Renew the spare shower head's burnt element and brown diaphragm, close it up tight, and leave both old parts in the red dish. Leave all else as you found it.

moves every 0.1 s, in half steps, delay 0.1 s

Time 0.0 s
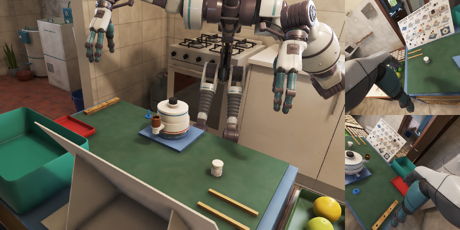C528 R436571515500600500475500403119t521486652i530630654m506630655e414508653 L587579440499600500524500597119t521513652i530370654m506370654e671593515

hold
B505502500
B516508500
B530515500
B539520500
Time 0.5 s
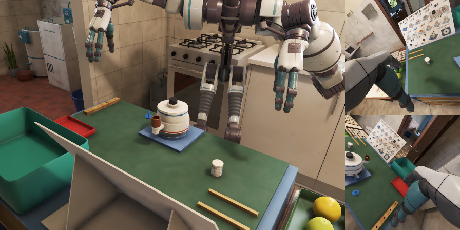C528 R436570511500600499475499403119t521486652i530630654m506630655e416509647 L588577435499600499524501597119t521514652i530370654m506370654e673593508

B538519500
B528514500
hold
hold
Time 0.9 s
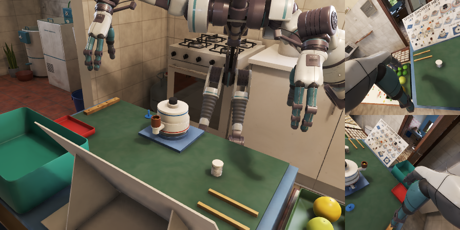C528 R440572493500600501475501403119t521486652i530630654m506630655e419508633 L592580418499600501524499597119t521514652i530370654m506370654e675593495

hold
hold
hold
hold
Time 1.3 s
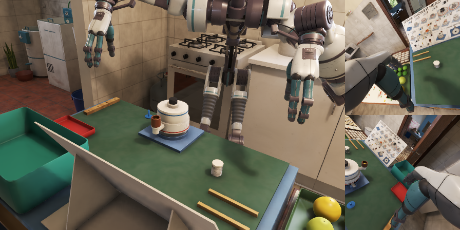C528 R439571498500600500475500403119t521486652i530630654m506630655e418509635 L591578422499600499524501597119t521514652i530370654m506370654e675593496

hold
hold
hold
hold
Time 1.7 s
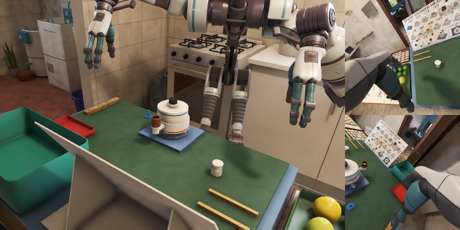C528 R440571497500600500475500403119t521486652i530630654m506630655e419508634 L591578421499600500524501597119t521514652i530370654m506370654e675593496

hold
Lt500502500i500497499m500499500
Lt500510496i500488494m500493496
Lt499519490i500478486m500483489
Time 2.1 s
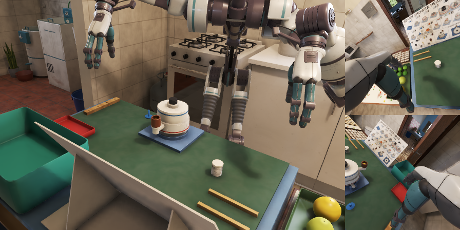C528 R440571496500600500475500403119t521486652i530630654m506630655e419508634 L591579421499600500524500597119t521517651i530367652m506368654e675593496

Lt501524485i500475480m500479486
Lt501521484i500482483m500480484
Lt501513488i500491491m500490490
Lt498506493i500495495m500491491
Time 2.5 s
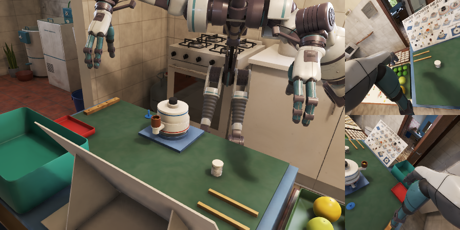C528 R440571497500600500475500403119t521486652i530630654m506630655e419508634 L591579421499600500524501597119t522543634i530343633m506345636e675593496

Lt496502496
Lt500501498m500496497
Ri499500500m500498500
Ri497500500m500476498 Lt502500500
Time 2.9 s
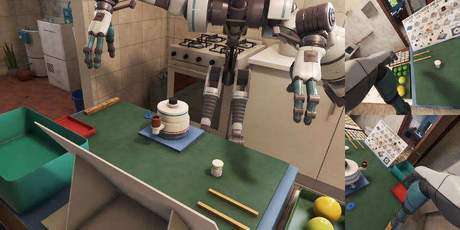C528 R440571497500600500475500403119t521486652i530630654m506630654e419508634 L591579421499600500524501597119t521545630i530340631m506340631e675593496

Ri494500500m500446482
Ri493500499m502433454
Rm503452449
Rm502479463
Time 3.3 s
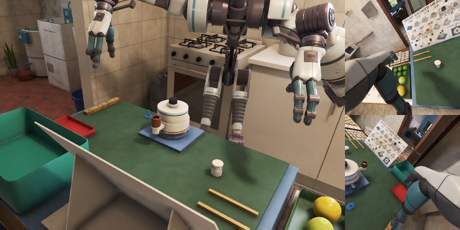C528 R440571497500600500475500403086t521486652i522626654m507559613e419508634 L591579421499600500524500597119t521545630i530340630m506340631e675593496

hold
Rm500498492
Ri499499500m500500494 Li500501501
R502506496500498500500t500503501i499496501 L477502512500510500500t500496503i500505504m500504504
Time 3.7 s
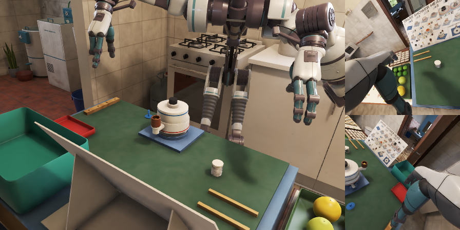C528 R440571497500600500475500403083t521486652i522624654m508554595e419508634 L591579421499600500524500597119t521545630i530340631m506340631e675593496

R509516489500492500500t500507501i500493500 L439504532500526500500t500493507i500508507m500507507
R511524485500490500500t500510501i500493499 L411508548500536500500t500490510i500510510m500510510
R512528483500488500500t500511501i500492499 L403508549500540500500t500489509i500511510m500511510
R511526485500488500500t500510500i500492499 L403508549500540500500t500489508i500511509m500511509
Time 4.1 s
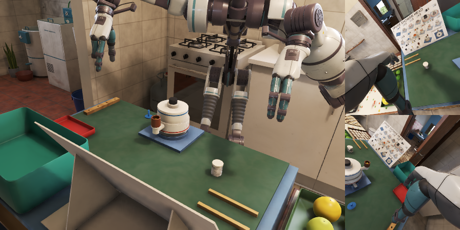C528 R442575494500600500481500402067t522497653i521614655m508554593e419506631 L576580429500600500545501589119t521535639i530351641m506350642e668595495

R513524485500488500500t500510500i500491500 L405506549500540500500t500491506i500512508m500511508
R515524485498490500500t500511500i500490500 L405508551502540502500i500507504m500506504
R514526483498490498500t500511500i500489500 L405506551502538502500t500496501i500505503m500506503
R512526483500488498500t500511500i500489500 L405508551502538500500t500497501m500504502
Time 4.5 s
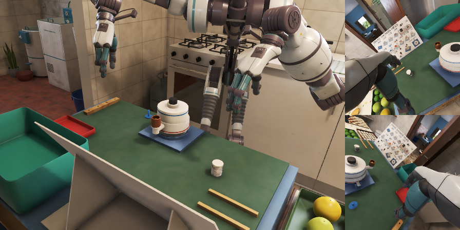C528 R445580491500600500489500401048t522510653i521602654m508554593e419503626 L556581439500600500568500573119t521525646i530362648m506360649e657596493

R511526485500488500500t500510500i501489500 L405508549500540500500t500496502
R513526485498488500500t500510500i501489500 L405510549500540502500t500499500i500505502m500503501
R513526485498488500500t500509500i501489500 L407508549502540502500t500487503i500513505m500507502
R514524483500490498500t500510500i501489500 L405506549502540502500t500502499i500499500m500499500
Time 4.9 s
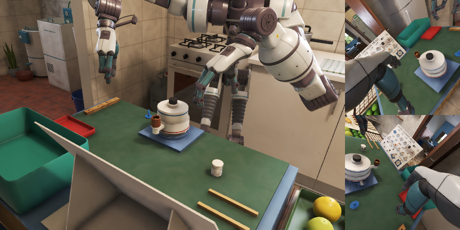C528 R447586487500600500498500400029t522522654i523588655m508554593e420501621 L536583449500600500586500551119t521519647i530368651m506365651e645597491

R514524483500490498500t500510500i501489501 L405508549500538500500t500501500i500498499m500499500
R512526483500488500500t500510500i501489501 L405510549500538500500i500493497m500496499
R511526485498488500500t500511500i501492500 L407510549500540502500e438484494
R513524485498488500500t500511499i501494499 L417520546502532502500e465474489
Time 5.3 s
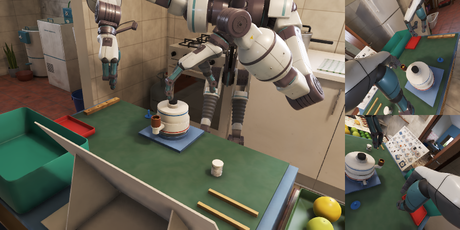C528 R450591484500600501506501400010t522534654i524575656m508554593e420500615 L516585460501600500597499524119t521520647i530364650m506363651e630594490

R513526485498490500500t500505500i500496499 L434538540502518502500e478488496
R514526483500490500500t501510497i502486496m500500498 L457550528e487512507
R514524483500488500500t499500500i500499500m501500500 L474554518500502502500
R511518489t500502500m500500501 L489540509
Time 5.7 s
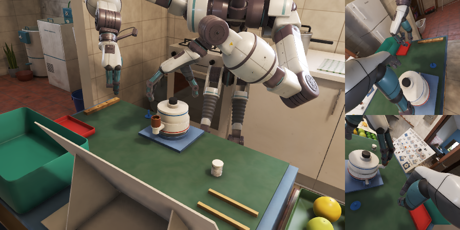C528 R453596481499600501514501401000t522544652i525565653m508554592e421500608 L505594466501600500599499516119t521520647i530363649m506363651e627595490

Rt499500501
Rt500503499i500498499
Rt502518494i503481493m500500497
R500500500t500501501i500501501m501500500 L500502500t500502500
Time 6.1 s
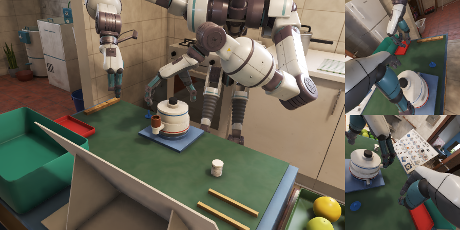C528 R453597480500600500515500401000t522547651i525565653m508554593e421500607 L505596467500600500599500516119t521520647i530363649m506363651e627596491

Rt500503500i500499500m500500499 L502514500t500499502i500503502m500504502
Rt500498501i500503501m500500496 L504534502t500497503i500504503m500505503
Rt500498501i499504501m500500501 L506544505t500494503i500505503m500505503
Rm500500502 L504540502t500493503i500506503m500505502
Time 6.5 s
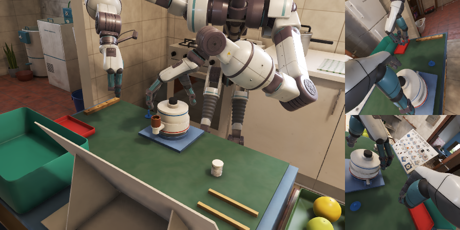C528 R453598480500600500515500401000t522547653i525568654m509554590e421500607 L506602467500600500599500516119t521518650i530367652m506367653e629599492

Ri499504501 L502528500t500493502i500506502m500505501
Rt500499500 Lt500495502i500505502m500505501
Lt500496501m500505500
Lt500502499i500504500m500505500
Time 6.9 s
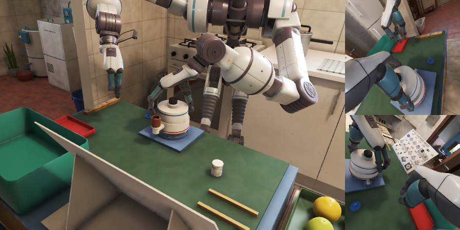C528 R453597480500600500515500401000t521545653i524572655m508554593e421500607 L506605467500600500599500516119t521513652i530373654m506373655e630601493

Li500505500m500505500
Li500498499m500505500
Lm500505500
Lt500501500i500496500m500505500
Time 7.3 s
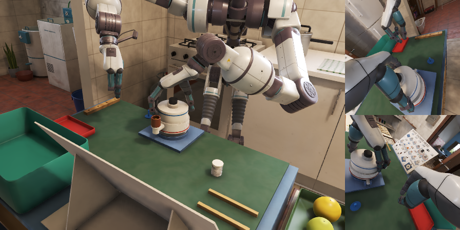C528 R453598480500600500515500401000t521545653i524572655m508554593e421500607 L506605467500600500599500516118t522515651i530373654m506380654e630601493

Lm500505500
Lt500491502i500504501m500501500
L500500500t500472505i500516503m500506500
Lt501456504i499526504m500512500
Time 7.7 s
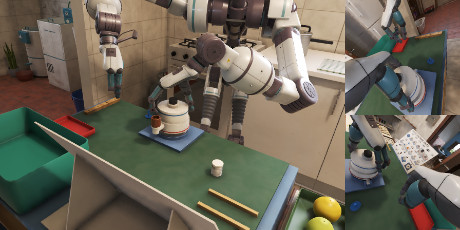C528 R453598480500600500515500401000t521545653i524572655m508554593e421500607 L506605467500600500599500516110t522510652i530378655m506381654e630601493

Lt501448500i499530502m500518499
Lt501450500i499528502
R498502500500498498500 Lm501519499
hold
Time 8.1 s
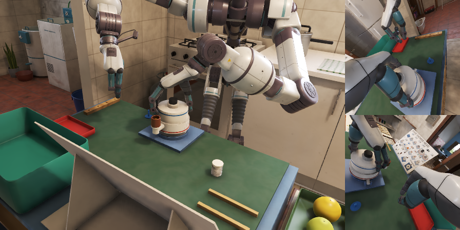C528 R454597480500600500516500401000t521545653i524572655m508554593e421500607 L506605467500600500599500516105t522506653i530380656m505381654e630601494

R498502500500500500500
hold
hold
hold
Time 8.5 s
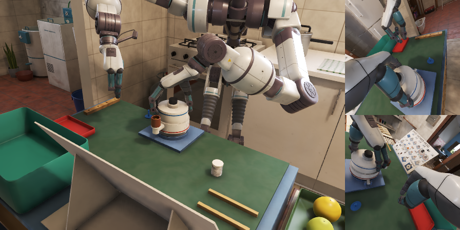C528 R454598480500600500516500401000t521545653i524572655m508554593e421500608 L506605467500600500599500516104t523506653i530381656m506381654e630601494

L496492500
L496484500t499453500
L496476500
L498476500
L500484500
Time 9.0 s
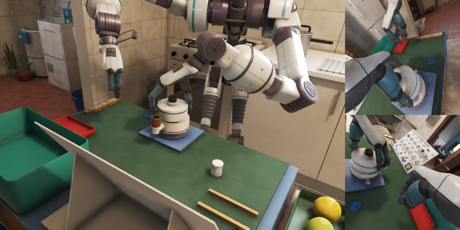C528 R453598480500600500516500401000t521545653i524572655m508554593e421500608 L505602467500600500599500516104t521505653i530380656m506381654e629599492

L502492500
hold
hold
L500466500
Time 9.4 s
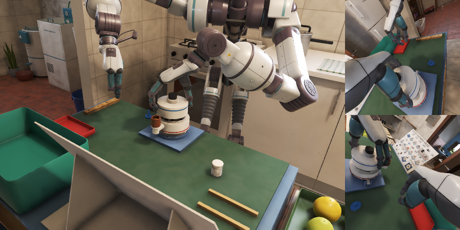C528 R453598480500600500516500401000t521545653i524572655m508554593e421500607 L506600467500600500599500516104t521505653i530380656m506381654e629599492

R505500494 L502434498
R533506475 L520428484
R565516452 L543452468502502500500
R585520434 L571476447502504500500
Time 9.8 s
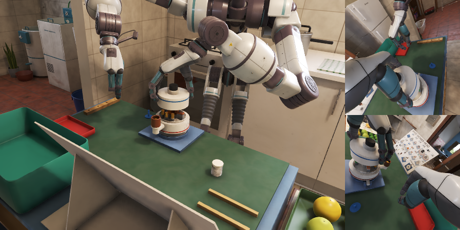C528 R457599477500600500516500401000t521545653i524572655m508554593e424496599 L508589466500600499599500515104t521505653i530380656m506381654e629593489

R587520432 L589494432502504500500
R576520441e535484409 L593504431500504500500
R565520454 L591506434500506500500t502454500m501520499
R552520463 L588514440
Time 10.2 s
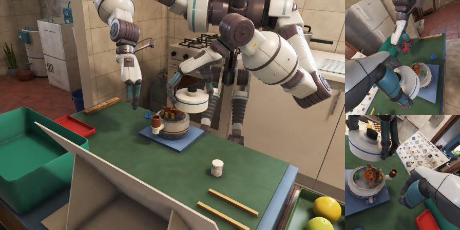C528 R474603464500600501516501401000t521545653i524572655m508554593e432491579 L526588452500600500599500512104t521505653i530380656m506381654e643592488

R545520466 L588526440500504500500
R533514467 L590538440500504500500
R519504470 L590544442500504498500
R510500477 L590546444500504498500
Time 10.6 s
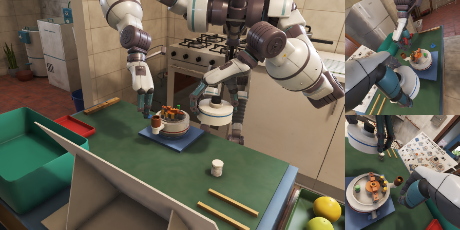C528 R483606457500600501515501401000t521545653i524572655m508554593e436491569 L545594440499600500600501509104t521505653i530380656m506381655e656593491

R508498483 L587546448
R507500487 L585546448500504500500
R507500487 L586546446
R509500487e501510492 L588548444500504498500
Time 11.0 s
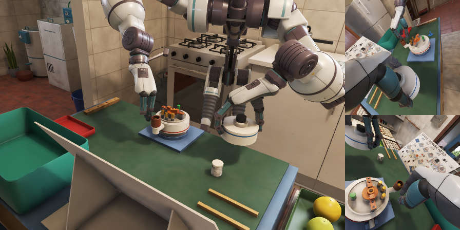C528 R484606453500600500515500401000t521545653i524569655m508554593e438491566 L563604429500600500600500506104t521505653i530380656m506381655e667595494

R511500487e497516494 L583554448500504498500
Ri499503501e496512498 L558562463t503454500i498528502
Ri500503501 L528566483
Ri500501500 L508566497
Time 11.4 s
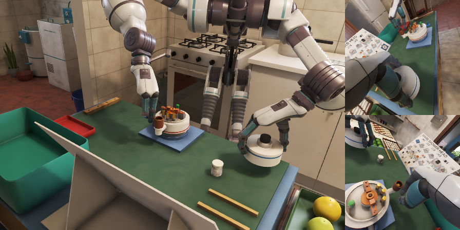C528 R486606451500600500516500401000t521545653i524572655m508554593e438493565 L577616420500600500600500504104t521505653i530380656m506381655e672598497

L500548500
L500528500
L500510500
Ri500499500
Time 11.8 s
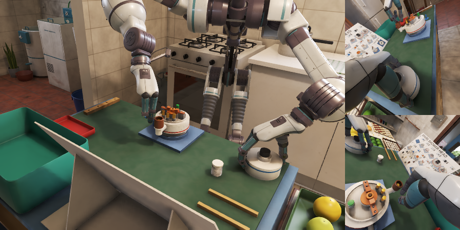C528 R486606451500600500516500401000t521545653i524572655m508554593e438493565 L578624419500600500600500504104t522505653i530380656m506381655e672600499

hold
R500500498 Lt501466502i499521503m501515500
R505500492 Lt500489502i500507501m500505500
R511500485 Lt500501500i500501500m500499500
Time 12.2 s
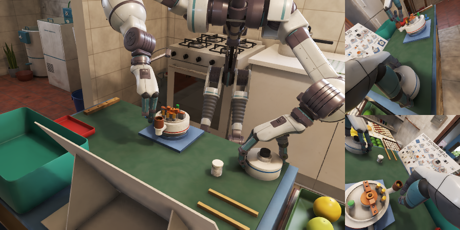C528 R486606451500600500516500401000t521545653i524571655m508554593e438493565 L578624419500600500600500504106t522506653i530379655m505381655e672600499

R522500478e504516480 Li500501500
R531500473e500530478 Lt500499500i500500501m500499500
R543502468i500501500e507530469 Lt500499501i500500501m500499500
R562502466e507538465 Lt500501500i500499500m500497500
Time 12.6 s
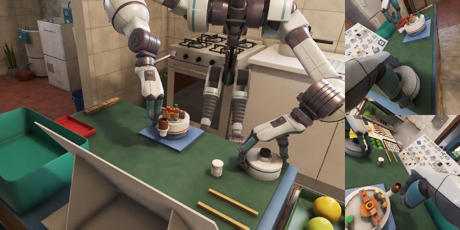C528 R492606445500600501515501401000t521545653i524571655m508554593e439497560 L578625420500600500600500504113t521510653i530375655m505379654e672600499

R587498472e508548461 Lt501504499i500496498m500492500
R604500484e516540455 L502496498t501506498i500490496m500489499
R610500506e514536463 L500464500t500512495i500484493m501488497
R606496530e510524475 L498428500t500512494i500486492m501489494
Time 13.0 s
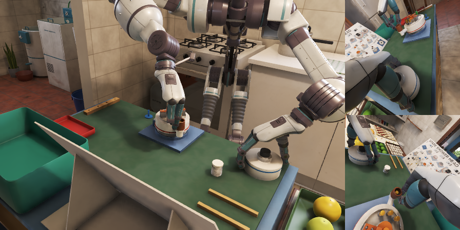C528 R512606442500600501515501401000t521544653i524572655m508554593e442505551 L578622419500600500600500504119t522517650i530366651m505368653e672599498

R593498557e505510488 L491412505500498502500i500493495m500492495
R581498576t501502500 L483418510500496500500t500502498i500499499
R562500592e489500515 L471432513500490500500i500501501m500498499
R540500602e475502532 L462452518500482500500
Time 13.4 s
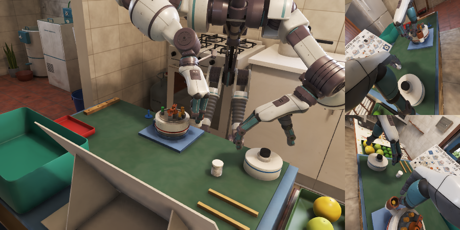C528 R529606457500600500515500401000t521545653i524572655m508554593e442506551 L575605421500600500600500507119t522524646i530359647m506360648e671594495

R512502610e461508551 L454462522500478500500
R488498609e453502568 L452462524500480500500
R462500605t500499500e446508585 L449464525500480500500
R441500595e446500599 L454468524500482500500
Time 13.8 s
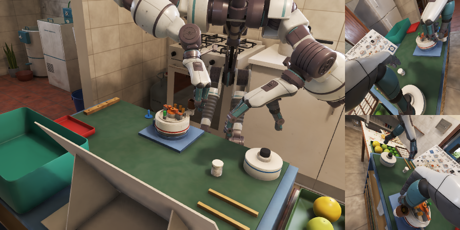C528 R528606479500600499515499401000t522546653i524572655m508554593e433508564 L565598426500600500597500523119t522524646i530360647m506360648e667593493

R421500575 L471478513500488500500
R404500555t500499500 L489494505
R393502530
R391500508e464520603
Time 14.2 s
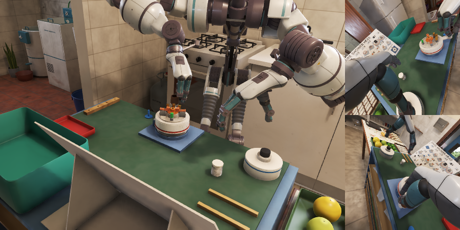C528 R509606491500600499516499401000t522545653i524572655m508554593e422510588 L561595427500600500596500528119t522524646i530360647m506360648e665593492

R391500482 L500500500
R396500458t499500500
R410500433i500499500
R426502417e511488465
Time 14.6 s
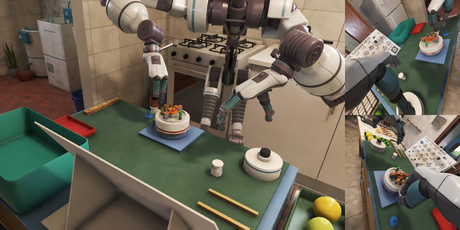C528 R488606484500600500516500401000t521545653i524572655m508554593e420511597 L561595428500600500596500528119t522524646i530360647m506360648e665593492

R449500401e520482436
R470500393i500499500e528478418
R498500389e538480401
R522500392
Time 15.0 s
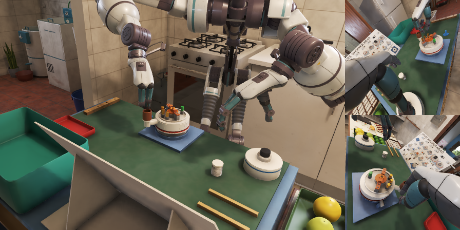C528 R481606463500600501516501401000t521545653i524570655m508554593e425507581 L561595428500600500596500528119t522524646i530360647m506360648e665593492

R550498400e544498400
R571498412i499501500e545504406
R589500434e549500412
R601498453e550492422
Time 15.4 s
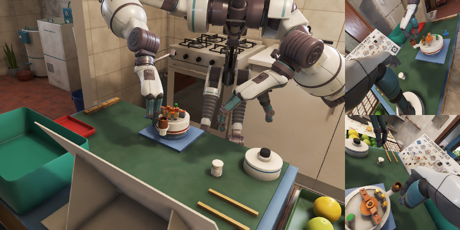C528 R494605444500600501516501401000t521545653i524571655m508554593e435506561 L561595427500600500596500528119t522524646i530360647m506360648e665593492

R610500480i500501500e544490438
R612500505e539492449
R607500532e525496468
R597498553t501500500e501522488
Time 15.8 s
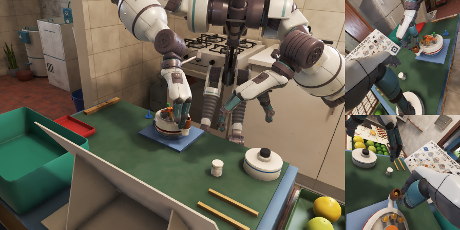C528 R517605444500600501515501401000t520544653i524572655m508554593e443504550 L561595427500600500596500528119t522524646i530360647m506360648e665593492

R581498574e488530503
R562500590t502501500e485516515
R540498602t502501500e477504530
R520500610t501501500e465504547
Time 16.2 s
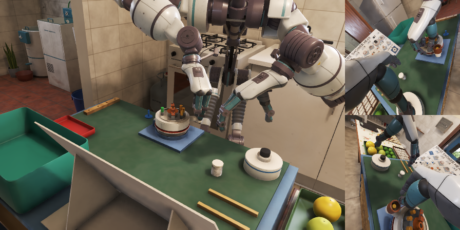C528 R530605462500600500515500401000t522545653i524572655m508554593e440508553 L561595427500600500596500528119t522524646i530360647m506360648e665593492

R490498610e456504566
R466502605e448512581
R441500593e446498599
R422502579
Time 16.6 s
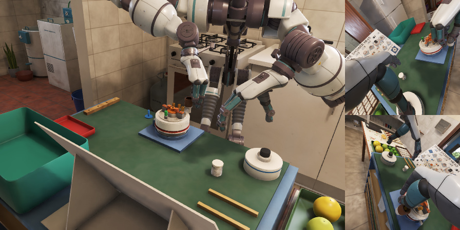C528 R525605483500600499515499401000t522546653i524572655m508554593e430510569 L561595427500600500596500528119t522524646i530360647m506360648e666593492

R406500557t500499500
R394500536
R389500509t499499500e466520601
R389500483e474520580
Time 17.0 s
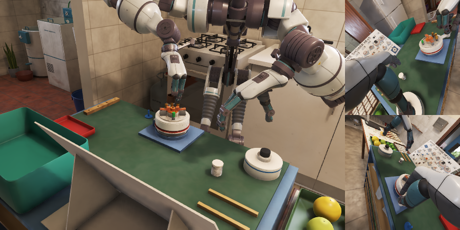C528 R504605492500600499516499401000t522545653i524572655m508554593e420513593 L561595428500600500596500528119t522524646i530360647m506360648e666593492

R398500458
R408500437i500499500
R426500417
R445500402e518480441
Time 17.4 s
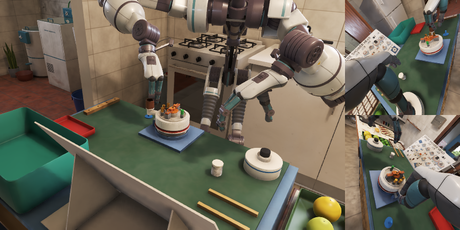C528 R485605480500600500516500401000t521545653i524572655m508554593e420512596 L561595428500600500596500528119t522524646i530360647m506360648e666593492

R470500393e526482418
R495500389e533480407
R522500392e542480398
R544500400e546488398
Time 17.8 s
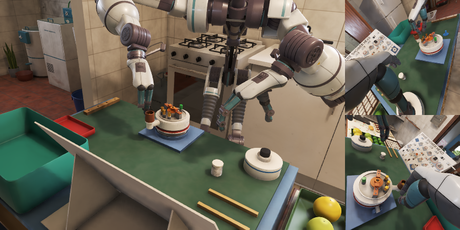C528 R482605458500600501516501401000t521545653i524571655m508554593e427508577 L561595427500600500596500528119t522524646i530360647m506360648e665592492

R556500419e538504415
R558500441e533508433
R547500466
R536500481
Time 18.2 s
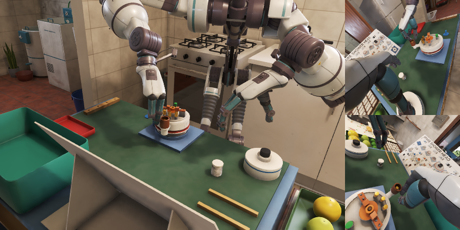C528 R493605444500600501516501401000t521545653i524571655m508554593e434508562 L561595427500600500596500528119t522524646i530360647m506360648e665593492

R521498492
hold
hold
Ri500501500
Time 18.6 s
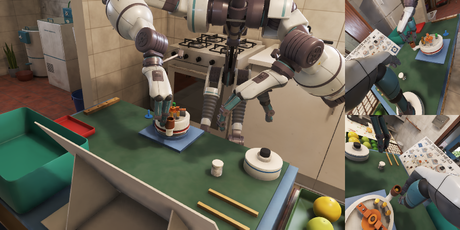C528 R496605443500600500516500401000t521545653i524571655m508554593e435507560 L561595427500600500596500528119t522524646i530360647m506360648e665593492

R493500505t500498500i500502500 L496500504500498500500i500501500
R465494529t500495500i499505500 L467500525500490500500m500501501
R434488556500502500500t500492500i499508500e457506576 L433500548500480500500
R422484579500508500500t500490500i499510500e449510598 L412498564498474500500
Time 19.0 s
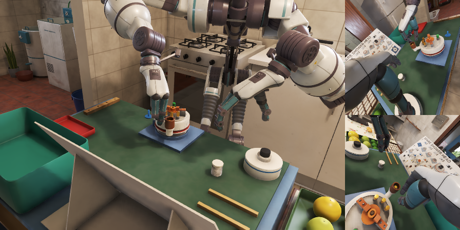C528 R490604448499600500515500401004t521540653i524576655m508554593e431508567 L555595432500600501594500535119t522524646i530361648m506360649e662594492

R427486591500514498500t500489500i499511500e450512608 L409494566498474500500
R439486595500518498500t500488500i498511500e456516608 L414498564498474500500
R443488595502520500500t500491500i499509500 L418500558500474500500
R445486593502520502500 L416500558500474500500
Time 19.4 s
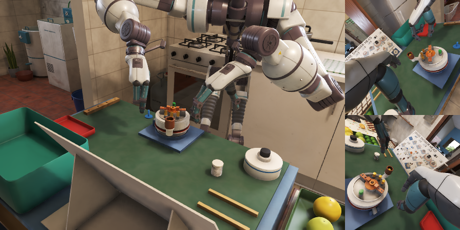C528 R476601468500600499503499400024t521527653i522589655m509555593e421511590 L537595445500600500585500552119t522524646i530361647m506361649e651598492

R443488595502520500500 L414498560500474500500e430504495
R441488597502518500500 L414498562498474500500
R439488597502518500500 L414498562498474500500
R441486597502520500500 L414502562498474500500e424488495
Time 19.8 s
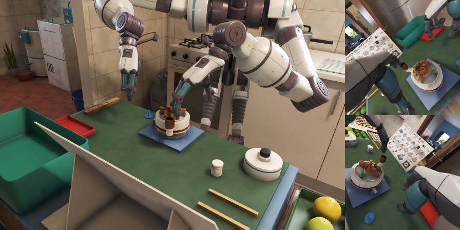C528 R464598487500600499490499401027t521525653i522591655m509555593e416520615 L519595457500600500574500568119t522524646i530361647m506361649e636599492

R445488589502518500500 L420508557500474500500e446458479
R464492557502512500500 L442530541500482500500e476460480
L467552525500492500500e492492497
L489568509500498500500
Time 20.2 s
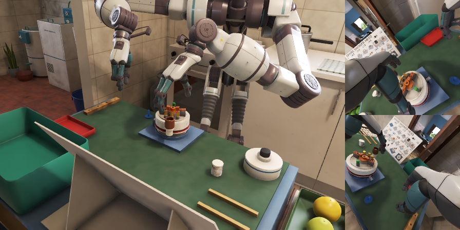C528 R456596500501600499481499402027t521525653i522591655m509555593e415529632 L506600467500600500564500577119t522524646i530361647m506361649e628593489

L498570500
L500560500
L500544502
L500524502
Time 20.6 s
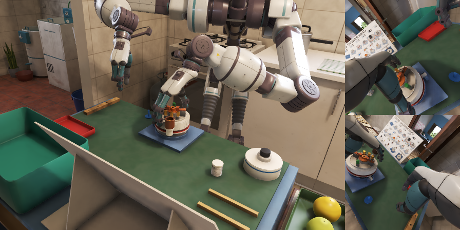C528 R456596500500600500481500402027t521525653i522591655m509555593e415529631 L506612466500600500564500577119t522524646i530361647m506361649e630599492

hold
hold
hold
L500504500t500498501m500502501
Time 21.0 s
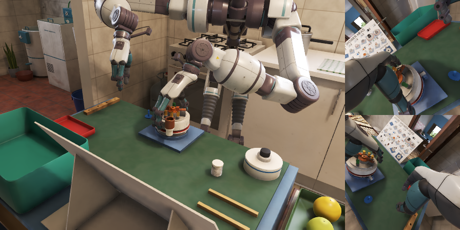C528 R456596500500600500481500402027t521525653i522591655m509555593e415529631 L506613466500600500564500577119t522524646i530361647m506361649e630600493

L500506500t500495503i500503503m500505503
Lm500505503
Lt500495503i500505503m500505503
Lt500496503i500507504m500505503
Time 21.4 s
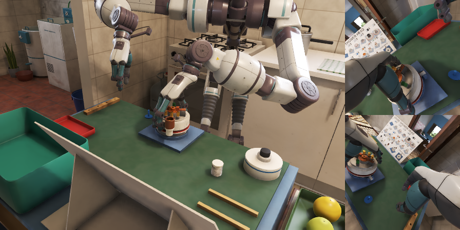C528 R456596500500600500481500402027t521525653i522591655m509555593e415529631 L506614466500600500564500577119t522519649i530364650m506366653e631601493

Lt500496502i500507503m500505502
Lt500501499i500506503m500506501
Li500501500m500505500
Lm500505500
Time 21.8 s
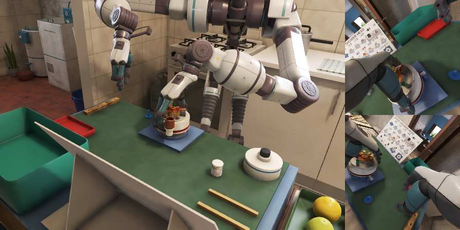C528 R456596500500600500481500402027t521525653i522591655m509555593e415529631 L506614466500600500564500577119t522519649i530368653m506373654e630600493

L500502500m500505500
Lm500501500
Lt500488503i500507502m500504500
Lt500475505i499515504m500508501
Lt500466505i499521505m500513501
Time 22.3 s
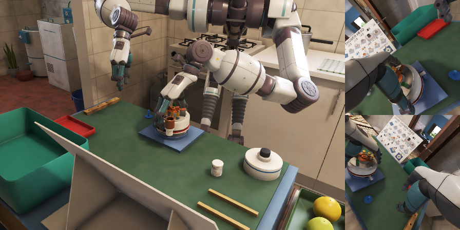C528 R456596500500600500481500402027t521525653i522591655m509555593e415529631 L506614466500600500564500577119t522516650i530370653m506375654e631601493

Li499520505m500514501
Li500521505m500515501
Lt500471504
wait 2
L500498498500496500500
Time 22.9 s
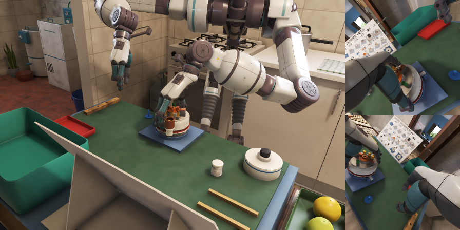C528 R456596500500600500481500402027t521525653i522591655m509555593e415529631 L506614466500600500564501577119t522514651i530370653m506375655e631601493

L500494498500492500500
L498492498500492498500
L498488498500494498500
hold
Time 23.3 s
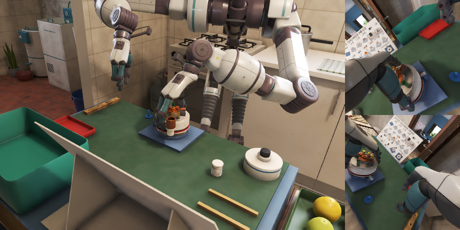C528 R456596500500600500481500402027t521525653i522591655m509555593e415529631 L506613467500600500560500580119t523514651i530370653m505374655e629600493

hold
hold
L503472494498502500500t497471504m501517500e503482488
R506502497 L513452489498510500500e512470481
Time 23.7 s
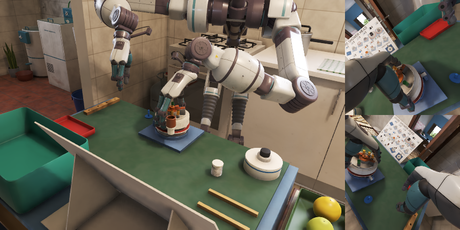C528 R456596500500600500481500402027t521525653i522591655m509555593e415529631 L506611466500600500560499580119t523514651i531370653m505373655e629599492

R536502477500506502500 L543456470500534502500e558470479
R571502454500512502500 L575480455502562500500
R592502438500516502500e507432380 L598496439502576502500
R595504435498516502500e516436373 L601500435502578502500
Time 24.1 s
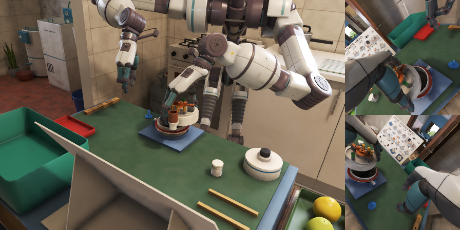C528 R467597492500600500474500404027t521525653i522591655m509555593e416519615 L519606459501600499585499553119t522514651i531370653m505373655e646593489

R590506440498516500500e527444368 L598504439502578502500
R588502442498516500500e535446367 L592504442502576502500
R588504444498516500500e543456367 L585526448504564502500
R590504440498516502500e549464370 L577546449504550502500
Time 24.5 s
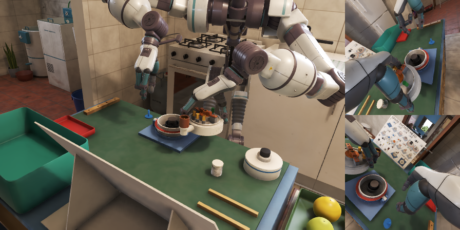C528 R486598480500600499463499407027t521525653i522591655m509555593e423508588 L538609447500600499600500503119t521514651i531370653m505373655e661589489

R590504440498516502500e559470371 L562566462502534500500
R584504444498516502500e559476383 L543570472500522500500
R554502465 L521562488t500471503i498522504m501517500
R519500490500504500500 L506546499
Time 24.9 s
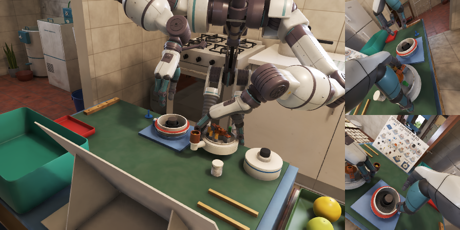C528 R503599468498600498453497412027t521525653i522591655m509555593e434503565 L548623440499600500599501485119t521514651i531370653m505373655e664593492

L498522504
hold
Lt498474503i499524505m502519500
R502500498
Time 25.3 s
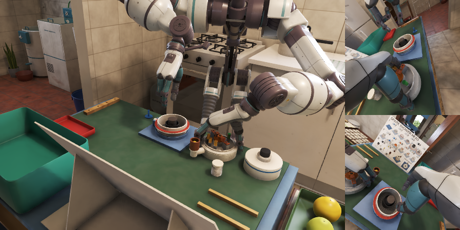C528 R502598469499600498453498412027t521525653i522591655m509555593e434503565 L547626441500600500599500485119t523512652i530369652m506372655e664594493

hold
hold
R507522495 L498502502t499487503i499512504m501510501
R515544487 L498504502t500499500i500501500m499500500
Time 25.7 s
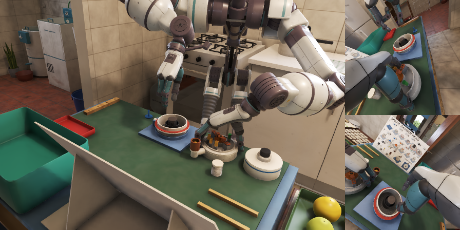C528 R503599468499600498453497412027t521525653i522591655m509555593e435503564 L547626441500600500599500485119t522513651i530369653m506372655e664594493

R517556486 Lt500499500i500500499m500499500
R513550489e506526474 Lt500499501i500500499
R506544497e502530482 Li500499500m500499500
R500538500 L500494500t500501500i500499500m500499500
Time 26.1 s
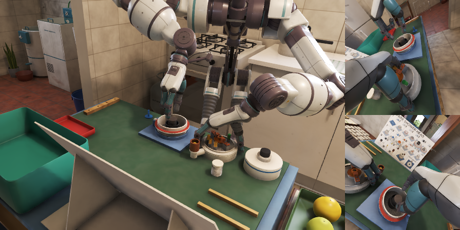C528 R506610466499600499453498412027t521525653i522591655m509555593e437508557 L547627441500600500599500485119t522516651i530367651m506370655e664595493

R498528500 L500466500t500503499i500495497m500495497
R500524502 L500440500t499511495i500491494m500491495
R502510500 L500418498t499509495i500489493m500491495
L500424500t499505496i499493496m500495497
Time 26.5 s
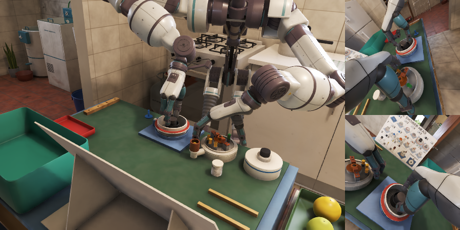C528 R506615466499600498453498412027t521525653i522591655m509555593e437511556 L547616441500600500599500485119t522524648i530359646m506362650e664590491

L500450502t500500499i499498499m500499499
L500482502t502499500i500501501
Lt501499500i500503502
Lt499499500i500503502
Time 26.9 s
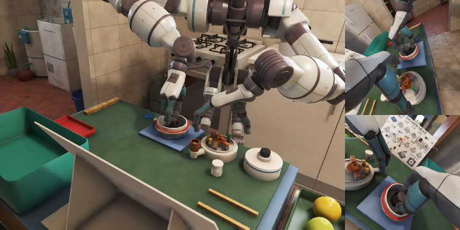C528 R506615466499600498453498412027t521525653i522591655m509555593e437511556 L547610441500600500599500485119t523524647i530357646m506360649e663588489

R500500500t500503500i500497500 L500502496t499499500i500502501m500502501
R500502502t500506500i500494500 L496500484500504500500t499495503i500504503m500505503
R498504504t500506500i500494500 L493500469t500492505i500507505m500508505
R498504502t500505500i500493500 L490500459500504500500t500490505i500510506m500510504
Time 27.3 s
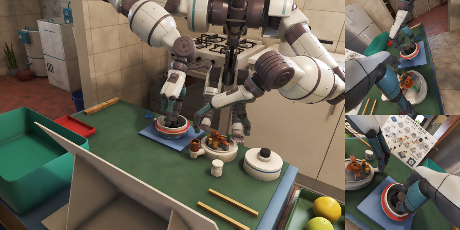C528 R506615466499600498453497412020t521530653i522587655m509554593e437511556 L546609438499600500599501483119t521520649i530362649m506365652e661587488

Rt500504500i501493500 L490502457500504498500t500489504i500511505m500511502
Rt500503500i501493500 L490498457500506500500t500489503i500511504m500511501
Rt500501500i500496499 L492498459498506500500t500491501i500511501m500510500
Rt501507499i501492498m500500498 L492500459498504500500i500509500m500510500
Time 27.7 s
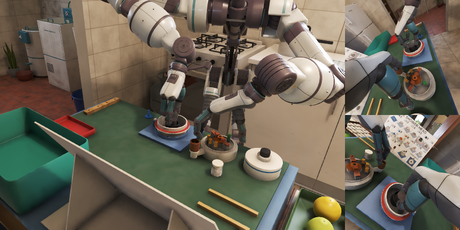C528 R505616466499600498453498412016t521531653i523582656m509554593e437511556 L545610429500600500598500479108t521506654i530376655m506379654e654584486

Rt501512497i502488496m500499496 L490500459498504500500i500508500m500511500
Rt501515496i502487496 L490500457500504500500t500496500i500508500m500511500
Rt501516496i502486496m500500496 L490500459500506500500t500493500i500510500m500511500
Rm500500496 L490498457498506500500t500490500i500511500m500511500
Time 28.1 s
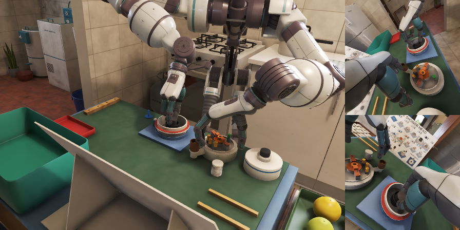C528 R505616466499600498453498412014t521533653i523580655m509554589e437511556 L543610420500600501597501476090t522500653i530388655m506393654e646581483

R500496500t502515497m500500496 L490500459t500489500i500511500m500511500
R500476500m500500496 L493504463498504498500t500489500i500511500m500505500
R498450500 L495508471t500489500i500505500m500504500
R488430501m500500496e489472531 L496514484498502500500t500490500i500505500
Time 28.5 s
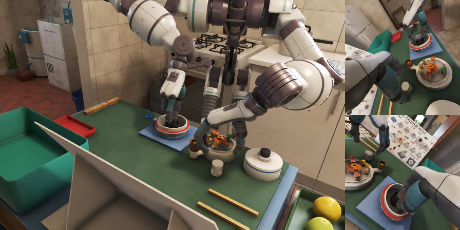C528 R505611466499600498453497412014t521533653i523580655m509554584e437508557 L541611412500600500596500473065t522487653i530401655m506402654e638577482

R472430501 L499518494t500499500i500502500m500502500
R438454502m500500497 L500520498t500496500i500506500m500503500
R405484503m500501498e459504574 L500520500t500499500i500501500m499500500
R385502505e454522582 L498516500t500498500i500501500m500501500e504502498
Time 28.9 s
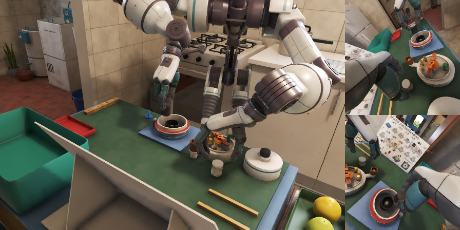C528 R494601467498600498453498412014t521533653i523580655m509554580e431505569 L541614412500600500596500473056t522482653i529405655m506405654e637578482

R381502503e458524580 Lt500499500i500499500m500499500
R385504503500506500500e465522571 L500498500
R387506505498512500500 Lt500499500
R387510503498518500500
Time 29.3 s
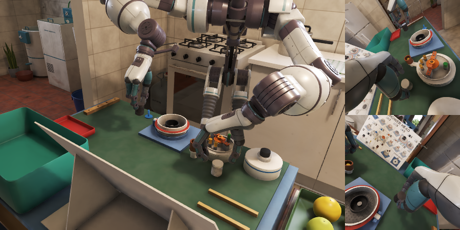C528 R469602468499600498450498414015t521533653i523580655m509555579e423510584 L541615412500600500596500472057t522481653i530404655m506404654e638578482

R387512503500522502500
R387514503500524502500e487516533
R387514503500526500500e487524529
R385514503500526500500e490518525
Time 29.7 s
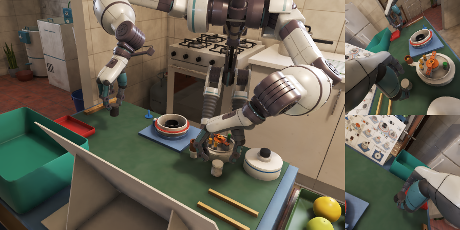C528 R446605468499600498436498423015t521533653i523580655m509555579e420514592 L541615412500600500596500473056t522481653i530404655m506404654e638578482

R387512503500524502500e492516519
R387512503500524502500
R387512503500524502500
R387512503500524502500
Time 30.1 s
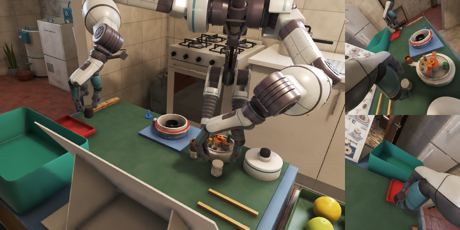C528 R422608469499600499424498436015t521533653i523580655m509555579e419516595 L541615412500600500596500473056t522481653i530404655m506404654e638578482

R391516504500522502500e498510502
R411532504500518502500e499516494
R438546502500512502500e499522488
R470554501500506502500
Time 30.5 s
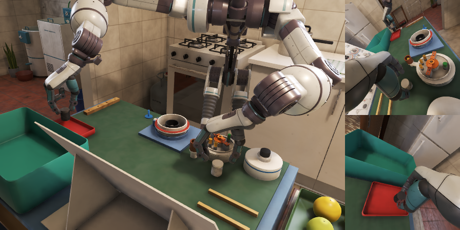C528 R403614470499600499416498446015t521533653i523580655m509555579e419519594 L541615412500600500596500473056t522481653i530404655m506404654e638577482

R492548499
R502528500
Rt503516496i502487497m500501499
hold
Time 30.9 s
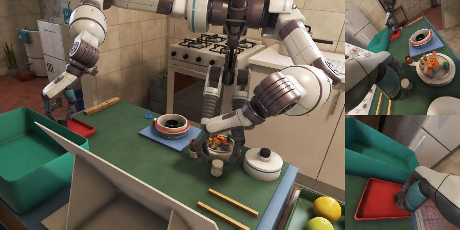C528 R402620470498600499415498447015t521533653i523580655m509555579e419521592 L541615412500600500596500473056t522481653i530404655m506404654e638578482

hold
R500504500t501511497i501489497 L498512502t500498500i500502500m500501500
R500506498t500504499i500496499 L498522502t500495500i500505500m500505500
R500506498t500499500i500500499 L500528502
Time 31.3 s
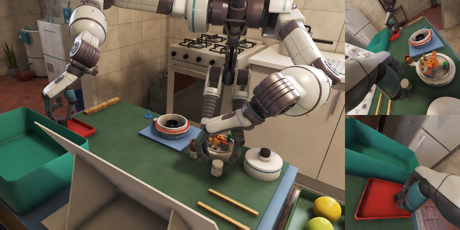C528 R402621470498600499415498447016t522533653i523581655m509556579e419521591 L540617412500600500596500473053t522479653i529406655m506405654e638579482

R500502500i500501500 L500522500t500495500i500505500m500505500
Rt500499500 Lt500496500i500505500m500505500
R500496500t500499500 L500502500t500496500i500505500m500505500
R500474500t500497500i500502500 Lt499496500i500505500m500505500
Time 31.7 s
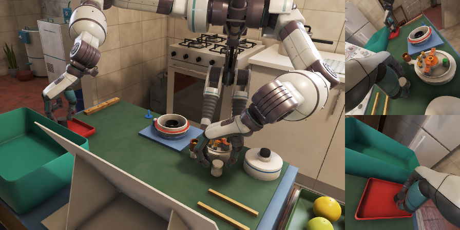C528 R402621470498600499415498447018t522531653i523583655m509556579e419521591 L540620412500600500596500473041t522474653i529413655m506412654e638580483

R502448502t500493500i499507499m500499504 Lt499496500i500505500m500505500
R515436507500494500500t500493500i499508500m500500507 Lt500496500i500505500m500505500
R532446519500486500500t500497500i499505500m500500507e492494541 Lt500495500i500505500m500505500
R548466527500480500500m500500508e489506551 Lt500495500i500505500m500505500
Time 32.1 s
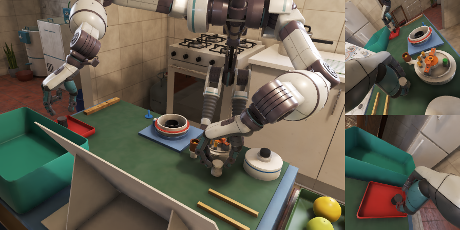C528 R406610471498600498418497443028t522525653i522591655m509556585e418518597 L541620412500600500596500473030t521469653i529419655m506418654e638580483

R553480531502476498500m500499506 Lt500495500i500505500m500505500
R557486532502474498500m500500503 Lt500497499i500502499m500500499
R559486532502474498500m500500502 L500502500t501491498i500504498m500501499
R561486534500474498500m500500502 Lt501486496i500507497m500502498
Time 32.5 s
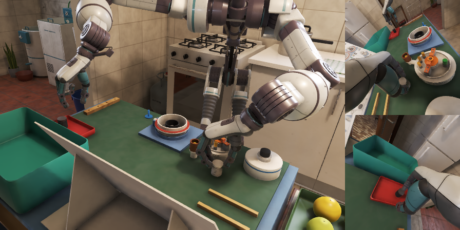C528 R417606478498600499429498429027t522525653i522591655m509555590e416520607 L540620412500600500596500473027t521467653i530421654m506420654e638580483

R559484534500474498500 Lt501486497i500508498m500504499
R559484534502474498500m500500502 Lt501486497i500509498m500505499
R559484532502474498500 L498494502t501487497
R559486532502474498500 L495470506
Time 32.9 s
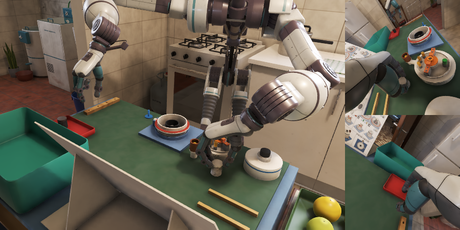C528 R430603485498600499444498417027t522525653i522591655m509555593e415522617 L540620412500600500596500473025t521466653i530421654m506420654e638580483

R559486534500474498500 L491440513
R559484534500474498500 L481414528
R559486536502474496500 L472410546500498500500
R559486534502474498500 L457434568502490500500e516492498
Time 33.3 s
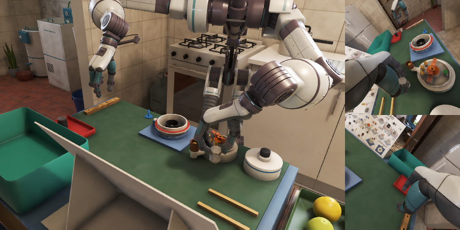C528 R442600492499600499460499408027t522525653i522591655m509555593e415525624 L537605418500600499596500473025t521466653i530421654m506420655e639576481

R559486532502474498500 L448464583502482500500
R559484532500472498500 L443490595502478500500
R555486529500474498500 L441498597500476500500
R534492519502484498500 L438504601500474500500
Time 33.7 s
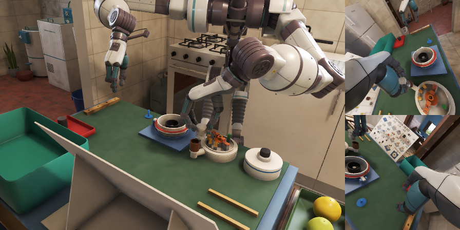C528 R454597499499600499479499402027t522525653i522591655m509555593e415529631 L526600436501600500599499488025t521466653i530421654m506420655e643580483

R511496507 L438500601500474502500
L440502599502476502500
L441504597502476502500
L443508591500478502500
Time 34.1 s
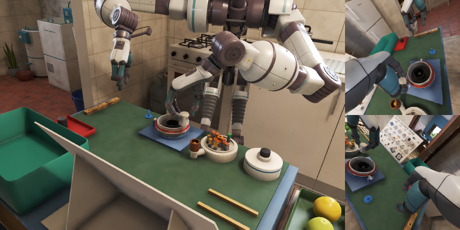C528 R456596500500600500481500402027t522525653i522591655m509555593e415528631 L513601456500600500600500506025t521466653i530421654m506420655e640585485

L450516582500482502500
L471530549502488500500
L490536517
L500528500
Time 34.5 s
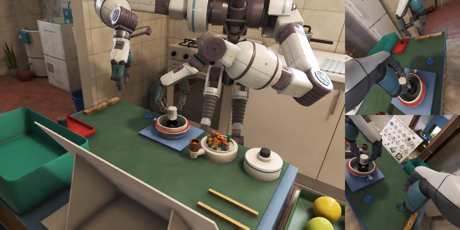C528 R456596500500600500481500402027t522525653i522591655m509555593e415528631 L506606468500600500599500516025t521466653i530421654m506420655e637590487

hold
L500500498
hold
hold
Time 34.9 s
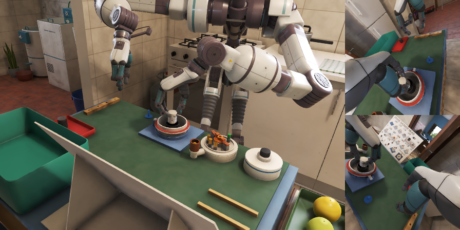C528 R456596500500600500481500402027t522525653i522591655m509555593e415528631 L506607467500600501599500516025t521466653i530421654m506420655e637591488

hold
hold
L502504498
L502508498
L502510498
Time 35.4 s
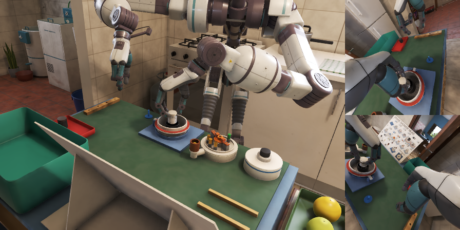C528 R456596500500600500481500402027t522525653i522591655m509555593e415528631 L506608467500600501599500516025t521466653i530421654m506420655e637591488

L500510500m501506498e506500501
L500512500e506500501
L500512500
L500512500
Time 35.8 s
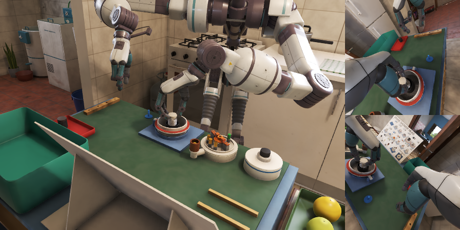C528 R456596500500600500481500402027t522525653i522591655m509555593e415528631 L506610467500600500599500516025t521466653i530421654m506420654e638592488

L500510500
L500510500
L500512500
L500512500
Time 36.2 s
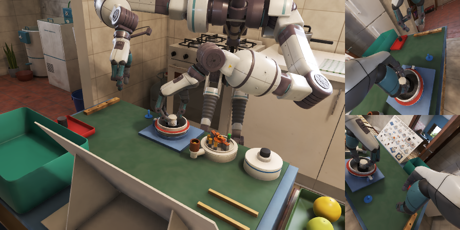C528 R456596500500600500481500402027t522525653i522591655m509555593e415528631 L506613467500600501599500516025t521466653i530421654m506420654e638593489

L502510500
hold
hold
hold
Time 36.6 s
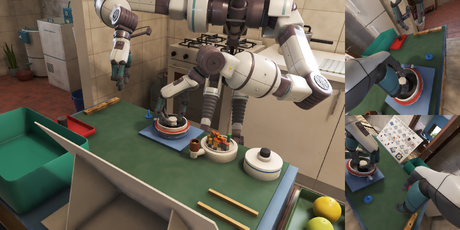C528 R456596500500600500481500402027t522525653i522591655m509555593e415528631 L506614467500600501599500516025t521466653i530421654m506420654e639594489

L500500500t501494499i500504499m500503499
L500502500t500501500i500501500m500501500
Li500499500m500499500
L500498500
L500484500t500500499i500499500m500498500
L500470500t500501500i500499500
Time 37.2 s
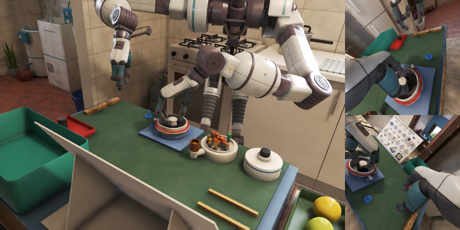C528 R456596500500600500481500402027t522525653i522591655m509555593e415528631 L506614467500600501599500516028t522468653i530420655m506419655e638593489

L500460500t500505500i500494500m500494500
L502462498t500508500i500490500m500491500
L513466491500502500500t500510500i500488500m500489500
L526472482500506502500t500510500i500488500m500489500
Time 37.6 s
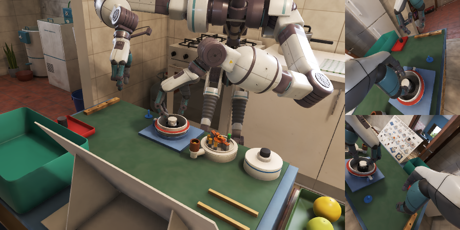C528 R456596500500600500481500402027t522525653i522591655m509555593e415528631 L507606467500600500599500515042t521474653i530412655m506411655e638590487

L539484474500510502500t500511500i500489500m500489500
R502500500 L547496468502510502500t500511500i500489500m500489500
L549502467502510502500t500511500i500489500m500489500
L549504467500512502500t500511500i500489500m500489500
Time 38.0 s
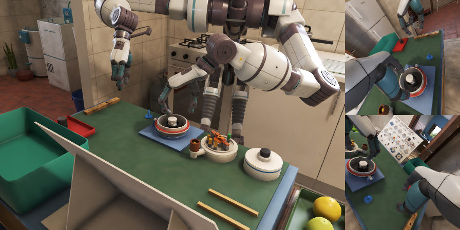C528 R456596500500600500481500402027t522525653i522591655m509555593e415528631 L515603461498600500600502509069t521487653i530398655m506397655e646589487

L549504467500512500500t500511500i500489500m500489500
L549502467500510500500t500512500i499489500m500489500
L549504467500510502500t500512500i499489500m500490500e536492501
Re498508502 L549504467500512502500t500511500i500490500m500490500
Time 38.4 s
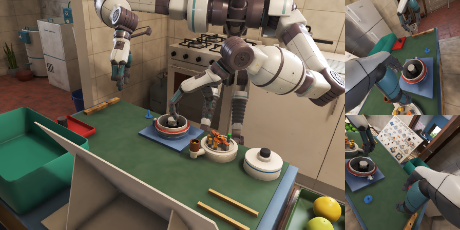C528 R456596500500600500481500402027t522525653i522591655m509555593e415528631 L525604455497600500600503501098t521501653i530383655m506383655e653588488

L551502467502512502500t500510499i500493500m500489500
L549502469502512500500t500510497i500491498m500489499
L549502467500510500500t500512495i500490495m500489496
L547504466500510502500t500510494i500488493m500489494
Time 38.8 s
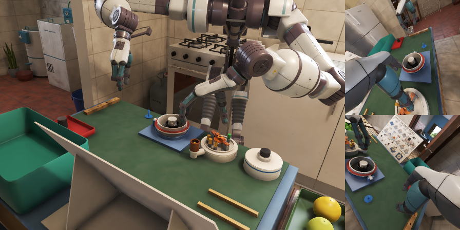C528 R456596500500600500481500402027t522525653i522591655m509555593e415529631 L536605448496600501600504492119t521516651i530371654m506370654e660587488

L545504470500510502500t500511494i500488493m500489493
L538506476500508500500t499506496i500490493m500491495
L528518483500506500500i500494496m500495497
L515532489500504500500
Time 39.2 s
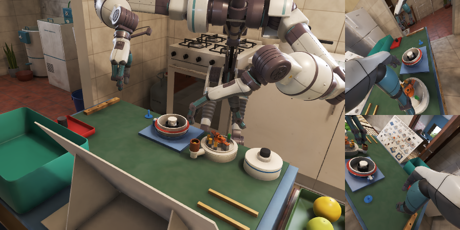C528 R456596500500600500481500402027t522525653i522591655m509555593e415529631 L545606442495600500599505486119t521527646i530358646m506357647e664588489

L507542495t501501498
L502542498
L500544500
L500542500e503510506
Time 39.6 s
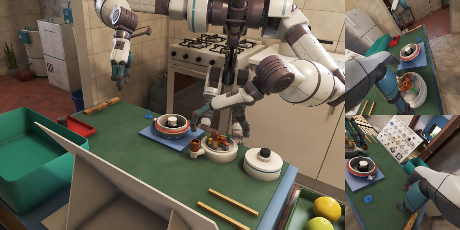C528 R456596500500600500481500402027t522525653i522591655m509555593e415529631 L546614441495600501599505484119t521527644i530357645m506356646e664592491

L500526500
L502508500500500500500
hold
L500500500
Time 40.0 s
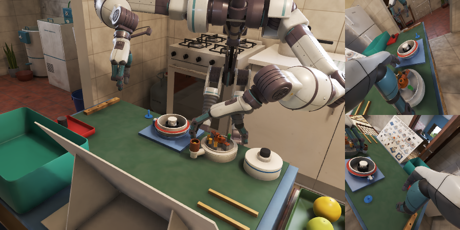C528 R456596500500600500481500402027t522525653i522591655m509555593e415529631 L546619441495600501599505485119t522527644i530357645m506356646e665592492

L498504500t500499501i500503502m500502502
L498518502t500495503i500506504m500505504
L496532504m500506504
L496540502i500506503m500506503
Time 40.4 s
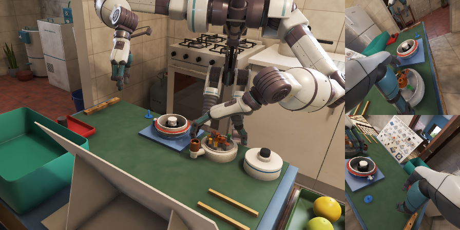C528 R456596500500600501481500402027t522525653i522591655m509555593e415529631 L546622441495600501599505484119t521524646i530361649m506360650e665594493

L498536500t500498501i500506503m500506503
L500522500t500499501i500505503m500506503
Lt500498502i500504503m500505503
Lt500497502i500504502m500505502
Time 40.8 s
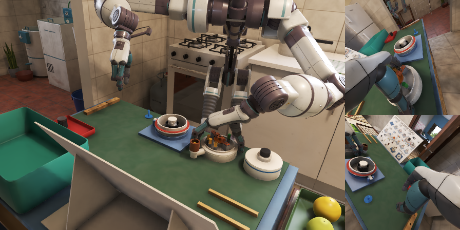C528 R456596500500600501481500402027t522525653i522591655m509555593e415529631 L545627441495600501599505485119t521522648i530367652m506368653e665596494

Lt500498501i500506502m500505501
Lt500500499i500505502m500505501
Lm500505500
Li500503501m500505500
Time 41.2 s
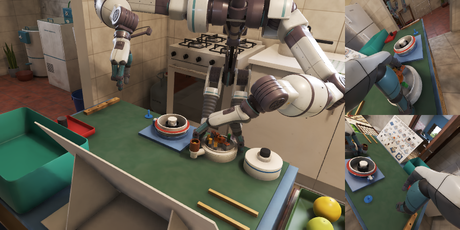C528 R456596500500600501481500402027t522525653i522591655m509555593e415529631 L545627441495600501599505484119t521522647i530372654m506374655e665596494

Li500501500m500505500
Lm500505500
Lt500501500m500505500
Li500501501m499500500
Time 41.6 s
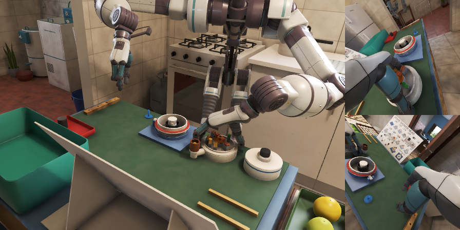C528 R456596500500600501481500402027t522525653i522591655m509555593e415529631 L545627442495600501599505484119t521523647i530373654m506379654e665596494

Lt500490503i500509502m500503500
Lt500479505i500516503m500507500
Lt500471506i500521503m500511500
Lm500512500
Lt500477504i499520504
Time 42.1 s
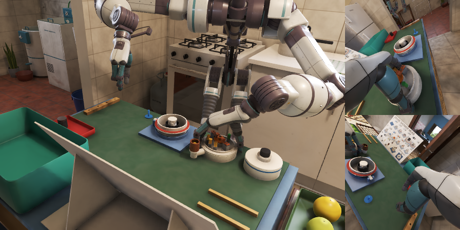C528 R456596500500600500481500402027t522525653i522591655m509555593e415529631 L546627441495600501599505485119t522515650i530375654m505377654e665595494

Li499522504m501515500
Lt499479502i499524504m501516500
hold
Lt498480502i498526504m501517500
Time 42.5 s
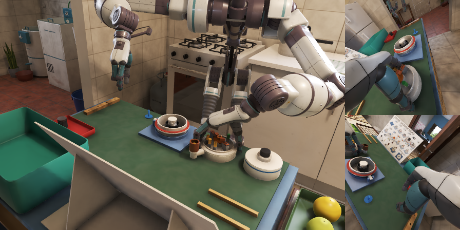C528 R456596500500600500481500402027t522525653i522591655m509555593e415529631 L546626441496600501599504484119t523514651i531372654m505375654e664595493

hold
Lt497481502i498525505
hold
L496500502t497481502i499527505
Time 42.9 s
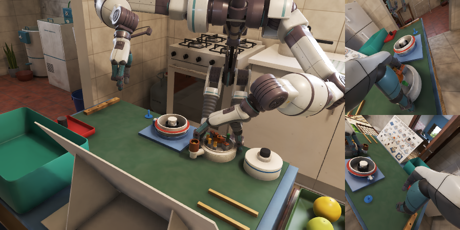C528 R456596500500600500481500402027t522525653i522591655m509555593e415529631 L546626441497600500599503484119t523515651i530371654m505375654e664595493

L496494502
L496486502
L496472502500498504500t496482502
L487440507500492500500
L474410516500486498500
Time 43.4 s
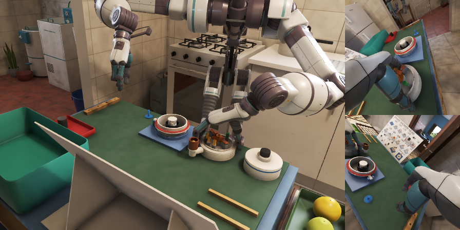C528 R456596500500600501481501402027t522525653i522591655m509555593e415529631 L545623442496600501599505485119t523514651i531371654m505375654e664593492

L451408529498474496500
L434428542499464494500
L417458552498454496500
L410478558498448502500t495483501i498529504m502519500e454502494
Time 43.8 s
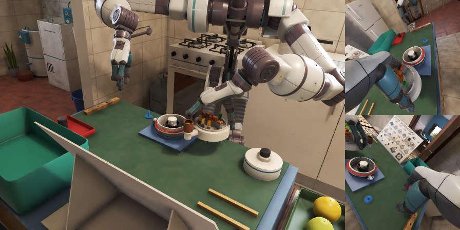C528 R456596500500600501481501402027t522525653i522591655m509555593e415529631 L534606448499600500600501506119t522515651i531371654m505374654e657588488

L406496561497446506500
L408498562495448506500i498526504
L408502562495448506500
L412504558495450506500
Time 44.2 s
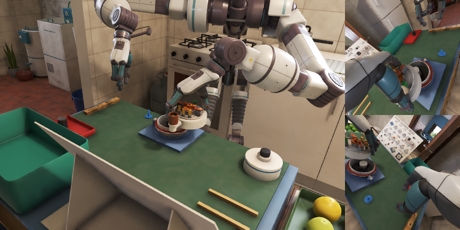C528 R456596500500600501481501402027t522525653i522591655m509555593e415529631 L515605460497600499590503544119t521513651i531373654m506375654e644592489

L442516539498468504500i498526504
L476526518
L500522502498498500500
hold
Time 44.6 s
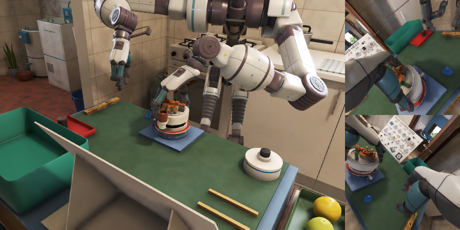C528 R456596500500600501481500402027t522525653i522591655m509555593e415529631 L505609467496600497580505560119t521513651i531373654m506375654e636597491

hold
hold
Lt497485501
hold
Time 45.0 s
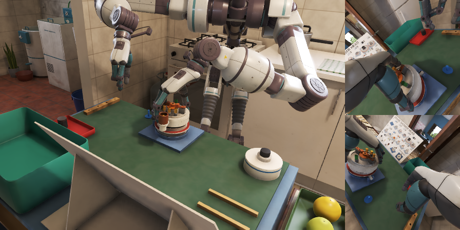C528 R456596500500600501481500402027t522525653i522591655m509555593e415529631 L505609467496600497580505560119t521513651i531373654m506375654e636597491

Lt497486501i498527504
L504500504498500496500
L503502506
L502504504498500498500
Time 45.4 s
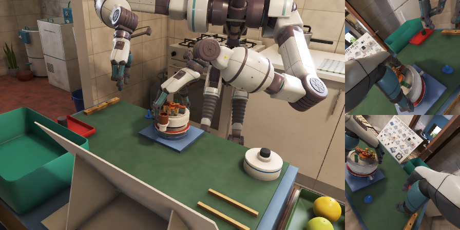C528 R456596500500600501481500402027t522525653i522591655m509555593e415529631 L506610467497600496580504560119t521514651i531374654m506376655e636596491

R500500500 L500506500
L500506500
L500506500i498527504m502518500
L500506500
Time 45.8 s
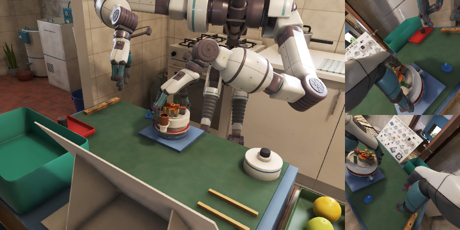C528 R456596500500600501481500402027t522525653i522591655m509555593e415529631 L506611467498600496580504560119t521514650i531374654m506376655e636597491

L500506500
L500506500e504500498
L502510500e504500498
L502512500e504502500
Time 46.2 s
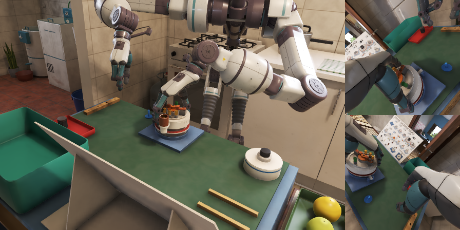C528 R456596500500600501481500402027t522525653i522591655m509555593e415529631 L506612467497600495580505560119t521515650i531376655m506377655e637597491

L500498500e498500500
Lt499484503i497525504m501515501
hold
hold
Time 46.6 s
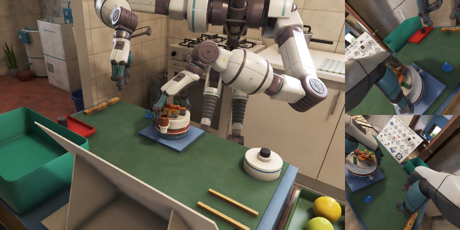C528 R456596500500600501481501402027t522525653i522591655m509555593e415529631 L505612467497600495580505560119t521517650i530376655m506378655e637597491

hold
hold
L500500500
L500494500
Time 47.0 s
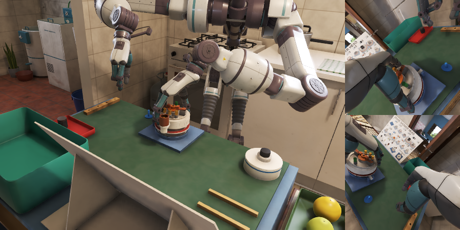C528 R456596500500600500481500402027t522525653i522591655m509555593e415529631 L506612467497600495580505560119t522516651i530374655m506377655e637597491

L500490500
hold
L498496498
L498502496
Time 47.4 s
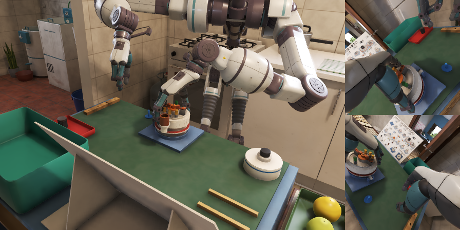C528 R456596500500600501481500402027t522525653i522591655m509555593e415529631 L506611467498600496580504560119t523516651i530374654m506377655e636597491

L498506496
L500508500t496483502m502517500
L500508500
L500506500i498529504
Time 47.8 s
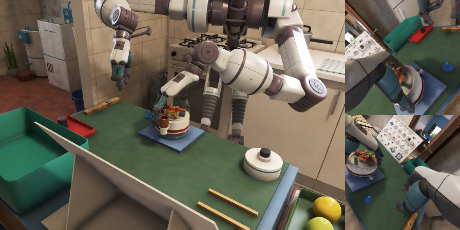C528 R456596500500600501481500402027t522525653i522591655m509555593e415529631 L505613467498600496580504560119t522516651i530374654m506377655e636598491

L500506500
L500508500
L500498500
hold
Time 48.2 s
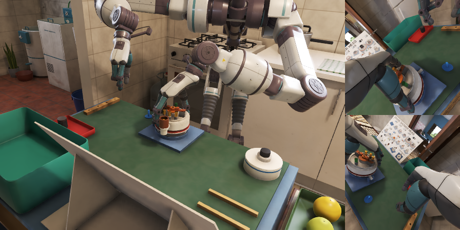C528 R456596500500600500481500402027t522525653i522591655m509555593e415529631 L505613467498600496580504560119t522516651i530374654m506377655e636598491

hold
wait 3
Rt500501500i500498500 Lt496486502i498524504m502514500
Rt500504500i501495500 Lt498494501i499510502m501506500
Rt500508500i501492500 Lt500501500i500500501m500499500
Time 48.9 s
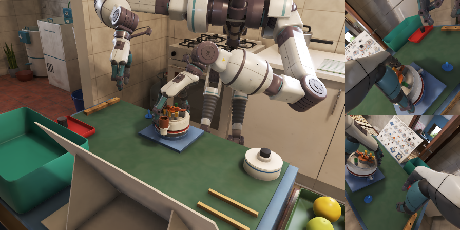C528 R456596500500600501481500402026t522526653i522590655m509555593e415529631 L505613467498600496580504560119t522516651i530374654m506377655e636598491

Rt499510500i501490500 Li500499500
Rt499511500i501489500 Lm500499500
R504500496t500510500i501489500 Lt500499500m500499500
R522500480500496500500t500509500i500495500 L500500500t500500501i499500500m500498500
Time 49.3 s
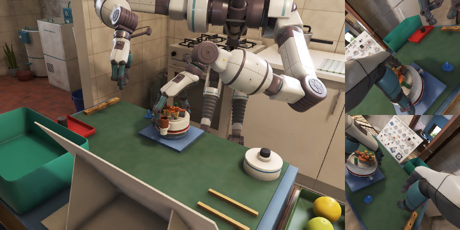C528 R456596500500600500481500402008t521537653i523578655m509555593e415529631 L505613467498600496580504560119t522520650i530370654m505375655e636598491

R542500460500492500500t500503500i500495500 L500494500t500503499i500497498m500493498
R555500449500490500500t500503500i500498500 L502466500t500503498i500492495m500490496
R557502447500488500500t501502499i501495499m500500499 L506434499t500505496i500484490m500488494
R555502449500488500500t500501500i500499500m500499500 L513416495t500505496i500483490m500488493
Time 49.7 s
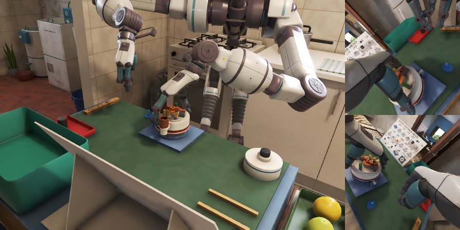C528 R465596491500600501487501401000t521543653i524572655m509555593e416520616 L506608467498600496580505560119t522523648i530366652m505366653e635595490

R555500449500490500500t500501500e512466421 L523424488500502500500t499507495i500489492m500488492
R555500449500490500500 L549448469502508498500t497508495i500493494m500489491
R555500449498490500500 L571478449502514498500i500498497m501493495e567476490
R557500447498488500500 L584494438502516498500t500504497i500499499m500497498
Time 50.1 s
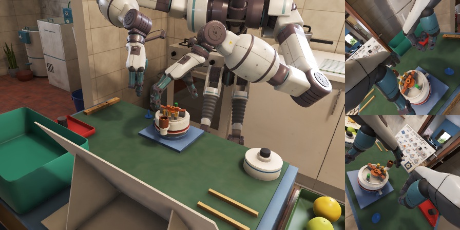C528 R476597481499600501494501400000t522545653i524571655m509554593e419512600 L513595463498600496582504557119t520531642i530351641m505352642e642589487

R557498447498488500500 L586500436502516498500t502501499
R555500449500490498500 L586502438504516500500
R553500449500490498500e525484430 L584504438504516500500
R553500449500490500500 L584502438502516498500
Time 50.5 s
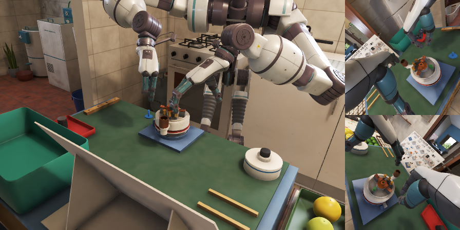C528 R488597470500600501502501400000t522545653i524571655m509554593e424507584 L531595450498600497588503547119t522533641i530351641m505350642e658587488

R555502449498488500500 L584502438502516498500
R557500449498488500500 L584502438502516498500
R555500449500490500500 L584502438502516498500
R553500447500490500500e534492435 L584500438502516498500
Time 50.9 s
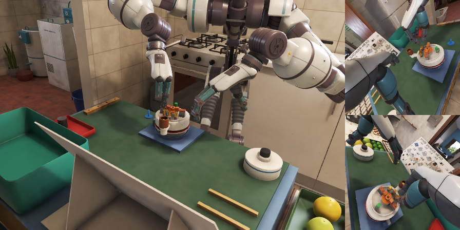C528 R499597459499600501511501401000t522545653i524571655m509554593e431503570 L548595437499600498593501536119t522533641i530351641m505350642e669584489

R552504443498490498500e534504435 L580502441502514498500
R548510434e539506431 L550502463502508500500
R541520432e543506430
R527534450e531514447
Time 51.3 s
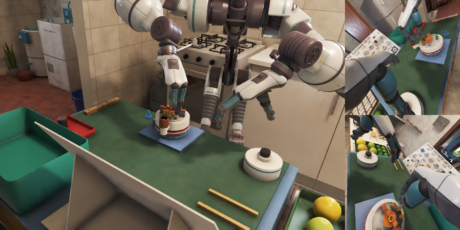C528 R510598447500600501516501401000t522545653i524571655m509554593e440504555 L562596428499600500596501528119t522533641i530351641m505350642e674583490

R510544477e515520469
R500532496e503516488
R500512502e498512498
R500500502
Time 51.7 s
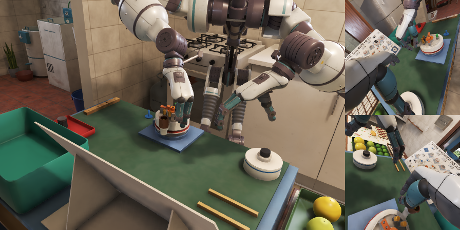C528 R513605442500600501516501401000t522545653i524571655m509554593e442507551 L561595428499600500596501528119t522533641i530351641m505350642e674582490

hold
R492498499
R454500498
R411500502e470508539
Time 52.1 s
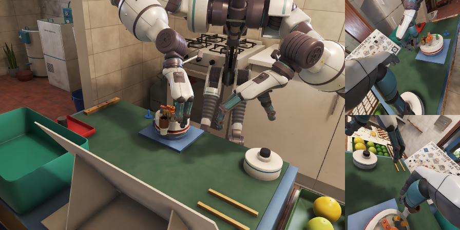C528 R512605442500600500516500401000t522545653i524571655m509554593e440507553 L561595428499600500596501528119t522533641i530351641m505350642e674583490

R390500520500500500500e456510562
R392500542e448512579
R407500566e447514589
R426500583t499500500e448512600
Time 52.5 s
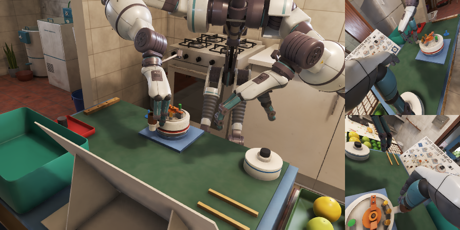C528 R490605447500600500516500401000t522545653i524571655m509554593e430509568 L561596428499600500596501528119t522533641i530351641m505350642e674583490

R450500600e452512606
R472498608t499500500e458518604 L502500500
R500500610e465522597
R526500609e474518584
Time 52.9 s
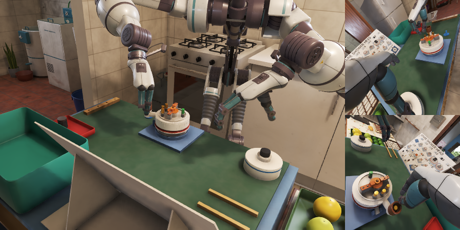C528 R481605468500600499516500401000t521545653i524571655m509554593e421513590 L561595428499600500596501528119t522533641i530351641m505350642e674583490

R553500599e484514559
R572502585e491510533
R592502563e501502494
R604502544e512490457
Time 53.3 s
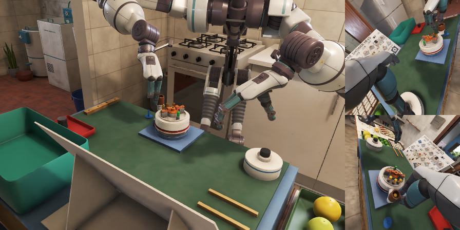C528 R492605488500600499516499401000t521545653i524571655m509554593e418516598 L561595428499600500596501528119t522533641i530351641m505350642e674583490

R613502517e524480420
R613502493e534472397
R606502466e548476378
R598502445i500499499e556476375
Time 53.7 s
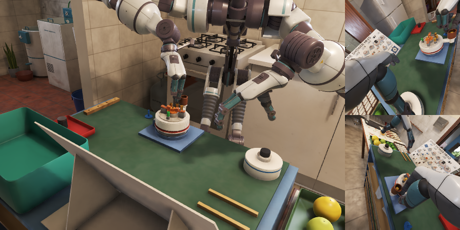C528 R515605490500600500515500401000t521545653i524572655m509554593e425511579 L561596428500600500596500528119t522533641i530351641m505350642e674583490

R580500421i500499499e559478383
R559502405e560490395
R534500393e552494417
R511502389e544498434
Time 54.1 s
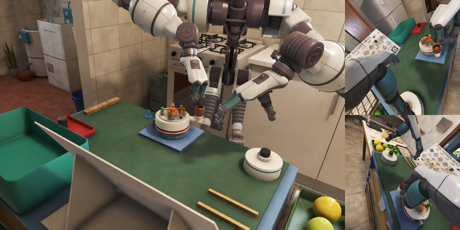C528 R530605473500600501516501401000t521545653i524571654m509554593e438507556 L561595428500600500596501528119t522533641i530351641m505350642e674582490

R480500390i500501501e532502455
R456498395e519504474
R430500411e505504492
R411500425e493504507
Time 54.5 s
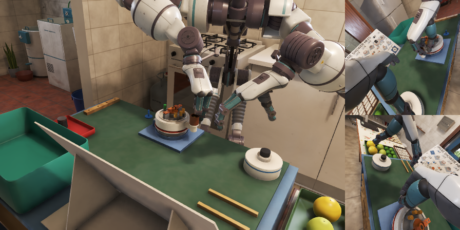C528 R526606451500600501516501401000t521545653i524571655m509554593e443507549 L561596428499600500596501528119t522533641i530351641m505350642e674583490

R394500448e480506524
R386500471e468510539
R386500499e456512558
R389500524e451516570
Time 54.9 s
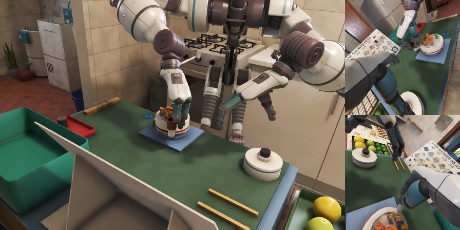C528 R505606442500600501516501401000t521544653i524572655m509554593e437509556 L561595428499600500596501528119t522533641i530351641m505350642e674582490

R399498551t500501500e448510585
R413500572e449512592
R433498590e450510602
R456500602e454512606
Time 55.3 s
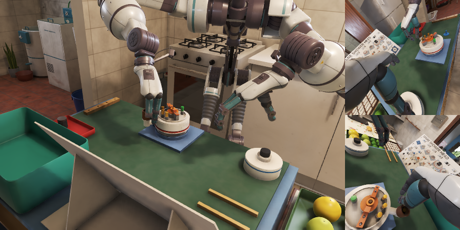C528 R485606453500600500516500401000t522545653i524572655m509554593e426512576 L561595428499600500596501528119t522533641i530351641m505350642e674583490

R484500609e460518603
R507500611e469520593
R534500606e476516578
R557500596t500499500e485516555
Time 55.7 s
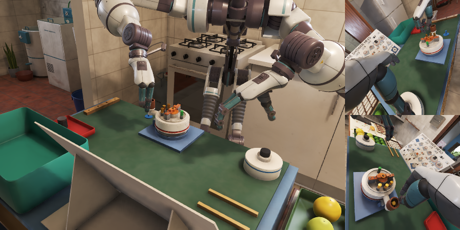C528 R482606476500600499516499401000t521545653i524572655m509554593e419516596 L561596428499600500596501528119t522533641i530351641m505350642e674583490

R581500578e494508520
R597504561e504498484
R607502534e518486441
R611502511e529480410
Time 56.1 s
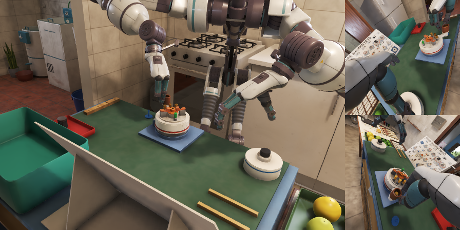C528 R499606491500600500515500401000t521545653i524572656m509554593e419516594 L561595428499600500596501528119t522533641i530351641m505350642e674582490

R612500483e539476387
R604502460i500498499e550476376
R593502434e558478375
R574502417e561484385
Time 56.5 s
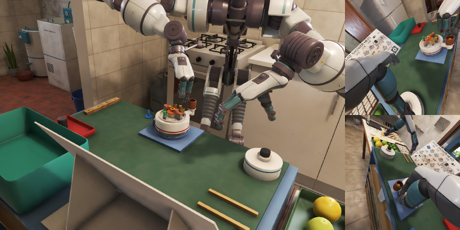C528 R522606486500600500516501401000t521545653i524571655m509554593e429511570 L561596428500600500596500528119t522533641i530351641m505350642e674582490

R551502402e557490403
R528498392e550494422
R499500387e540500442
R474500389i500501500e530500459
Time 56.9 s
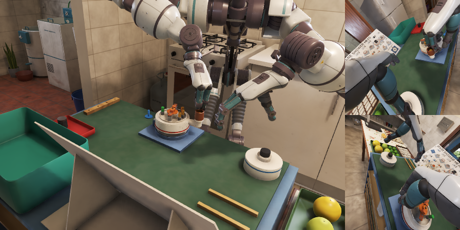C528 R531606465500600501516501401000t521545653i524570655m509554593e440509552 L561595428500600500596501528119t522533641i530351641m505350642e674582490

R445502400e514506479
R426498413e502502496
R420500436i500501501e493504507
R425502461e487510515
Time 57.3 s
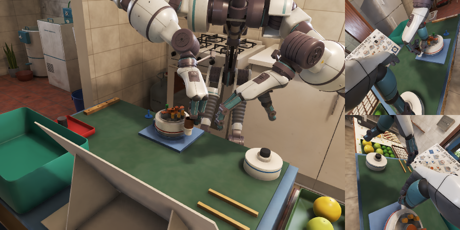C528 R520606446500600501516501401000t521545653i524571655m509554593e442509549 L561596428499600500596501528119t522533641i530351641m505350642e674583490

R440498478
R459500490
R478498494t500501500
R492500497
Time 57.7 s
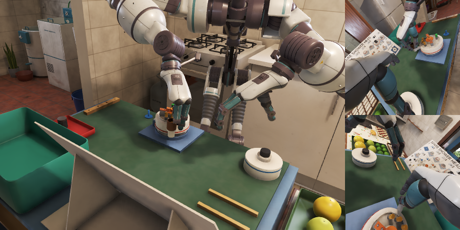C528 R510606442500600501516501401000t522544653i524572655m509554593e440510552 L561595428499600500596501528119t522533641i530351641m505350642e674583490

hold
hold
R510466505t499500500i500501500 L465500525500490500500t500498500i500502501m500502501
R511434511t499496500i499504500e498468516 L431500550500480500500t500495503i500505504m500506504e473504493
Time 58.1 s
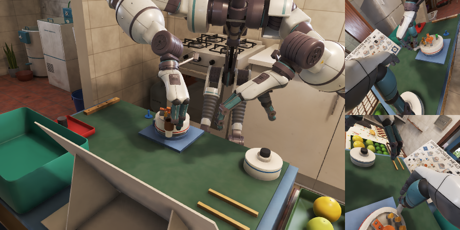C528 R509606441500600501516501401000t522545653i524572655m509554593e440509553 L561595428499600500596501529119t522533641i530351641m505350642e674583490

R477434528t500494500i499505500e478476544 L412500564498474500500t500495503
R431466550t500495500e455494574 L414500562498474500500t500495503i500504504m501505504
R404488559e445508589 L410502564500474500500t500497502i500505504m500505504
R398492557e447514593 L410500562500474500500t500499500i500505503m500504503
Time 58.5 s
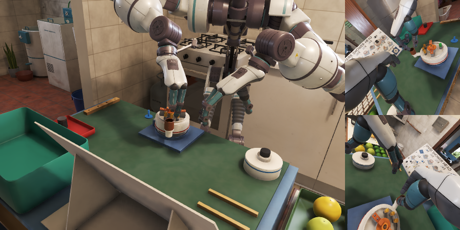C528 R502595448500600500516500401005t521539653i523576655m509554593e432506566 L544596440499600500589501546119t521527644i530356645m506357646e664585488

R400496557e451518596 L414502560500474500500t500499500
R406496559502502500500e457518594 L416502560500474500500t500497502
R415496568502508500500e461522597 L416500560498474500500t500496502i500504502m500502501
R422500581502514500500e464526601 L414500562498474500500t500501499i500500501m501500500
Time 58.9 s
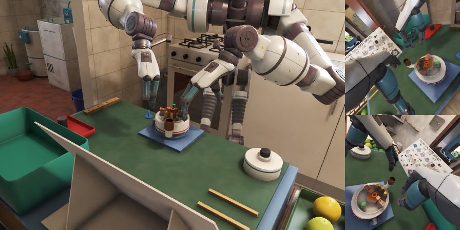C528 R482594460500600500515500401006t521539653i523577655m509554593e423510586 L526596452499600500578500562119t521525646i530361648m506360649e648587486

R431506592500520500500e467530609 L416506562498474498500t500499500i500501500m500501500
R439504595500524500500e471536614 L418510558498476498500i500498499m500499500
R443506597502526500500e477546610 L440532542500482500500t500499501
R445504597502526502500e483554611 L463552525500490500500
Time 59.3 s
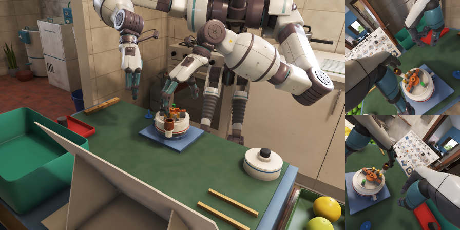C528 R468595479500600500500500400006t521539653i523577655m509554593e416518610 L508598465500600500566500575119t521523646i530361648m506360649e631589487

R447508597502526502500 L487568511
R449506590502524502500 L498566504
R466504559502516500500 L502558500
L502546500
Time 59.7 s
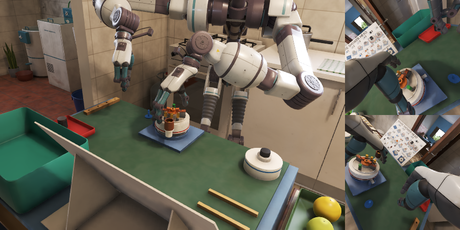C528 R457596499500600500482499402006t521539653i523577655m509554593e415530631 L505611467500600500564500577119t521523646i530361648m506360649e631596490

L500526498
L500512496
R500500498
hold
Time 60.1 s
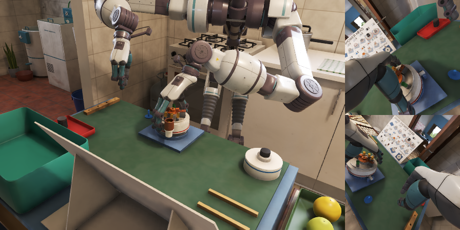C528 R456596499500600500481500402006t521539653i523577655m509554593e415530631 L505615466500600500564500577119t521523646i530361648m506360649e632598491

hold
hold
L500504498t500497502i500504502m500504502
L500506498t500495503i500506503m500506503
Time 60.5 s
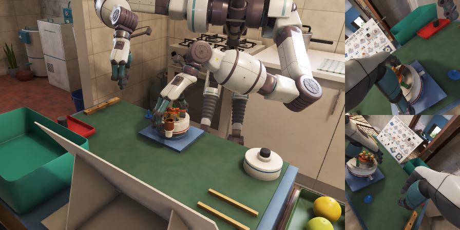C528 R456596500500600500481500402006t521539653i523577655m509554593e415530631 L505615467500600500564500577119t521523646i530361648m506360649e632598492

Li500505503
Lt500495503i500504503m500505503
Lt500496502i500504502m500504502
Lt500501499i500506503m500505502
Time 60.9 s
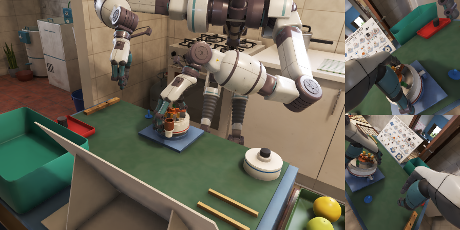C528 R456596500500600500481500402006t521539653i523577655m509554593e415530631 L505616467500600500564500577119t521519650i530366652m506367653e632598492

L500502500i500502501m500505501
Lm500504501
Lm500505500
Lm500505500
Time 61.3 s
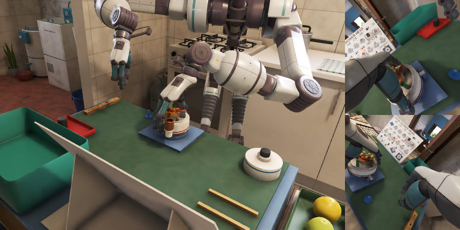C528 R456596500500600500481500402006t521539653i523577655m509554593e415530631 L505616466500600500564500577119t521520648i530366652m506373655e632598492

L502502500500500500500m500505500
Lt500495502i500508503m500502501
Lt500482505i500516505m500506501
Lt501470506i499524506m500510501
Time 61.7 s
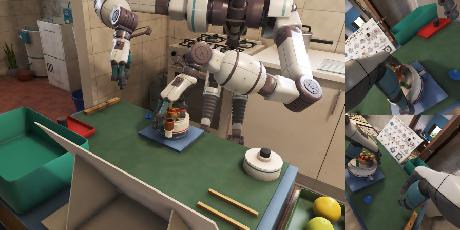C528 R456596500500600500481500402006t521539653i523577655m509554593e415530631 L505616466500600500564501577119t521517649i530368653m506375655e632598492

Lt501468505i499525506m500512500
hold
R500500500 Lt499471504m500513500
hold
L500504500500502500500
L500504500500512500500
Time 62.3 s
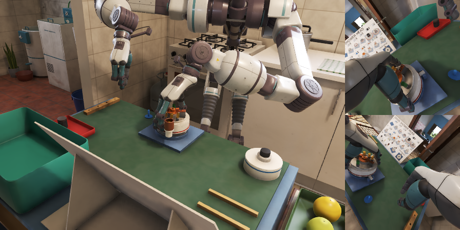C528 R456596500500600500481500402006t521539653i523577655m509554593e415530631 L505616467499600500564501577119t522515651i530369653m506375655e632598492

L500504500500524500500
L500504500500530500500
L500506498498532500500
L500506498498532502500
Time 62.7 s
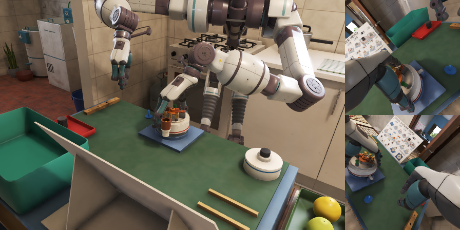C528 R456596500500600500481500402006t521539653i523577655m509554593e415530631 L506615467500600501575499566119t522515651i530368653m506374655e635597491

L498506498498530502500e521490494
L498506498500522502500
L498506498500516502500t498471503i499526506
L498506500498514502500
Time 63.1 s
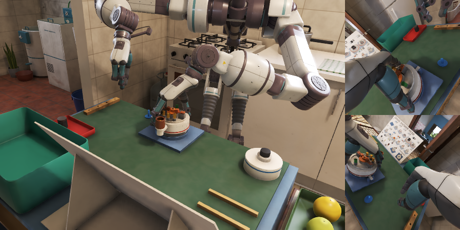C528 R456596500500600500481500402006t521539653i523577655m509554593e415530631 L506615467501600500586499551119t523515651i530368653m506374655e637594489

L498506500498514502500
L498506498500514502500t496472503m501515501
L496506498500512502500
L496506498498512504500
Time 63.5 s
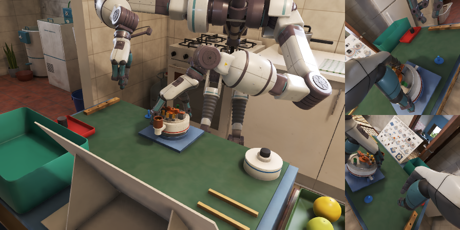C528 R456596500500600500481500402006t521539653i523577655m509554593e415530631 L506615467501600500590499543119t523515651i530367652m505373655e638594489

L496506498498514504500
L496506498500512502500t495473502i500527506
L496506498500508502500
L496506500500506502500
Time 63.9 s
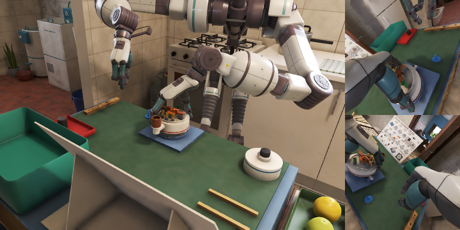C528 R456596500500600500481500402006t521539653i523577655m509554593e415530631 L506615467501600500593499537119t523514651i530368653m505373655e639593489

L498502498500500500500t493473502m502516500
hold
hold
hold
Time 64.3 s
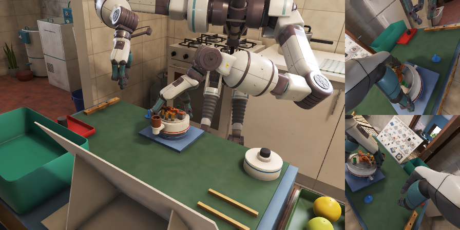C528 R456596500500600500481500402006t521539653i523577655m509554593e415530631 L506615467501600500593499538119t523514651i531368653m506373655e639593489

Lt493475502m501517500
Lt494480503i499521506m501514501
L496502498t498492502i500508503m500505501
L496500498t501500500i500501500m500499500
Lt500499500i500501500
L500500500t500498501i500501500m500498500
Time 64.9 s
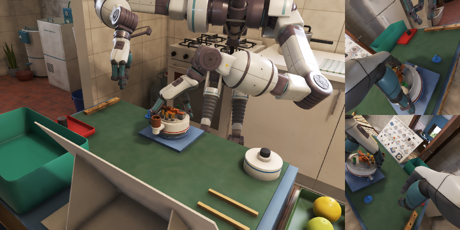C528 R456596500500600500481500402006t521539653i523577655m509554593e415530631 L506615467501600500593499537119t524518650i531365652m506372655e638593489

Lt499498501i500501500m500498500
Lt499498501i500498498m500497499
Lt499501500i500493495m500493497
L502496500t499504497i499490491m500490494
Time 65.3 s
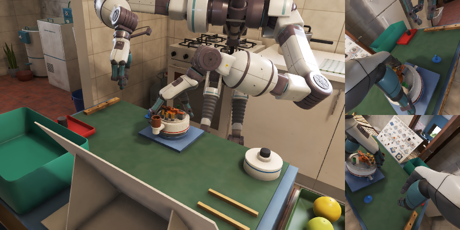C528 R456596500500600500481500402006t521539653i523577655m509554593e415530631 L506615467501600500593499537119t523520650i531364651m506368654e638593489

L502468500t498506496i499490491m500493496
R504500496 L500436498t499503497i499497497m500497498
R532500479500510500500 L507416495t499499499i500502502
R564502458500520500500 L517418488t500497501i500505504
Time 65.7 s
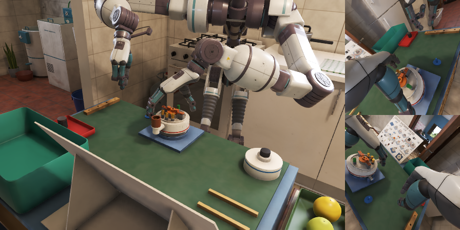C528 R458596498500600500479500402006t521539653i523577655m509554593e415528628 L506604467501600500593499537119t521524646i530357645m506362650e637588486

R586502442500526500500 L543444468500502500500i500504504
R590504438502528502500e517434361 L569472446502504500500i500503503
R590502440500528502500 L584492436502504500500i500503502e572486499
R590502442500526500500 L586496436500504500500
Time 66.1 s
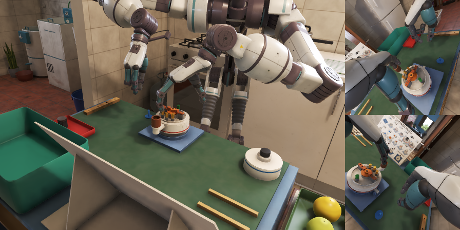C528 R476597486500600501460501408006t521539653i523577655m509554593e418514601 L519596458501600500594499535119t521522647i530361649m506362650e647584485

R588500442500526500500 L584496438500504500500
R588502442500526500500e558456359 L584498440500506500500
R588500440500526502500e563470363 L584500438
R588502442500526502500e571478368 L586502436502504500500
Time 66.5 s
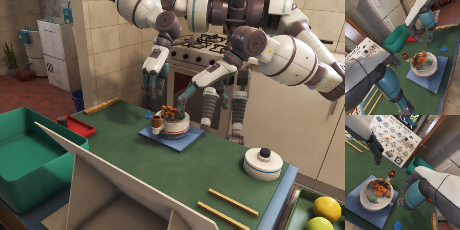C528 R494597474500600500444501417006t521539653i523577655m509554593e429505572 L536596445500600500595500531119t521522647i530362649m506362650e661582486

R584508446500526502500e574480378 L584498438502504500500
R573516453500522500500e570490396 L584498438500504500500
R547526470500514500500e547506430 L584498440500504500500
R517534488 L582498440500504500500
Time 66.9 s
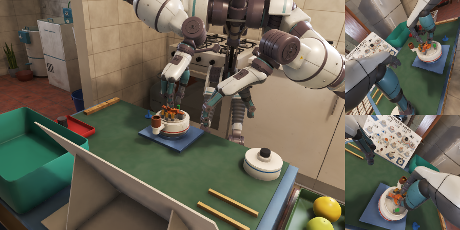C528 R509600465500600501431500427006t521539653i523577655m509554593e443503551 L554596432500600500596500528119t521522647i530362649m506362650e672580488

R500526500 L552498461
hold
R498500502 L500500500
hold
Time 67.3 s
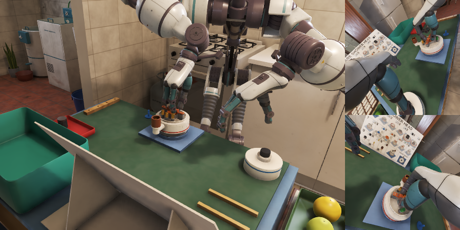C528 R509603465500600500431500427006t521539653i523577655m509554593e443505550 L561595427500600500596500527119t521522647i530362649m506362650e675579489

hold
hold
Lm500501500
Lt500499501i498502501m499515502
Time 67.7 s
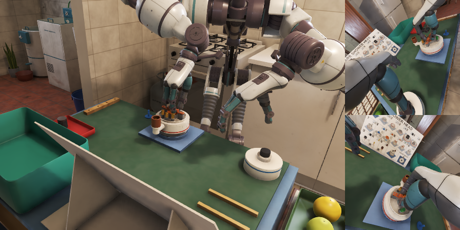C528 R509603464500600500431500427006t521539653i523577655m509554593e443505550 L561595427500600500596500527119t521522647i530362649m506362650e675579489

Lt500496503i495505503m500550491
Lt500492504i493507503m502576462
Li494507502m503563446
Lm503530460
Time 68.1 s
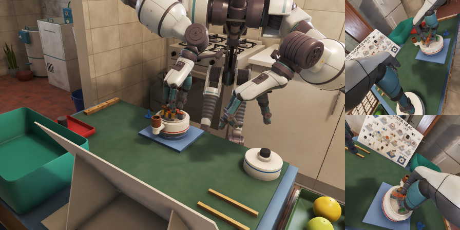C528 R509603464500600500431500427006t521539653i523577655m509554593e443505550 L561595427500600500596500527091t521515651i523369652m507438616e675579489

hold
Lm500502492
hold
Lm500501495
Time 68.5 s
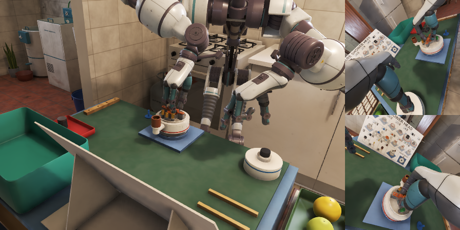C528 R509603464500600500431500427006t521539653i523577655m509554593e443505550 L561595427500600500596500527085t521513652i522371652m508446595e675579489

hold
Rt500503500i500497500 Lt500493501i500509502
R498504498t500506500i501493500 Lt500490501i500513502
R498508498t500506500 Lt500488501i500515502
Rt500506500i501493500 Lt500489501i500512501
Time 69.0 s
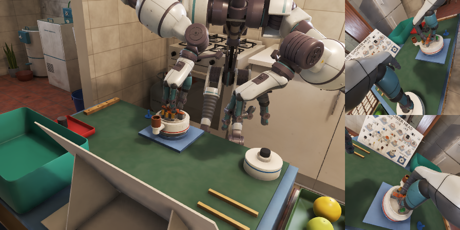C528 R509604464500600500431500427001t521542654i524573656m509554593e443505549 L561595427500600500596500527071t522505653i522381654m509446593e675579489

Rt501504499i501495499 Lt500489500i500511500
Rt501509497i501490496m500500497 Lt500489500i500511500
Rt502514495i502485494m500499496 Lt500489500i500511500
Rt502515495i503485494m500499496 Lt500489500i500511500
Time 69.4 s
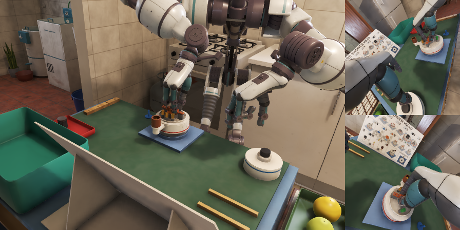C528 R509604464500600500431500427000t521543654i524571656m509554591e443505549 L561595427500600500596500527051t522492653i522396655m509446593e675579489

Rt502516495i503484495m500500496 Lt500489500i500511500
Rt502515495m500500496 Lt500490500i501510500
R500500500m500500496 Lt500490500i501510500
R500488500i502484494m500500496 Lt500491500i501511500
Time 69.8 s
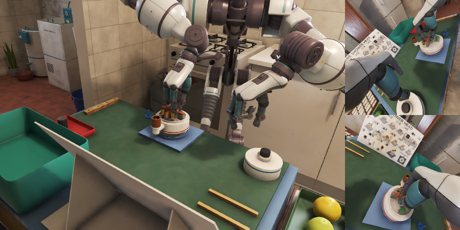C528 R509604464500600500431500427000t521544653i525571656m509553586e443505549 L561595427500600500596500527031t522479653i522409655m509446593e675579489

R498474500 Lt500490500i501511500
R481464506500490500500m500500496 Lt500490500i500505500
R460466516500478500500e456498564 Lt500490500i500505500
R433480530500464500500 Lt500500499
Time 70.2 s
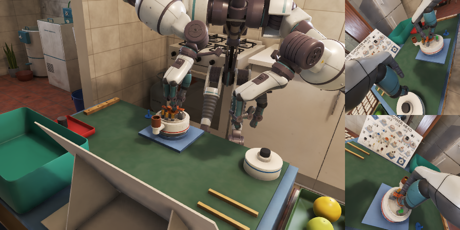C528 R507599465500600500435500424000t521544653i524570655m509554581e439503556 L561596427500600500596500527014t522467653i523420655m509446593e675579489

R414496536500452498500m500502498 Lt500497499i501508499m500500498
R404504541500446498500e420538643 Lt500499500i500501500m500499500
R402506541498446498500 Lm500500501
R406516541498452498500 Lt500497501m500500501
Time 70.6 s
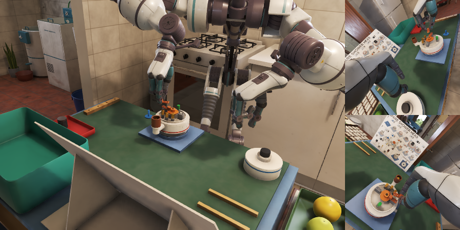C528 R489598472499600501464500407000t521544653i524570655m509555579e424509583 L561595427500600500596500527009t522464653i524425655m509445592e675579489

R410526540500462498500 L498498502t500498499i500503499
R418544538500476498500e469550595 L472500521500490500500t500493498i501508498m500500496
R424558537 L440502544500476500500t500499500i500499500m499500500
R434570534 L418504558500468500500m500500501
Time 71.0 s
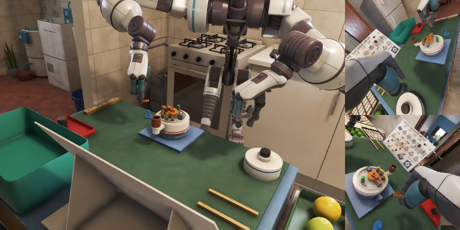C528 R472605480500600501487500401000t521544653i524570655m509555579e417519603 L557595430500600500595500532002t522459652i524428654m509446591e673580489

R447570527 L414500562498466500500
R468570517 L418500560498468500500
R487568507 L420500561500468500500e441506488
R498558502 L420502561500468500500e433506488
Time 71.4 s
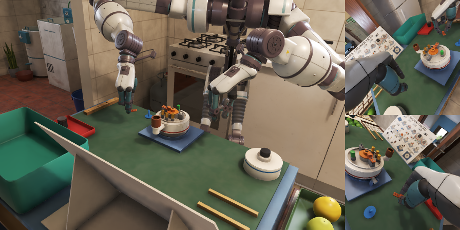C528 R462619485500600501487501401000t521544653i524570655m509555579e416524607 L540595442500600500584500553006t522461653i524423655m509446593e662583487

R500546500t504515496 L418502558498468500500e425508489
R500528500 L416502560498468500500e416512492
L416498562498466500500e408508495
L418500562500466500500e404506497
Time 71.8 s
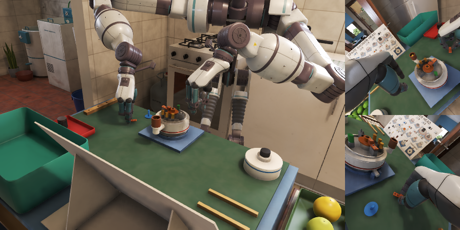C528 R462628485500600501487501401000t522544653i524570655m509555579e416525604 L523596454500600500569500572007t522461653i524423655m509446593e645585485

L420502561500468500500
L426510555498470500500
L433516548498474498500e419492502
L459528530498484498500e460478494
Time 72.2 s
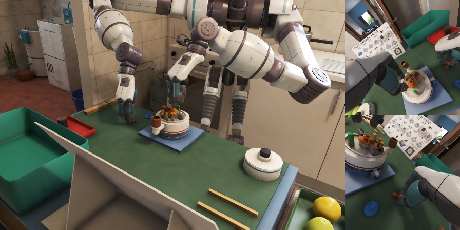C528 R462627485500600500486500401000t522544654i524570655m509555579e416525604 L507597466499600500551500586007t522461653i524423655m509446593e626586485

L485532511e495484493
L502526500
hold
hold
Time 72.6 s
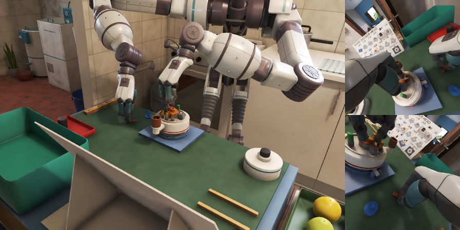C528 R462627485500600500486500401000t522544654i524570655m509555579e416526604 L503602469500600499547500588006t522461653i524423655m509446593e626584485

hold
hold
hold
hold
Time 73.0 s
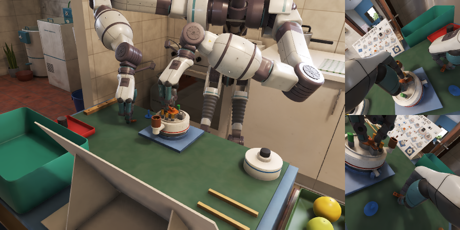C528 R462627485500600500486500401000t522544654i524570655m509555579e416525604 L503602469500600499547500588006t522461653i524423655m509446593e626584485

hold
R500504500t501510497i501490497 L498504502t500497500i500501500
R500506500t500502499i500498499 L496508502t499495500i500504500
R500506500t500499500i500501500 L498508502
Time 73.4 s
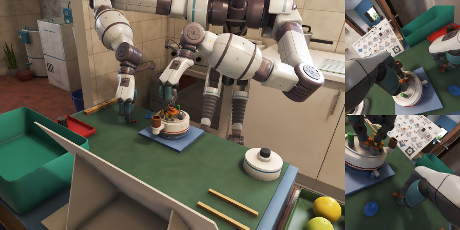C528 R462628485500600500486500401000t522544653i524571656m509555579e416526604 L503603469500600500547500588005t522460653i524424655m509446593e625584485

Lt500495500i501504500
Rt500499500i500501500 Lt500495500i500504500
Lt500498499i500503499
Rt501497500i500504500 Lt501493497i501508497m500500497
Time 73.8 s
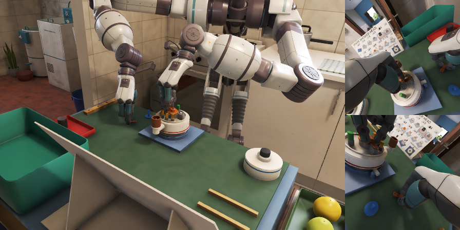C528 R462628485500600500486500401002t521541654i524572655m509555579e416526604 L503603469500600499547500588000t521456654i524427655m509446593e625584485

Rt501493499i499509499m500499505 Lt501488495i502513495m500501496
Rt500493500i498511499 Lt501487496
Rt499496500i498509499m500497506 L500498500m500500496
Ri500502500m500500507 L500484500m500500496
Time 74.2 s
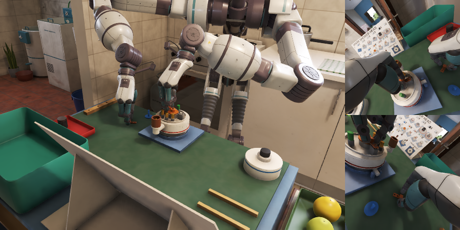C528 R462628485500600500486500401012t522535653i523581654m509554583e416526604 L503603469500600500547500588000t521455653i524428654m509446589e625584485

R500496500t500501500i500498501 L502468498t502488496m500500496
R500472500m500501505 L515460487500506500500m500500496
R506446499i500498500e498488518 L535464475502514500500
R525424490498504502500m500500503e502484504 L560476456502524500500m500500496
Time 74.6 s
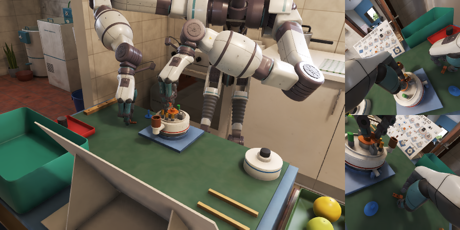C528 R462625485500600500486500401012t521535653i523581655m509554590e416524606 L505597468500600499550500587000t521455653i524428654m509446584e629581483

R548414480496508502500e505472484 L578490443502530500500
R563410472496510502500e509462467 L589498434500534502500m500500497
R569412470496510502500e512460457 L589502434502534502500
R577428467496510502500e518458437 L586502436502534502500m500499498
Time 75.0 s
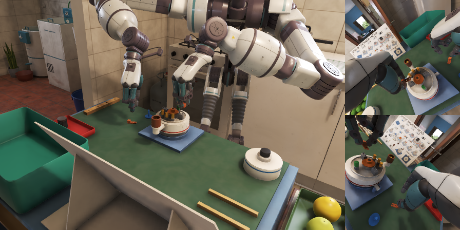C528 R472607481499600497481497402011t521535653i523580655m509554593e418518601 L521595456500600499567501574000t521455652i524428654m509446580e649580483

R586448462e526456418 L586500436502534500500
R596476459500504500500e534460401 L586502436502534500500
R601492455e542464392 L587502434502534500500
R601502453e547476390 L587498434500534502500
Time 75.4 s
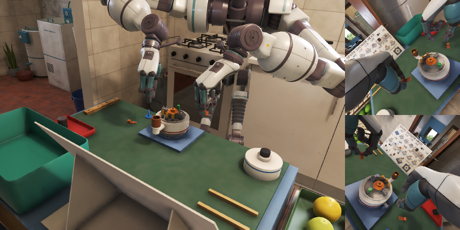C528 R490598473499600495476495403011t521535653i523580655m509554593e424510582 L538595444500600500583500555000t521455652i524428654m509445579e666577486

R592510459e546486400 L586500436500536502500
R559526475 L586500436502534500500
R521536492 L580500441502532500500
R498528502 L550500463502520500500
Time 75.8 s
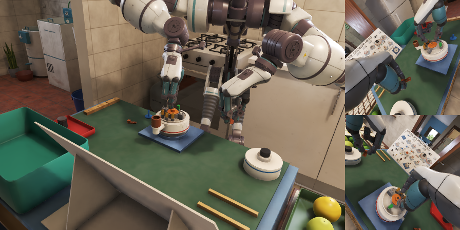C528 R506601466498600496476496403011t522535653i523580655m509554593e431509567 L556595430500600500594500533000t521455652i524428654m509445579e677575488

L517500488500508500500
hold
hold
R500506500t500502500i500499500 L500500500
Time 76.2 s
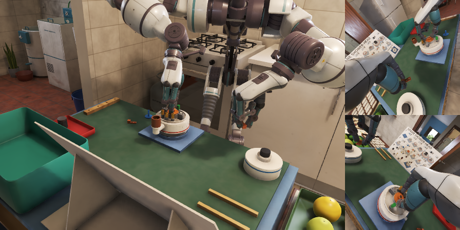C528 R505604467499600495476495403011t522535653i523580655m509554593e431510567 L560595427499600500596501527000t521455652i524428654m509445579e678575488

R498512502t500505500i501495500
Rt500505500
Rt500505500i501495500
Rt500505500i499500500
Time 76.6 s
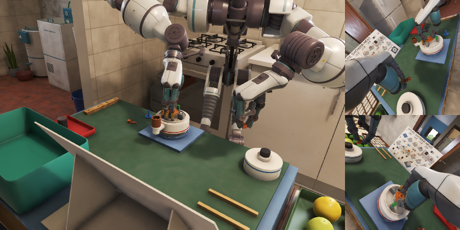C528 R505605467499600496476495403006t522539654i524577655m509554593e431510567 L561595427500600500596501527000t521455652i524428654m509445579e678575488

Rt500505500
Rt500506500
Rt500504499i501494499
Rt501507497i502490497m500500497
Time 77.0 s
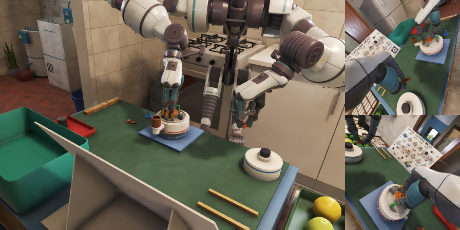C528 R505605467499600496476495403002t522543654i523578655m509554593e431510567 L561595427500600500596500527000t521455652i524428654m509445579e677575488

R500502498t501509496i502486496m500499496
R500488500t500506498i501491498
R498470500t500506498i501493498m500500496
R484458498500498500500t501507498i501493498m500500496e492484525
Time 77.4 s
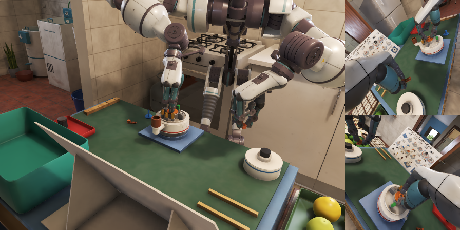C528 R505602467499600495476495403002t521542653i524575655m509553588e431508568 L560595427500600500596500527000t521455652i524428654m509445579e677575488

R464460499500496500500e484492539
R434476500500494500500t501509498i501491498m500500496e472506558
R408494499500490500500t502510497m500500496e469514567
R396506498500490500500t502511497i502490497e467520573
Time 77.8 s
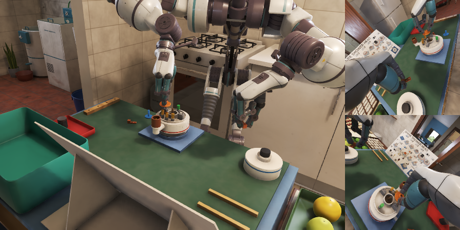C528 R493597466499600495481495402002t521542653i524575655m509554583e426509579 L561595427499600500596501527000t521455652i524428654m509445579e678575488

R394510496500490500500m500501497e472526566
R400522496
R404536497498496500500
R410550499m500501498
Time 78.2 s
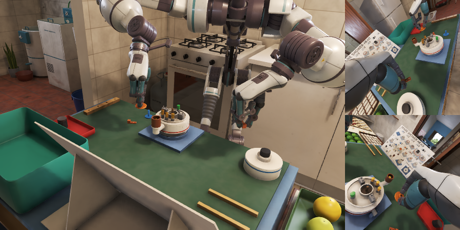C528 R472601466499600495486495401002t521542653i524574655m509555580e421514590 L561595427500600500596501527000t521455652i524428654m509445579e678575488

R412556500
R422562499e490532517
R436566498
R462568500500500500500 L500500500
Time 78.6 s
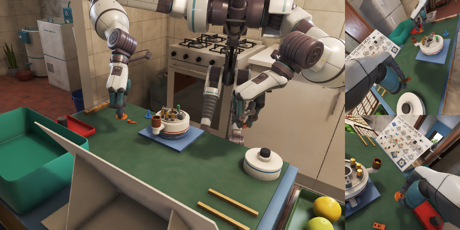C528 R456614465499600495486495401002t521542653i524574655m509556579e419520594 L560595427500600500596500527000t521455652i524428654m509445579e678575488

R484566500
R498558500
R500546500
R502524500
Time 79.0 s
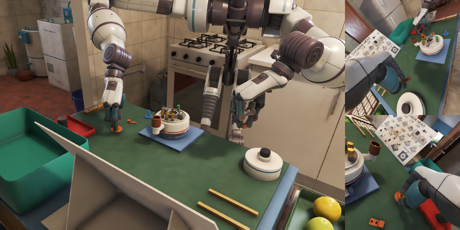C528 R453626465499600495486495401002t521542653i524574655m509556579e419523591 L561595427500600500596500527000t521455652i524428654m509445579e678575488

hold
hold
R500500500
Rt502508498i500493498
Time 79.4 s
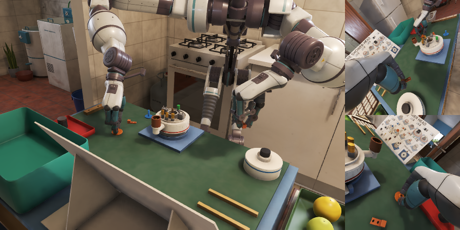C528 R454627466499600495486495401002t521542653i524574655m509556579e419524591 L561595427500600500596500527000t521455652i524428654m509445579e677575488

R500504500t501503499i500498499
R500506500t500499500i500501500
hold
Rt500499500i500501500
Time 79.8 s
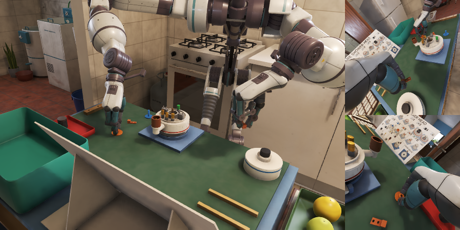C528 R454628465499600495486495401005t521541653i524576655m509556579e419524590 L560595427500600500596500527000t521455652i524428654m509445579e677575488

Rt500499500
R500496500t500497500i500503500
R500476500t500494500i499504500m500499504e497500512
R506452501m500500507e499490514
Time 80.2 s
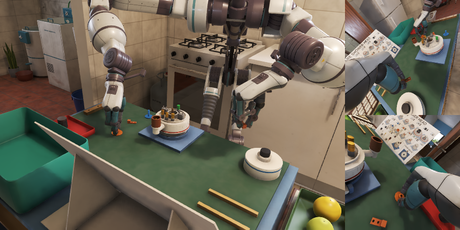C528 R454626465499600495486495401009t521538653i524579655m509555579e419524591 L561595427500600500596500527000t521455652i524428654m509445579e678575488

R526436500498504500500t500498500m500500507
R546428500498510502500t501500500m500500506
R564426502498512502500m499501504
R572428501498512502500m499500503
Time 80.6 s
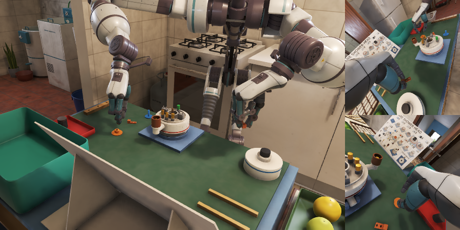C528 R462612466498600493481493402012t521536653i523581655m509555588e419519592 L560595427500600500596500527000t521455652i524428654m509445579e677575488

R576432501496514502500m500500503e510476477
R578438501496514500500e511480473
R588458502498508500500m500500502e516476459
R596478503m500500502e523474444
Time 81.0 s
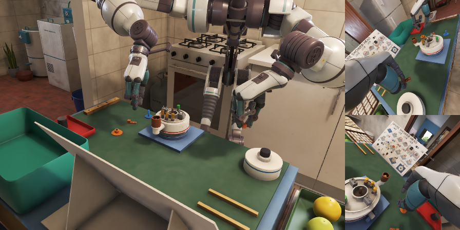C528 R478599466498600490473490404012t521536653i523581655m509555591e422514587 L560595427500600500596500527000t521455652i524428654m509445579e677575488

R602492502e526478436
R600496502m500499502e528482434
R594506501e533488429
R582516502e530496435
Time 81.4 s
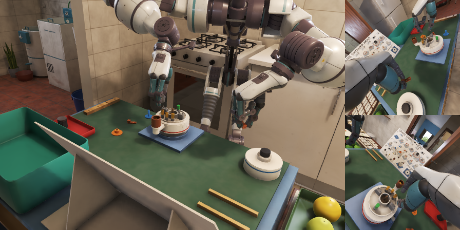C528 R499599467497600491473490404011t521536653i523581655m509554593e427510573 L561595427500600500596500527000t521455652i524428654m509445579e677575488

R550528501
R518536502
R500524502
hold
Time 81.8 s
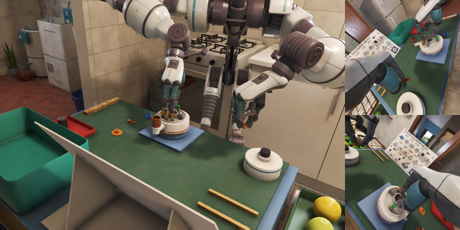C528 R505604467497600491473491404011t521536653i523581655m509554593e430512567 L561595427500600500596500527000t521455652i524428654m509445579e677575488

hold
hold
hold
hold
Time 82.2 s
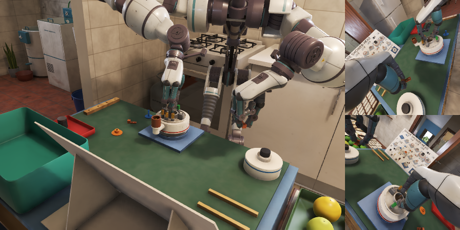C528 R506604467497600491473490404011t521536653i523581655m509554593e430512567 L561595427500600500596500527000t521455652i524428654m509445579e678575488

R500504498t500503500i501496500
R502506498t500505500i501495500
Ri501495500
Rt500504500i500495500
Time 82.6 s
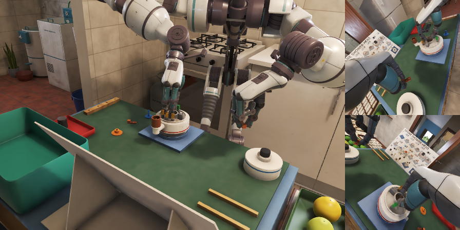C528 R506605467497600491473491404005t522539653i524576655m509554593e430512566 L560595427500600500596500527000t521455652i524428654m509445579e677575488

Rt500499500i500495500
Rt500499500i500495500
Ri501494500
Ri501494500
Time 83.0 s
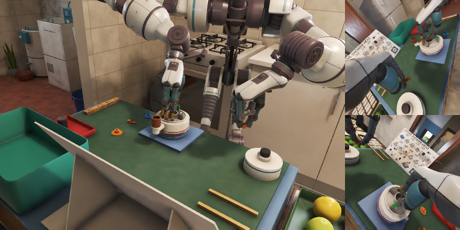C528 R506605467497600491473490404003t521539653i524570655m509554593e430512566 L560595427500600500596500527000t521455652i524428654m509445579e677575488

Rt500501500
Rt500506499i500496499m500500499
Rt500503500i500498500
hold
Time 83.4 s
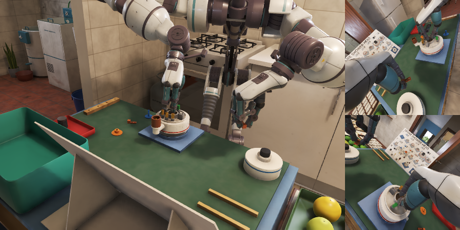C528 R506605467497600491473491404000t521540653i525566655m509554593e430512566 L561595427500600500596500527000t521455652i524428654m509445579e677575488

Rt501505499i501495499
R500498498t501508498i502491497m500500496
R500482500t501510497i502490496
R498464500t501509497i501493497m500500496
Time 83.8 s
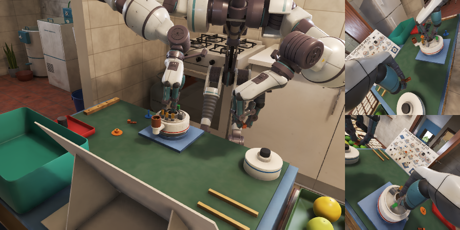C528 R506604466497600491473491404000t521541653i526564655m509554589e430511567 L560595427500600500596500527000t521455652i524428654m509445579e678575488

R494446499t500507499i500495499m500500496e496478520
R482442500t500504499i500495499m500500496e491480529
R446462497m500500496e479494548
R412486494t501504499m500501498e470508563
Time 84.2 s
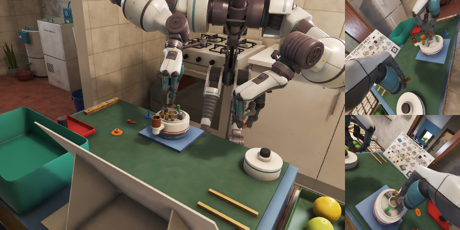C528 R501593466497599490473490404000t521542653i525565655m509554585e428508573 L561595427499600500596501527000t521455652i524428654m509445579e678575488

R392508496t501505499e467520569
R390506494500502500500t501507498i501494498m500501499e472520564
R394514494500510500500t501508498i501493498m500500498e479522548
R398518494500522500500t501509498i501492498m500500497e485520535
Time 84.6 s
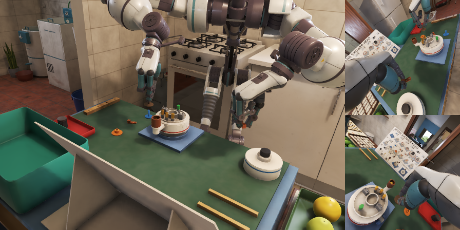C528 R479595465497600491470491405000t521542653i525565655m509555583e422512586 L560595427500600500596500527000t521455652i524428654m509445579e677575488

R398524494500530500500i502491497m500500497e490522521
R398526492500534502500i501492497m500501497e493516513
R396530494500536502500t502510497e495518506
R398528494500538502500t502512497i501493498 Lt503489497i502513496m500499500
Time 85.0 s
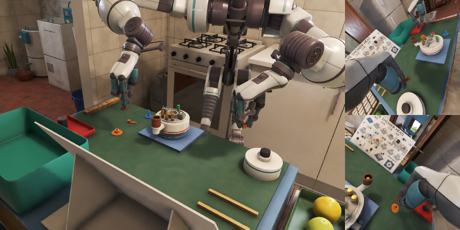C528 R457600464496600492449491414000t521540654i525562654m509556579e420516589 L561595427500600500596500527000t521455652i524428654m509445579e678575488

R398528494500538502500i501494498
R400528493500536502500
R400528493500536502500e501512488
R398528492500538502500e502516484
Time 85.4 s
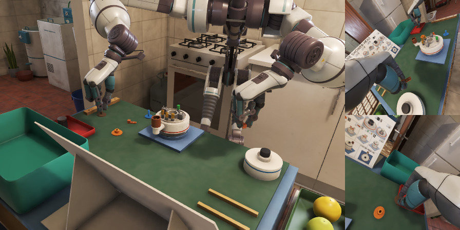C528 R436606463494600494429491430000t521541654i525563654m509556579e420518588 L561595427500600500596500527000t522456653i524429654m509444579e677575488

R398530494500538502500e504514480
R404530493500534502500e504514476 Le502496498
R426542495500526504500
R454554496500518502500
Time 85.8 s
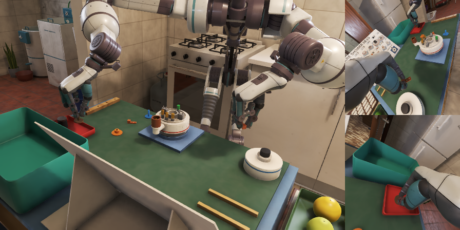C528 R417613461492600496414491449000t521541654i525563654m509556579e421521585 L560595427500600499596501527000t522456653i524429654m509444579e678574488

R482560500500508502500
R496546500
R500524500t503510497i501495498
R502508500t502507498i500498499
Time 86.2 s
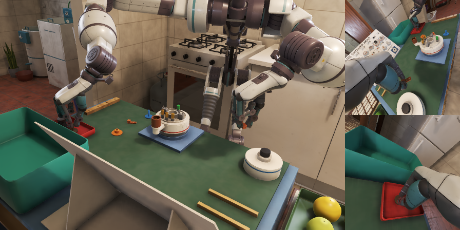C528 R414623461492600496413491452000t521541654i525563654m509556579e422524581 L560595427500600500596500527000t522456653i524429654m509444579e678574488

Ri500499500m500499502
Rm500499503
Rt502506499
R500504500t500501500i500498500m500501499
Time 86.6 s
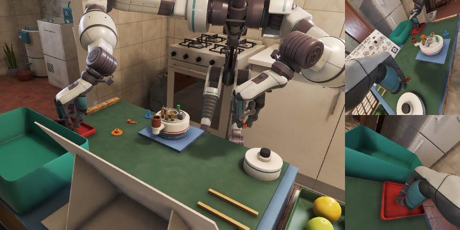C528 R414623461491600496413490452000t522542653i525565655m509555581e422524581 L561595427500600500596500527000t522456653i524429654m509444579e678574488

R500506500t499498500m500501497
Ri500499499
Rt500498500i500499500m500500499
Ri500501500
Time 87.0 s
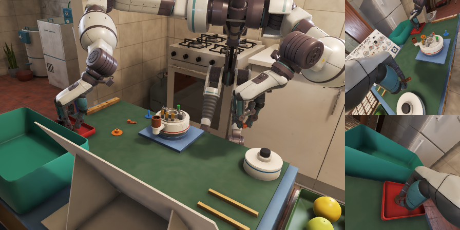C528 R414623461491600496413490452001t521539653i525565655m509556579e422524581 L560595427500600500596500527000t522456653i524429654m509444579e678574488

R500496500t501496500i500502501
R500472500t500494500i499506500m500499504e497496510 Lt501488496
R506448503500498500500t500492500i497517501m500498508e494490524
R536452522500486500500t500496500i498514500m500498509
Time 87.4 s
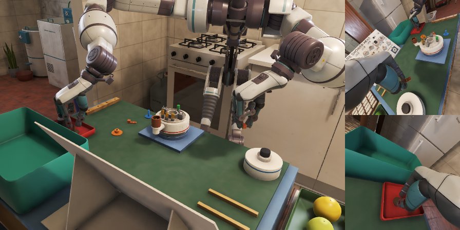C528 R415618461491600496413490452009t521533654i524570656m509555583e421523583 L560595427500600500596500527000t522455653i524429654m509444579e678574488

R570476543500474500500t500499500i499509499m500500509
R593494555500466500500t501502500i500503499m500500503
R597498555500464498500t500503500m500500503
R597502555500464498500t500504500m500500502e487510557
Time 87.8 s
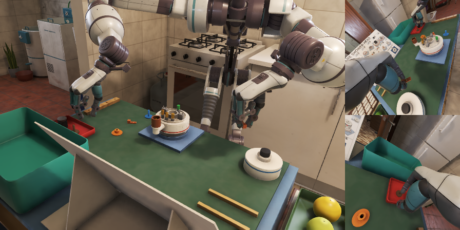C528 R431615471492599493425490434013t521533654i524578655m509554590e418522594 L561595427500600500596501527000t521455653i524429654m509444579e678574488

R597504555502462498500m500500503e487518557
R599502556502462498500t500503500
R597502555500464498500t500503500
R599502558500464498500
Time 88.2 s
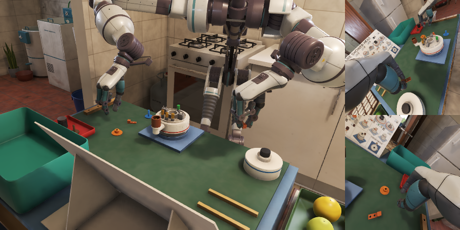C528 R452615482494599492445490417009t521537654i524578655m509554593e416525605 L560595427500600500596501527000t521455653i524429654m509444579e678574488

R597502557500464498500
R597502555500462498500
R595504555502464498500e495514530
R588514549502466496500
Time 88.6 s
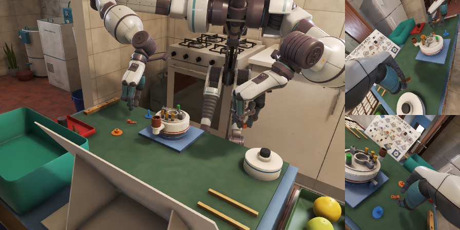C528 R472615494496599491468490406008t522538654i524578655m509554593e415527612 L561595427500600500596501527000t521455653i524429654m509444579e678574488

R570526541502472496500
R542540524500484498500
R515540507500494498500
R502530500
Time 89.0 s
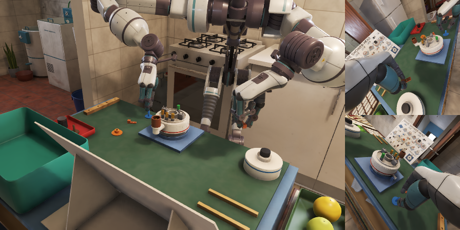C528 R481622500497600491480490402008t522538654i524578655m509554593e415529611 L561595427500600500596500527000t521455653i524429654m509444579e678574488

hold
hold
hold
R498502502t500504500i500496500
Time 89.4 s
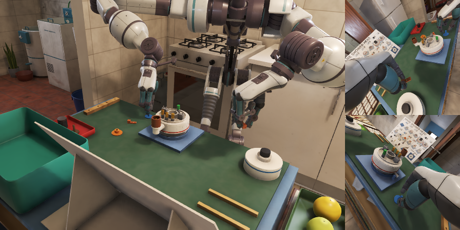C528 R481623500498600491480491402008t522538654i524578655m509554593e415529611 L560595427500600500596500527000t521455653i524429654m509444579e678574488

R496506502t500506500i501495500
Ri501495500
Rt500506500i501495500
Rt500505500i500495500
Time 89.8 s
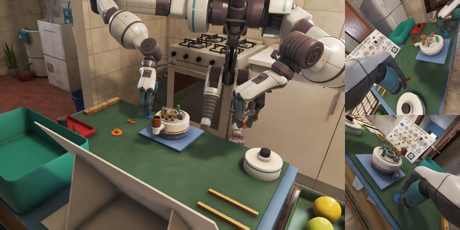C528 R481624500498600491480491402000t522544654i524573655m509554593e415529611 L560595427500600500596500527000t521455653i524429654m509444579e678574488

Rt500505500i500495500
Rt500502499i500498499
Rt500505498i501495498m500500498
R500502500t501509497i502491497m500499496
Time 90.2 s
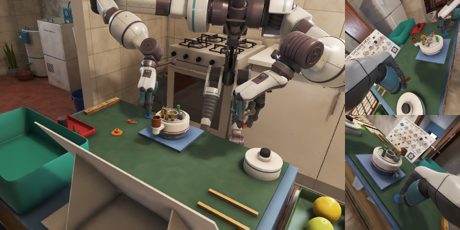C528 R481624500498600491480491402000t521546654i524571655m509554593e415529611 L561595427500600500596500527000t521455653i524429654m509444579e678574488

Rt501510497i502491497
Rt501510497i501491497m500500496
R500496500i501491497m500500496
R500474500t502510497m500500496
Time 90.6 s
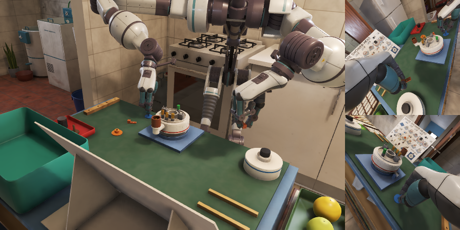C528 R481624500498600491480491402000t520547653i524570655m509554587e415529611 L561595427500600500596500527000t521455653i524429654m509444579e678574488

R502448498m500500496
R509424485499502492500
R517414471498506484500m500500496e499482510
R524412460496508478500e502482496
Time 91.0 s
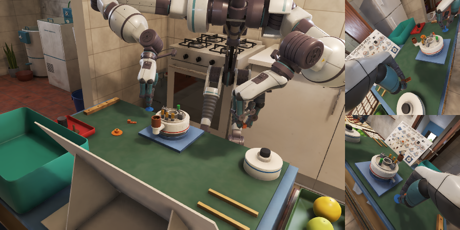C528 R483610497504599490478491403000t520547653i525570655m509554583e415526614 L561595427500600500596501527000t521455653i524429654m509444579e678574488

R529416453496508474500m500501497
R536426443496508474500
R540442436498506478500
R549470426499504486500t503510497m500501498
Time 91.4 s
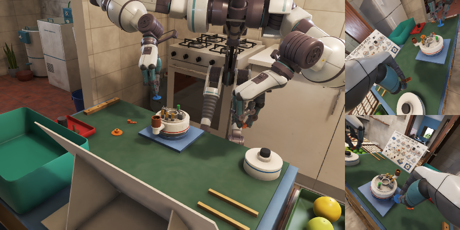C528 R491595486520597487471493404000t520547653i525570655m509555580e416520607 L560595427500600500596500527000t521455653i524429654m509444579e678574488

R556494419e524470392
R558512417
R551518425
R533524453
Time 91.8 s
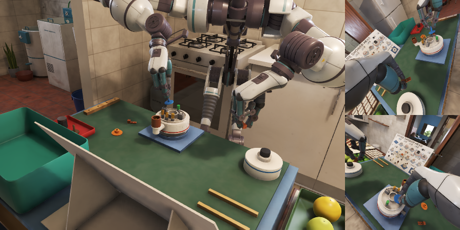C528 R502595469523597488471495405000t521547653i525570655m509555578e422514585 L561595427500600500596500527000t521455653i524429654m509444579e678574488

R514530483
R500522500
hold
R498500502498500500500
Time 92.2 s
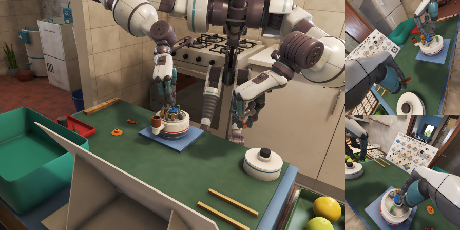C528 R504600467523597487470494405000t521547653i525570655m509555578e424515580 L560595427500600500596500527000t521455653i524429654m509444579e678574488

R500500500
hold
hold
R498504502501500494500
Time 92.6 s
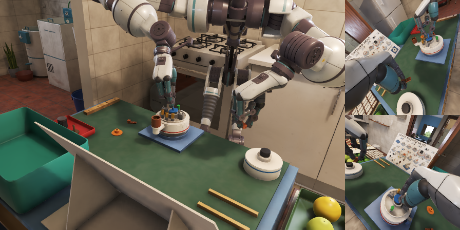C528 R504600467523596487471494405000t521547653i525570655m509555578e423515581 L561595427500600500596500527000t521455653i524429654m509444579e678574488

R494510503501500490500
R492512503501498488500
R492510501
R492508501500500498500
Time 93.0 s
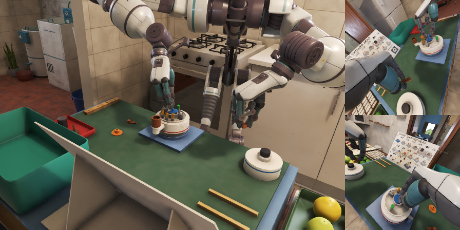C528 R503602467529595487471496404000t521547653i525570655m509555578e422517583 L560595427500600500596500527000t521455653i524429654m509444579e678574488

R500508500501500508500
R506508499504500516500
R512508497504500522500e518482460
R514506497504500524500e520484456
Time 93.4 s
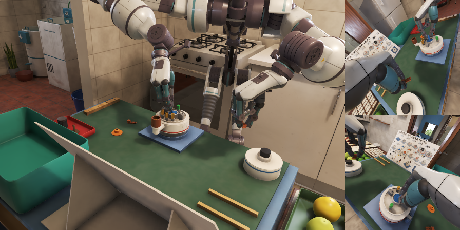C528 R503603467520597489471495404000t521547653i525570655m509555578e424515579 L560595427500600500596500527000t521455653i524429654m509444579e678574488

R514506497504500524500e527482448
R512504497504500524500t504510497e529476449
R510506499504500516500e522486462
hold
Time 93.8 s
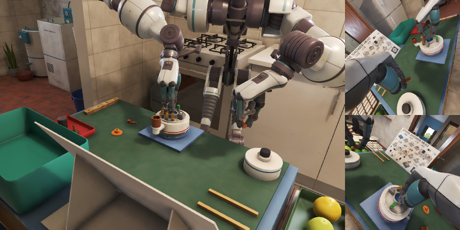C528 R505605467505600492472493404000t522547653i525570655m509555578e429511570 L561595427500600500596500527000t521455653i524429654m509444579e678574488

hold
R498500502
hold
hold
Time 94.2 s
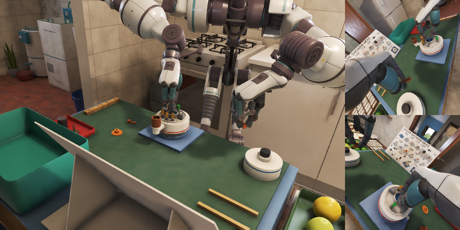C528 R505605467504600492472494404000t522547653i525570655m509555578e429511570 L560595427500600500596500527000t521455653i524429654m509444579e678574488

Rt502506498i501495498
R500502500t500501500i500499500
R500502500t500499500i500501500
R500502500
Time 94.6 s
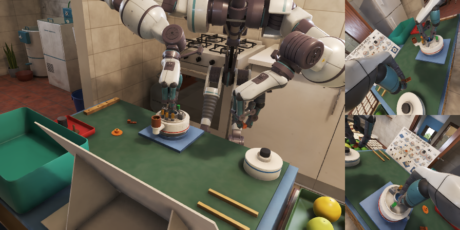C528 R505605467504600492472494404000t521546653i525571655m509555578e429511569 L561595427500600500596500527000t521455653i524429654m509444579e678574488

Rt500499500i500501500
R500496500
R500474500t500495500i499504500
R494452499500500502500t501491500i499508500m500500502
R462456498502494504500t500491500i498508500m500499509
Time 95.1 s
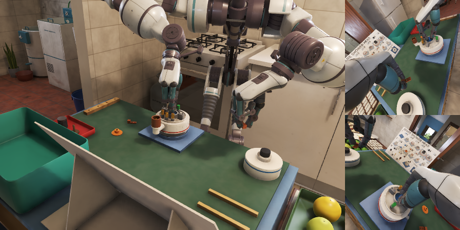C528 R505602467504600492472494404001t521543653i524574655m509555578e429508571 L560595427500600500596500527000t521455653i524429654m509444579e678574488

R426476499504488504500i499505500m500499507e474500560
R400494496504486504500m500497507
R394502496502486504500m500498505
R398514496502488504500
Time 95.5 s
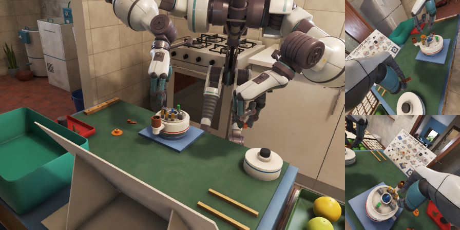C528 R489597467501600494480495402011t521536653i523581655m509553587e424509583 L561595427499600500596501527000t521455653i524429654m509444579e678574488

R404528497502490504500m500500503e479524548
R412548498m500501502e483532535
R418562498e486536525
R422570499500500500500m500501501e488532519
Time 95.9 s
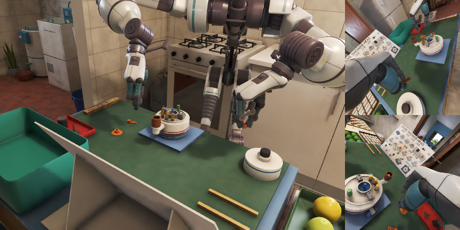C528 R470604466499600495486495401011t521535653i523581655m509553591e420514591 L561595427500600500596501527000t521455653i524429654m509444579e678574488

R424572497m500501501e491530513
R436570498m499501501e493530505
R454568500
R476558500m500501501
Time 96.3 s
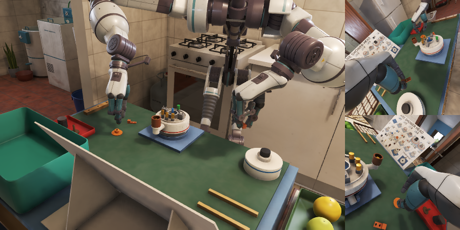C528 R455619466500600496486496401011t521535653i523581655m508554592e419520592 L560595427500600500596500527000t521455653i524429654m509444579e678574488

R492548501
R500526500
hold
hold
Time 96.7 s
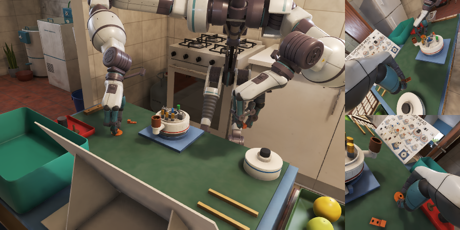C528 R453627465499600495486495401012t521535653i523581655m509554593e419523590 L560595427500600500596500527000t521455653i524429654m509444579e678574488

hold
R502506500t500503500i500497500
R502510498t500506500i501494500
Ri501494500
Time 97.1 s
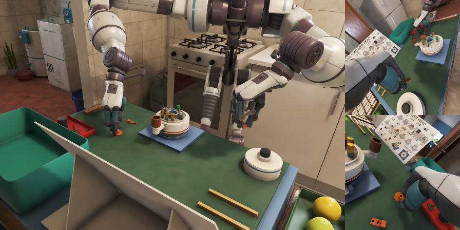C528 R454628466499600495486495401010t521537653i523579655m509554593e419523590 L560595427500600500596500527000t521455653i524429654m509444579e678574488

R500502498t500506500i501494500
Rt500507499i500499499
Rt500506499i500499499
Rt501504499i501494499m500500499
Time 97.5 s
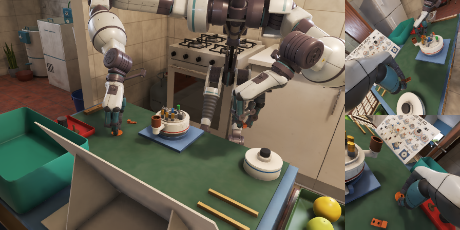C528 R454628465499600495486495401004t521541654i524576655m509554593e419523589 L561595427500600500596500527000t521455653i524429654m509444579e678574488

Rt501506498i501490498m500500497
Rm500499496
R500500500m500500496
R500480502t501507498m500500496
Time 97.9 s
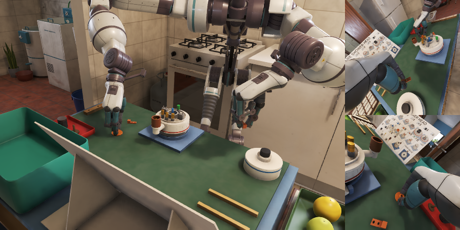C528 R454628465499600495486495401003t521541653i524574655m509554590e419523589 L561595427500600500596500527000t521455653i524429654m509444579e678574488

R502454500m500500496
R520428500499502494500t501508498i501492498m500500496e498480520
R542420500499504488500t501509497i501491497m500500497e498478520
R560422504498506484500t501510497i501490497m500500497e498484518
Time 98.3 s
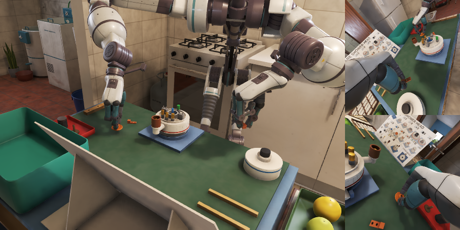C528 R457617465502600494485495401003t521541653i524574655m509554585e419519593 L560595427500600500596500527000t521455653i524429654m509444579e678574488

R570428501498508480500t502511497i502489497m500500497
R574434503498510478500
R574436501498508478500t502512497m500501497
R582450504500506484500
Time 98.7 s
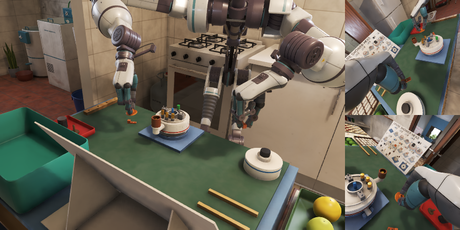C528 R472602466516598492478495402002t521541653i524573655m509555582e419515595 L560595427500600500596500527000t521455653i524429654m509444579e678574488

R592470505499504488500e509492473
R600490504e512494459
R598504501e517494445
R590512501
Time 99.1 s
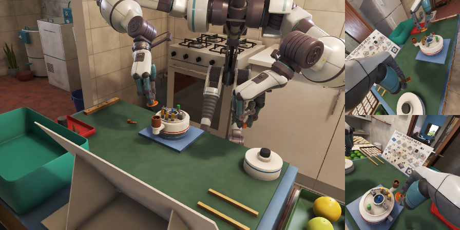C528 R491597467522597491476496403003t521541653i524573655m509555580e422513587 L560595427500600500596500527000t521455653i524429654m509444579e678574488

R574514501
R544512504
hold
R500500500
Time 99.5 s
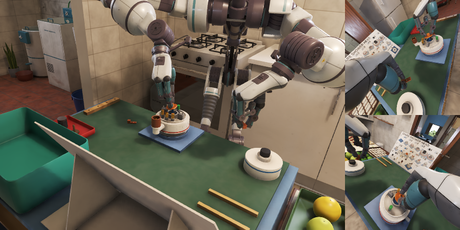C528 R504599467522597491476496403003t521541653i524573655m509555580e424512580 L561595427500600500596500527000t521455653i524429654m509444579e678574488

hold
hold
R500504502494500497500
R500508504488500495500
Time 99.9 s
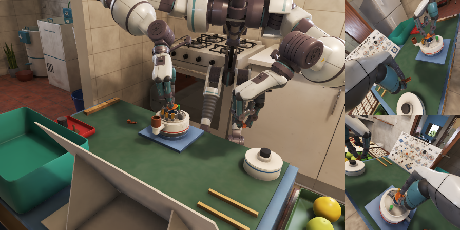C528 R504599467523597490476496403003t521541653i524573655m509555580e424513581 L560595427500600500596500527000t521455653i524429654m509444579e678574488

R501508506
R504506502
R508504497501500512500
R510508497504500524500
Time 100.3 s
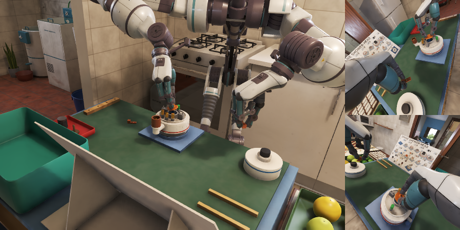C528 R504601467524596486476492403003t521542653i524573655m509555580e423515581 L560595427500600500596500527000t521455653i524429654m509444579e678574488

R512508497505500529500
R510510499505500527500e525480452
R504510500504500520500t503511497m500500499
R502512500503500512500
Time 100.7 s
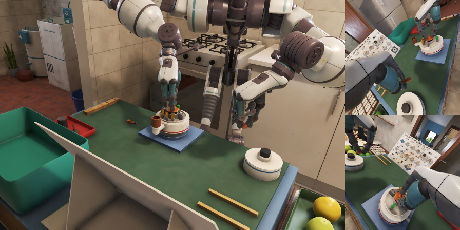C528 R506603467506599489477491403003t521542653i524573655m509555580e428511572 L561595427500600500596500527000t521455653i524429654m509444579e678574488

R502506500501500506500
R500504500
R500500500500500502500
hold
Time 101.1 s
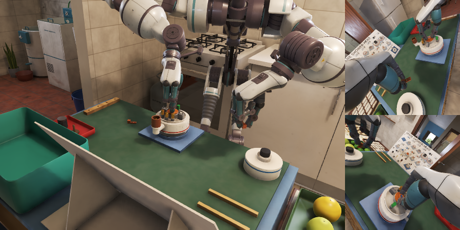C528 R505604467502599490478490403003t521541653i524573655m509555579e429510570 L560595427500600500596500527000t521455653i524429654m509444579e678574488

hold
R500502500t502508498i501492498
R500504500t500502499i500498499 Lt501489497i502513495
Rt500499500i500501500
hold
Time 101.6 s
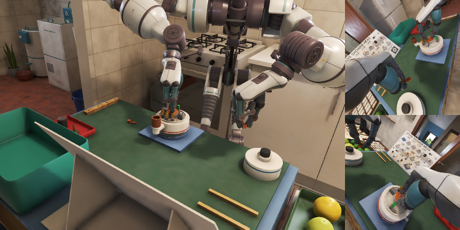C528 R505604467501599490478490403004t521541653i524574655m509555579e429510570 L560595427500600500596500527000t521456653i524429654m509444579e678574488

Rt500499500i500501500
R500496500t500499500i500501500
R500476500t500496500i500503500
R496454502t500494500i499506499m500500502
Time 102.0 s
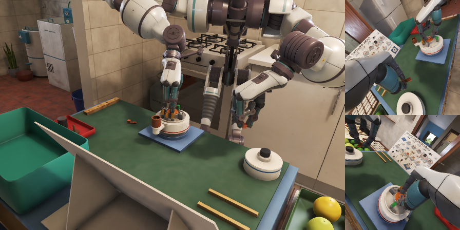C528 R505604467501599490478490403006t521539653i524576656m509555579e429509570 L560595427500600500596500527000t521456653i524430654m509444579e678574488

R467456513504498500500t500496500i499504499m500499509e486484543
R435474528508494501500t500499500m500498509e471498572 L495498506500498500500
R412490536510492501500m500499508e466510585 L463500527496484498500
R406498537512490501500m499501504e468510587 L429500549492468495500
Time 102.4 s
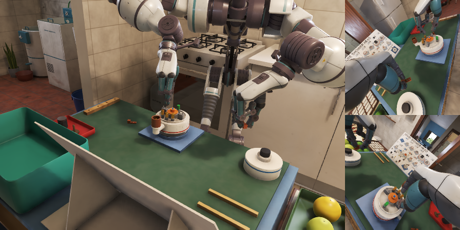C528 R497597471501600493480493402011t521535653i523580655m509554587e424508583 L560595428499600500596501529000t521456653i524430654m509444579e677574488

R406512537510492501500m500500503e472516582 L412498564491460493500
R412526536508492501500m500500503e475528574 L411498566491460493500
R423548531e478538560 L412500564490460495500
R433566528e484540547 L412500564490460495500
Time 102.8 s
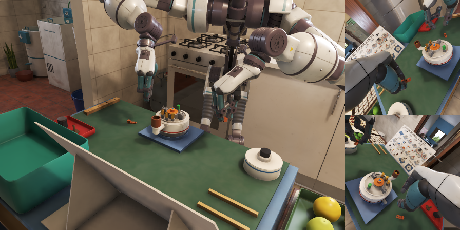C528 R478600478500600500486500401011t521536653i523580655m509554592e419513598 L543595440505600495584499554000t521456653i524430654m509444579e666575485

R437576526e486540541 L412502564490460495500
R439576524e489540535 L412500564489458493500
R452574522e492536523 L412498564489458493500
R466574517e495530510 L412500564491462493500
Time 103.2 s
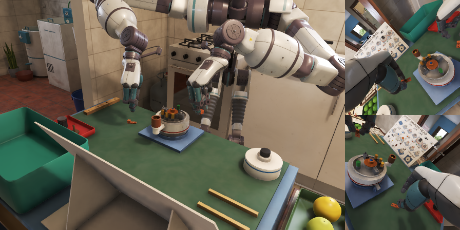C528 R465615484500600500487500401011t521536653i523580655m509554592e416521605 L525595453510599491564501577000t521456653i524430654m509444579e644575481

R481560508e498522498 L418502558492470495500
R494546503e499516492 L427504553494478495500e400484500
R500522500e501508492 L437506546496488498500t502487496i502511496e424466499
Re500502496 L446508543498496498500e442474500
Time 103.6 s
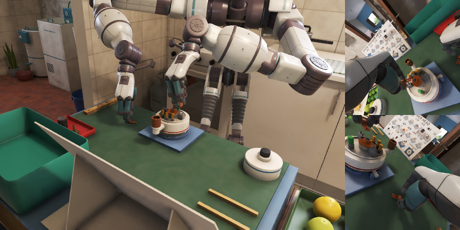C528 R462627485500600500487500401011t521536653i523580655m509554592e416524604 L509596464515598489548503588000t521456653i524430654m509444579e623572481

R502500500 L465518529
L480520516
L494516503
hold
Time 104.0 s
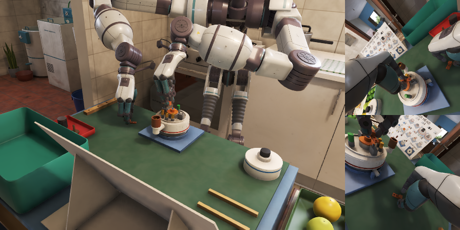C528 R462627485500600500486500401011t521536653i523580655m509554592e416524604 L502599470516598489547503588000t521456653i525429654m509444579e617572482

hold
hold
hold
L500500500500496498500e496488498
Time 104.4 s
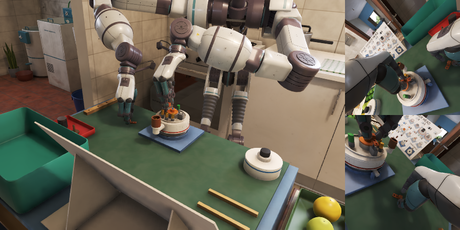C528 R462627485500600500486500401011t521536653i523580655m509554592e416524604 L502599469516598489547503588000t521456653i525429654m509444579e618572482

L500502500502494498500e492478495
L500504500e497474494
L500506500e501480494
L500504498500498500500e500488496
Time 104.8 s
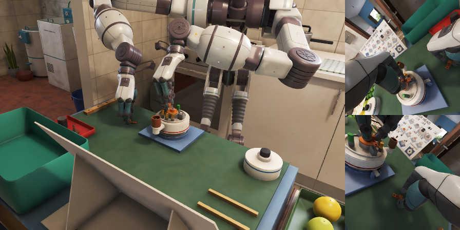C528 R462627485500600500486500401011t521536653i523580655m509554592e416524604 L502600469517598490545501589000t521456653i525429654m509444579e617568481

L500508500e500498498
L500508500
L500506500
L500506500
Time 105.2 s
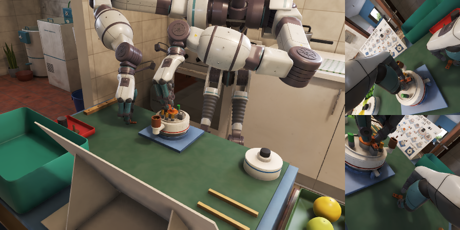C528 R462627485500600500486500401011t521536653i523580655m509554592e416525604 L502602469517598490544501590000t521456653i525429654m509444579e617568480

L500506500
hold
hold
hold
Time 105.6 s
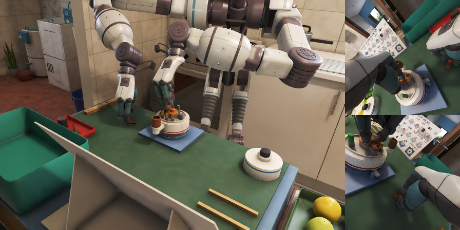C528 R462627485500600500486500401011t521536653i523580655m509554592e416525604 L502603469517598490544501590000t521456653i525429654m509444579e617568480

R500506502500506500500t500504500i500498500 L500502500t502494498i501506498
R502510502500510500500t500505500i500496500 L500504500t501500500i500501500
R502510502t500505500 Lt500501500i500499500
Rt500505500i500496500
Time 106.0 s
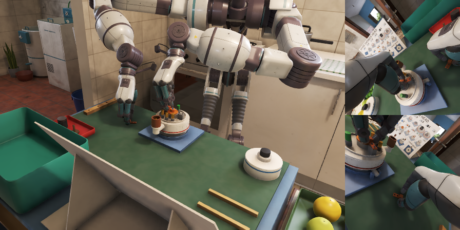C528 R462628485500600500482500402005t521540653i523577655m509554592e416525603 L502603469517598490544501590001t521458653i524428654m509444579e617569481

R500502500t500504500i500496500 Lt500501500i500499500
Rt500504500i500495500 L500496500i500499500
Rt500505500i501494500 L502474498t500502500i500498500
Ri501494500 L509452493500504500500
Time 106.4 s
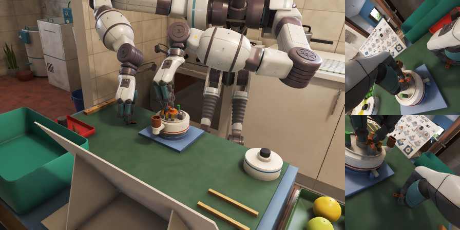C528 R462628485500600500482500402000t521544653i524575656m509554592e416525603 L502601469517598490544501590003t521459653i525427654m509444579e617568480

Rt500501499i500497499 L539456472504516502500m500500502
Rt501505498i501492497m500500499 L571476449508530505500i499499500m500502505e610490486
Rt501511496i502488495m500500496 L595494433510536505500i499498500m500502509e641498491
R504500500t502514496i503484495 L599498429509538507500m500501505e644502502
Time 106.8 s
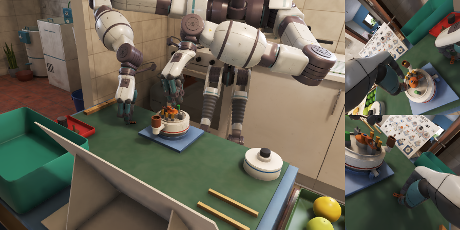C528 R462628485500600499482500402000t521545653i524573655m509554591e416525604 L514595461513599491559499581004t521460653i524425654m509446584e635565478

R502476500i502486496m500500496 L599502431509540507500t500501500m500500503e640506509
R502448498502504500500m500500496 L597502431509540507500m500500503e631504517
R521428490502516502500t501514495m500500496 L597502431509538507500e619504521
R544420480502530504500m500500496 L597500429509538507500m500500503e606500524
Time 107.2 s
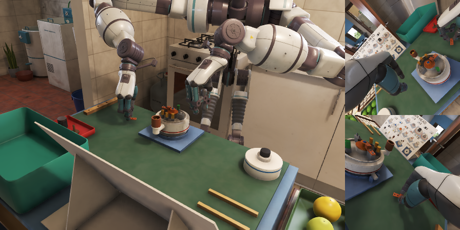C528 R464620485500600500477500403000t521546653i524572655m509554585e416522604 L533595447507599493579498561006t521461653i524424654m509446589e662566481

R565424470504542504500 L599502427509538507500m500500503e594500525
R574428463504548504500t502513496m500500496 L600502425509538507500e580500526
R578432461503550506500e546438378 L597504427509538507500m500499503e564502522
R578434463503550506500e558438373 L589502432509536507500e546502518
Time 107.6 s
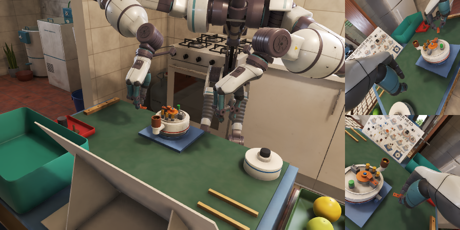C528 R478604478498600501448500415000t521546653i524573655m509554581e423511585 L553595433502600497593499537006t521461653i524424654m509446592e678566486

R582450462503540506500m500501498e564446376 L556502457506522505500e525502510
R591466456502526504500e570456380 L522500484502508502500
R595490455502512502500e571470388
R593504457502504502500e566486400 L498500500
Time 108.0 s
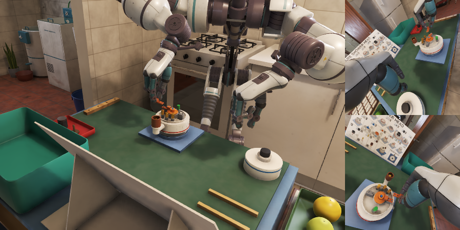C528 R496597470496600503431500427000t521546653i524572655m509555579e436502561 L561595427500600500596501527006t521461653i524424654m509445593e681566487

R580514463
R565518470
R536514485
R511504495
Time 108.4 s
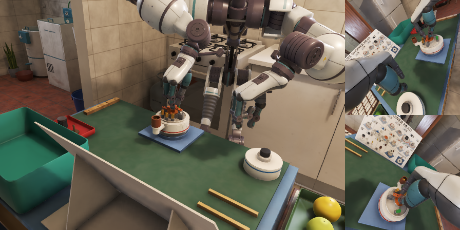C528 R509600464495600504431500427000t521546653i524572655m509555579e446502548 L561596427500600500596500527006t521461653i524424654m509445593e681566487

hold
R498500502
R500502500498500498500
R502502500496500496500
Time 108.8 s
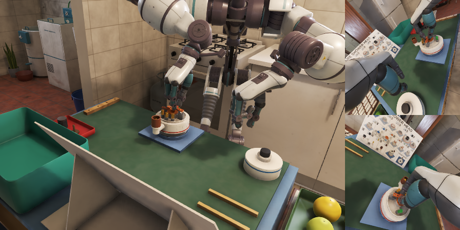C528 R509600464496600503431500427000t521546653i524572655m509555579e446502548 L560595427500600500596500527006t521461653i524424654m509445593e681566487

R502502502495500491500
R500504504
R498508502
R500508500
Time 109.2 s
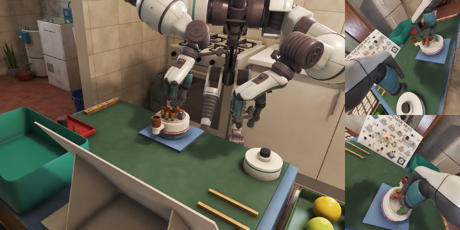C528 R509601464500600501431500427000t521546653i524572655m509555579e444503550 L560595427500600500596500527006t521461653i524424654m509445593e681566487

R502508498
R502508500
R500508500
hold
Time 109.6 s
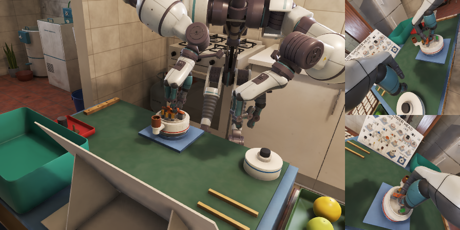C528 R510603464500600501431500427000t521546653i524572655m509555579e444504549 L561595427500600500596500527006t521461653i524424654m509445593e681566487

hold
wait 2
Lt500503501i499495501
Lt500521503i499473501m499497511
Lt500551498i498443492m497467540
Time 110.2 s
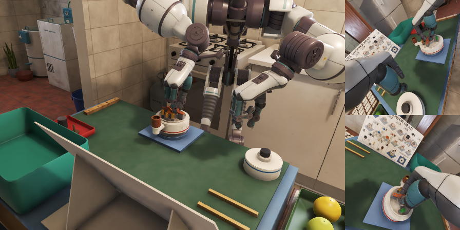C528 R509603464500600501431500427000t521546653i524572655m509555579e444504549 L561595427500600500596500527016t521466655i523415656m509445596e681566487

Lt500570483i504431480m495428543
Lt498559477i505450479m496406524
Lt497536479i507474485m500431502
Lt501514489i505488491
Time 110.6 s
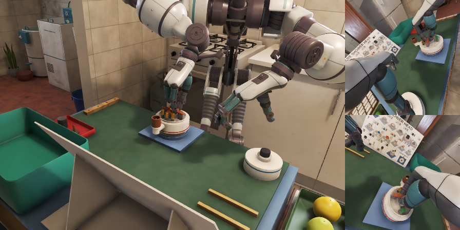C528 R509603464500600501431500427000t521546653i524572655m509555579e444504549 L561595427500600500596500527119t519539636i527347635m504354637e681566487

Lt502505494m502486494
hold
Rt502511497i502488496 Lt500499499i500500501m500498500
R500502500t501505499i501495499e496506502 L511508495500506500500t500495504i500505505m500505506
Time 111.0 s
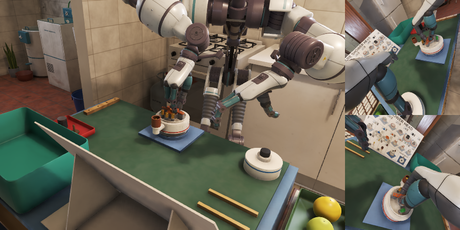C528 R509603464500600501431500427000t521546653i524572655m509555579e444504549 L561595427500600500596500527119t521544630i530341631m506341632e681566487

Rt500499500i500501500e494512501 L525518488500512500500t500493508i500508508m500509509
L534524481500514500500t500490509i500511509m500511509
R500500500i500501500 L534524481500514500500t500489509i500511509m500511509
Rt500499500 L534526481502514500500t500489507i500511508m500511508
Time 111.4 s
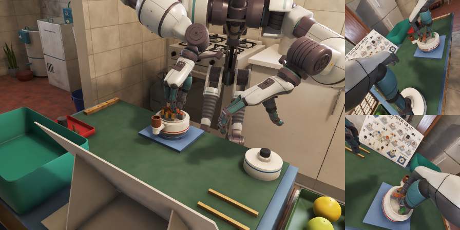C528 R509603464500600501431500427001t521544653i524574656m509555579e443505549 L566600424500600499598500518119t521534640i530352641m506353643e683567489

Rt500498500i500502500 L534524483502514500500i500511508m500511508
R498480500t500496499i499504499 L534524483500516500500t500495503i500510507m500505504
R496458502 L534524483500516500500t500497502i500504503m500505503
R474454518500492500500t500498500i499502500m500500502 L530524485500512500500t500497502i500504503
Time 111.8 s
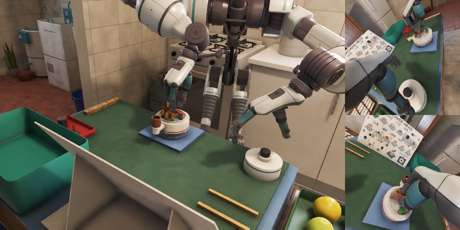C528 R509599464500600501431500427005t521541652i523578655m509555579e443503551 L573605421499600500600501507119t521524646i530363650m506362651e684570490

R446470539500482500500m500499509 L521526490500508498500t500495502i500502501
R421488553500476498500t500499501i500499500m500500507e427518610 L511526495t500498501m500501501
R412498558500474498500m500500504e422530625 L502524500500502498500t500497502
R410502558500474498500m500500503e429538630 L500524500t500499500i500502500m500501500
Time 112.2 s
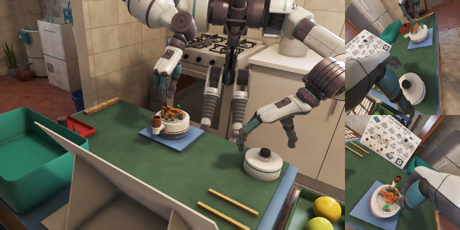C528 R495596474500600501443501418007t521539653i523578655m509555586e430505571 L576610419500600500600500503119t521521648i530366651m506365652e685572490

R414500558500474500500m500500503 L500522500t501500500i500501500
R414502558500474500500m499501504 L502522500t500499500m500501500
R414500558500474498500m500500503 L502522500t500494502i500502501m500502501
R412500558500474498500m500500503 L500516500t500489503i500506502m500504501
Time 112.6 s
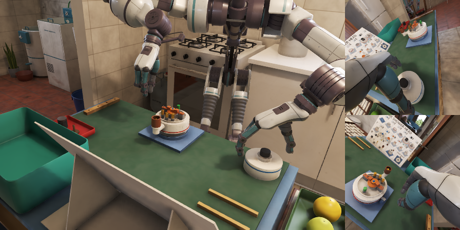C528 R477596485500600501460501408007t521539653i523577655m508555590e419513599 L577615419500600500600500503119t521518649i530367651m506366652e684574491

R412502558500474500500e473570636 Lt500487504i500508503m500504501
R412502558500474500500m500500502 Lt500504499i500496499m500498499
R414502556500474500500 Lm500496499
R442500537498482500500 Li500494498
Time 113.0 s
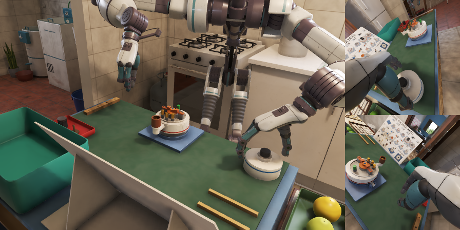C528 R459596498500600500478500402007t521539653i523577655m509554593e415527627 L576616419500600500600500503119t521515650i530367652m506367652e684574491

R474502516
hold
R502500496502500500500
hold
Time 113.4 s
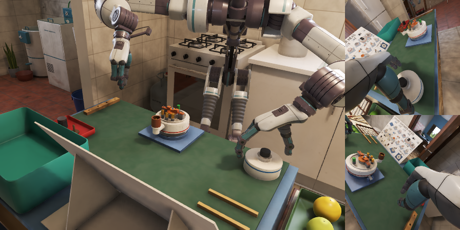C528 R456596499500600500481500402007t521539653i523577655m509554593e415530631 L577616419500600500600500503119t521518649i530366651m506365652e684574491

hold
hold
hold
L500518498t500499501i500503502m500502502e502502500
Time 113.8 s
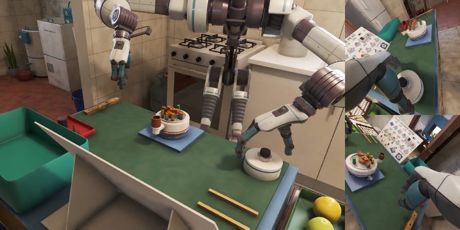C528 R456596500500600500481500402007t521539653i523577655m509554593e415530631 L576615419500600500600500503119t522518649i530366651m506365652e684574491

L500536498t500497502i500505502m500505502e502508502
L500544500i500506502m500505502
L498534500t500496502i500505502m500506501
L500520500t500496502i500501501
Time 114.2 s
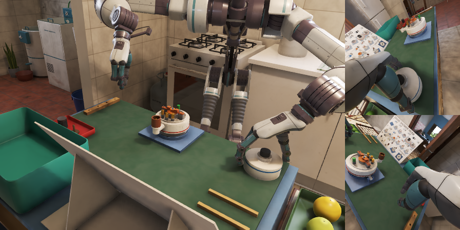C528 R456596499500600500481500402007t521539653i523577655m509554593e415530631 L576623419500600500600500503119t521515651i530372654m506371654e684577492

L500506500i500503501m500505500
Lt500501500i500505501m500505500
Li500503500m500505500
Li500497499m500506500
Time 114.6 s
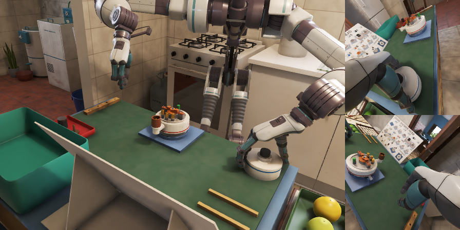C528 R456596500500600500481500402007t521539653i523577655m509554593e415530631 L576623419500600500600500503119t521518651i530377656m506377654e684577492

Lm500505500
Lm500505500
Lm500505500
L500502500m500505500
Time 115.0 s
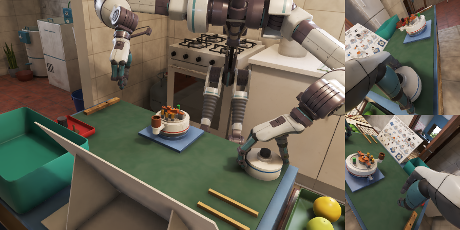C528 R456596500500600500481500402007t521539653i523577655m509554593e415530631 L576624419500600500600500503117t521517651i530375655m506383654e684577492

Lm500505500
Lt500491502i500501500m500502500
Lt500478505i500510502m500505500
Lt501466506i500517503m500510500
Lt500464505i499519503m500512499
L500498500i499518503
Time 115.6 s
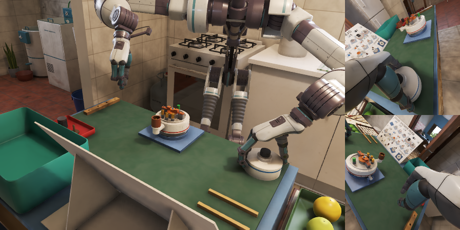C528 R456596500500600500481500402007t521539653i523577655m509554593e415530631 L576624419500600500600500503111t522513652i530378656m506386654e684577492

L500478500
L496452502
L474432516500498502500t501465505
L448430535500496500500
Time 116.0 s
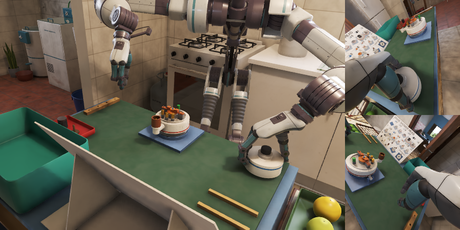C528 R456596499500600500481500402007t521539653i523577655m509554593e415530631 L576617419500600500600500503110t520513652i530379656m506386654e684574491

L427440551500494500500e481476484
L416448556500492500500
L414452558500492500500
L414454560500494500500
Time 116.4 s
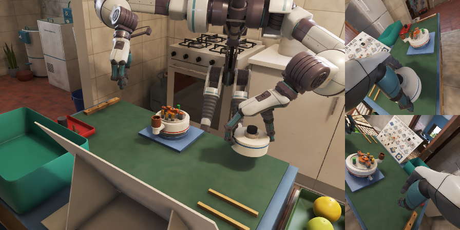C528 R456596500500600500481500402007t521539653i523577655m509554593e415530631 L561606430500600500600500508110t520514652i530379656m506386654e679570487

L414452560500494502500
L414454560500492502500e454482480
L412456560500492500500e448478479
L412462560500494500500e442482480
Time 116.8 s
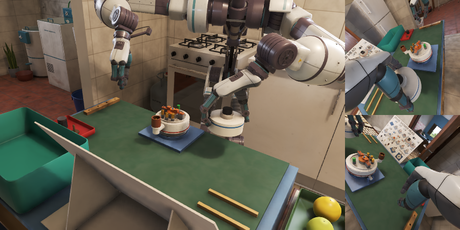C528 R456596499500600500481500402007t521539653i523577655m509554593e415530631 L543596442500600500599500513110t520514652i530379656m506386654e669567483

L410476562e435492482
L408490564e433498486
L407502566t503464506i499516503m501510500e427502487
L408500564e427502489
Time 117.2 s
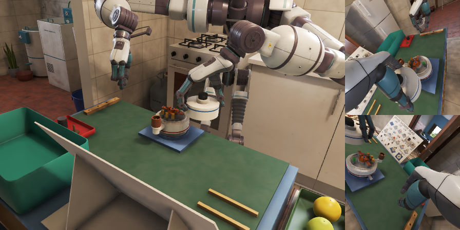C528 R456596499500600500481500402007t521539653i523577655m509554593e415530631 L524592455500600500599500515110t520514652i530379656m506386654e655566480

L412508562e426506493
L418512557e432508498
L448526535
L483536514t501466505m500512499
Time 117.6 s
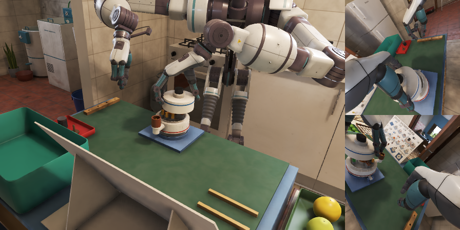C528 R456596500500600500481500402007t521539653i523577655m509554593e415530631 L506594467500600500599500515110t522513652i530379656m506385655e641567479

L502528500
hold
hold
hold
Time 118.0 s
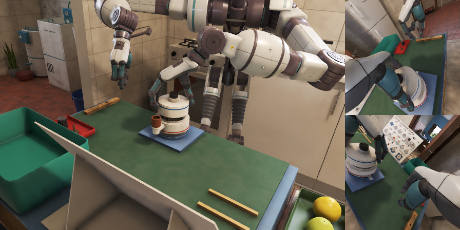C528 R456596499500600500481500402007t521539653i523577655m509554593e415530631 L505598467500600500599500515110t522513652i530379656m506385655e642569479

hold
hold
L498506498t500466504
L498514496500502498500
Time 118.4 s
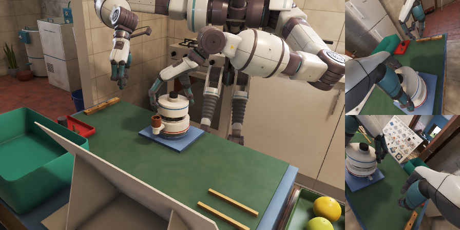C528 R456596500500600500481500402007t521539653i523577655m509554593e415530631 L505598467500600500599500515110t522512652i530379656m506385655e641570479

L498516498
L498512498
hold
hold
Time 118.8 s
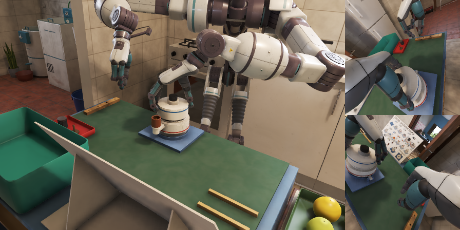C528 R456596499500600500481500402007t521539653i523577655m509554593e415530631 L505601467501600500599499514109t522512652i530379656m506385655e641571480

hold
hold
L500504500t499467504m501512499
L502508500500502500500
L502510500
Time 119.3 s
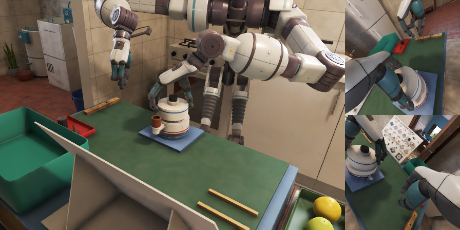C528 R456596500500600500481500402007t521539653i523577655m509554593e415530631 L505602467501600500599499514109t521512652i530379656m506385655e641571480

L500508500
L500512500
L500514502
L500518500
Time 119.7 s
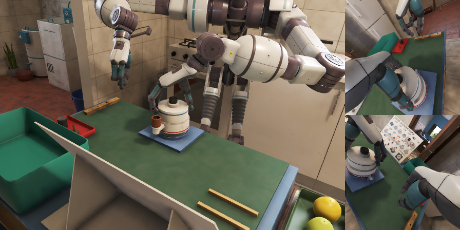C528 R456596500500600500481500402007t521539653i523577655m509554593e415530631 L505604467501600500599499513109t520512652i530379656m506385655e641572480

L500526500
L500532500t502467505
L500538500t502466505i499517503m500511500
L500538498
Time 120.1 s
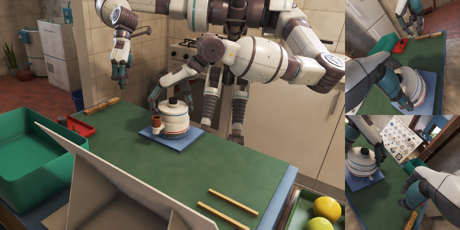C528 R456596500500600500481500402007t521539653i523577655m509554593e415530631 L505605467500600500599501514110t520513652i530379656m506386654e641573481

L502538498502500498500
hold
L500536498
L500530498
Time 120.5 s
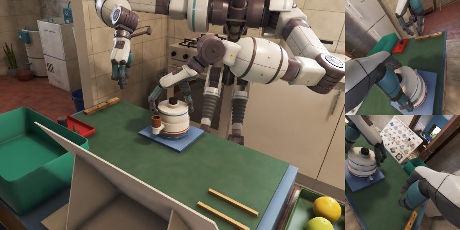C528 R456596500500600500481500402007t521539653i523577655m509554593e415530631 L505605467499600500599501514110t520513652i530379656m506386654e642574481

L500522498
L500514498
L500508498e500494498
L500502498
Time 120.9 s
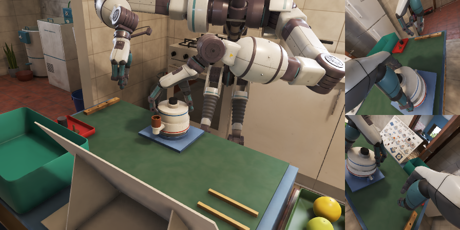C528 R456596500500600500481500402007t521539653i523577655m509554593e415530631 L505604467500600500599500514110t520512652i530379656m506385655e642573480

L500500500
L500498500
hold
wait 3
L500500500t500483504i500508502m500506500
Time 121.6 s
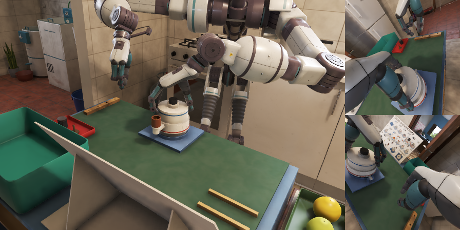C528 R456596499500600500481500402007t521539653i523577655m509554593e415530631 L505604467500600500599500513110t521513652i530379656m506385655e642572480

Lt500501500i500501500m500501500
Li500499500m500499500
Lt500499500
Lt500499500i500499500m500498500
hold
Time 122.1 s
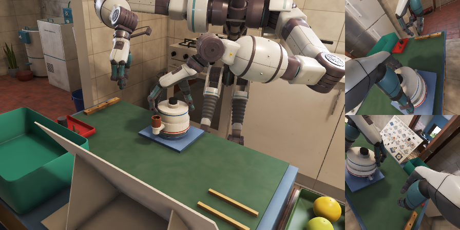C528 R456596499500600500481500402007t521539653i523577655m509554593e415530631 L505604467500600500599500514115t521515651i530377656m506383655e641572480

Lt500504497i500495497m500494500
Lt500509495i500485493m500488500
Lt502512493i500483491m500482497
Lt500509495m500483494
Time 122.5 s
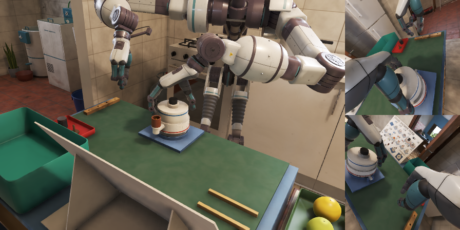C528 R456596499500600500481500402007t521539653i523577655m509554593e415530631 L505604467500600500599500514119t521523647i530365650m506371654e642572480

Lt499504497i500496498m500488494
Lt500500499i500499500
Lt503499500
Lt502498501
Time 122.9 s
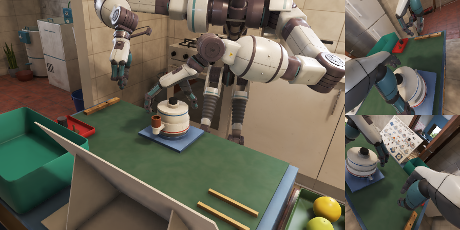C528 R456596500500600500481500402007t521539653i523577655m509554593e415530631 L505604467500600500599500514119t522526644i530360647m506359649e642572480

Lt502498502
hold
L500480500t498499501
L500446500
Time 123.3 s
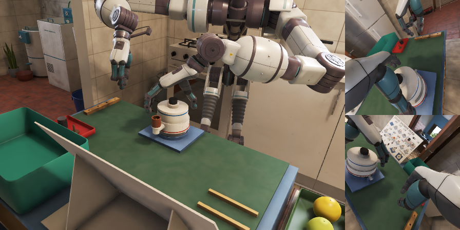C528 R456596499500600500481500402007t521539653i523577655m509554593e415530631 L505603467500600501599500514119t523524646i530360647m506359648e641572480

L509418493
L524416484500498500500
L549438471500496500500e539462492
L576466457500492500500
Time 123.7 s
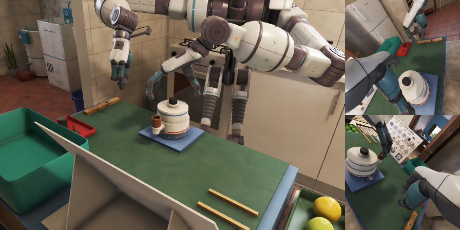C528 R456596500500600500481500402007t521539653i523577655m509554593e415530631 L510587464500600500599500515119t521524646i530360647m506359648e644564478

L593488447500492500500
L598494443502492500500
L596494445500492500500
L596494445500490498500e579490516
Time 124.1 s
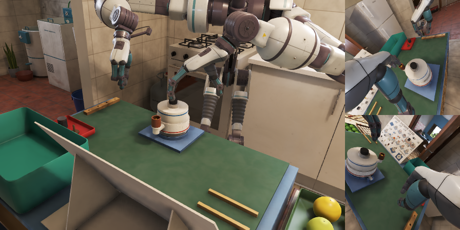C528 R456596499500600500481500402007t521539653i523577655m509554593e415530631 L530585453499600500598501521119t521524646i530360647m506359648e661564480

L595494447500492498500e575488517
L596494445500492500500e573490519
L574498457500494500500
L538500478
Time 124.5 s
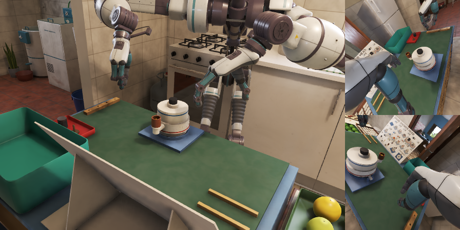C528 R456596500500600500481500402007t521539653i523577655m509554593e415530631 L548584442499600500596501526119t521524646i530360647m506359648e676562484

hold
L496500500
hold
hold
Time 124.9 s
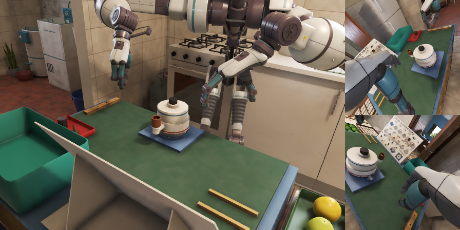C528 R456596500500600500481500402007t521539653i523577655m509554593e415530631 L549584442500600500596500526119t521524646i530360647m506359648e677562484

hold
hold
hold
hold
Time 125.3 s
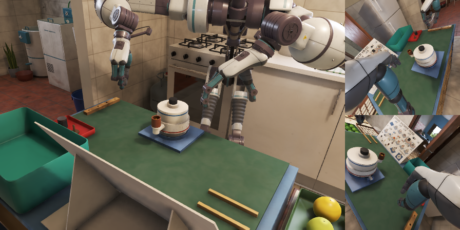C528 R456596499500600500481500402007t521539653i523577655m509554593e415530631 L549584442500600500596500526119t521524646i530360647m506359648e677562484

hold
hold
hold
hold
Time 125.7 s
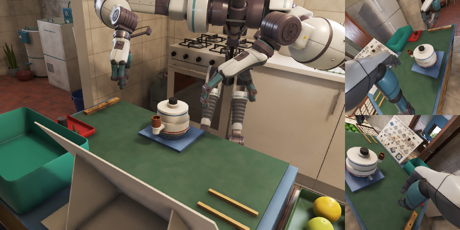C528 R456596500500600500481500402007t521539653i523577655m509554593e415530631 L549584442500600500596500526119t521524646i530360647m506359648e677562484

hold
hold
hold
hold
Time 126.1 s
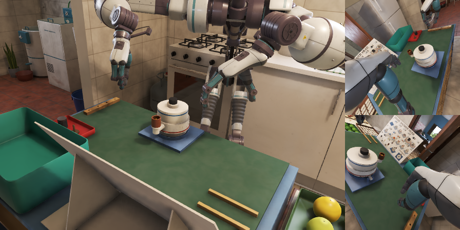C528 R456596500500600500481500402007t521539653i523577655m509554593e415530631 L549584442500600500596500526119t521524646i530360647m506359648e677562484

done
